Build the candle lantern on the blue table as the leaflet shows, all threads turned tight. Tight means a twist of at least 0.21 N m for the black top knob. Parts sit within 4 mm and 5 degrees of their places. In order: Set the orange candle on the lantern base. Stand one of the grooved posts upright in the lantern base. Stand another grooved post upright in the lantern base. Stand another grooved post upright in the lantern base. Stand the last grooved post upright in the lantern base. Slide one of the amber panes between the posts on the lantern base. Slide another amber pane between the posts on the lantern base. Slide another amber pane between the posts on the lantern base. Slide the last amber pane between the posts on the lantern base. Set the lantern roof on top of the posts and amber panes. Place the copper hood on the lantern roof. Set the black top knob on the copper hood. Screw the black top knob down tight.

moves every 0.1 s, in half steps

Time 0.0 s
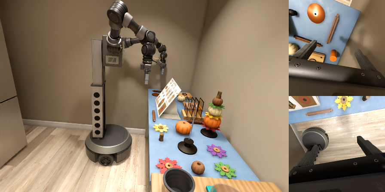C520 R510568510500600500507500400110e458462504 L564590715500600500493500600110e519490683

hold
L506488498499498503500
L513468494497496505500
L524448488494494508500
L532434483491492511500e508484552
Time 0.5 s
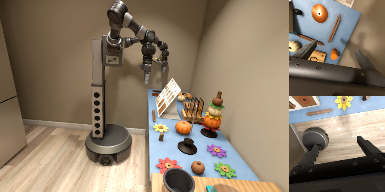C520 R510568510500600500507500400110e458462504 L567583713496600497490502599110e519487687

L536426480494494513500e507486556
L536420482e502476552
L531418484502504499500
L519418488506510492500
L510430493507508489500
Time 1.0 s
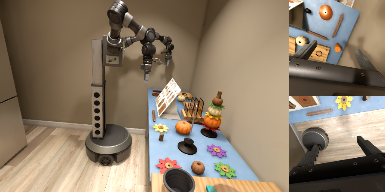C520 R510568511500600500507500400110e458462504 L575562709495600498492501600110e518480695

L506452500505504488500
L504478505501502491500
hold
hold
hold
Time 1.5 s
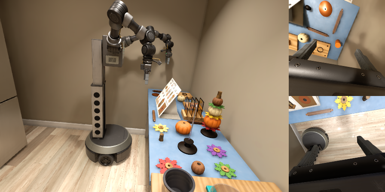C520 R510568511500600500507500400110e458462504 L575558710500600500493500600110e515476691

hold
L499498498
hold
B500500495
B501500481
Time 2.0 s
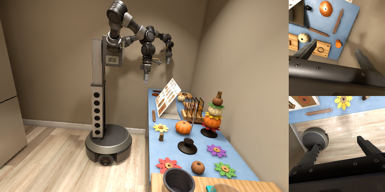C520 R509568510500600500505500400110e458462504 L576558708500600500494500600110e516476691

L499500498 B502500463
R496500495 B503500448
R495502493 L498498490502500499500 B504500440
R496502495 B504500437
B504500439
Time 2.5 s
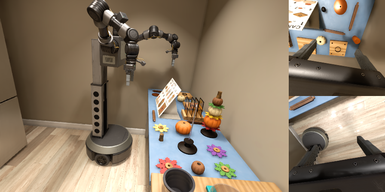C520 R480568493500600500485500401110e432462499 L588558672500600500515500599110e524476671

B503500446
B503500460
L501500504 B502500478
R502498503 B502500490
R505498504 L503502508 B507500489
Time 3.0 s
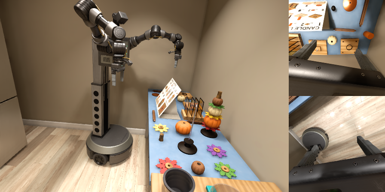C520 R465568487500600500474500403110e414462498 L591557654500600500526500597110e528476657

B516500476
L503502498 B525499461
R502504493 L504502489 B533498448
R501506492 L502502487 B540498439
B544497434
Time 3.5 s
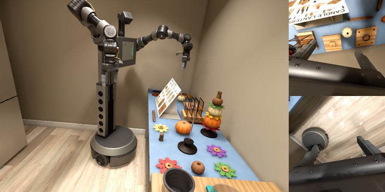C520 R452568476500600500457500410110e405462497 L606558617500600500543500590110e543476635

B546497429
R497498503 L499500501 B547497428
B546497430
B542497434
B537498442
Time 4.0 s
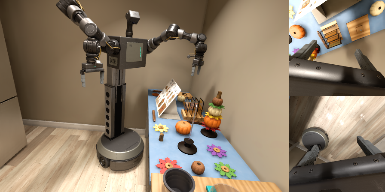C520 R429568465500600500434500424110e389462497 L616558559500600500565500576110e559476593

R497500501 B531498454
L499496506 B523499464
R501496507 L500496509 B515499477
R502496505 B506499491
R503496503 L501498509
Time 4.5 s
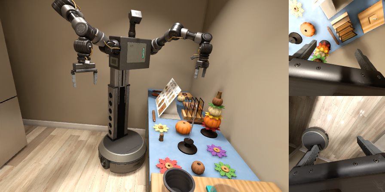C520 R421568462500600500428500431110e383462498 L616558539500600501572500569110e563476574

hold
hold
hold
hold
L501500498
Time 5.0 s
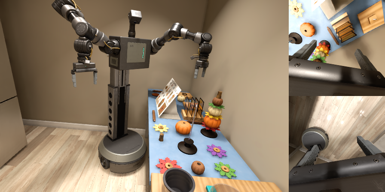C520 R421568462500600500428500431110e383462498 L615558539500600500572500569110e563476574

hold
hold
hold
hold
L503500529501488503462
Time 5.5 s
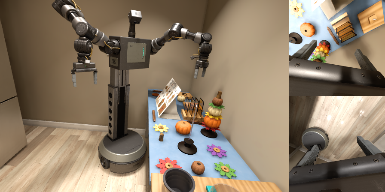C520 R421568462500600500428500431110e383462498 L615558540500600500572500570110e563476574

L508502564503476503500
L515508590504468506500
L519520603505466509500
L523532609507462509500
L522540606509462510500e536502519
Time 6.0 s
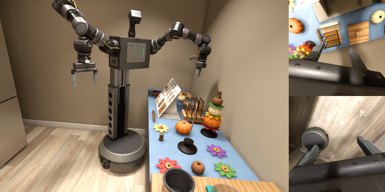C520 R421567462500600500428500431110e383462498 L620563565493600504548500588072e565474576

L519544603510462508500
L513546605508462507500
L507548604509462506500
L507550604509462504500
L503554603510462502500
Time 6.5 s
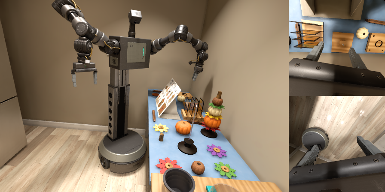C520 R421567462500600500428500431110e383462498 L623575591485599507515495599072e575478580

L498554601510462502500e536524517
L495556602511460500500
L492556600512460498500
L487556601510462497500
L483554599510462496500
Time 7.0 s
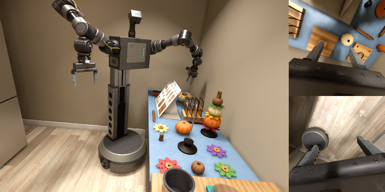C520 R421567462500600500428500431110e383462498 L620590618483598509480487597072e585486585

L482554598509462493500e537532521
L479554599509462493500
L476552600509462493500
L474550600508462490500
L472548601509462489500
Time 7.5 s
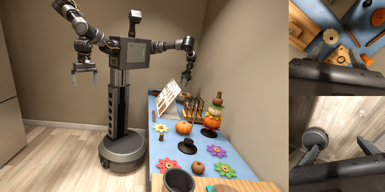C520 R421567462500600500428500431110e383462498 L614604644486598512447483583072e596497592

L472546601509464489500
L470544600507464488500e546544556
L469542602507462488500e548540567
L473538603507464488500
L475534604505464487500
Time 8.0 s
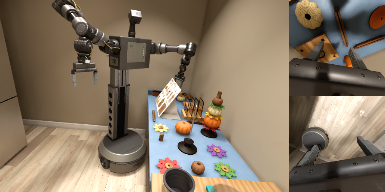C520 R421567462500600500428500431110e383462498 L607615670492599515421485560072e608509608

L476530607506464485500
L477526609506462485500
L483520612507462488500
L490516615507464488500
L499510614507464488500e517520602
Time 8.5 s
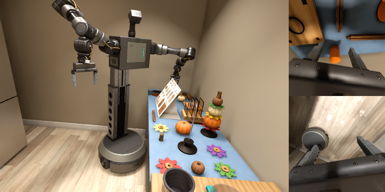C520 R421567462500600500428500431110e383462498 L603621699499598519405493529072e617519633

L505504614508462490500e511508600
L515498606508462490500
L521496591509464493500
L517498563509468495500
L512500533507474494500
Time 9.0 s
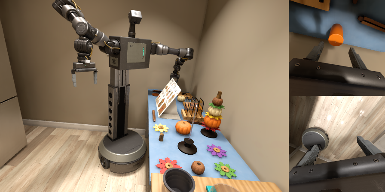C520 R421567462500600500428500431110e383462498 L606621722498597525400499497072e619521652

L507502514503486497500
L503500503
hold
hold
hold
L501530498501500498500
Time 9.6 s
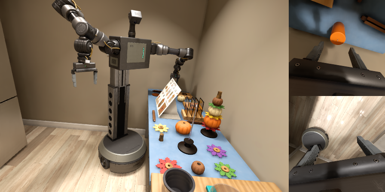C520 R421567462500600500428500431110e383462498 L607621723498597526400500493072e619521653

L501560498
L500572500
L500566500
L500556500
L498544499e495526513
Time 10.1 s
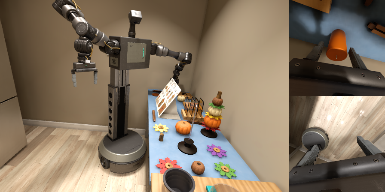C520 R421567462500600500428500431110e383462498 L607638723498597526400500493072e617533655

L498524499e497512507
hold
L501500498
L501500498498500499460
L500500500498500499460
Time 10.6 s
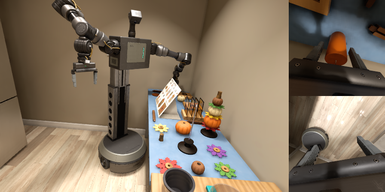C520 R421568462500600500428500431110e383462498 L607640723499597526400501493071e617534656

L499500502500500500460
L500498500500500500460
L500498500500500500460
L500498500500500500490
L500496500500500500490
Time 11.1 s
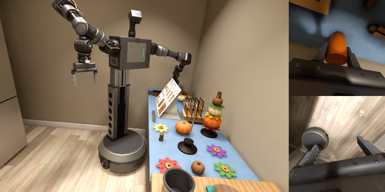C520 R421567462500600500428500431110e383462498 L607640723499597526400501493049e617534657

L500476500500500500490
L500456500
L500446500
L498448499
L500468500
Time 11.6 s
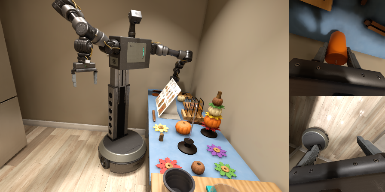C520 R421567462500600500428500431110e383462498 L607629723499597526400501493049e618528655

L500488500
hold
hold
L516488481
L534478458
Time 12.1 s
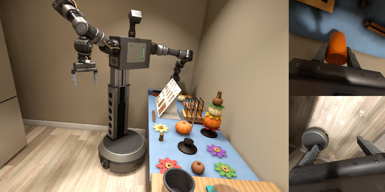C520 R421567463500600500428500431110e383462498 L609627720499597525400501493049e618526653

L554476431e502464432
L566480419500502500500e498468426
L573486411500504500500e494470424
L574494414502506501500e491478427
L574500414502508501500
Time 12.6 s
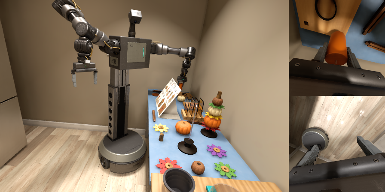C520 R421568462500600500428500431110e383462498 L627624699499596526400500496049e617518635

L571502417500508500500
L559508429498506499500
L543514448500506500500
L524510473
hold
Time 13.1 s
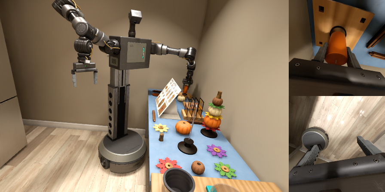C520 R421567462500600500428500431110e383462498 L638626685500596526400500501049e615519625

hold
hold
hold
L500502500
L499506502
L499510502498500499500
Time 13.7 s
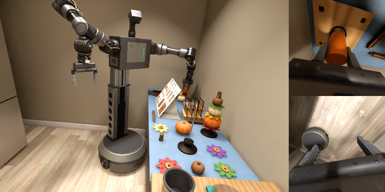C520 R421568462500600500428500431110e383462498 L638627686500596526400500501049e615520625

L499512502
L499510502
L499510502
L500510500
L500510500
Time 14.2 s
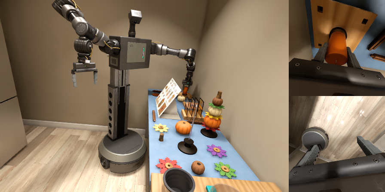C520 R421567462500600500428500431110e383462498 L638630686501597525400500501049e615522626

L500510500
L498512499
L498512499
L500510500
hold
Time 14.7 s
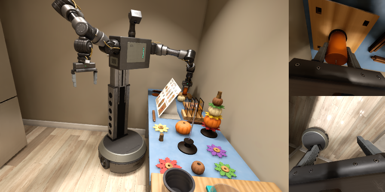C520 R421568462500600500428500431110e383462498 L638632686501597525400500501049e615525626

L500500500
hold
hold
hold
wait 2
L499500502500500500517
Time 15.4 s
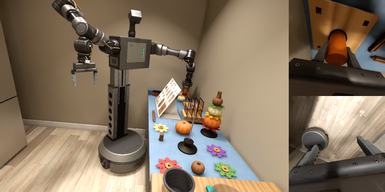C520 R421568462500600500428500431110e383462498 L638632686501597525400500501049e615525626

hold
hold
hold
hold
hold
L500490500
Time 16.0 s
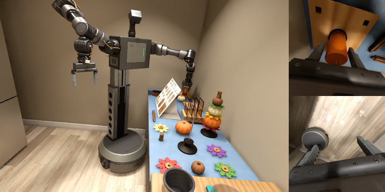C520 R421567462500600500428500431110e383462498 L638632686501597525400500501066e615525626

L500464500
L500436500
L496414498498500499500
L483406500491500501500
L459414500480498502500e502410527
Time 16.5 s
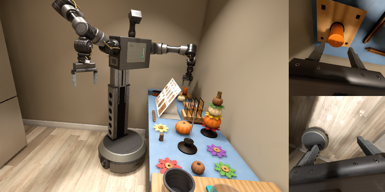C520 R421568462500600500428500431110e383462498 L636613686501598521400500501066e615511624

L437428500471500503500e504414554
L427442498465500505500e504424571
L423448499464502505500e501434576
L417446496464504505500e497440587
L415444498464506503500
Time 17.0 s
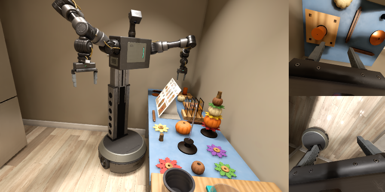C520 R421567462500600500428500431110e383462498 L616598685498600491400498503066e615492641

L412450503464506503500
L417460507466504503500
L432472507471502503500
L453482505480502502500
L477492504490500503500
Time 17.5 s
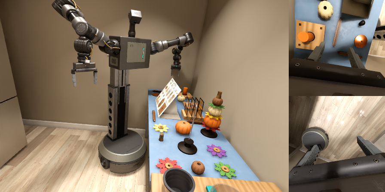C520 R421567463500600500428500431110e383462498 L599590686496594467400498507066e613485662

hold
hold
hold
hold
hold
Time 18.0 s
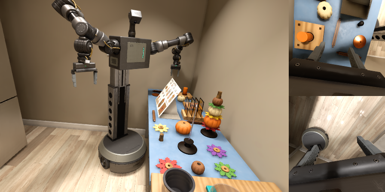C520 R421567462500600500428500431110e383462498 L599589686496594467400497506066e613485663

hold
L499498502
hold
hold
hold
R500502500 L500504500
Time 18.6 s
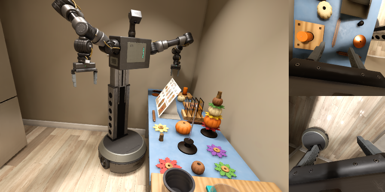C520 R421567462500600500428500431110e383462498 L599589687496594467400497506066e613485663

R500510500e500510500 L500510500e499510502
R500522500e500524500 L500522500e499522502
R500536500e500536500 L500536500e500536500
R500546500e501544498 L500548500e501546503
R500554500e500550496 L500554500e501550503
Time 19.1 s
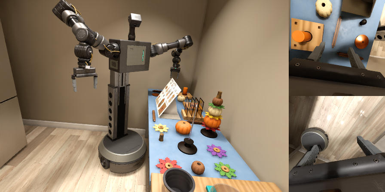C520 R421576462500600500428500431110e383469497 L599598687495594467400497506066e613492664

R500552500e500550496 L500550500e501548503
R500546500e499546497 L500544500e500544500
R500538500e499540502 L500538500e500540500
R500540500e499540502 L500540500e500542500
R500540500e500540500 L500542500e500542500
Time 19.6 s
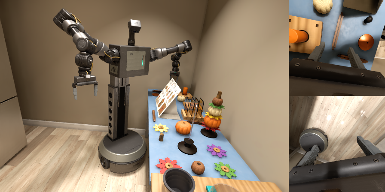C520 R421588462500600500428500431110e383481497 L599610687495594467400497506066e613504664

R500540500e500540500 L500540500e500540500
R500538500e499538502 L500538500e500538500
R500540500e500540500 L500540500e500540500
R499542502e500542500 L500540500e500542500
R500540500e499540502 L500540500e500540500
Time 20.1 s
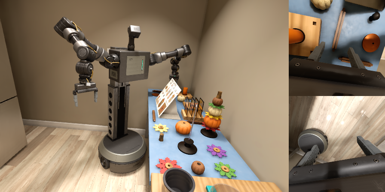C520 R421599462500600500428500431110e383492497 L599620687495594467400497506066e613514664

R500540500e499540502 L500540500e500540500
R500534500e500538504 L500534500e499538497
R500522500e501528507 L500522500e498528495
hold
hold
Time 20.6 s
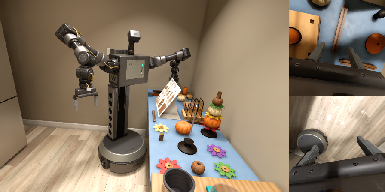C520 R421604462500600500428500431110e383499498 L599626687496594467400497506066e613522663

hold
hold
R500502500
L500500500500500500472
L499498493496500500500e495492513
L496494483487500501500e487478531
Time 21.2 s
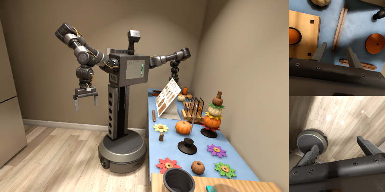C520 R421605462500600500428500431110e383499498 L599626686495594466400497506049e612521664

L493492474478500500500e483480547
L491490468472500499500e480484559
L491488464468500500500e477486568
L494488463466500499500e476494570
L495490465466500499500e479506567
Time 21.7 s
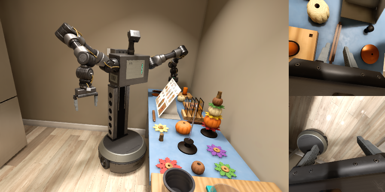C520 R421605462500600500428500431110e383499498 L597623678496583444400499507038e607517679

L497490464466502499500e476508570
L497502460466504499500e479520567
L498520452467504502500
L497532454472504504500
L497536464479504504500
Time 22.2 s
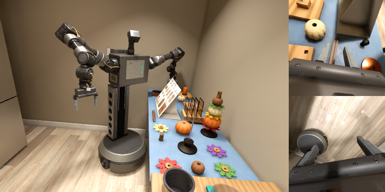C520 R421605462500600500428500431110e383499498 L596626667493563423400501510038e603525694

L498528480488504502500
L497514492496502500500
L498502499
hold
hold
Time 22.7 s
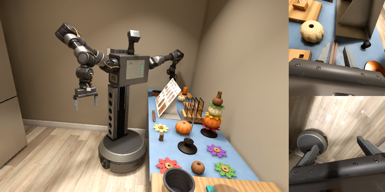C520 R421605462500600500428500431110e383499498 L596630664491559420401500511038e603530698

hold
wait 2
L501500498
hold
hold
L500504500
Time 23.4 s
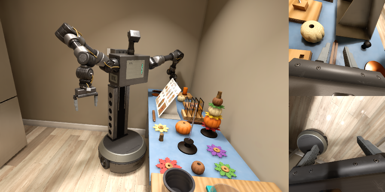C520 R421605462500600500428500431110e383499498 L596630664491559420401500511038e603529698

L499528502
L498554504500498500500
L498564504
L501560503
L501552503
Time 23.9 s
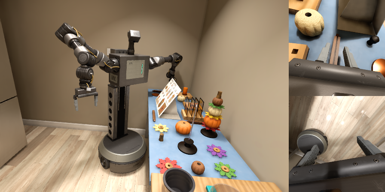C520 R421604462500600500428500431110e383499498 L596642665492559419401500510038e601539704

L499542502
L498524499
L500508500
hold
L500500500500498500462
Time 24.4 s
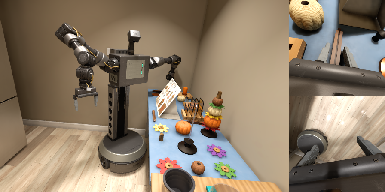C520 R421605462500600500428500431110e383499498 L596647665492559420401500510038e600544707

hold
hold
hold
hold
hold
L500496500
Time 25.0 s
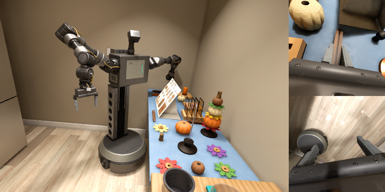C520 R421605462500600500428500431110e383499498 L596647665493559419400500509021e600544707

L500478500
L500460500
L500452500
L498456499
L498472499
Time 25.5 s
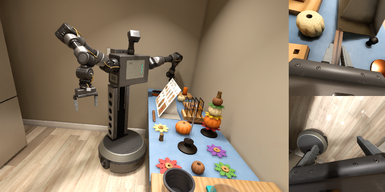C520 R421605462500600500428500431110e383499498 L596638665493559420400500509021e602537702

hold
hold
L502500501
hold
L500486504504500500500
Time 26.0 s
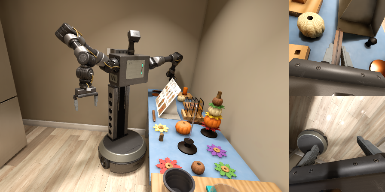C520 R421605462500600500428500431110e383499498 L596637665492559419400500509021e602536702

L502462516511500500500
L504444532520500499500
L508436549529500497500e505416439
L509436562535498495500e502418436
L509438568536496495500e498426436
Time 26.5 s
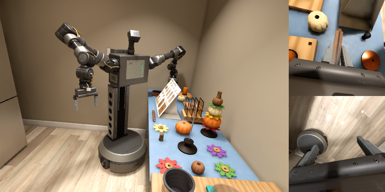C520 R421605462500600500428500431110e383499498 L598622676495576435400501508021e604519689

L511440569536496495500
L514440566536496495500
L517438559536496495500
L525438551536496495500
L535440540536496495500
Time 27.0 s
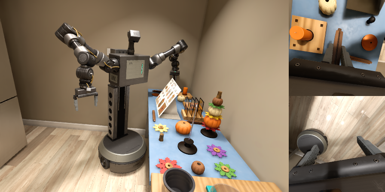C520 R421605462500600500428500431110e383499498 L603606692501593463400503505021e602503671

L545444532536496495500
L556450523538496496500
L564460518538496498500
L571470512537496500500
L576478509539496501500
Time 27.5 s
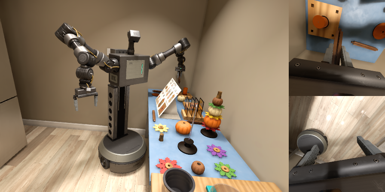C520 R421605462500600500428500431110e383499498 L618595697503600496400503502021e602499647

L578488506539498501500
L580498505539498501500
L579510502537498500500e514552428
L579520502537500500500e516562433
L578532504539500501500e520576439
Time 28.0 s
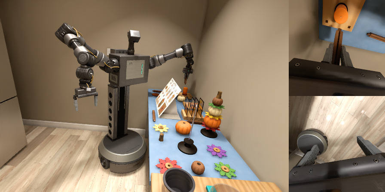C520 R421605462500600500428500431110e383499498 L639597698502595530400501502021e605511627

L574548504538498502500
L566566503536498502500
L555580503532500500500
L539586505526500500500
L522582505520500499500
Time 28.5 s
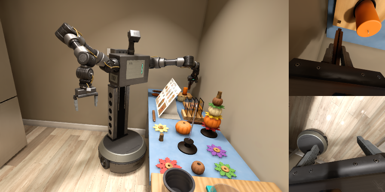C520 R421605462500600500428500431110e383499498 L654616699500583556400500500021e611537616

L507560503511500500500
L502528501
hold
L497498501
hold
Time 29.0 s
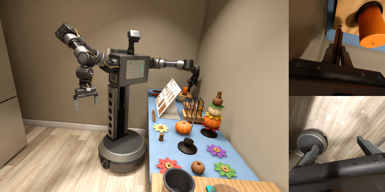C520 R421605462500600500428500431110e383499498 L654621699500581558400500501021e611545615

hold
hold
L500502500503500499500
L500506500
L499510502501502498500
L501510503
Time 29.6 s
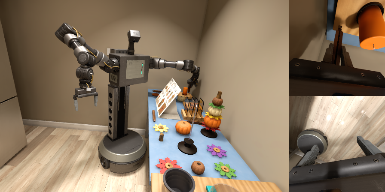C520 R421605462500600500428500431110e383499498 L654623699501581559400500501021e611546614

L499510502
L500512500
L500512500
L500510500e501500503
L500510500
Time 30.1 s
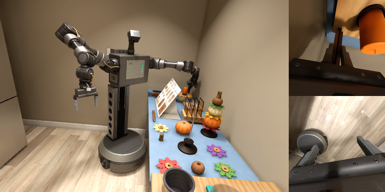C520 R421605462500600500428500431110e383499498 L654626699501581559400501501021e612548615

L500512500
L500512500
L500512500
L500512500
L500512500
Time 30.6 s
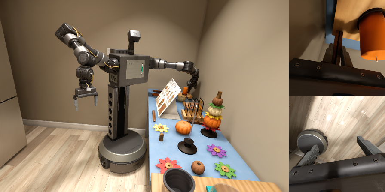C520 R421605462500600500428500431110e383499498 L654629699501581559400500501021e612549615

L500510500
L500500500
hold
hold
hold
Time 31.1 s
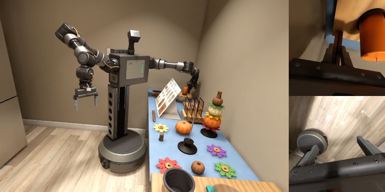C520 R421605462500600500428500431110e383499498 L654629699501581559400500501021e612550615

hold
hold
L500500500500500500519
hold
hold
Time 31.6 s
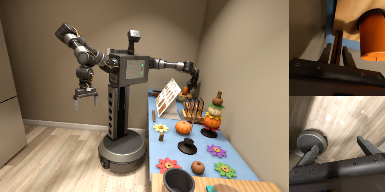C520 R421605462500600500428500431110e383499498 L654629699501581559400501501039e612550615

hold
L500494496
L498478478
L496456462
L491434453
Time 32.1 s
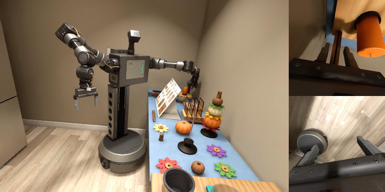C520 R421604462500600500428500431110e383499498 L654625695501581559400501502040e610546612

L481420458
L466414473
L452412491e469438466
L440414504499500502500e468436472
L435420517e472442480
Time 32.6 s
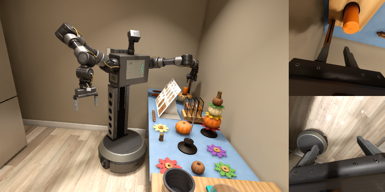C520 R421605462500600500428500431110e383499498 L644603689502581559400501502040e602531602

L429424525
L429430531
L427434535
L427440541
L428444549
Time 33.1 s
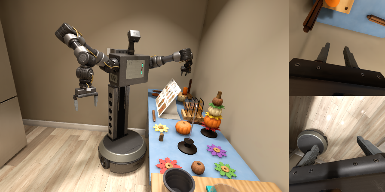C520 R421605462500600500428500431110e383499498 L626585697502581558400501502040e597519600

L432452550502500501500e494460521
L441464539
L456476523
L477488510
hold
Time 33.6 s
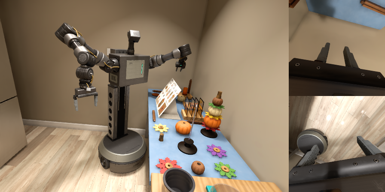C520 R421605462500600500428500431110e383499498 L612576706502581559400500502040e595512604

hold
hold
hold
B500500497
B500500490
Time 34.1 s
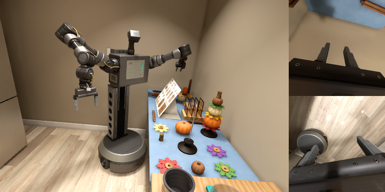C520 R421605462500600500427500431110e383499498 L613577705501581559400500502040e595512604

B500500480
R498500499 L501500498 B500500470
B500500461
R496500501 L499498497 B500500453
L501498498 B500500446
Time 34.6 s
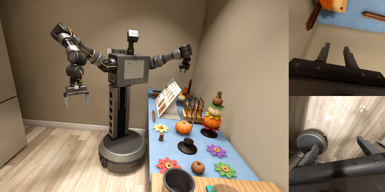C520 R402605469500600500420500441110e369499509 L623577686509581558401500515040e593512587

L501500498 B499500439
B499500434
B499500428
R498500502 B499500425
B499500423
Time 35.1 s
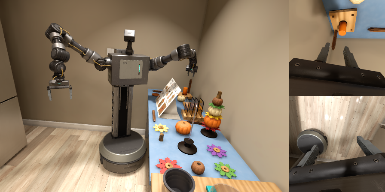C520 R365605490500600500407500463110e344499538 L635577643523581554408500539040e580512555

L500500500 B499500420
B499500420
B499500421
B499499423
B499499425
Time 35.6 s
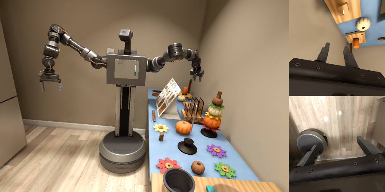C520 R331605526500600500400500493110e325499578 L634577590539581545424500565040e556512523

B498499429
R500500500 B498499435
B499499441
B499499448
B499499456
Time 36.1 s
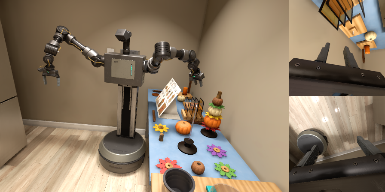C520 R313605561500600500401500517110e320499612 L623576551548581534442500581040e531512504

L503500501 B499499463
R502498499 L502500503 B499499473
B499499482
R502500496 L502502503 B500499491
R502500496 B505499498
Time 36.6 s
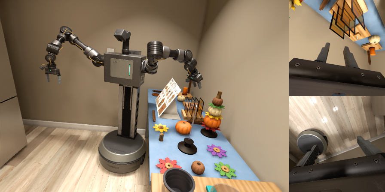C520 R309605575500600500404500526110e320499626 L616576537551581529450500587040e520512499

B516499502
B531499504
B544500510
B553501513
B557501511
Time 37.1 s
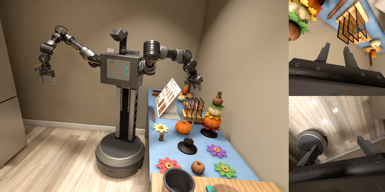C520 R303605559500600500404500527110e315500610 L610576518552581529451500587040e514512480

B557501509
B552501508
B544502507
B532502506
B518501504
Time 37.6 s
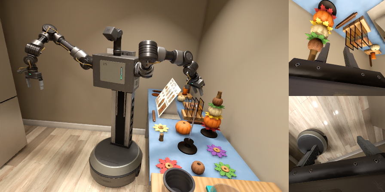C520 R296605531500600500403500526110e307499583 L604577494551580530450500587040e508512456

B505501503
B502501508
B505502515
B509502525
R500502490 L502502492 B511502535
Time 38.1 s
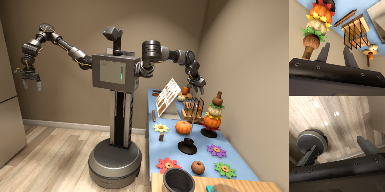C520 R298605521500600500402500521110e306499572 L607576500550581532445500584040e514512456

B514502544
L503500505500498500500 B517502552
R503498501 B519502558
B521503564
B523503569
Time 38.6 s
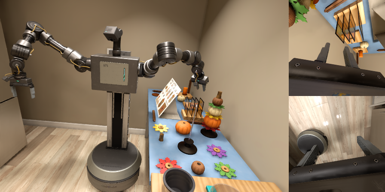C520 R312605479500600500400500500110e309499531 L618576525541581542428500570040e536512462

L504502499 B524503571
B524503573
B525503576
L500500502 B525503576
B525503577
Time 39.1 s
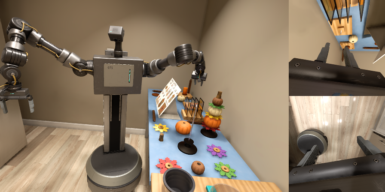C520 R345605428500600500404500470110e327499477 L624576562527581553411500546040e564512478

R502500498 B525503575
B524503572
B522503568
R498498504 B520503564
B519502557
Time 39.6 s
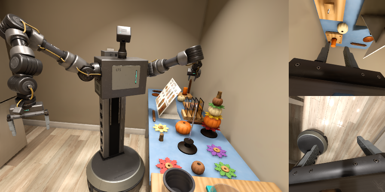C520 R389605390500600500417500445110e358499432 L619576598511581558402500518040e585512501

L500500500 B517502549
B514502544
B511502536
B509502528
R497500503 L498500499 B506502520
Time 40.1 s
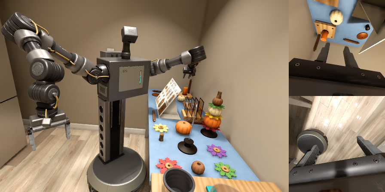C520 R418605375500600500427500432110e381499411 L612577617502581559400500503040e594512515

R496500500 B503502511
R496500500 L499498497
hold
hold
hold
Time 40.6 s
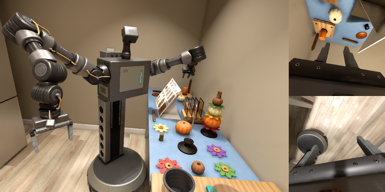C520 R421605374500600500428500431110e383499410 L611576618501581559400500501040e595512516

hold
R500500500
hold
hold
hold
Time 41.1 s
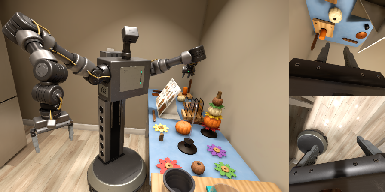C520 R421605374500600500428500431110e383499410 L611576619500581559400500501040e595512517

hold
L512482481496492494518 B500500500
L527464461490484487500
L547464444484478487500
L564478435479474487500
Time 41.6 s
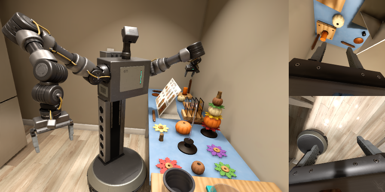C520 R421605374500600500428500431110e383499409 L618571610500585552401507488058e591507516

L576494432476470490500
L580506427474470489500e493454543
L573512422474472489500e491456542
L564512414475472487500e491462537
L550512410476472484500e487468527
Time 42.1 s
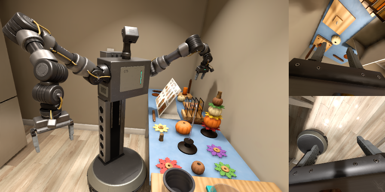C520 R421605374500600500428500431110e383500410 L637572590498595532409511461058e588497524

L540514408478472480500
L529514410479472478500
L520512411481472479500
L510512413481472477500
L504514417484472476500
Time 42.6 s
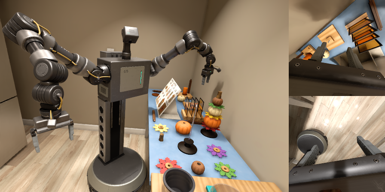C520 R421605374500600500428500431110e383500410 L642576567510598517425519437058e582491523

L500516418484472476500
L496518420484474476500
L493520423484472476500e460494462
L491524427484472476500
L488528430484472476500
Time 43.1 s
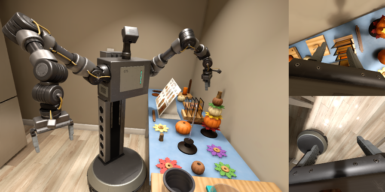C520 R421605374500600500428500431110e383499410 L641581546529595508448522417058e572490512

L487536432483474478500
L486542434481474477500
L486552436481474477500
L484562439481472479500
L483574441481474479500e483556443
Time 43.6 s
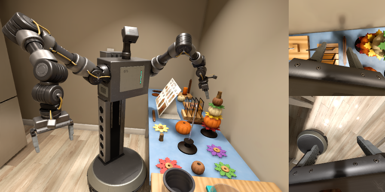C520 R421605374500600500428500431110e383499410 L637595529546589502475515404058e564498498

L485588448480476481500e491570442
L487598458481478483500e500586444
L492606468484482487500e506598448
L494608478485486489500e511602457
L495602487489490491500e512600466
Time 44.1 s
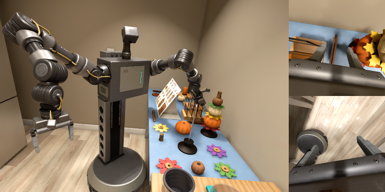C520 R421605374500600500428500431110e383499410 L634621520557582498492503400058e564521484

L497588492492492494500
L500552496
L500518500
hold
hold
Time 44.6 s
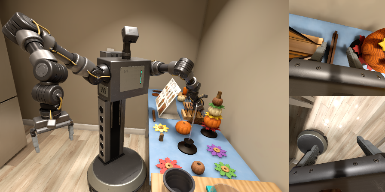C520 R421605374500600500428500431110e383499409 L634630520559581497495500400058e565533481

hold
hold
hold
L500498500
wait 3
L500528500
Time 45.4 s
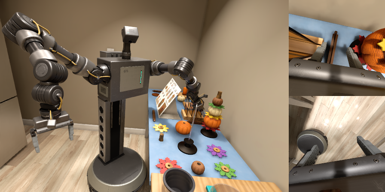C520 R421605374500600500428500431110e383499409 L634630519559581497495500400058e565532481

L500556500498500499500
L499570497
L501562498
L500552500
L499542502e504538500
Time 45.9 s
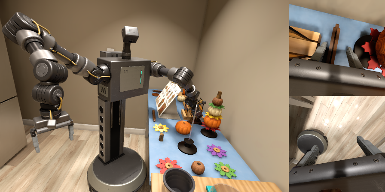C520 R421605374500600500428500431110e383499409 L634645519559581497495500400058e566547479

L497524501
hold
hold
L500500500500500500460
L500500500500500500460
L500500500500500500460
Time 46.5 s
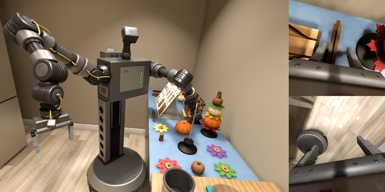C520 R421605374500600500428500431110e383500410 L634648519559581497495499400050e567550479

hold
L500500500500500500460
L500500500500500500472
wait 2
L500496500
L500478500
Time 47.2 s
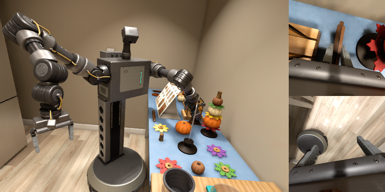C520 R421605374500600500428500431110e383500410 L634648519559581497495500400021e566550479

L502460501
L499452502
L499456502
L500472500
hold
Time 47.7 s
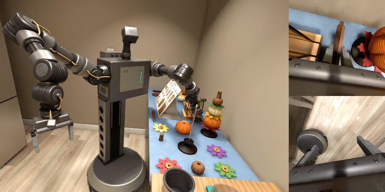C520 R421605374500600500428500431110e383500410 L634638519559581496495499400021e566541479

hold
L502500501
hold
L499478502
L499444502502500501500e496440509
L498412504503502503500
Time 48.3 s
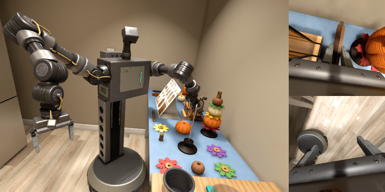C520 R421605374500600500428500431110e383500410 L634633519559581497495500400021e565536480

L496394509504502506500
L495390517505502509500
L494390524506500511500e481390540
L493396538509502515500e486392550
L490402556512504518500
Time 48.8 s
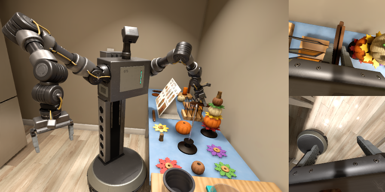C520 R421605374500600500428500431110e383499409 L633605524552585501493505400021e561508489

L484418576516506524500
L483436593519506527500
L482456605523510527500
L484476612524514525500e535470551
L484490617526516526500e545484549
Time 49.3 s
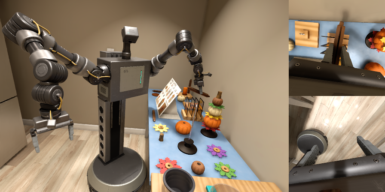C520 R421605374500600500428500431110e383499410 L628590548533594513482520404021e565493504

L485498619526516526500
L487504620525518523500
L488510618526520522500
L488514616526522522500e557524535
L490516617524524521500
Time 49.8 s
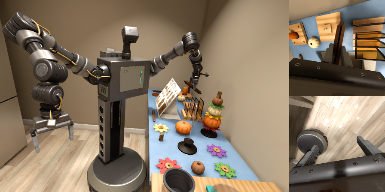C520 R421605374500600500428500431110e383499410 L625592579516594530460534415021e580495514

L492516618524524521500
L492518618525526519500
L495520617522526520500
L495522615522526520500e559546551
L495522615522526520500e558548554
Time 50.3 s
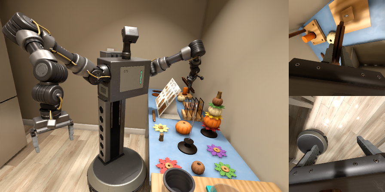C520 R421605374500600500428500431110e383500410 L623597610508589546436539434021e596506526

L496522613522526520500e554554553
L498524614521526522500e552560556
L499526612521526522500
L501524613519526521500
L501526613519526521500
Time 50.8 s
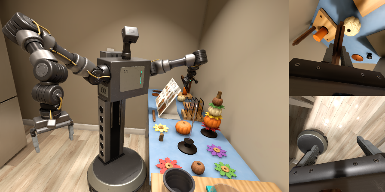C520 R421605374500600500428500431110e383500410 L622604639504580560416535459021e610521542

L501528613519526521500
L502528609521526522500e529572566
L502530609520526524500
L505530608518524525500
L504534610518524525500
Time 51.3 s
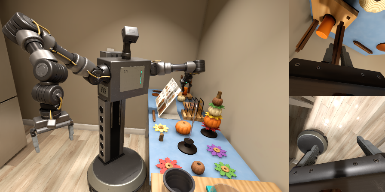C520 R421605374500600500428500431110e383499410 L623611669503569572403519485021e617541560

L502536609520522526500
L502536598518518525500
L502532583515514521500
L501522555509510515500e494536545
L499510523
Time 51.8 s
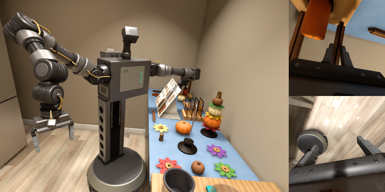C520 R421604374500600500428500431110e383500410 L623619693501559581400500501021e617558577

hold
L500500496
hold
hold
hold
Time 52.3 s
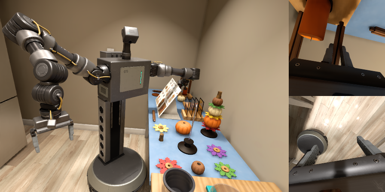C520 R421605374500600500428500431110e383500410 L623620693501559581400500501021e617558577

hold
L498502499
hold
hold
hold
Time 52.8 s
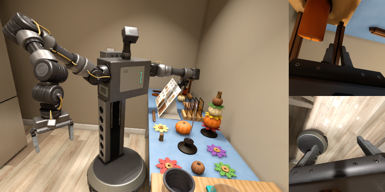C520 R421605374500600500428500431110e383500410 L623620693501559581400500501021e617558577

L500500515
L500500530
L499502539
L501502535
L500500520
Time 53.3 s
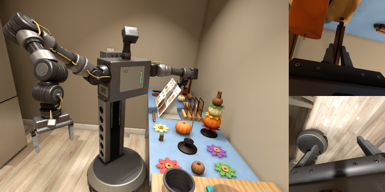C520 R421604374500600500428500431110e383500410 L623620700501559581400500501021e615559584

L500498506
L500498500
hold
hold
L500502500
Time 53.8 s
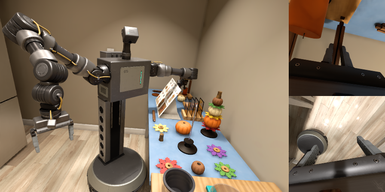C520 R421605374500600500428500431110e383500410 L623620701501559581400500501021e615559585

L500506500
L501508498
L499510497
L500512500
L500512500
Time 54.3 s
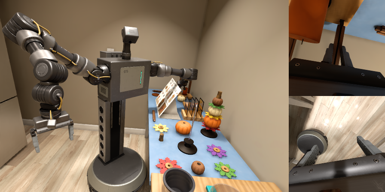C520 R421605374500600500428500431110e383500410 L623623700501559581400500501021e615561585

L500512500
L500512500
L500510500
L498510499
L498512499
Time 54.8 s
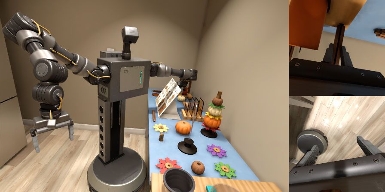C520 R421605374500600500428500431110e383500410 L623626700501559581400500501021e615563585

L500512500
L500510500
L500512500
hold
L500500500
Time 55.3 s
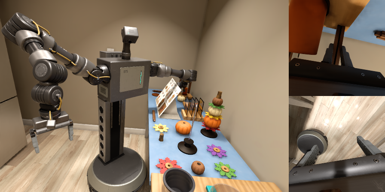C520 R421605374500600500428500431110e383500410 L623627700501558581400500502021e614564586

hold
hold
hold
hold
hold
L500500500500500500519
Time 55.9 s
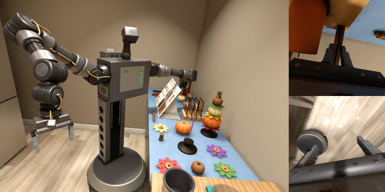C520 R421605374500600500428500431110e383500410 L623628700501559581400500501021e614564586

hold
hold
hold
hold
hold
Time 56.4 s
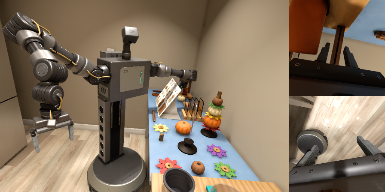C520 R421605374500600500428500431110e383500410 L623628700501559581400500501040e614564586

L500492494
L499474476
L495456459497500497500
L488438450492498494500
L478426450483496489500
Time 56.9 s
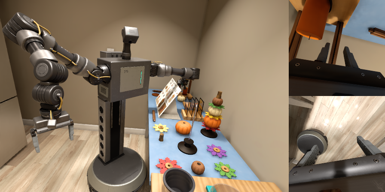C520 R421605374500600500428500431110e383500410 L622617692502562578400503501040e616558578

L468418452476494484500e501402483
L461416453473492482500e493392497
L461418449472492480500
L463420443471490477500
L468424437473488476500
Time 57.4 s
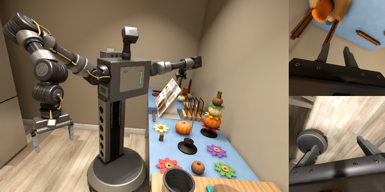C520 R421605374500600500428500431110e383500410 L612596678510578562403520491040e614532575

L472428428476488475500
L477432421477486473500
L481436414479486472500
L488442408484484472500
L496448405486482472500
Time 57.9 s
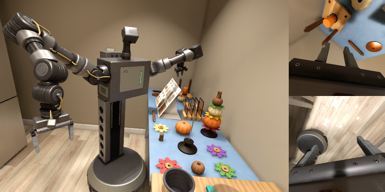C520 R421605374500600500428500431110e383500410 L607580656524583550413541474040e607511565

L504454402487480473500e467446417
L511458401489480474500
L517460401491478475500
L521460403491476475500
L524458406490476476500
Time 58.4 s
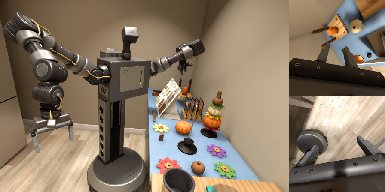C520 R421605374500600500428500431110e383500410 L611568631534580549432557454040e599502540

L522456416490478478500
L512460434487482484500
L505468457489488489500
L502484479493494495500
hold
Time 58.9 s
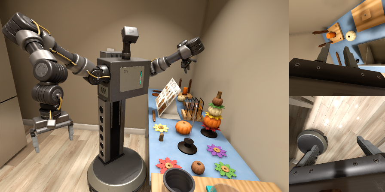C520 R421605374500600500428500431110e383500410 L613561618537580547444560442040e591500524

L502500501500500500500
L502500501
hold
hold
hold
L501500503
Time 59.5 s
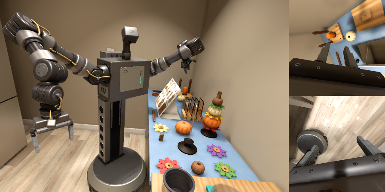C520 R421605374500600500428500431110e383500410 L614561618537580547444560442040e591500524

hold
L500498500
hold
hold
hold
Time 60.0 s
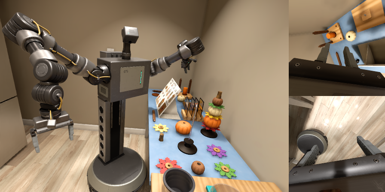C520 R421605374500600500428500431110e383500410 L614560618537580547444560442040e591500524

B495500495
B483500483
B469501469
R489498506 L491496505 B458502457
B449502448
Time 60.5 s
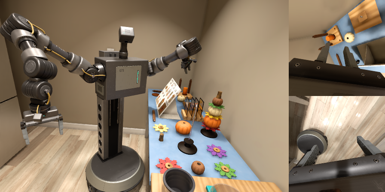C520 R400605387500600500422500437110e365500426 L613561613541580544440560447040e582500522

B442503443
L501502502 B439503440
R501496504 B441503441
B445503445
B451502451
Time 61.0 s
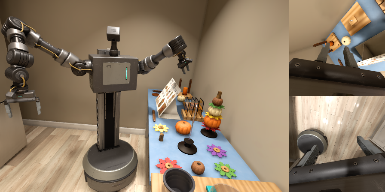C520 R350604431500600500410500456110e324500476 L608560604550580534429560462040e557500521

B461502462
R504500496 B474501474
B487501488
R508502490 L504504496 B494501499
R506502492 B490500504
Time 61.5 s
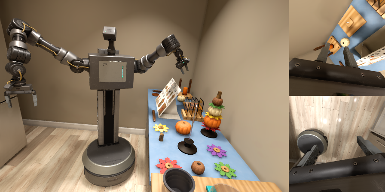C520 R334605450500600500407500463110e312500498 L605560601552580530426560468040e548500523

B479500508
B467500512
B458500516
L498498508 B451500519
B445499522
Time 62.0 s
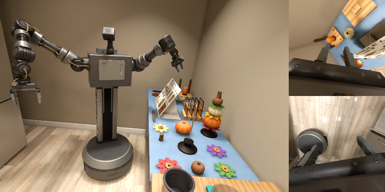C520 R332604464500600500409500459110e309500510 L597560627551580532428560465040e543500546

R502500498 L502500500 B439499524
B435499524
R498498506 B434499523
B434498525
B436498524
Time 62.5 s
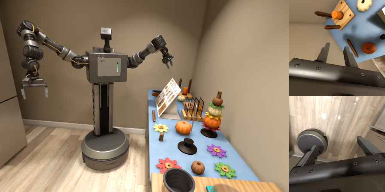C520 R329604487500600500413500451110e301500531 L577560674548580536431560459040e532500589

B439499521
B443499519
B451499519
R498500498 L501500496 B458499516
B467499511
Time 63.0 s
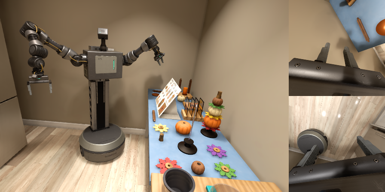C520 R324604507500600500416500445110e293500548 L558560712545580539435560453040e519500623

B477500507
B488500503
hold
R503502497
hold
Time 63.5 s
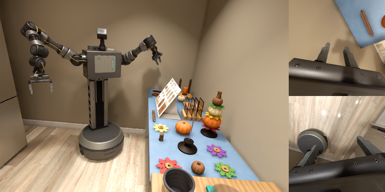C520 R323605511500600500417500444110e291500552 L554560719544580540435560453040e516500630

hold
hold
hold
hold
hold
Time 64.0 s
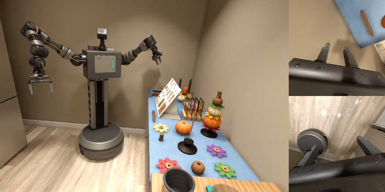C520 R323605511500600500417500444110e291500552 L554560719544580540435560453040e516500630

hold
hold
L504518501491496496497
L510540502484490490500
L515558505476488488500
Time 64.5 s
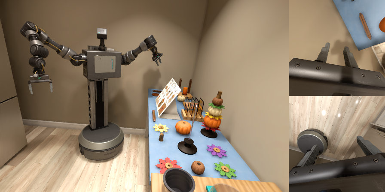C520 R323605511500600500417500444110e291500552 L555564718546581537439559447037e518500632

L517568508470486487500
L517574508466484486500
L515576507466484486500
L515576505468486487500
L516578504468486487500
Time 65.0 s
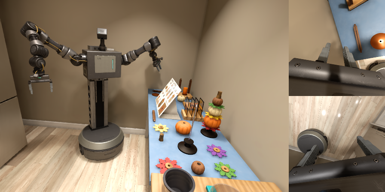C520 R323605511500600500417500444110e291500552 L559583720552583521454547425037e529502651

L515578497466486486500
L515578495466486486500e528506603
L517580487467486484500e521504607
L519582478467486484500e522522601
L522584468469484485500e529546580
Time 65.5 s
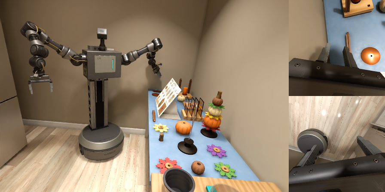C520 R323605511500600500417500444110e291500552 L564604718561579503470527409037e537506676

L528586459471484485500e531560564
L534586457472482488500e528564547
L534584460472480489500e527566537
L525570471475482492500e521560535
L516554485481486494500e512546540
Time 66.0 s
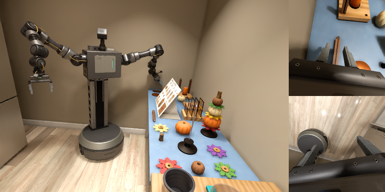C520 R323604511500600500417500444110e291500552 L572626708569572495487505401037e544522688

L508530494488492497500e504524528
L500510498e502510511
Le500500500
hold
L500500500
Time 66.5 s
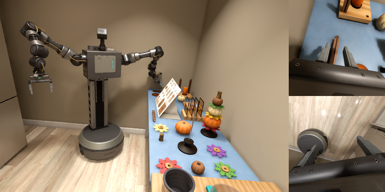C520 R323605511500600500417500444110e291500552 L572630707570571494491500400037e545525692

L500516500500502500500
L500544498
L498562500
L500564500
L500556500
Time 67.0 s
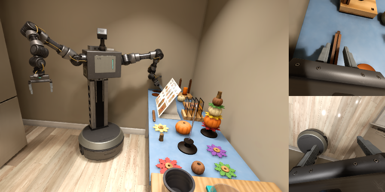C520 R323604511500600500417500444110e291500552 L573641707570571493490500400037e546534698

L498546498
L498532498
hold
L500504502
hold
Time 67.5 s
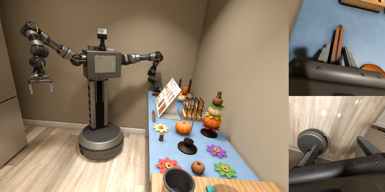C520 R323605511500600500417500444110e291500552 L572648707570571493490500400037e546539702

L500500500500500500463
hold
hold
hold
hold
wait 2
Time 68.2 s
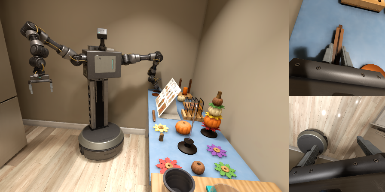C520 R323605511500600500417500444110e291500552 L573648707570571493490500400021e546539702

hold
L500488500
L500468500
L498454500
L498452500
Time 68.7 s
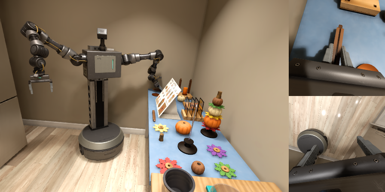C520 R323605511500600500417500444110e291500552 L572641707570571493490500400021e546535699

L500464500
L502482500
hold
hold
hold
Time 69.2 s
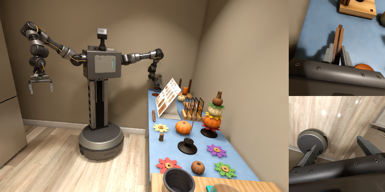C520 R323604511500600500417500444110e291500552 L573638707570571493490500400021e546532696

L506472491506506499500
L515444481513512499500
L530434466521518499500
L543442454528522496500
L553452448530526496500
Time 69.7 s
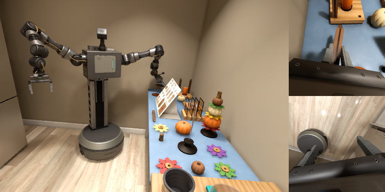C520 R323605511500600500417500444110e291500552 L580625699571570494476516404021e544522678

L557462447528526496500
L561470448528526496500e478488397
L561476448528526494500e477496403
L563480449528526494500e479508413
L564482451528524494500e480514424
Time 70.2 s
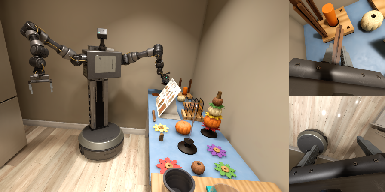C520 R323605511500600500417500444110e291500552 L596618686572569495456540420021e539520652

L566486453528524494500e482518434
L567490456528526494500e486524445
L567492458528526494500e490530455
L567492460528526494500e493530466
L566494464526526492500
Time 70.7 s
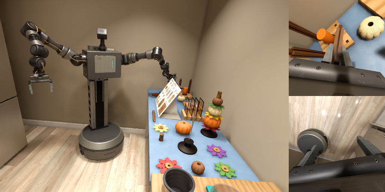C520 R323605511500600500417500444110e291500552 L613616674575566495443560445021e536526638

L565496466526526492500
L564498469528526492500
L563500473528526492500
L558500478528524492500
L555498482528524494500
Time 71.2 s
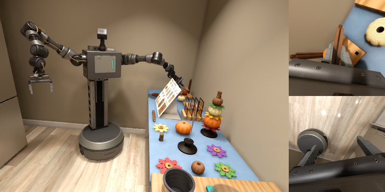C520 R323605511500600500417500444110e291500553 L630616667578563494438574476021e537537634

L553498485528526494500e510534508
L548500488528526494500e511532513
L545500492528524494500
L543500493528524494500
L538500494530524494500
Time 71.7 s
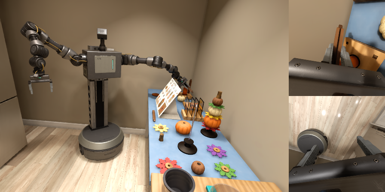C520 R323605511500600500417500444110e291500553 L642616664579561492440579510021e539546637

L533498497530524496500
L529498500530524496500
L526498502529522498500
L524498503531522499500
L521496505531524499500
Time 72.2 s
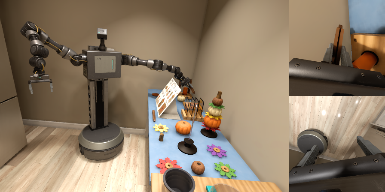C520 R323605511500600500417500444110e291500553 L650616665578562492447573543021e542554641

L518498504531524499500
L513498505531524499500
L511496505531522501500
L509496506529522500500
L509498506529522500500
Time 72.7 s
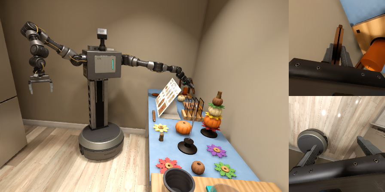C520 R323605511500600500417500444110e291500553 L653615666577564493459557571021e543559644

L507500506531524501500
L505498505530524503500
L503498507530522503500e504504511
L501500506530522503500
L499500504530524503500
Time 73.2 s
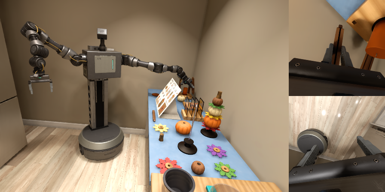C520 R323605511500600500417500444110e291500553 L654615667574567496475533591021e544562648

L499504504530524505500
L499508506530524505500
L497512505530524503500
L497514503528524502500
L498520500526520502500
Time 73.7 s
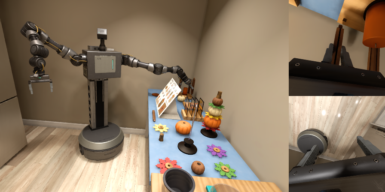C520 R323605511500600500417500444110e291500553 L653618668571570498495507600021e544566650

L498522502520516502500
L498516500512510501500
hold
hold
hold
hold
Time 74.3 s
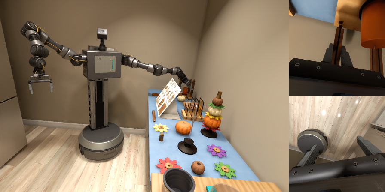C520 R323605511500600500417500444110e291500553 L653621668571571500501499600021e544569650

L500500500
L502504502
L502508502498500500500
L502510502498498500500
L502512500
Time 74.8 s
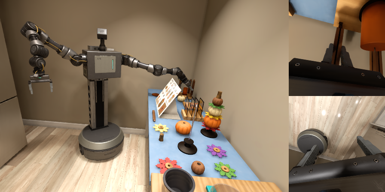C520 R323605511500600500417500444110e291500553 L653622669571571500500500600021e544570651

L500512500
L500510502
L500510500
L500512500
L500512500
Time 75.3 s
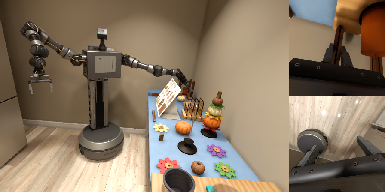C520 R323605511500600500417500444110e291500553 L654625669571571500500500600021e544572652

L500512500
L498510500
L498510500
L498512500
L500512500
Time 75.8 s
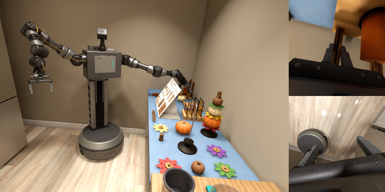C520 R323605511500600500417500444110e291500553 L654628669571570500500500600021e544574652

L500508502
L500500500
hold
L500500500
hold
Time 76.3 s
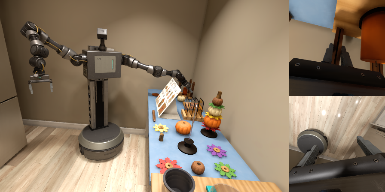C520 R323605511500600500417500444110e291500553 L654628669571571500500500600021e544574653

hold
hold
L500500500500500500519
hold
hold
hold
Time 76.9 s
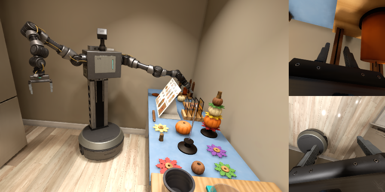C520 R323605511500600500417500444110e291500553 L654628668571571500500500600040e544574653

hold
hold
L491492502
L473474502
L454452496498500502500
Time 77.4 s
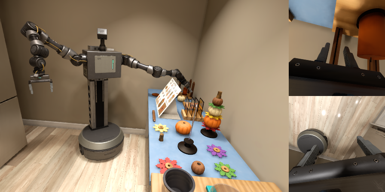C520 R323604511500600500417500444110e291500553 L650625669571571499500500600040e542574649

L441432487495498503500
L438420476489494502518
L441416460483488504500e477452437
L448418447478486505500e478436442
L453420436475484509500
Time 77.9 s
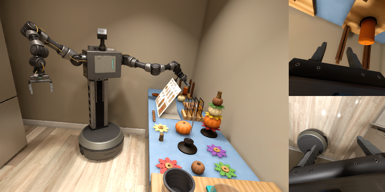C520 R323605511500600500417500444110e291500552 L635605660569572495492514599058e536565631

L457422427473484510500
L458426421471482510500
L460430415471480512500
L461436411472480514500e471412467
L459440409472482516500e463396471
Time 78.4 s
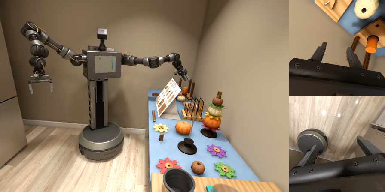C520 R323605511500600500417500444110e291500553 L625587638563577488473536589058e529546621

L455446408472482516500e459400474
L451452407471480518500e459410481
L450458405471480520500e459430482
L448464402473482521500e461448483
L444472403475482521500e462444487
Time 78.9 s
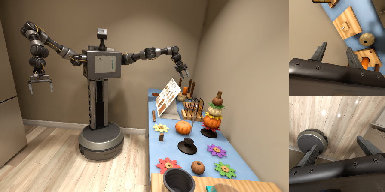C520 R323605511500600500417500444110e291500553 L612576613552582477452551572058e518525615

L440480404474482523500e461448489
L436484403474482525500e463454492
L431492405476484525500e465460492
L429500406478486526500e465462492
L426508409478486526500e465466492
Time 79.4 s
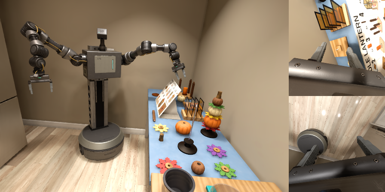C520 R323604511500600500417500444110e291500553 L594574588538586466431551551058e508513612

L423514413480486526500e466478488
L421520414480488524500
L420526418482488525500
L421532423482488525500
L421538425482490525500
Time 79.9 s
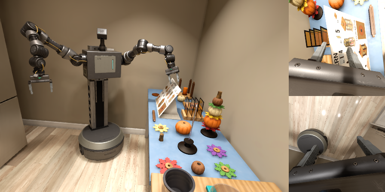C520 R323605511500600500417500444110e291500553 L574580567523586455415541534058e499511607

L420544429483490523500
L421548433483490521500e466512476
L420554435485490521500e466516476
L424556438485492521500e468530470
L425562440485490521500
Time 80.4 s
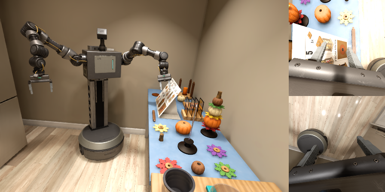C520 R323604511500600500417500444110e291500553 L553594549511582444406527521058e490516600

L427568442485490521500
L430572445485490521500
L436578449483490519500
L443584454483488519500
L451590462485488521500
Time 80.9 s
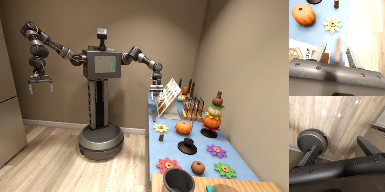C520 R323605511500600500417500444110e291500552 L536614536503575434401512509058e484528593

L463590471487488520500
L478584481490490516500e521550497
L488564489493494513500e520542501
L497532497496496507500e512524501
Le502506500
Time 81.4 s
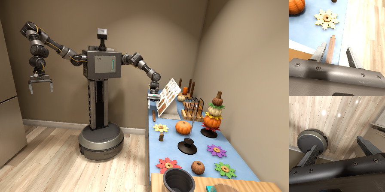C520 R323605511500600500417500444110e291500553 L532630532499571429400500502058e487540592

L500498502
hold
L500502500
L502520500
L504542501
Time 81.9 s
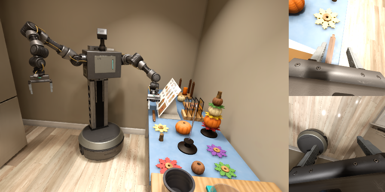C520 R323605511500600500417500444110e291500553 L532633532499571429400500502058e488541592

L507554504
L508554502
L504546501
L500536500
L500528502e498528498
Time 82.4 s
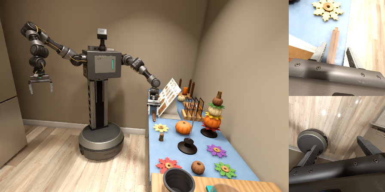C520 R323605511500600500417500444110e291500553 L533645532499571429400500502058e491551592

L500528502e495530495
L500518500e493522494
L500508500e497510497
hold
L500500500500500500460
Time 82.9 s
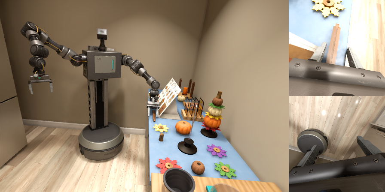C520 R323605511500600500417500444110e291500553 L533648532499571429400500502058e490555591

L500500500500500500460
L500500500500500500460
L500500500500500500460
L500500500500500500467
hold
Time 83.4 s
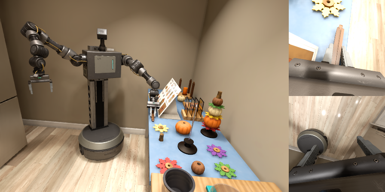C520 R323605511500600500417500444110e291500553 L533648532499571429400500502021e490555591

L500498502
L500482502
L500462500
L500452498
L500454500
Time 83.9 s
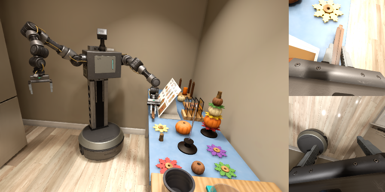C520 R323605511500600500417500444110e291500553 L533641532499571429400500502021e488551591

L500468500
hold
hold
hold
L504472509
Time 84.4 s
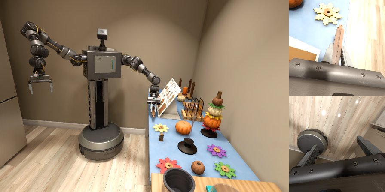C520 R323605511500600500417500444110e291500553 L533638532499571429400500502021e488548591

L508442518
L512416527e502434509
L515406534
L518398537
L516398537
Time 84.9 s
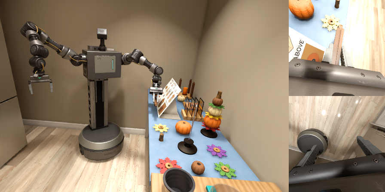C520 R323605511500600500417500444110e291500552 L536615540499571429400500501021e487533593

L514396536
L514396536e504420530
L512394538e505410540
L510396537500500500500e506408546
L510396537e503412550
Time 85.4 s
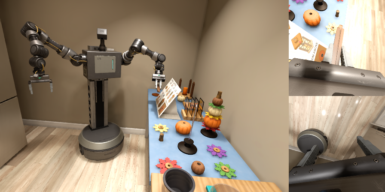C520 R323605511500600500417500444110e291500553 L540588550500570429400501501021e488512601

L510394537e497420549
L510400539e498424553
L510404539e499426557
L509420535500498502500e499442549
L508438528
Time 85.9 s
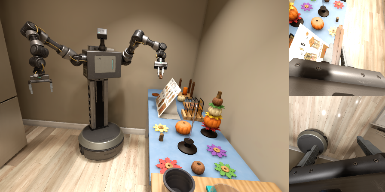C520 R323605511500600500417500444110e291500552 L542564559500570429400500500021e487492615

L505466515
hold
hold
hold
hold
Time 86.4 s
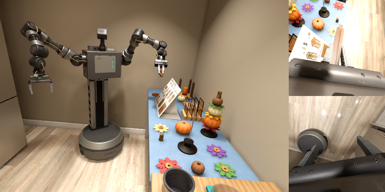C520 R323605511500600500417500444110e291500553 L542561560500570429400500500021e487490617

B503500501
B510500503
B521500506
L505504495 B531500509
B541500511
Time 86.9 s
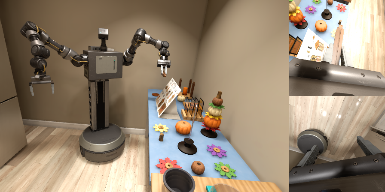C520 R332604501500600500418500442110e298500544 L550560555501570429400500498021e492490612

B549501514
B556501517
B561501517
B565501517
B565501519
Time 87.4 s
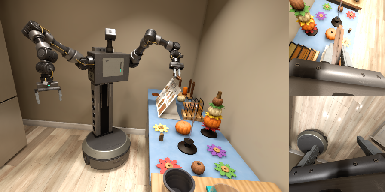C520 R362605470500600500423500437110e324500513 L576561539506570429400500491021e514490593

B565501519
B562501518
B558501517
B552501515
B544501512
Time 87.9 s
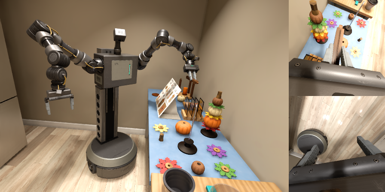C520 R393605443500600500427500432110e353500482 L603561525510571430401500485021e537490575

B535500509
B525500506
B515500505
hold
hold
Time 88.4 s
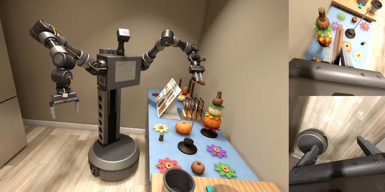C520 R402605435500600500428500431110e364500471 L610561521512571430401500483021e546490568

hold
hold
hold
L507500505498492506500
L508498516494482510500
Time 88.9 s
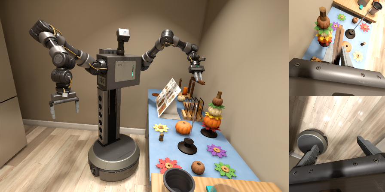C520 R402605435500600500428500431110e364500471 L611561522513570430402497479021e546490568

L514502530489474515500
L519506534488470519500
L523510538485470520500
L525512539486470518500
L524514540484470517500
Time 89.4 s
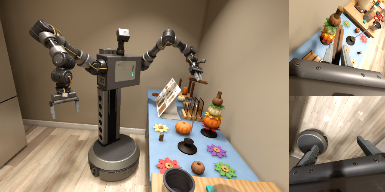C520 R402605436500600500428500431110e364500471 L616563532521564426413478456021e549489573

L524512542484470517500
L524514542484470517500
L524514542484470517500
L525516545483470519500
L525514545482470518500e529498536
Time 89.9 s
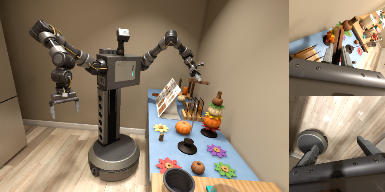C520 R402605436500600500428500431110e364500471 L622567543532557424433457440021e556489579

L525514545482470518500
L524514547482470518500
L525514549482472516500
L525514549482472518500
L525514549482472518500
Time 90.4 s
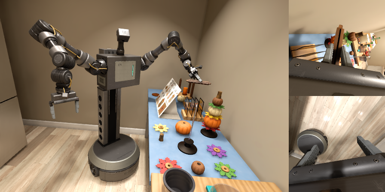C520 R402605436500600500428500431110e364500471 L629571555543550425458437434021e564490588

L522516550482472518500
L522516550482472518500
L521514550482472518500
L520514552482472518500
L519514553480472518500
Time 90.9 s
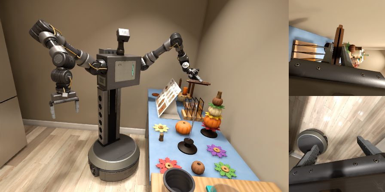C520 R402605436500600500428500431110e364500471 L634575568554546429486422439021e570492597

L519516553479472519500e522508546
L516516554479472519500
L516516554480472518500
L515516554482472518500
L512516555481474520500
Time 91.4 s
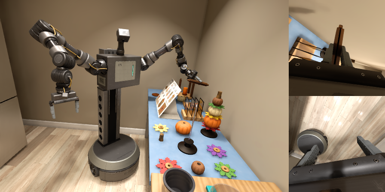C520 R402604436500600500428500431110e364500472 L638579583563543436514412455021e575494608

L510516554479474519500
L509518556480472518500
L509518558480472518500
L507518557479472519500
L503518555479474519500
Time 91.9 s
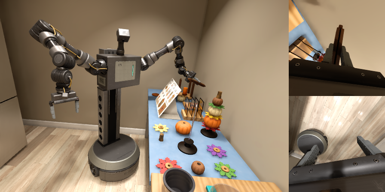C520 R402605436500600500428500431110e364500472 L641584597571543444538410479021e579497617

L502518557482474518500
L502518557482474518500
L500520556479472519500
L498522558479472519500e506506537
L496520557480472518500
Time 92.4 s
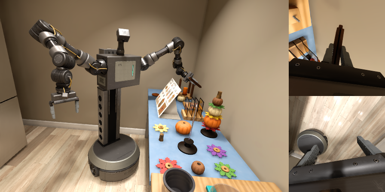C520 R402605436500600500428500431110e364500471 L641589612576546454555417506021e581499626

L494520556480472518500
L492522555482472518500
L490522554482472518500
L490522556480472518500
L489522554480472518500
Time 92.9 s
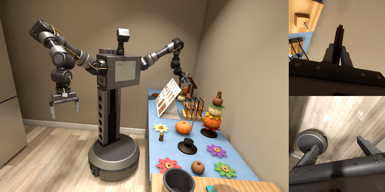C520 R402605436500600500428500431110e364500471 L638595627578551465562430535021e582500632

L489524554480472518500
L487524553480472516500
L484526554482472516500
L485524552482470516500
L483526551480470516500
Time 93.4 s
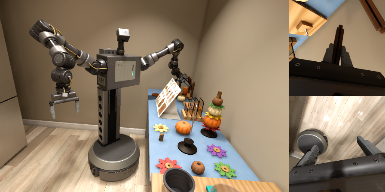C520 R402605436500600500428500431110e364500471 L635601641578558476558448562021e583503637

L484526550480470516500
L481526551480470516500
L482526549481470514500
L481526546481468514500
L481526546482468512500e502510516
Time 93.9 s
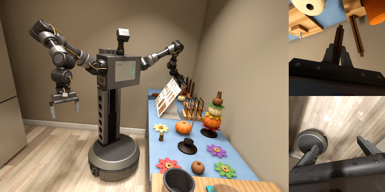C520 R402604436500600500428500431110e364500471 L630608653575565486543468584021e584506640

L480528544482468512500
L481528542480470511500
L481528540480468511500
L482528538481468509500
L484528532482468508500
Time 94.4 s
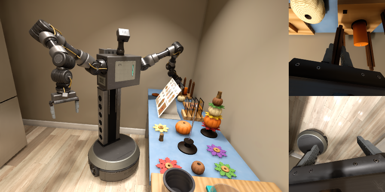C520 R402605436500600500428500431110e364500471 L625616664571570495519487597021e585509644

L487528527481468505500
L490524520481472503500
L492520514485476500500
L497512507492486499500
hold
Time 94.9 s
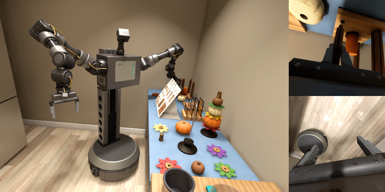C520 R402604436500600500428500431110e364500471 L623621668571570501499500600021e587513647

hold
hold
L497500501
L497504503500502500500
L498508506498504499500
L498510506
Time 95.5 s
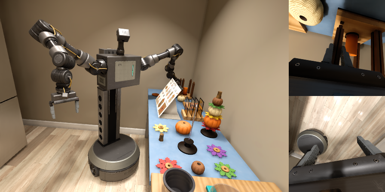C520 R402605436500600500428500431110e364500471 L623622668571570499501500600021e586514649

L498510504
L499510502
L500510500
L500512500
L500512500
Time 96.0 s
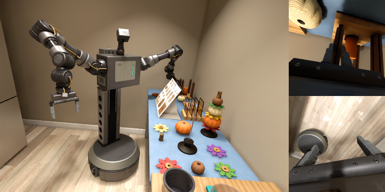C520 R402605436500600500428500431110e364500471 L623625669571570499501501600021e587517652

L499512502
L500510500
L500510500
L500512500
L498512499499500502500
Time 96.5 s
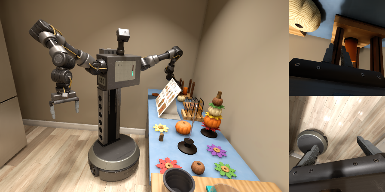C520 R402605436500600500428500431110e364500471 L623628669571570499501500600021e587519653

L498512499
L500508500
L500500500
hold
hold
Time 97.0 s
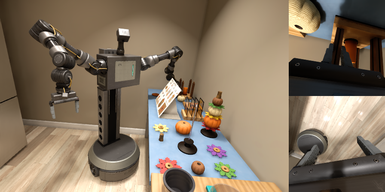C520 R402605436500600500428500431110e364500471 L623629669571571499501501600021e588520653

hold
hold
hold
L500500500500500500519
hold
hold
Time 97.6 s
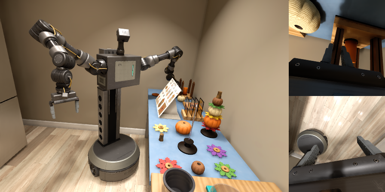C520 R402605436500600500428500431110e364500471 L623629669571571499501500600031e588520653

hold
hold
hold
L494494500
L477476499
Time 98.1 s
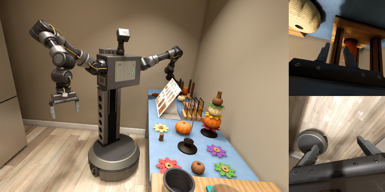C520 R402604436500600500428500431110e364500471 L622628669571571499501501600040e588520653

L460454498500502500500
L448434494503506503500
L451422482505512509482
L472418462507520514500
L494418446508528516500
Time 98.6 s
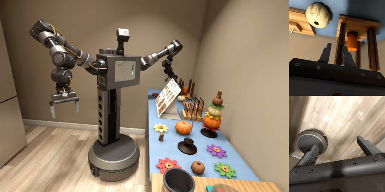C520 R402604436500600500428500431110e364500471 L612609664565576494512497599025e583505646

L510428435509532519500
L518442430509532519500
L523452425510534517500
L522460420509534515500
L520466415509534515500
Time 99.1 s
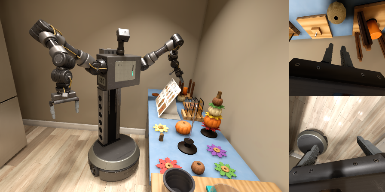C520 R402605436500600500428500431110e364500471 L616596644550585484541493591022e576493616

L519470413510534513500e471486414
L516478409510534513500e471492419
L513482406511534511500e471498419
L510486402513534510500e469504418
L507490399513534510500
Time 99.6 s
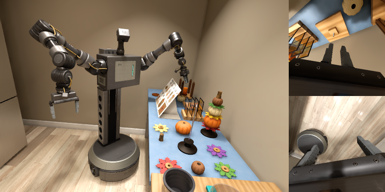C520 R402604436500600500428500431110e364500471 L620591620535592481568490573022e568491594

L502494395513536510500
L499498393514534508500
L496500394514534508500
L494502394514534508500
L492504395514532508500
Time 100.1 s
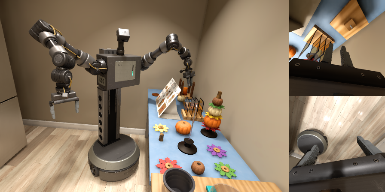C520 R402605436500600500428500431110e364500471 L619590592522596485587488547022e559496573

L492506395514532508500
L492508395516532509500
L491512397516532509500
L490516398515534511500
L494518404513534510500
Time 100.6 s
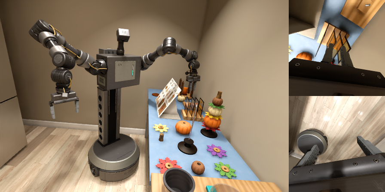C520 R402605436500600500428500431110e364500471 L617593564510599494598491517022e551504559

L497526414512532512500
L497534429510530513500
L498542452506528511500
L500540474503520508500
L499524491500510504500
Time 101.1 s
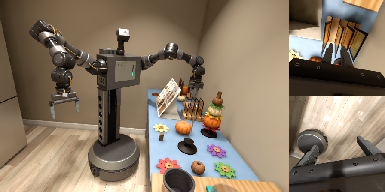C520 R402605436500600500428500431110e364500471 L616603551500600501600500494022e556513556

hold
hold
hold
L504510500
L506524500
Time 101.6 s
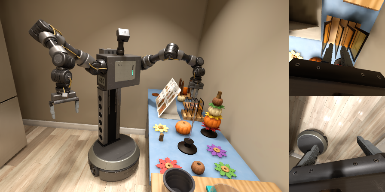C520 R402605436500600500428500431110e364500471 L617604551500600500600500494022e557514556

L506540500
L504548502
L500548500
L498542499
L500538500
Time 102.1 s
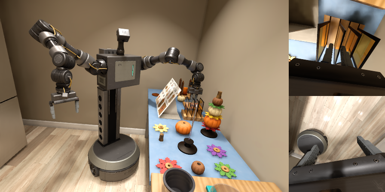C520 R402605436500600500428500431110e364500471 L617616550500600500600500494022e559522555

L502532501
L500520500
hold
hold
L499500502500500500496
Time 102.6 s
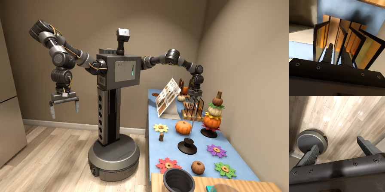C520 R402605436500600500428500431110e364500471 L617619550500600500600500494022e560524554

hold
L502500501500500500496
L500500500500500500496
L500498500500500500496
L500498500500500500496
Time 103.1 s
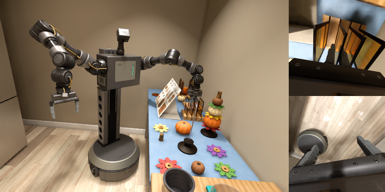C520 R402605436500600500428500431110e364500471 L617619550500600500600500494010e560525554

L500500500500500500497
L499500502500500500497
hold
L500500500500500500497
hold
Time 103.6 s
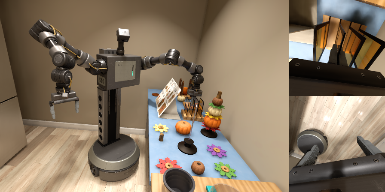C520 R402605436500600500428500431110e364500471 L617619551500600500600500494002e560524554

hold
L500496500
L500478500
L500456500500500500505
L500444500
L499448502
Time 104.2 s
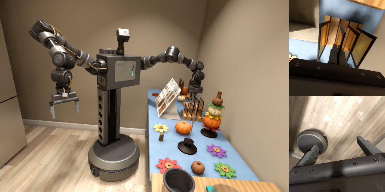C520 R402605436500600500428500431110e364500471 L617610551500600500600500494002e559520555

L500468500
hold
hold
hold
hold
L499498502
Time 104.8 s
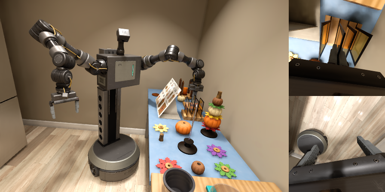C520 R402605436500600500428500431110e364500471 L617608550500600500600500494002e558517556

hold
hold
hold
L500470500
L500438500
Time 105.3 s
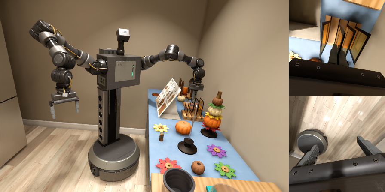C520 R402605436500600500428500431110e364500471 L617604550500600500600500494002e558516556

L500424500
L499434502
L500460500
L500484500
L500500500
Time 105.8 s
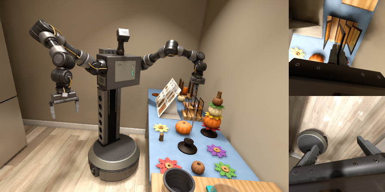C520 R402605436500600500428500431110e364500471 L617593551500600500600500494002e556508560

hold
hold
hold
R500498500 L500498500
R500490500e500490500 L500490500e499486502
R500474500e500474500 L500474500e499470502
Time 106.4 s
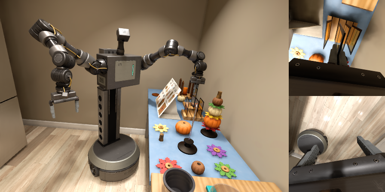C520 R402603436500600500428500431110e364499471 L617591550500600500600500494002e556508560

R499458502e500460500 L499458502e499458502
R499448502e500452504 L501446503e499450502
R499444502e500450504 L501444503e498448504
R500450500e499454502 L500450500e499452502
R500460500e501458498 L500460500e499458497
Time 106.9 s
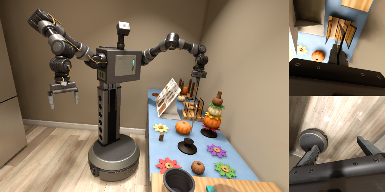C520 R402590436500600500428500431110e364487472 L617578551500600500600500494002e556495561

R500476500e501468492 L500474500e500468494
hold
hold
L500500500
hold
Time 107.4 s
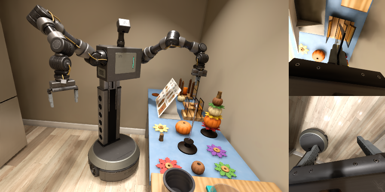C520 R402588436500600500428500431110e364483471 L617576551500600500600500494002e556491560

hold
L502494527
L505488556500498500500
L509486584
L513488599501496503500
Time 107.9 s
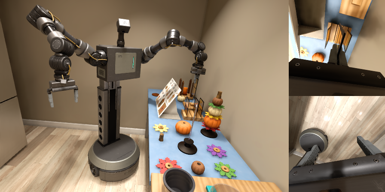C520 R402588436500600500428500431110e364483471 L619574563500600500600500495002e557489562

L516488606
L518488607502498501500
L518484607503498499500
L515478604503496499500
L513474605
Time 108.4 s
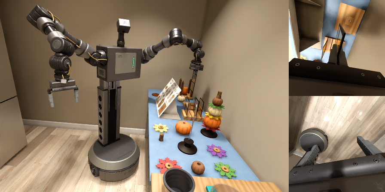C520 R402588436500600500428500431110e364483471 L623570591499600501600501498002e564486572

L512474607
L510476606
L508476605501498498500
L506476606
L502476605
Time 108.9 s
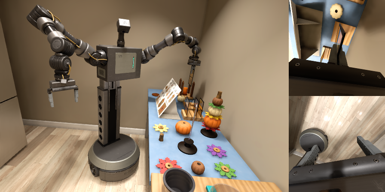C520 R402588436500600500428500431110e364483471 L625564618500600501600500499002e571482585

L499478606498500499500
L500480608
L499484608501500498500
L499486608
L497488607
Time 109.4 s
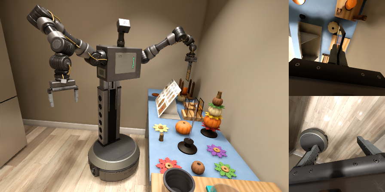C520 R402588436500600500428500431110e364483471 L625559647501600501600499499002e576479603

L495490606
L495494606
L494498608
L494506608498500499500
L495516602
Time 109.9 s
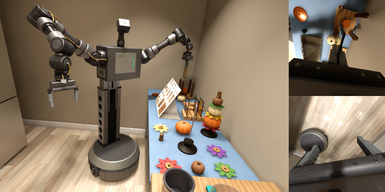C520 R402588436500600500428500431110e364483471 L623559675501600500600499499002e580480626

L495528580
L496534552
L497524527
L499508508503498499500
hold
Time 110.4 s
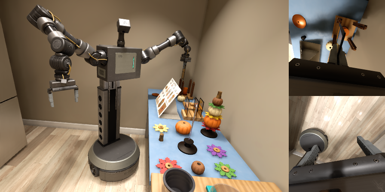C520 R402588436500600500428500431110e364483471 L623565685501600500600499499002e582484636

hold
hold
L500502500499500502500
L500508500
L499510502499500502500
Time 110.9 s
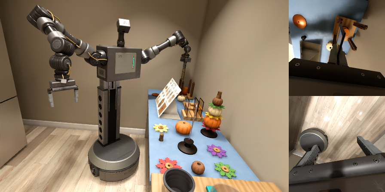C520 R402588436500600500428500431110e364483471 L623566685501600500600499499002e582485636

L499510502499500502500
L500510500
L500512500
L500512500
L500512500
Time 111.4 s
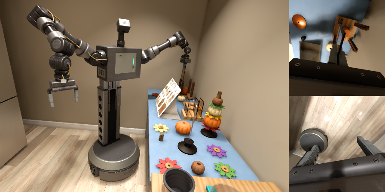C520 R402588436500600500428500431110e364483471 L623569685500600500600500499002e583487636

L500512500
L498510499
L498510499
L500510500
L500512500
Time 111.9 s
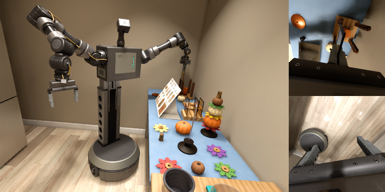C520 R402588436500600500428500431110e364483471 L623572685500600500600500499002e585488636

L500508500
hold
hold
L500530500
L500562500
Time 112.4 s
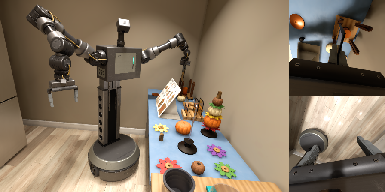C520 R402588436500600500428500431110e364483471 L622577685500600500600500499002e586490635

L500588500
L502598501
L499604502
L497602501
L498590499
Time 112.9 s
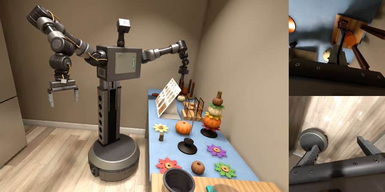C520 R402588436500600500428500431110e364483471 L623603685500600500600500499002e593505636

L498578499
L500554500
L500536500
L500516500
hold
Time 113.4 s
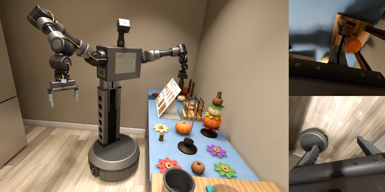C520 R402588436500600500428500431110e364483471 L623614685500600500600500499002e595514637

hold
L500500500
hold
L500500500498500499520
hold
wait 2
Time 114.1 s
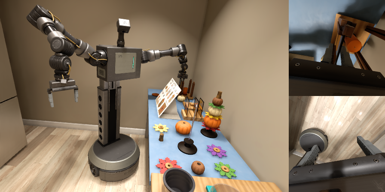C520 R402588436500600500428500431110e364483471 L623614685500600499600500499022e595514638

L500484500
L500454500
L500424496
L498404488
L501410466501502503500
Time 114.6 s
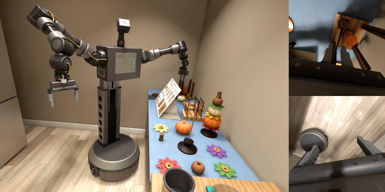C520 R402588436500600500428500431110e364483471 L623600684500600499600500499022e592505635

L507432431
L510458402
L511476390500502500500
L509488389
L507494388499502502500
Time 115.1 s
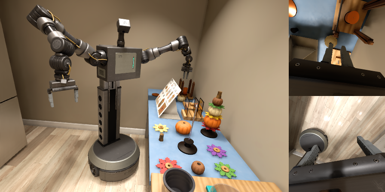C520 R402588436500600500428500431110e364483471 L625589660500600500600500498022e589496615

L507498388
L508502386499502502500
L508506386
L506510388
L505510389
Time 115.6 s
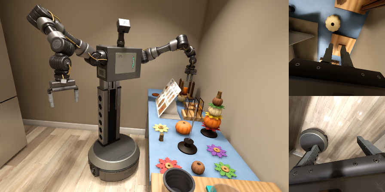C520 R402588436500600500428500431110e364483471 L627590631499600500600501497022e583495594

L505510389500502500500
L505512389
L503514389
L501514388
L501514388
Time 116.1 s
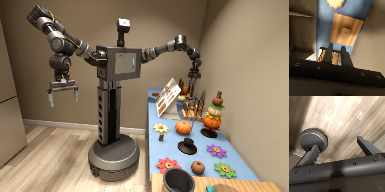C520 R402588436500600500428500431110e364483471 L628593602499600500600501496022e576497578

L498514389
L498512389
L499512387499502497500
L499514387
L496516390
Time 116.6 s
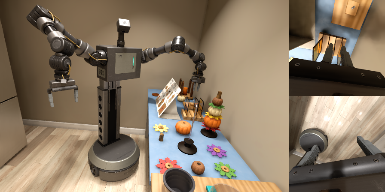C520 R402588436500600500428500431110e364483471 L627597572500600500600500495022e570501567

L497516393
L497520403498502499500
L498528428
L499524454
L500512480
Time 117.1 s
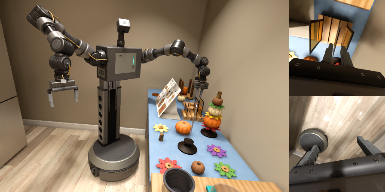C520 R402588436500600500428500431110e364483471 L627602551500600500600500494022e569507562

hold
hold
hold
L502526501500502500500
L503552499
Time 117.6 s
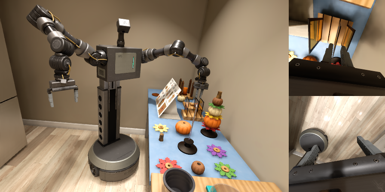C520 R402588436500600500428500431110e364483471 L627604550500600500600500494022e569509562

L502562501
L504556502
L502548501
L499538502
L497522501
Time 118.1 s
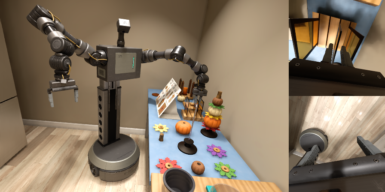C520 R402588436500600500428500431110e364483471 L627618550500600500600500493022e572518561

hold
L501500498
L500500500500500500496
hold
L500500500500500500496
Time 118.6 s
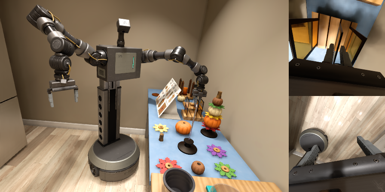C520 R402588436500600500428500431110e364483471 L627619550500600500600500493018e572519561

L500498500500500500496
hold
L500500500500500500496
L500500500
L500500500500500500497
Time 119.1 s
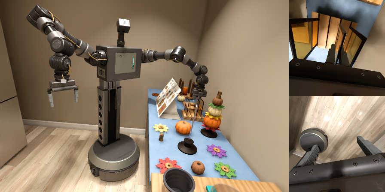C520 R402588436500600500428500431110e364483471 L627619550500600500600500493010e572519561

hold
L500500500500500500497
hold
hold
L499496502
L499476502
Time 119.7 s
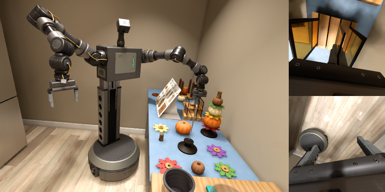C520 R402588436500600500428500431110e364483471 L627619550500600500600500493002e572519561

L500454500500500500505
L500446500
L500448500
L500468500
hold
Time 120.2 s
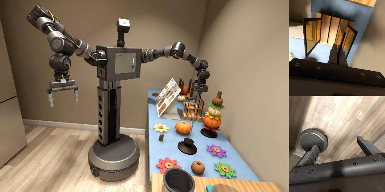C520 R402588436500600500428500431110e364483471 L627608550500600500600500493002e570511562

hold
hold
hold
hold
L499470502
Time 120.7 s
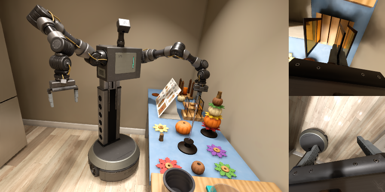C520 R402588436500600500428500431110e364483471 L627608550500600500600500493002e570511562

L501442503500502500500
L502420512499504502500
L501418529498508504500
L506436559499516508500
L509460588500524511500
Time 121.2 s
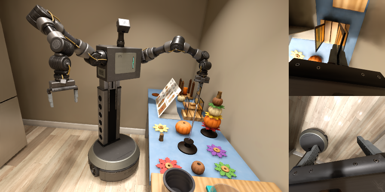C520 R402588436500600500428500431110e364483471 L628590558496600499599504485002e569500567

L513474605499530513500
L512476607499532513500
L510474606500532511500
L506472604499534508500
L506470604498534506500
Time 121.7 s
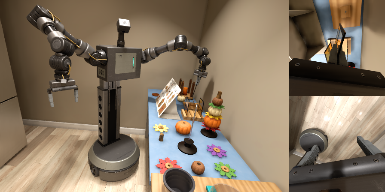C520 R402588436500600500428500431110e364483471 L630583586487599501589512456002e577496581

L506470604498536506500e519482553
L508470605497536503500e515474558
L506468604497534501500e511474557
L506468604498534499500e509480551
L506468604496534498500e507480555
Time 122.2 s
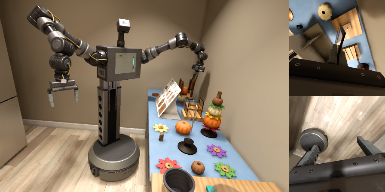C520 R402588436500600500428500431110e364483471 L632575613486599502571511431002e581491595

L505470602496532498500e509480558
L505470604497530497500e509484558
L506470604497530497500e504482562
L506472604497530497500e505486567
L506472604497528497500
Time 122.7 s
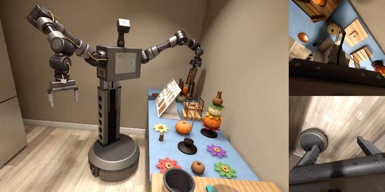C520 R402588436500600500428500431110e364483471 L634567640489599502550507414002e583486611

L506474606498526495500e502492572
L506476604498526495500e497490579
L506478604498526495500
L508480605498526495500
L508482607498524495500
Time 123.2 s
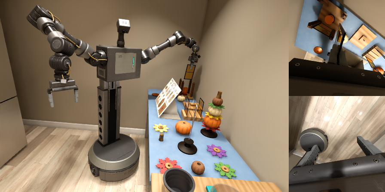C520 R402588436500600500428500431110e364483471 L636561668494600501528503404002e583485633

L508486607496524494500
L508490607496524494500e482518605
L506498606498526495500
L506506600498526495500
L506522578498524495500
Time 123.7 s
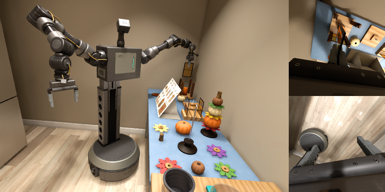C520 R402588436500600500428500431110e364483471 L637561695499600499506499400002e579493662

L506532554500520496500
L504524528501512498500
hold
hold
hold
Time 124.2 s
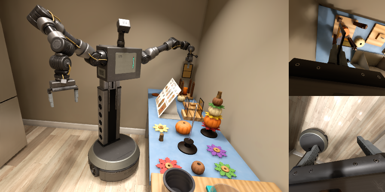C520 R402588436500600500428500431110e364483471 L638565700500600499498499400002e578499669

hold
L500504500
L501508498
L501510498503498499500
L501510498
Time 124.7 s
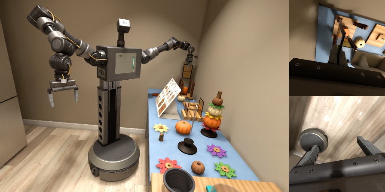C520 R402588436500600500428500431110e364483471 L638567700500600500499500400002e579499668

L500510500
L500510500
L499512502
L500512500
L500512500
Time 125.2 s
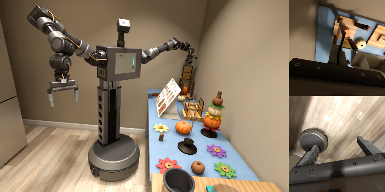C520 R402588436500600500428500431110e364483471 L638570700500600500499500400002e581500666

L498510499
L498510499
L500510500
L500510500
L500508500
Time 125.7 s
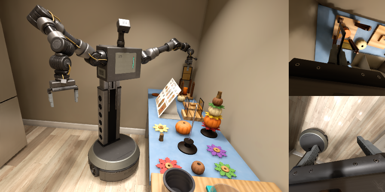C520 R402588436500600500428500431110e364483471 L638573700500600500499500400002e582501665

hold
hold
L500504500
L500530500
L500560500
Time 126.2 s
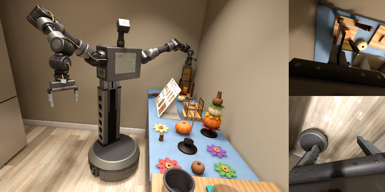C520 R402588436500600500428500431110e364483471 L638577700500600500499500400002e583502664

L500586500
L500598500
L500604500
L500600500
L497592501
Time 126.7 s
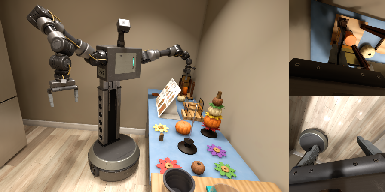C520 R402588436500600500428500431110e364483471 L638603700500600500499500400002e589516661

L499576502
L501554498
L500536500
L498518499
hold
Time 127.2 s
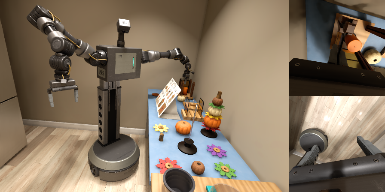C520 R402588436500600500428500431110e364483471 L638614700500600500499500400003e590524661

hold
hold
L502500501500500500519
hold
L500500500
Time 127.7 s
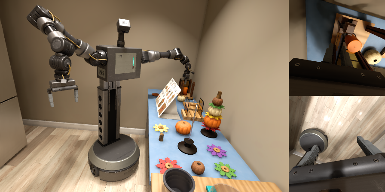C520 R402588436500600500428500431110e364483471 L638614700500600500499500400022e590524661

hold
L501494498
L501472498
L501444498
L498418495499502502500
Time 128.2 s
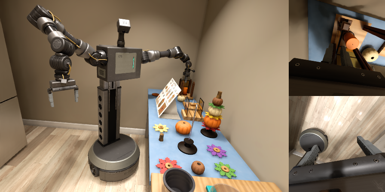C520 R402588436500600500428500431110e364483471 L638606700500600500499500400022e590521660

L495408485499506502500
L494428452500512504500
L491458416501520507500
L492484395501526509500
L493498391501526509500e517480397
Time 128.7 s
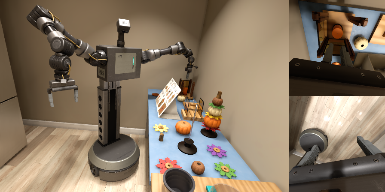C520 R402588436500600500428500431110e364483471 L637593682496600501483500401022e592509645

L492504393501528509500e512486399
L492506395500530506500
L494508396500530506500
L497508393500532506500
L500508392500532506500
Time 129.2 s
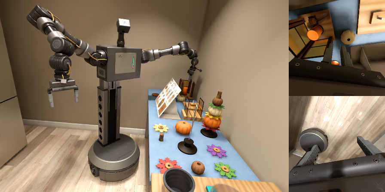C520 R402588436500600500428500431110e364483471 L635595654490599503457499410022e594508618

L501510392498534504500e488498419
L501508394498536504500e483492426
L501506394498536504500
L501506394497536501500
L503506393497536501500
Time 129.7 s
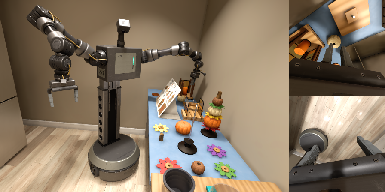C520 R402588436500600500428500431110e364483471 L635597626489599505431496428022e590508598

L504504391497536501500
L503502393497536501500
L504502396496536498500
L504502396496536498500
L503500393496534498500
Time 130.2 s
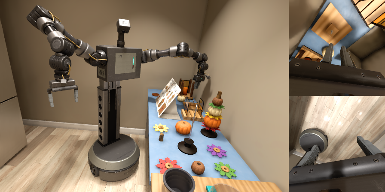C520 R402588436500600500428500431110e364483471 L637598598491599507411495454022e584510582

L504498391494534498500
L503498393495532496500
L502498390495532496500
L501500392495532496500
L501502392493530495500
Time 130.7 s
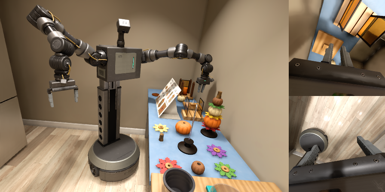C520 R402588436500600500428500431110e364483471 L637597570496600505402497482022e580513573

L501508392493530495500
L499514398493530497500
L499524424494526498500
L499528454494522498500
L500520478496514498500
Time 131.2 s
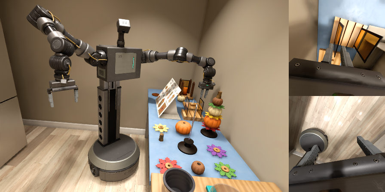C520 R402588436500600500428500431110e364483471 L637603550499600501400499506022e579520570

L500506494
hold
hold
hold
L500526500
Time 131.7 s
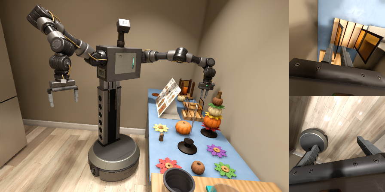C520 R402588436500600500428500431110e364483471 L637603549500600500400500507022e579521570

L499552502501498498500
L499562502
L500554500
L500546500
L499538502
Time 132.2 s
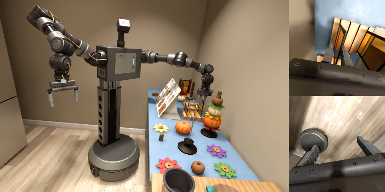C520 R402588436500600500428500431110e364483471 L637617550500600501400500506022e579529568

L499524502
hold
hold
L500498500500500500496
hold
hold
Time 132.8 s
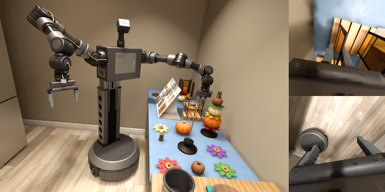C520 R402588436500600500428500431110e364483471 L637619550500600500400500506019e580531568

L500500500500500500496
L500500500500500500496
L500500500500500500496
L500500500500500500496
L500500500500500500497
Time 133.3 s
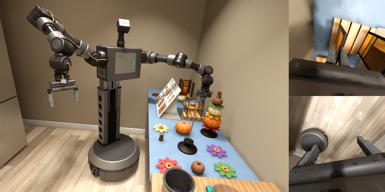C520 R402588436500600500428500431110e364483471 L637619550500600500400500506009e580531568

hold
L500500500500500500497
hold
hold
L500496500
L500478500
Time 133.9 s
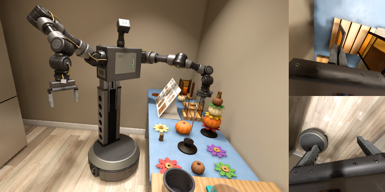C520 R402588436500600500428500431110e364483471 L637619550500600500400500506002e580531568

L500456500500500500505
L500444500
L499448502
L499468502e496472500
hold
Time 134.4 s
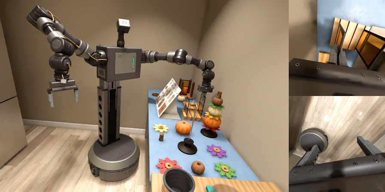C520 R402588436500600500428500431110e364483471 L637608550500600500400500506002e578523568

hold
hold
hold
hold
hold
L500470500
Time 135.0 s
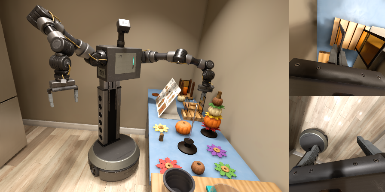C520 R402588436500600500428500431110e364483471 L637608550500600500400500506002e578523568

L501440503
L504418510
L504418528499498502500
L507432557498498506500e509446536
L505454587497498507500e513446542
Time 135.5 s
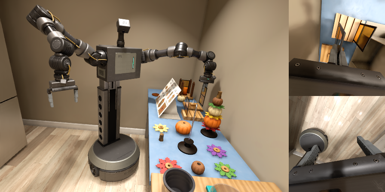C520 R402588435500600500428500431110e364483471 L638589558498600499400498505002e579511573

L497468601497496507500e503448534
L488470603500498506500e496450526
L479466602500500504500e491448522
L476464600500500504500e489448526
L480464600e493456527
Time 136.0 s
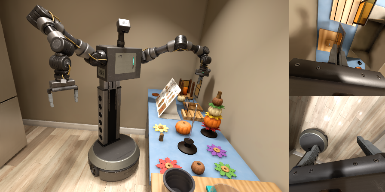C520 R402588436500600500428500431110e364483471 L634581584494600498400494503002e578497580

L486464602e495456537
L492464603e499460543
L496466602e505470545
L501466602503500499500e509478547
L505466604
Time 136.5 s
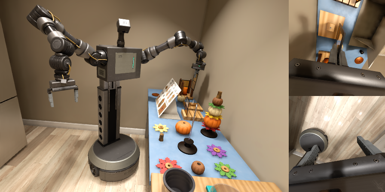C520 R402588436500600500428500431110e364483471 L633572611494600498400494503002e578488591

L511468604501500498500
L515470604501500498500e512478576
L520472604501500498500e509478584
L521474602502500496500
L524474603
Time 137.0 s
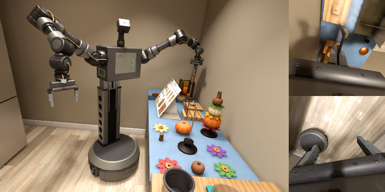C520 R402588436500600500428500431110e364483471 L637564638496600499400496503002e581484611

L528476600502500496500
L530480601
L531484602502498496500
L535486603
L538490600500498496500
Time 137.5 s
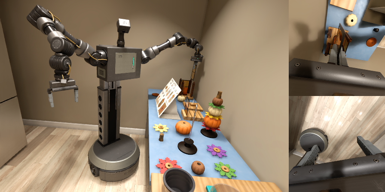C520 R402588436500600500428500431110e364483471 L646559665498600500400498503002e584488639

L540498601
L539508594502498496500
L532524574502498496500
L523532549
L512524522
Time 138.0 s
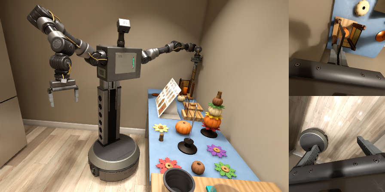C520 R402588436500600500428500431110e364483471 L653564684500600499400500501002e584505663

hold
hold
hold
L500500500
L502504501
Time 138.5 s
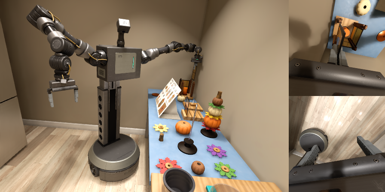C520 R402588436500600500428500431110e364483471 L654565684500600500400500501002e585507664

L500508500
L500510500
L500510500
L500510500
L500512500
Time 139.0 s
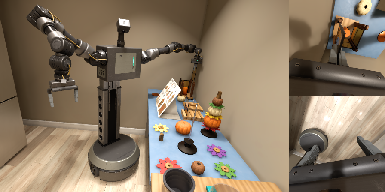C520 R402588436500600500428500431110e364483471 L654568684500600500400500501002e585508664

L500512500
L500512500
L498510499
L498510499
L500510500
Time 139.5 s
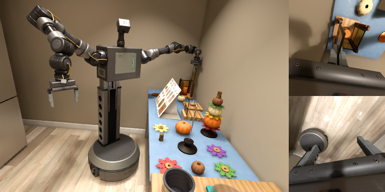C520 R402588436500600500428500431110e364483471 L654571684500600500400500501002e586508663

L500512500
L500512500
L500508500
L500504500
hold
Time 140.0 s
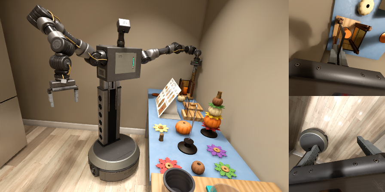C520 R402588436500600500428500431110e364483471 L654573684500600500400500501002e586509663

hold
L500530500
L500562500
L499588502
L500598500
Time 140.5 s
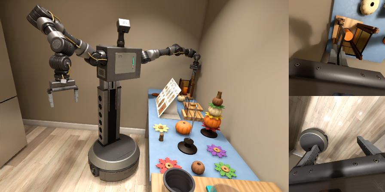C520 R402588436500600500428500431110e364483471 L654587684500600500400500501002e588514661

L500602500
L500602500
L500590500
L500578500
L500556500
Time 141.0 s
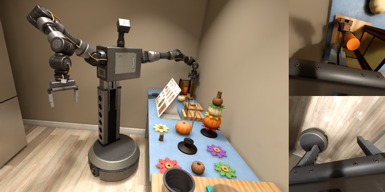C520 R402588436500600500428500431110e364483471 L654611684500600500400500501002e591528659

L500534500
L500516500
hold
hold
hold
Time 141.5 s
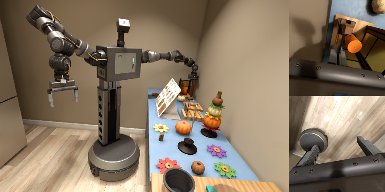C520 R402588436500600500428500431110e364483471 L654614684501600500400501501002e592531659

L500502500500498500519
hold
L499502502500500500500
hold
L500494500
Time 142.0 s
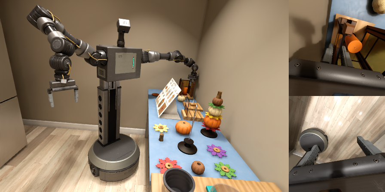C520 R402588436500600500428500431110e364483471 L654614684500600500400500501021e592531659

L498470499
L499442497
L496416494
L490406483
L475422457
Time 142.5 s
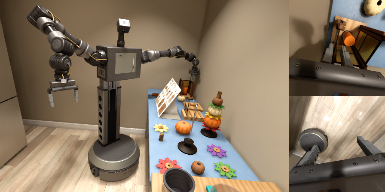C520 R402588436500600500428500431110e364483471 L653596682501600500400501501021e591519657

L457444430
L448464411501500503500
L445478403
L446488402
L449494403e486468382
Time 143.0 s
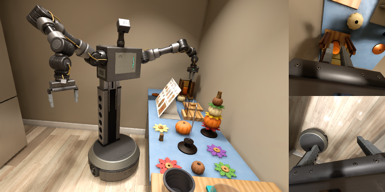C520 R402588435500600500428500431110e364483471 L639589659501600501400501501021e592503624

L451500399498502504500
L453502398
L456504397
L461506397
L462508398501502503500
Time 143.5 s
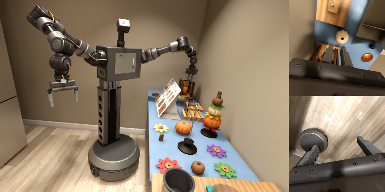C520 R402588436500600500428500431110e364483471 L628590632499600500400499502021e585498596

L465510397e461494417
L469510396
L473510393499502502500
L475514394
L479516394
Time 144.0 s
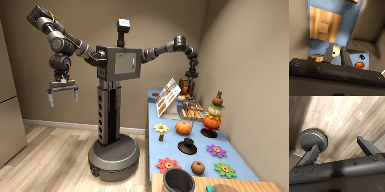C520 R402588436500600500428500431110e364483471 L621593605498600501400498503021e575498575

L481514395
L481514395497502501500
L481514395
L481512395498502499500e459504457
L477512393e456504456
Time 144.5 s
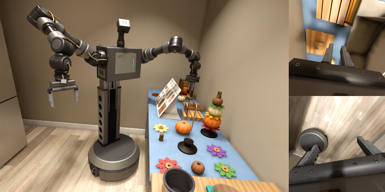C520 R402588436500600500428500431110e364483471 L616596577498600500400498505021e564501561

L475510394e455504457
L469514398499502497500e454508459
L466518404
L470524427
L478528450
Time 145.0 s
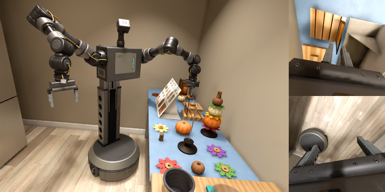C520 R402588436500600500428500431110e364483471 L608601553499600500400499506021e553503551

L488522476500500500500
hold
hold
hold
hold
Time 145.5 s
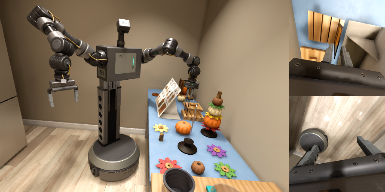C520 R402588436500600500428500431110e364483471 L607603551499600500400499506021e551505549

L499526502
L499550502499502497500
L499560502
L500554500
L499548502
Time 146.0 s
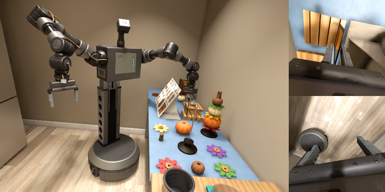C520 R402588436500600500428500431110e364483471 L607615551500600500400500507021e553513547

L499538502
L500522500
L500508500
hold
L499498502500500500496
hold
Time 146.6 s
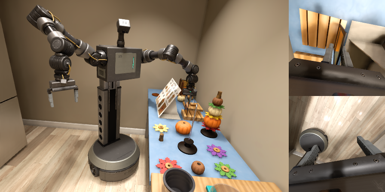C520 R402588436500600500428500431110e364483471 L607619552500600499400501507021e554517547

hold
L502500501500500500496
hold
L500500500500500500496
hold
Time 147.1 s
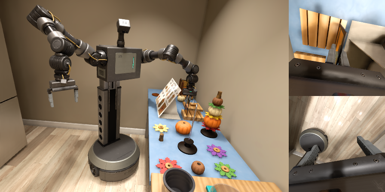C520 R402588436500600500428500431110e364483471 L607619552500600499400500507009e554517547

L500500500500500500497
L500500500
L500500500500500500497
hold
hold
L500496500500500500505
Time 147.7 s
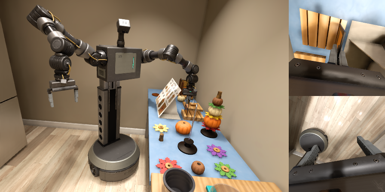C520 R402588436500600500428500431110e364483471 L607619552501600499400501506002e554517547

L500476500
L500456500e493464506
L500446500
L499450502
L499468502
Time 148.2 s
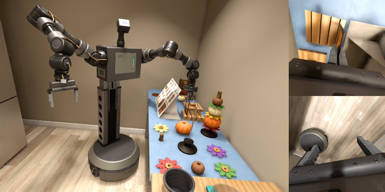C520 R402588436500600500428500431110e364483471 L607609552501600499400501506002e552509548

L500488500
hold
hold
hold
L500470500
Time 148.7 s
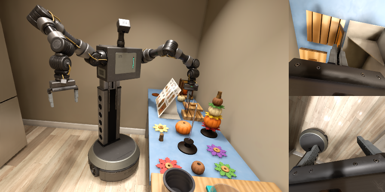C520 R402588436500600500428500431110e364483471 L607608552500600500400500507003e552509548

L501440503500498500500
L504420510500494500500
L508418523499488502500
L522434552498478504500
L533458581500470506500e547460554
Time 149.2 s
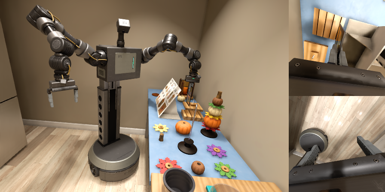C520 R402588435500600500428500431110e364483471 L609590557500600499400500498003e551497553

L540472597499464508500
L541474599498462506500
L537474598498462504500
L534470596499462502500
L530470595500464500500
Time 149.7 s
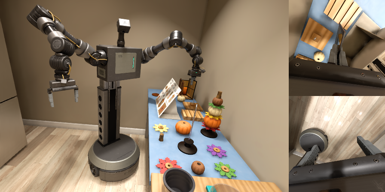C520 R402588436500600500428500431110e364483471 L619583582496600496407495465003e565490570

L529470597502464501500
L527468598502462501500
L527466598502462501500e524470573
L525464597501462498500
L522462598501462498500
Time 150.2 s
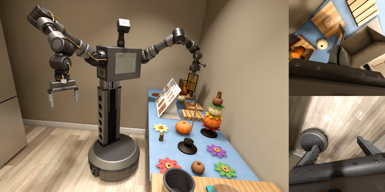C520 R402588436500600500428500431110e364483471 L626575607497600496424495435003e572483587

L520460599503462499500
L521460600503462499500
L521462602503462499500
L520464604503464499500
L518466603503464499500
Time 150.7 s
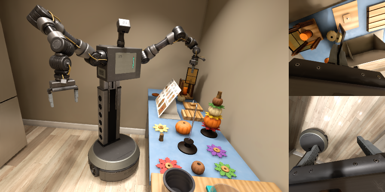C520 R402588436500600500428500431110e364483471 L631565634499600497450497414003e576478607

L518466603503462499500
L521472602503462499500
L520480599503462499500
L517496594503464499500
L515510584504464500500
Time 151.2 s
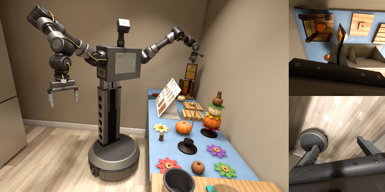C520 R402588436500600500428500431110e364483471 L636559660500600499482499402003e577477629

L512526559503470499500
L509536536503476499500
L505528515503486499500
hold
L498500499500500500500
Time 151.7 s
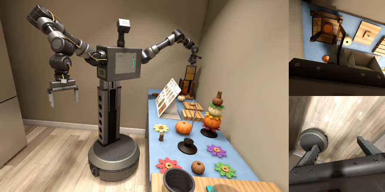C520 R402588436500600500428500431110e364483471 L638565669501600501500501400003e580482635

hold
hold
L500502500
L501506498
L498510499498502499500
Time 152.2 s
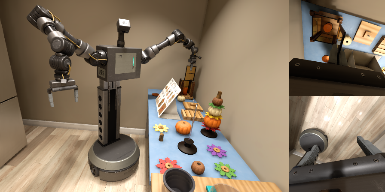C520 R402588436500600500428500431110e364483471 L638566669501600500499500400003e580482635

L498510499
L497510501
L500512500
L500512500
L500512500
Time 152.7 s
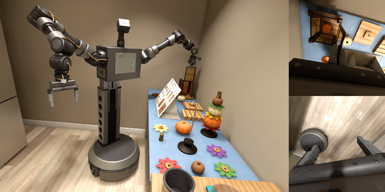C520 R402588436500600500428500431110e364483471 L638569669501600499499499400003e581483635

L500512500
L498512499
L497510501
L499510502
L500510500
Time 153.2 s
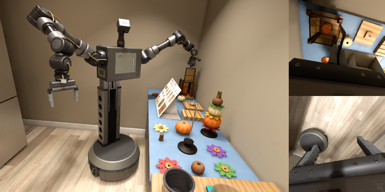C520 R402588436500600500428500431110e364483471 L638572669501600499499499400003e582485634

L500508500
hold
hold
hold
L500528500
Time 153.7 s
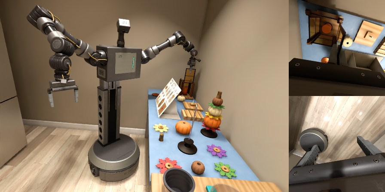C520 R402588436500600500428500431110e364483471 L638573669501600500499500400003e583485634

L500562500
L500588500
L503598499
L500604500e528558501
L500602500e526558506
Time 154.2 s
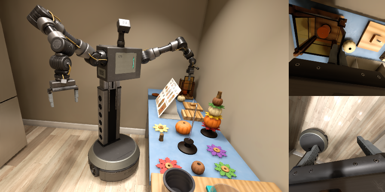C520 R402588436500600500428500431110e364483471 L638598669501600499499499400003e590498633

L497590501e522554505
L500576500
L500556500
L500536500
L498516499
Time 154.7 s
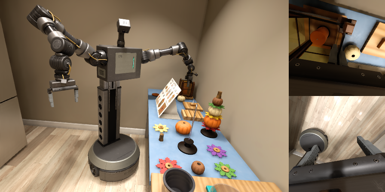C520 R402588436500600500428500431110e364483471 L638614669501600500499500400003e594509634

L498504499
hold
hold
hold
L500500500500500500519
hold
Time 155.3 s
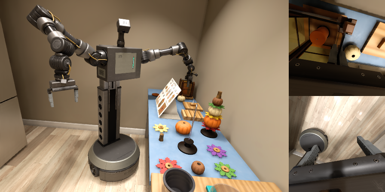C520 R402588436500600500428500431110e364483471 L638614669501600500499500400011e594510634

hold
L500500500
L500486500
L500460500
L499430497
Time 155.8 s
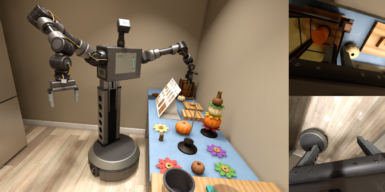C520 R402588436500600500428500431110e364483471 L638609669501600500499500400022e593507634

L499412491
L500420468500500500540
L499454435502500501540
L499488409502500501540
L495516398502500501540
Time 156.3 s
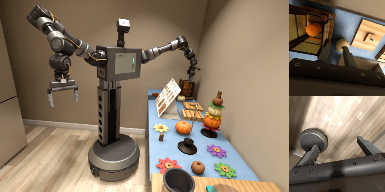C520 R402588436500600500428500431110e364483471 L637596654501600500499501400044e589496623

L489534400500500500533
L487544406
L489552411
L495558413499502502500
L501560414
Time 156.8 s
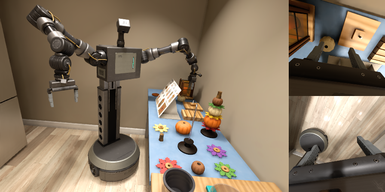C520 R402588436500600500428500431110e364483471 L635609630501600500498500400070e589501605

L506560412499502502500
L512556414500502500500
L516554416498504499500e503560447
L518548425e501568446
L517540442500502500500e501562461
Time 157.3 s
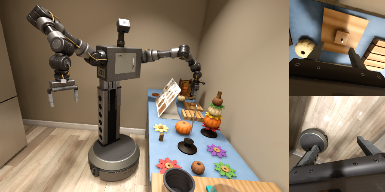C520 R402588436500600500428500431110e364483471 L639623609500600500496500400070e590515591

L513528464e500542478
L504512484
L501502498
hold
hold
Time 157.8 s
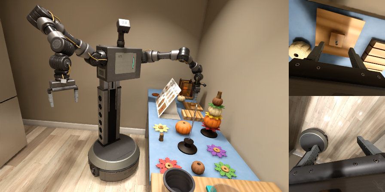C520 R402588436500600500428500431110e364483471 L640625606500600500495500400070e590520588

L499530502
L499558502499500502500e509558499
L499570502e508574497
L499566502e503572497
L499556502e504556500
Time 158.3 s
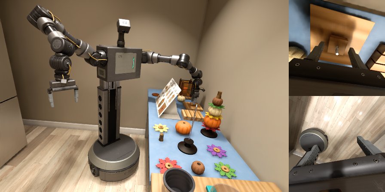C520 R402588436500600500428500431110e364483471 L640640606499600500495500400070e591533588

L498542499
L498524499
hold
L500502500
L500500500500502500460
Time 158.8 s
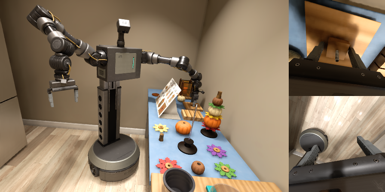C520 R402588436500600500428500431110e364483472 L640644606500600500495500400070e591539589

L500500500500502500460
L500500500500500500460
L500500500500500500460
L500496500500500500490
L500480500500500500490
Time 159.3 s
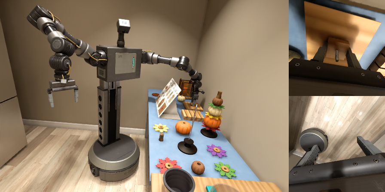C520 R402588436500600500428500431110e364483472 L640644606499600500495500400051e591539589

L500460500500500500490
L500446500
L498446499
L500464500
hold
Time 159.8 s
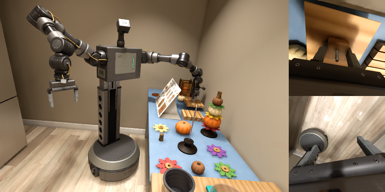C520 R402588436500600500428500431110e364483472 L640634606500600500495500400051e590531587

hold
hold
hold
hold
hold
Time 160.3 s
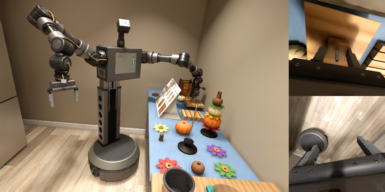C520 R402588436500600500428500431110e364483472 L640634606499600500495500400051e591531587

hold
hold
L497466507
L494432515
L490408528
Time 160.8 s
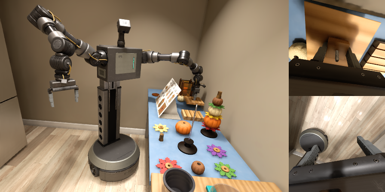C520 R402588436500600500428500431110e364483471 L639626608499600500495500400051e590526587

L485400541
L483400556
L482404564500498500500
L484410569
L487412573
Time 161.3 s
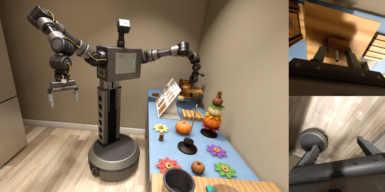C520 R402588436500600500428500431110e364483471 L635601624500600500495500400051e588509591

L492416577
L494422582503498499500
L502430590
L508440596503496499500
L512456602
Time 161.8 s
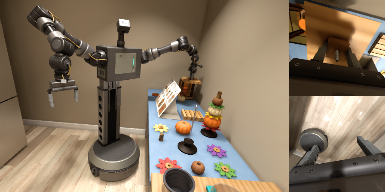C520 R402588436500600500428500431110e364483471 L636584646500600501497501400051e588498606

L512468607501498498500
L511480609501498498500
L510488610
L506500611498498499500
L502512605
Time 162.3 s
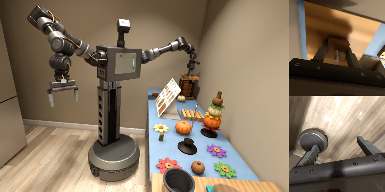C520 R402588436500600500428500431110e364483472 L638581675501600500499500400051e590498632

L499528580
L498536551500500500500
L498524521
L498506504
L499496497500500500500
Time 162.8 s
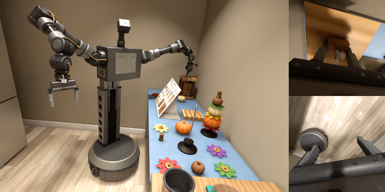C520 R402588436500600500428500431110e364483472 L638588684500600500499500400051e591504644

hold
hold
L500498500
L501504498
L499506497
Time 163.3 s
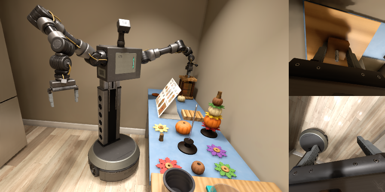C520 R402588436500600500428500431110e364483472 L638589684500600500499500400051e591505644

L498508499
L498508499
L498508499
L498508499
L498506499
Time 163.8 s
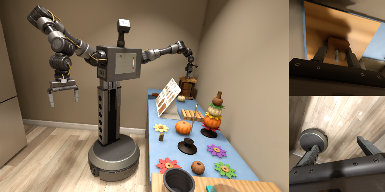C520 R402588436500600500428500431110e364483472 L638592684500600500499500400051e591506644

L498506499
L498508499
L498508499
L498506499
L500502500
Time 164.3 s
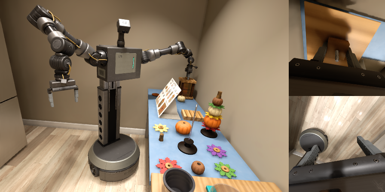C520 R402588436500600500428500431110e364483472 L638594684500600500499500400051e592508644

hold
hold
L500498500500500500500
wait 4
L500496500
hold
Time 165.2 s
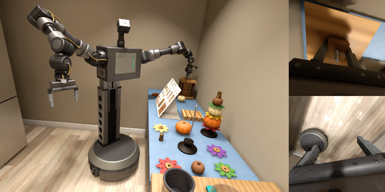C520 R402588436500600500428500431110e364483471 L638594684500600500499500400051e592508644

hold
L498496499
L498496499500500500518
L498498499
hold
hold
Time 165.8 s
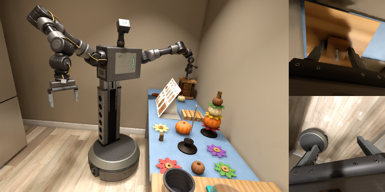C520 R402588436500600500428500431110e364483472 L638594684500600500499500400069e592508644

hold
L500486500
L500460500
L496434500
L490416502498498499540
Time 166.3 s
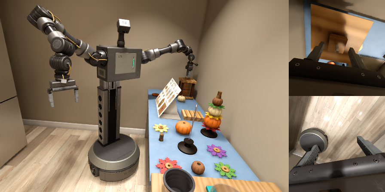C520 R402588436500600500428500431110e364483471 L638584684500600500499500400069e590504644

L466438503493496497500e474444504
L432486507486496496500e480454496
L407524509482496497500
L403538510483496495500e490482504
L406542507483496495500e489486515
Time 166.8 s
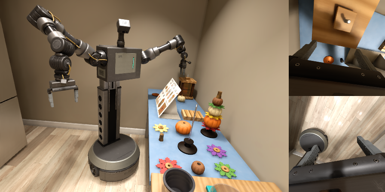C520 R402588436500600500428500431110e364483472 L618584686504599487502487401109e586494644

L407544505484498496500e493498521
L405548504487498495500
L408552503487496495500
L411554500489496495500
L413556501493498497500
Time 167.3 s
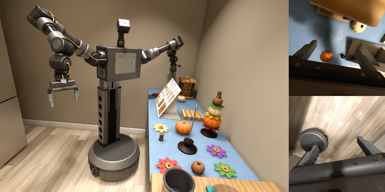C520 R402588436500600500428500431110e364483472 L594598687510597476504475403109e585496651

L414558499497498497500
L414560494499498497500
L417562491503500499500
L418564490506500500500
L417566487511500505500
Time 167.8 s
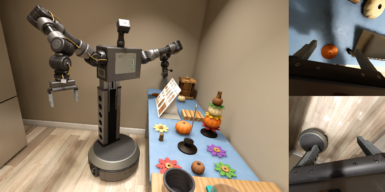C520 R402588436500600500428500431110e364483472 L573614685512597478504477403109e587506659

L417566485515498506500
L421566482520498510500
L422564480522500514500
L432558482522500514500
L449548487519498512500
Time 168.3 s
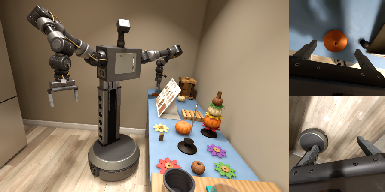C520 R402588436500600500428500431110e364483472 L553630680503600496506496400109e589517662

L469532491514498508500
hold
hold
hold
L500500500
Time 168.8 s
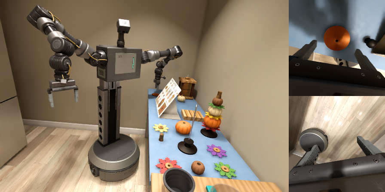C520 R402588436500600500428500431110e364483472 L550633680500600500507500400109e589519661

L500506500
L500530500
L500552500499502502500
L500562500
L500560500
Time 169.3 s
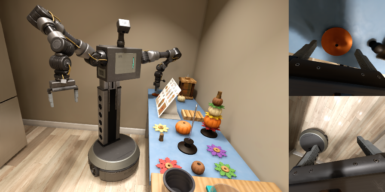C520 R402588436500600500428500431110e364483472 L550644680500600500506500400109e588525666

L500552500
L500538500
L500520500
hold
hold
L500500500498500499460
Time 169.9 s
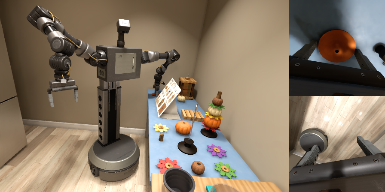C520 R402588436500600500428500431110e364483472 L550651680500600500506500400109e586529671

L500500500498500499460
L500500500500500500460
L501500498500500500460
L500494500500500500490
L500474500500500500490
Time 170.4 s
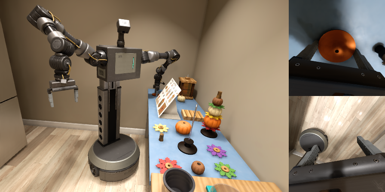C520 R402588436500600500428500431110e364483472 L550650680500600500506500400099e586529671

L500454500500500500490
L501446498
L498452499e507468477
L500470500
hold
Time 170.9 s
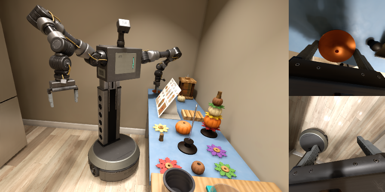C520 R402588436500600500428500431110e364483472 L550639679500600500506500400099e588523665

hold
hold
L502496501
L516478504497492497500
L536456508492484492500
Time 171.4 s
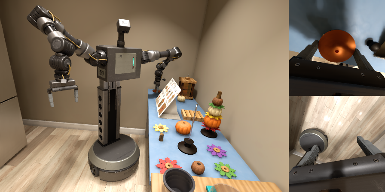C520 R402588436500600500428500431110e364483472 L552638680501600499508499400099e589521664

L556438510489476489500
L571428512488470488500
L576424514488468488500
L579422513489468491500
L578422511490470494500
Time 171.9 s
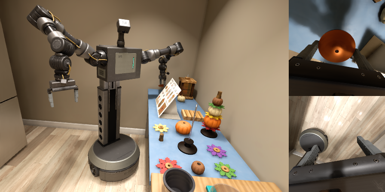C520 R402588436500600500428500431110e364483471 L569619683511599490533487406099e589509655

L578422511491470496500
L579422509494470500500
L578424506496470500500
L578424504497472503500
L578426504498474506500
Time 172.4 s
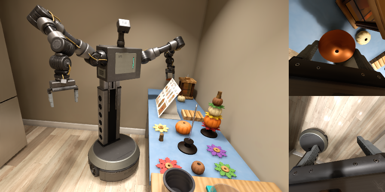C520 R402588436500600500428500431110e364483472 L590599685515598488556482419099e587496644

L581428503501474507500
L584432500503476508500
L585436499503478508500
L588438497503478508500e484472496
L591444499504480510500e486480507
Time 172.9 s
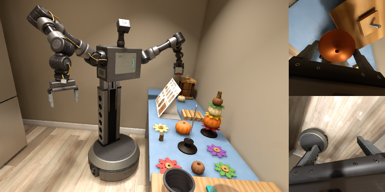C520 R402588436500600500428500431110e364483471 L612581685509599493573488433099e583487637

L592450497506482511500e490492518
L597464497507480509500
L597480497507480509500
L574508498506484507500
L548530498503486503500
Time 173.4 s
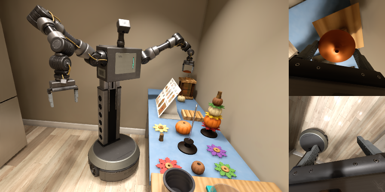C520 R402588436500600500428500431110e364483472 L635574684500600499584500446099e583490646

L522526498
L507508499
hold
hold
hold
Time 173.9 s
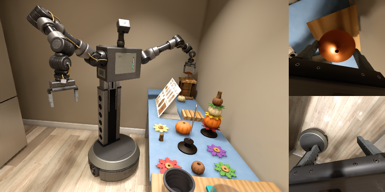C520 R402588436500600500428500431110e364483472 L638578684500600499586500449099e585493647

L499504502
L500508500503500499500
L500510500
L500510500
L500510500
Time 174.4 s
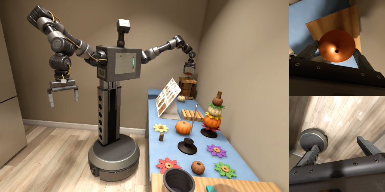C520 R402588436500600500428500431110e364483472 L638580684500600501586500449099e586494646

L500512500
L500512500
L500512500
L500510500
L498510499
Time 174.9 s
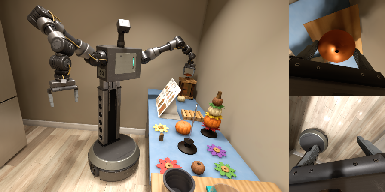C520 R402588436500600500428500431110e364483472 L638583684500600500586500449099e587496646

L498510499
L500510500
L500510500
L500510500
L498512499
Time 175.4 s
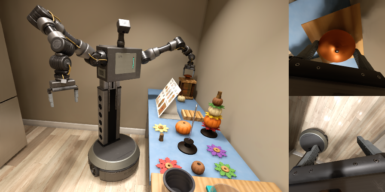C520 R402588436500600500428500431110e364483472 L638586684500600501586500449099e587498645

L498512499
L500512500
L500510500
L500510500
L500510500
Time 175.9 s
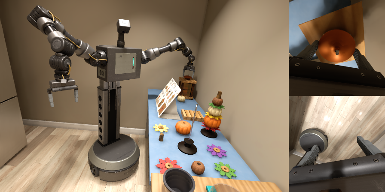C520 R402588436500600500428500431110e364483472 L638589684500600500586500449099e588499645

L500498500
hold
hold
hold
hold
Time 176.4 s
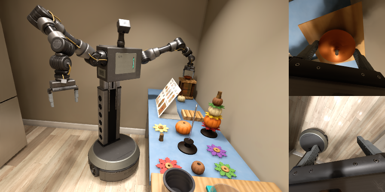C520 R402588436500600500428500431110e364483472 L638589684500600500586500449099e588499645

hold
L498500499500500500511
hold
hold
hold
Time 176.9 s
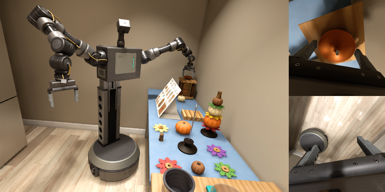C520 R402588436500600500428500431110e364483472 L638589684500600501586500449110e588499645

L500498500
L500478500
L500452500
L483438489496494500500
L456440475491488501460
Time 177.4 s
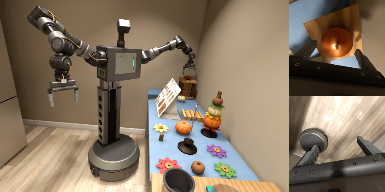C520 R402588436500600500428500431110e364483472 L637581683500600499586500450110e586494645

L431468463486480503460
L414504456481474503460
L408532455480470502460
L408546462479470504460
L408554466481470505472
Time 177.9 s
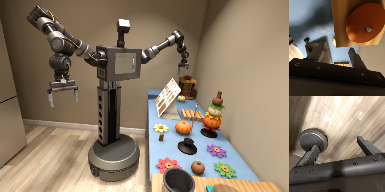C520 R402588436500600500428500431110e364483472 L616582673501599484596495471064e581484639

L408558471482470506500
L409560473484472506500
L413560475485476505500
L416564474487480505500
L418566474490482504500
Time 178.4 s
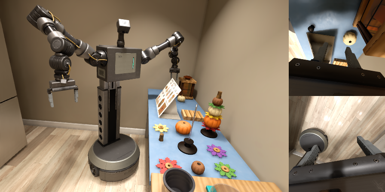C520 R402588436500600500428500431110e364483472 L592598666502595470600496495050e582488643

L419566471492486503500
L419566466495488502500
L422566463497492503500
L423568461
L425570460499498502500
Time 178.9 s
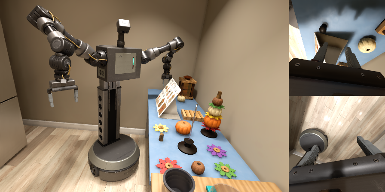C520 R402588436500600500428500431110e364483472 L572616657503594466600498505050e587499650

L429568457501498503500
L441560460e503554545
L457550469499498502500
L474532480
hold
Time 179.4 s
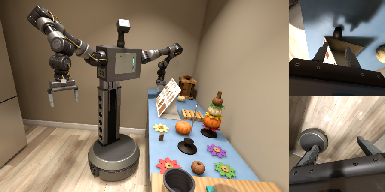C520 R402588436500600500428500431110e364483472 L558630648503594466600499507050e588513661

L499502497
hold
hold
L499528502
L501554503
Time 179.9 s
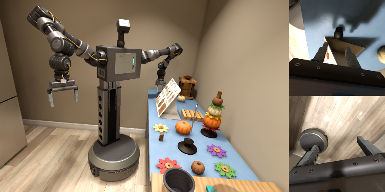C520 R402588436500600500428500431110e364483472 L558633648503594466600500506050e588515663

L501564503
L502560501
L500552500499500502500
L500540500
L498522499
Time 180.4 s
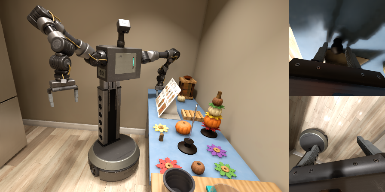C520 R402588436500600500428500431110e364483472 L558647648502594465600500507050e585526672

L500508500
hold
L500500500500500500460
L498500499500500500460
L499500502500500500460
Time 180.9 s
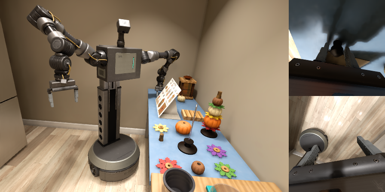C520 R402588436500600500428500431110e364483472 L558648648502594465600500507036e585527673

L499498502500500500464
hold
hold
L501496498
L501478498
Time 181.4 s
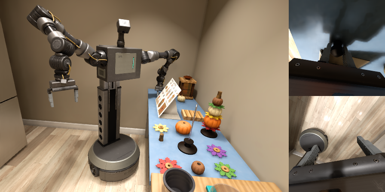C520 R402588436500600500428500431110e364483472 L558648648502594465600500507031e585527673

L500456500
L500446500
L500450500
L500470500
L500490500
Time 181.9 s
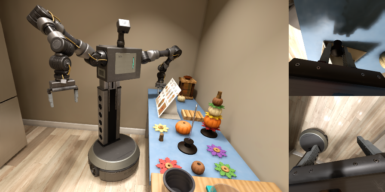C520 R402588436500600500428500431110e364483472 L558637648502594466600500507031e588519665

hold
L500500500
hold
L507490505502496501500
L524472516501488503500
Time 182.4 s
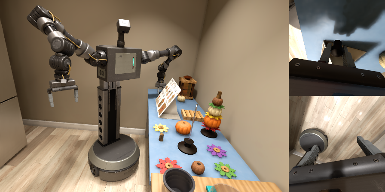C520 R402588436500600500428500431110e364483472 L559636648502594466600500508031e588518664

L543456527502480505500
L562444534502472505500
L573438537505466504500
L575434538504466502500
L576434536504466502500
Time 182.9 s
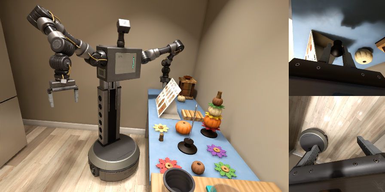C520 R402588436500600500428500431110e364483472 L574622657507595470595504532031e588503651

L575432533502468501500e483440469
L574430531503470499500
L575426529502470496500
L573428528502472496500
L574428526502474496500
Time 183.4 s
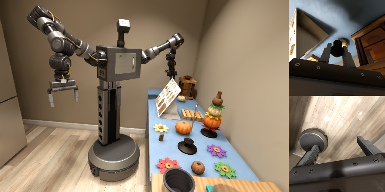C520 R402588436500600500428500431110e364483472 L594603665515595474582502557031e583489644

L574428526502476496500
L577428528500478496500
L577430530500480496500
L578432530499480497500
L578436530499480497500
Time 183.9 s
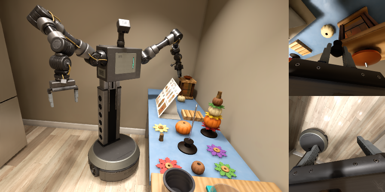C520 R402588436500600500428500431110e364483472 L614585672522595478570500572031e577480642

L582438532499482497500
L585446535499482497500
L586456538499482497500
L577476534499482497500
L556506526499482497500
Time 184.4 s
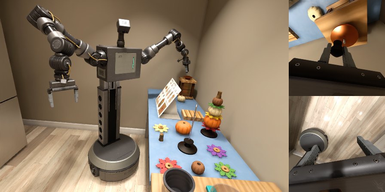C520 R402588436500600500428500431110e364483472 L635572681527594481557500582031e575481652

L535520515499486497500
L515514506
hold
hold
hold
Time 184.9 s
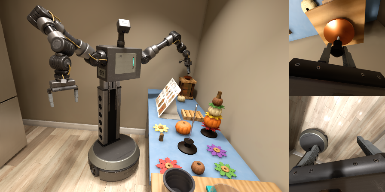C520 R402588436500600500428500431110e364483472 L639575683529594482552500586031e577484654

hold
L500506500
L502510501
L500512500
L499510502
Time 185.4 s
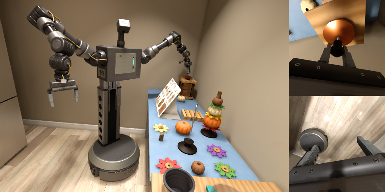C520 R402588436500600500428500431110e364483472 L640577683529594483552500586031e577485654

L499510502
L500512500
L500512500
L500510500
L498512499
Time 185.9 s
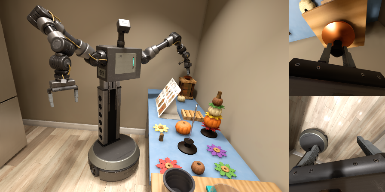C520 R402588436500600500428500431110e364483472 L640580683529594482552500586031e578487655

L498510499
hold
L500498500
hold
hold
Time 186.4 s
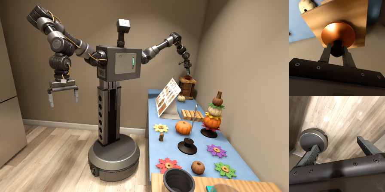C520 R402588436500600500428500431110e364483472 L640581683529594482552500586031e578487655

hold
hold
hold
hold
L498498499501500498511
hold
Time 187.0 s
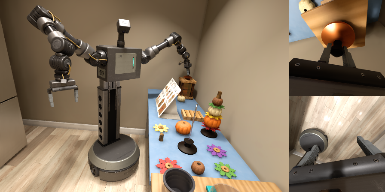C520 R402588436500600500428500431110e364483472 L640581683529594482552500586031e578487654

L498500499500500500500
L500500500
hold
hold
L499500502504500506500
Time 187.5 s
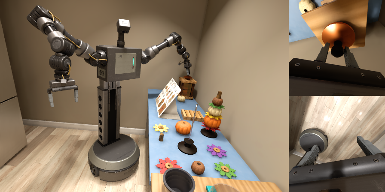C520 R402588436500600500428500431110e364483472 L640581683529594482552500586042e578487654

L497502503511500515500
L497502503514500523500
L497504503517500527500
L495504502516500528500
L494502504516500528500
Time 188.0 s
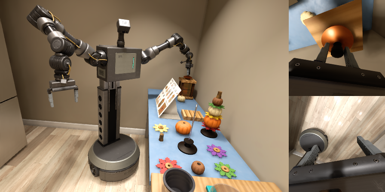C520 R402588436500600500428500431110e364483472 L639581684510599494552500585042e582490649

L494502504513502521486
L497504501506504511500
L500502500503528503500
L500502500500568500500
L500502500500596500500
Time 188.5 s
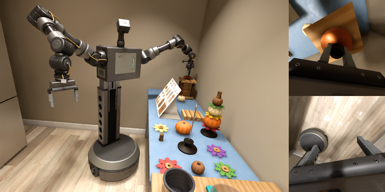C520 R402588436500600500428500431110e364483472 L638582684500600500570500572031e585494646

L500502500500606500500
L500502500500608500500
L498502499500608500500
L498502499498608499500
L500502500498608499500
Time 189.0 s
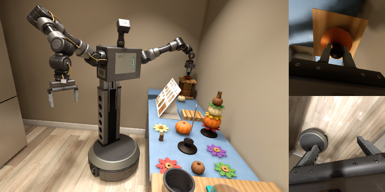C520 R402588436500600500428500431110e364483472 L638582684500600500599500484031e588500645

L500502500500608500500e504510502
L500502500500608500500e499498502
L498502499500608500500e500498500
L498502499500606500500e501500498
L500502500500608500500e500502500
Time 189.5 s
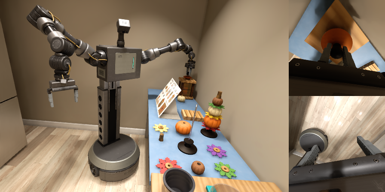C520 R402588436500600500428500431110e364483472 L638582684500600500542500409031e589501645

L500502500500608500500e500500500
L500502500500606500500e502502501
L500502500500608500500e501500498
L499502502500608500500e500500500
L499502502500608500500e500500500
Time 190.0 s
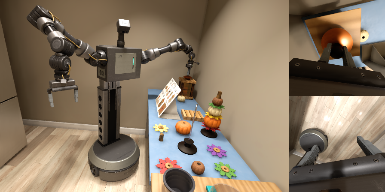C520 R402588436500600500428500431110e364483472 L638582684500600500449500414031e589501645

L500502500500606500500e501500498
L500502500500608500500e503502499
L500502500500606500500e501500498
L499502502500606500500e501502498
L499502502500608500500e501502498
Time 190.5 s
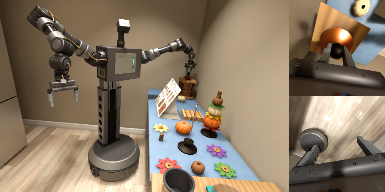C520 R402588436500600500428500431110e364483472 L638582684500600500400500493031e589501644

L499502502500608500500e501502498
L500502500500608500500e502500501
L500502500500606500500e501500498
L500502500500608500500e501500498
L499502502500608500500e501502503
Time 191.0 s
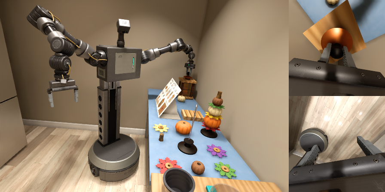C520 R402588436500600500428500431110e364483472 L638582684500600500438500578031e589501644

L501502503500584500500
L502502501500544500500
L500502500
hold
hold
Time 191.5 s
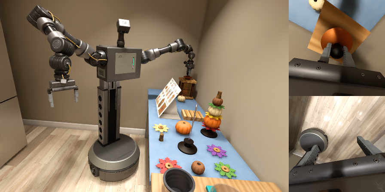C520 R402588436500600500428500431110e364483472 L638582684500600500471500596031e590502644

hold
L500502500500496500510
L500502500500486500509
L500502500500450500500
L502500501500414500500
L500498500500394500500
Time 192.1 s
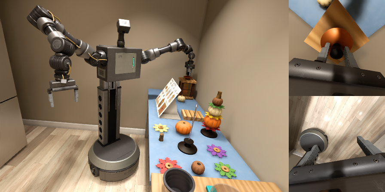C520 R402588436500600500428500431110e364483472 L638582684500600500442500581040e589500644

L500498500500390500500e484470508
L500498500500390500500
L500498500500390500500
L500500500500390500500
L500500500500390500500
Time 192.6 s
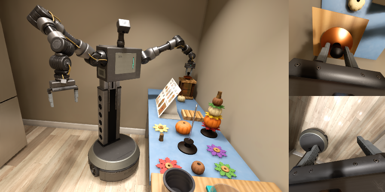C520 R402588436500600500428500431110e364483472 L638582684500600500400500495040e585494647

L500500500500390500500
L498500499500390500500
L498500499500390500500
L500500500502390501500e484482517
L500500500502390501500
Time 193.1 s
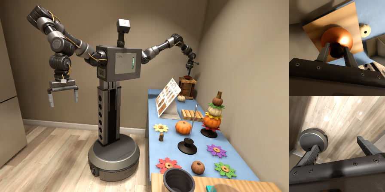C520 R402588436500600500428500431110e364483472 L638582684499600500450499413040e581489651

L500500500500390500500
L500500500500390500500
L500500500500390500500
L500500500502390501500
L500500500502390501500
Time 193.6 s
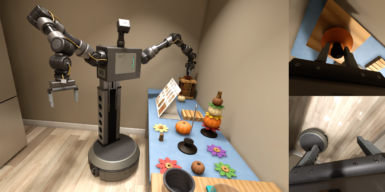C520 R402588436500600500428500431110e364483472 L638582684500600499546500411040e578487656

L502498501500390500500
L502498501500390500500
L500500500500390500500e497500507
L500500500500390500500
L500500500500390500500e500498500
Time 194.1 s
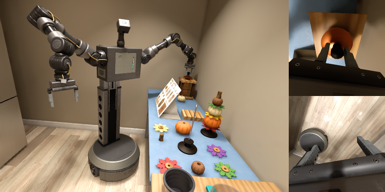C520 R402588436500600500428500431110e364483472 L638582684500600499599500490040e576487660

L500500500500390500500e502498496
L499500502502390501500e502500494
L500500500500396500488e502500496
L500500500500436500500
L498500499500488500500
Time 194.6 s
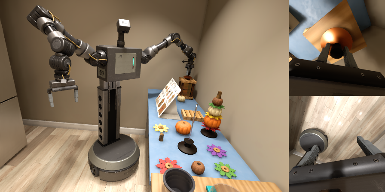C520 R402588436500600500428500431110e364483472 L638582684501600500572499569031e576487659

L498500499500544500500
L500500500500586500500
L500500500500606500500
L500500500500610500500
L498500499500610500500
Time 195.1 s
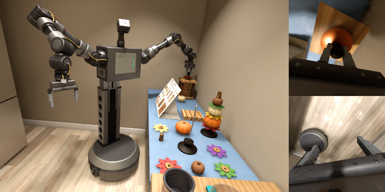C520 R402588436500600500428500431110e364483471 L638582684501600500600499507031e578487655

L498500499500610500500
L500500500500608500500
L500500500500610500500
L500500500500610500500
L500500500500608500500
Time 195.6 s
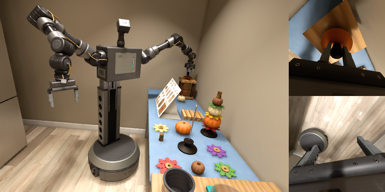C520 R402588436500600500428500431110e364483471 L638582684500600499560499420031e582490650

L500500500500608500500
L497500501500610500500
L499500502500610500500
L500500500500608500500
L500500500500608500500
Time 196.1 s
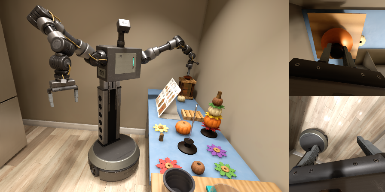C520 R402588436500600500428500431110e364483472 L638582684499600500467499406031e586495647

L500500500500608500500
L499500502500610500500
L499500502500610500500
L497500501500608500500e507514494
L498500499500608500500e502502494
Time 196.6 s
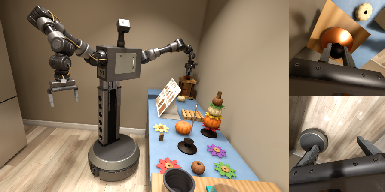C520 R402588436500600500428500431110e364483472 L638582684499600500403499475031e589502645

L500500500500608500500e500500496
L500500500500610500500e501500498
L500500500500610500500e502502501
L500500500500608500500e501500498
L500500500500608500500e499498502
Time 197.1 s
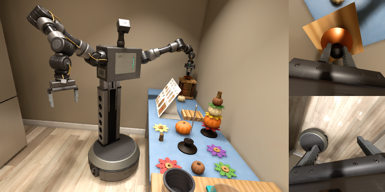C520 R402588436500600500428500431110e364483472 L638582684500600501425499567031e590502644

L500500500500610500500e501500503
L500502500500610500500e504506502
L500502500500602500500
L500500500500566500500
L500500500
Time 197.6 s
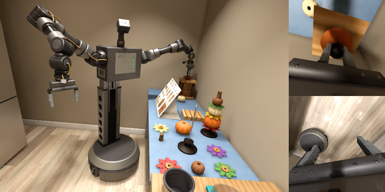C520 R402588436500600500428500431110e364483472 L638582684501600501503499600031e590504643

hold
hold
hold
L500500500500498500510
L500500500500488500509
L500500500500452500500
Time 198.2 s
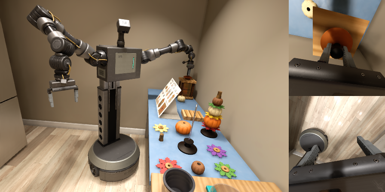C520 R402588436500600500428500431110e364483472 L638582684501600501501499600037e590504643

L500500500500414500500
L498500499500396500500
L498500499500392500500e485470509
L500500500500392500500
L500498500500392500500
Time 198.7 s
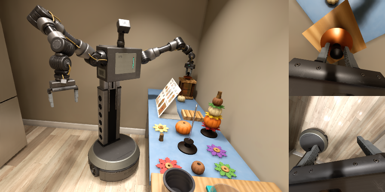C520 R402588436500600500428500431110e364483472 L638583684500600501423499564040e587498645

L500498500500392500500
L500500500500392500500
L500500500500390500500
L500500500501392498500
L500500500501392498500e483476515
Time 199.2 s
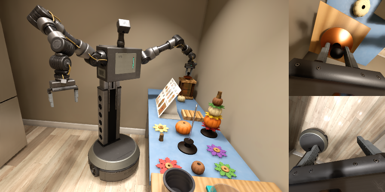C520 R402588436500600500428500431110e364483472 L638583684500600500404500472040e584492648

L500500500500392500500
L498498499500390500500
L500500500502392501500
L502500501502394501500
L500500500500392500500
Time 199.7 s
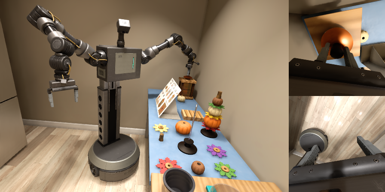C520 R402588436500600500428500431110e364483472 L638583684499600500469500405040e580488652

L500500500500392500500
L500500500500392500500
L500500500500392500500
L500500500500390500500e485496526
L500498500500392500500
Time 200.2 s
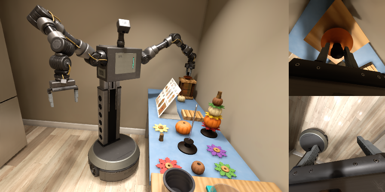C520 R402588436500600500428500431110e364483472 L638583684500600499562499422040e577487658

L500498500500392500500e497498507
L499500502502392501500
L500500500502392501500e502500496
L501500498500392500500e501500498
L500500500500390500500e501500498
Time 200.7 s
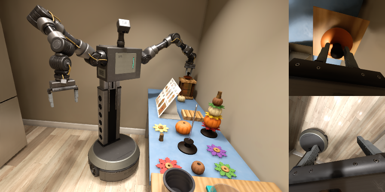C520 R402588436500600500428500431110e364483471 L638582684500600500600500507040e576487659

L499500502500390500500e500500500
L499500502500400500488e501500498
L500500500500440500500
L498500499500488500500
L498500499500544500500
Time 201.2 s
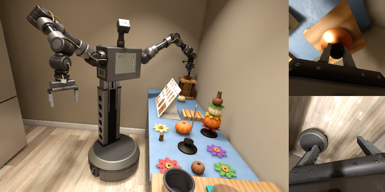C520 R402588436500600500428500431110e364483472 L638582684501600500575499566031e576487659

L500500500500586500500
L500500500500606500496
L500500500500610500500
L500502500500608500500
L498502499500608500500
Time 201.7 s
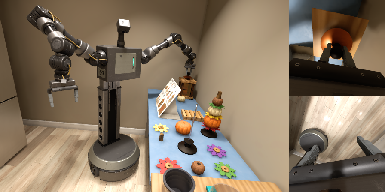C520 R402588436500600500428500431110e364483472 L638582684501600500599499484031e579487654

L498502499500610500500
L500502500500608500500
L500502500500608500500
L500502500500608500500
L500502500500610500500
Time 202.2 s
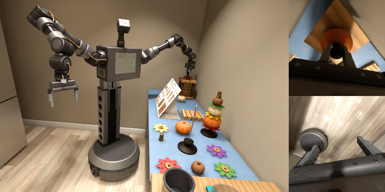C520 R402588436500600500428500431110e364483472 L638582684500600499541499409031e583491649

L499502502500610500500
L499502502500608500500
L500502500500608500500
L500502500500610500500
L500502500500610500500
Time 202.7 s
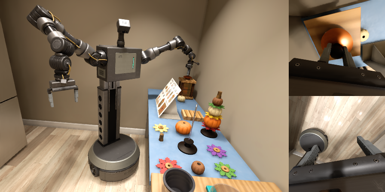C520 R402588436500600500428500431110e364483472 L638583684499600500447499415031e587496646

L501502503500610500500
L499502502500610500500
L499502502500608500500e509518495
L500502500500608500500e504508495
L500502500500608500500e502502496
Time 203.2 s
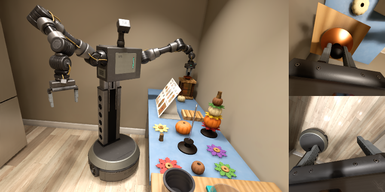C520 R402588436500600500428500431110e364483472 L638583684500600500400500498031e589502644

L499502502500610500500e501502498
L501502503500610500500e500502500
L502502501500610500500e500500500
L500502500500610500500e502500501
L500502500500610500500e503506497
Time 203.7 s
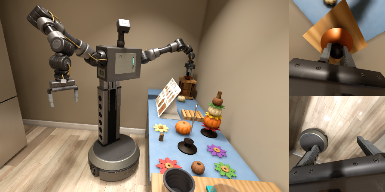C520 R402588436500600500428500431110e364483472 L638583684500600501443499582031e590502644

L500502500500608500500e504506502
L500502500500602500500
L500502500500566500500
L500502500500526500500
hold
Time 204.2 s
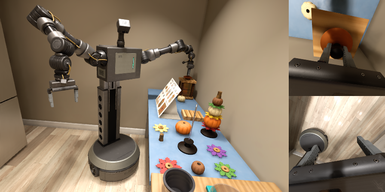C520 R402588436500600500428500431110e364483472 L638583684501600501508499600031e591504643

hold
L500502500500496500510
L502502501500486500509
L502502501500450500500
L500498500500414500500e489474506
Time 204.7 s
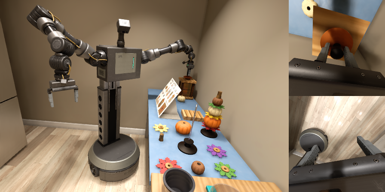C520 R402588436500600500428500431110e364483472 L638583684500600501493499600040e590503644

L498498499500394500500
L498498499500390500500
L500498500500390500500
L500500500500392500500
L500500500500392500500e483472510
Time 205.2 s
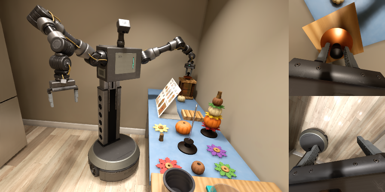C520 R402588436500600500428500431110e364483472 L638583684500600500414500550040e587497646

L500500500500392500500
L500498500500390500500
L500498500501390498500
L500500500502392501500
L500500500500392500500
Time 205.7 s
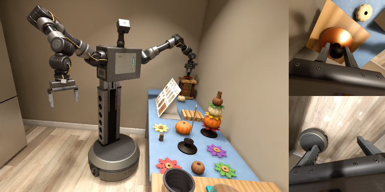C520 R402588436500600500428500431110e364483472 L638583684500600500410500456040e583491649

L500500500500392500500
L500500500500390500500
L500500500502390501500e484486522
L500500500500392500500
L500500500500392500500
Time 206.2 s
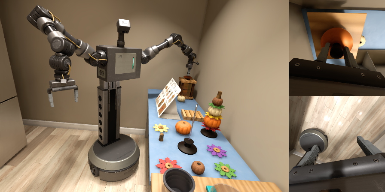C520 R402588436500600500428500431110e364483472 L638583684499600499487499401040e579488654

L499500502502390501500
L500500500502392501500
L500500500500392500500
L500498500500392500500
L500500500500390500500e498500504
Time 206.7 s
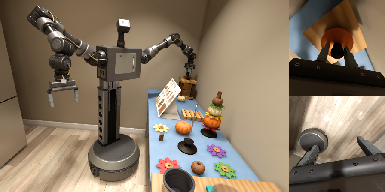C520 R402588436500600500428500431110e364483471 L638583684500600499576500435040e576487660

L500500500502392501500
L500500500502392501500e499498497
L500500500500392500500e500500500
L500500500500390500500e501500498
L500500500500390500500e501500498
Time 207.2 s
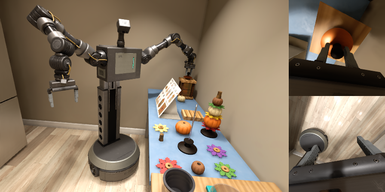C520 R402588436500600500428500431110e364483472 L638583684500600500596500527040e576487659

L500500500500398500488e502498496
L500500500500438500500
L500500500500486500500
L500500500500544500500
L499500502500586500500
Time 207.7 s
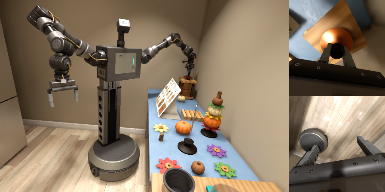C520 R402588436500600500428500431110e364483471 L638583684501600500582500558031e577487658

L498500499500606500497
L498500499500610500497
L500500500500608500497
L500500500500610500497
L500500500500610500500
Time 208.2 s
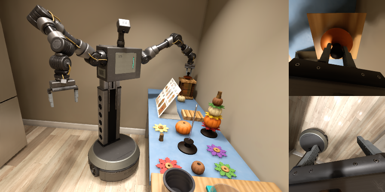C520 R402588436500600500428500431110e364483471 L638583684500600499594500465031e580488653

L500500500500610500500
L500500500500610500500
L500500500500610500497
L500500500500608500500
L497500501500608500500
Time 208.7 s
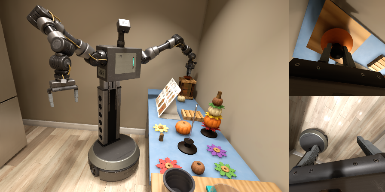C520 R402588436500600500428500431110e364483471 L638583684500600499523500403031e584492649

L499500502500610500497
L500500500500608500500
L500500500500608500497
L498500499500608500500
L498500499500610500500
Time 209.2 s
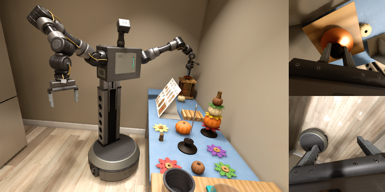C520 R402588436500600500428500431110e364483471 L638583684499600500432500427031e588498645

L500500500500610500500
L499500502500608500500e508518497
L499500502500608500500e502506496
L500500500500610500500e501502498
L500500500500608500497e501500498
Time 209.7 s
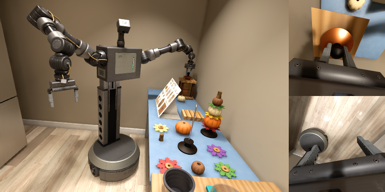C520 R402588436500600500428500431110e364483472 L638583684500600500402500517031e590502644

L500500500500608500497e501500498
L500500500500610500497e501500498
L500500500500610500497e498498499
L500500500500610500497
L500500500500610500500e503506499
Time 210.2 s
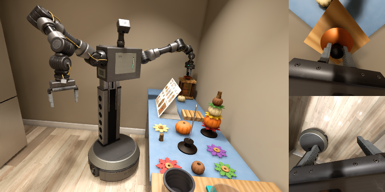C520 R402588436500600500428500431110e364483472 L638583684500600501460500592031e590503644

L500500500500602500500
L498500499500566500500
L498500499500526500500
hold
hold
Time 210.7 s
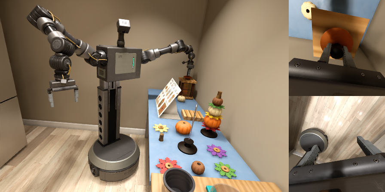C520 R402588436500600500428500431110e364483472 L638583684501600500508499600031e591504643

hold
L500500500500496500509
L500500500500486500500
L500500500500450500500
L500500500500410500500
L499500502500390500500e486470507
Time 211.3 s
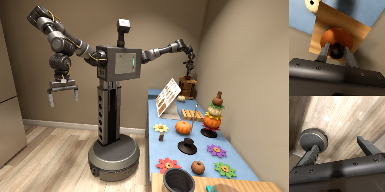C520 R402588436500600500428500431110e364483472 L638583684500600501473500596040e590502644

L499500502500386500500
L498498499500386500500
L500498500500384500500
L501500498500386500500
L500500500500386500500
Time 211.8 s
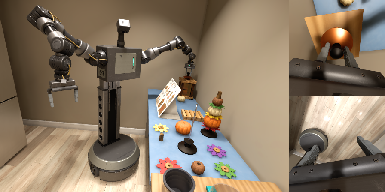C520 R402588436500600500428500431110e364483472 L638583684500600500403500526040e586496646

L500500500500386500500e481474514
L500498500500386500500
L498498499500386500500
L500500500502386501500
L500500500502388501500
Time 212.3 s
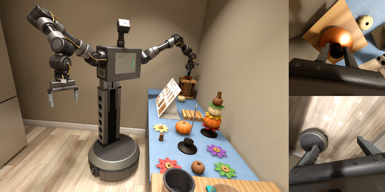C520 R402588436500600500428500431110e364483472 L638583684499600500429499430040e582490650

L500500500500388500500
L500500500501386498500
L500500500500386500500
L500500500500386500500e485492526
L500500500500394500486
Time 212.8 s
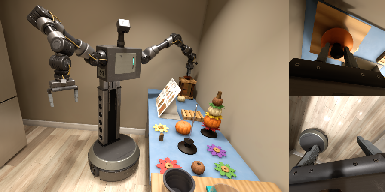C520 R402588436500600500428500431110e364483472 L638583684500600499523499403040e578488656

L500500500502436501500
L500500500502486501500
L500500500500542500500
L500500500500582500500
L500500500500602500494
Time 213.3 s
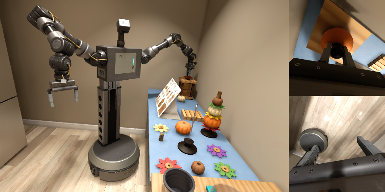C520 R402588436500600500428500431110e364483471 L638583684500600499523499403031e578488656

L500500500500606500500
L500500500500606500500
L500500500500604500500e511508485
L500500500500604500500
L500500500500604500500
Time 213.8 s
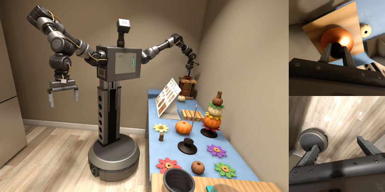C520 R402588436500600500428500431110e364483471 L638583684499600500434499425031e582490651

L500500500500604500500
L500500500500606500500
L500500500500606500500
L500500500500604500500
L499500502500604500500e511518489
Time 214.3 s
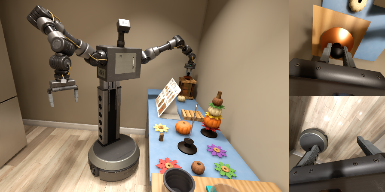C520 R402588436500600500428500431110e364483471 L638583684500600500401500510031e586495646

L500500500500604500500
L500500500500604500500
L500500500500600500500
L500500500500578500500
L498500499500554500500
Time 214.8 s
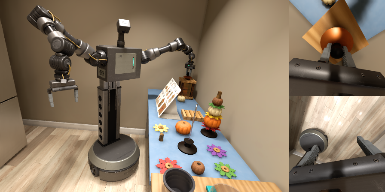C520 R402588436500600500428500431110e364483472 L638583684500600501444499583031e589500644

L498500499500540500500
L500500500500538500500
L500500500500538500500e502504501
L500500500500540500500
L497500501500540500500
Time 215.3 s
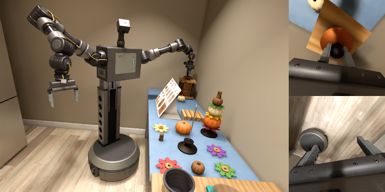C520 R402588436500600500428500431110e364483472 L638583684500600501476500597031e590502644

L497500501500540500500
L500500500500540500500
L500500500500540500500
L500500500500526500500
hold
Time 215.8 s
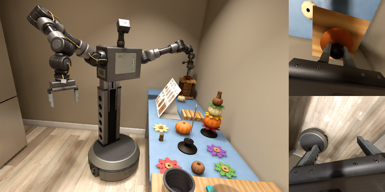C520 R402588436500600500428500431110e364483472 L638583684501600500506500600031e591504643

hold
L500500500500502500519
hold
hold
hold
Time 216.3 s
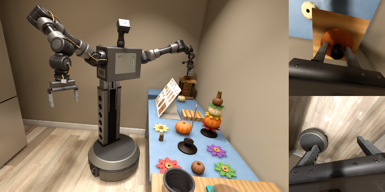C520 R402588436500600500428500431110e364483472 L638583684501600500507500600050e591505643

L500496500
L500472500e491478507
L500444500e478454512
L498418499e469442522
L498402499e464444529
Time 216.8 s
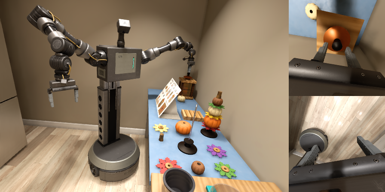C520 R402588436500600500428500431110e364483472 L638571684501600500507500600050e587497646

L499396502e461448536
L501400503e457448541
L500416500e462460540
L500434500e469474533
L500464500
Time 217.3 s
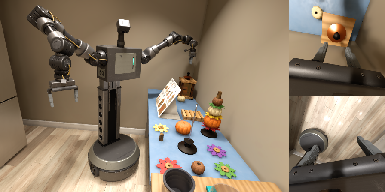C520 R402588436500600500428500431110e364483472 L638549684501600500507500600050e577486655

hold
hold
hold
hold
hold
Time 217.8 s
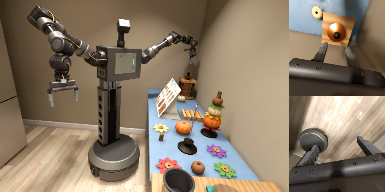C520 R402588436500600500428500431110e364483472 L638548684501600500507500600050e576485656

hold
hold
L500500500
hold
hold
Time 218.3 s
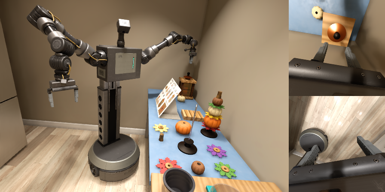C520 R402588436500600500428500431110e364483472 L638549684501600500507500600050e576485656

hold
hold
hold
hold
hold
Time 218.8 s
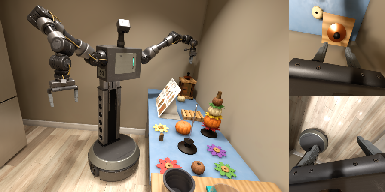C520 R402588436500600500428500431110e364483472 L638548684501600500507500600050e576485656

done
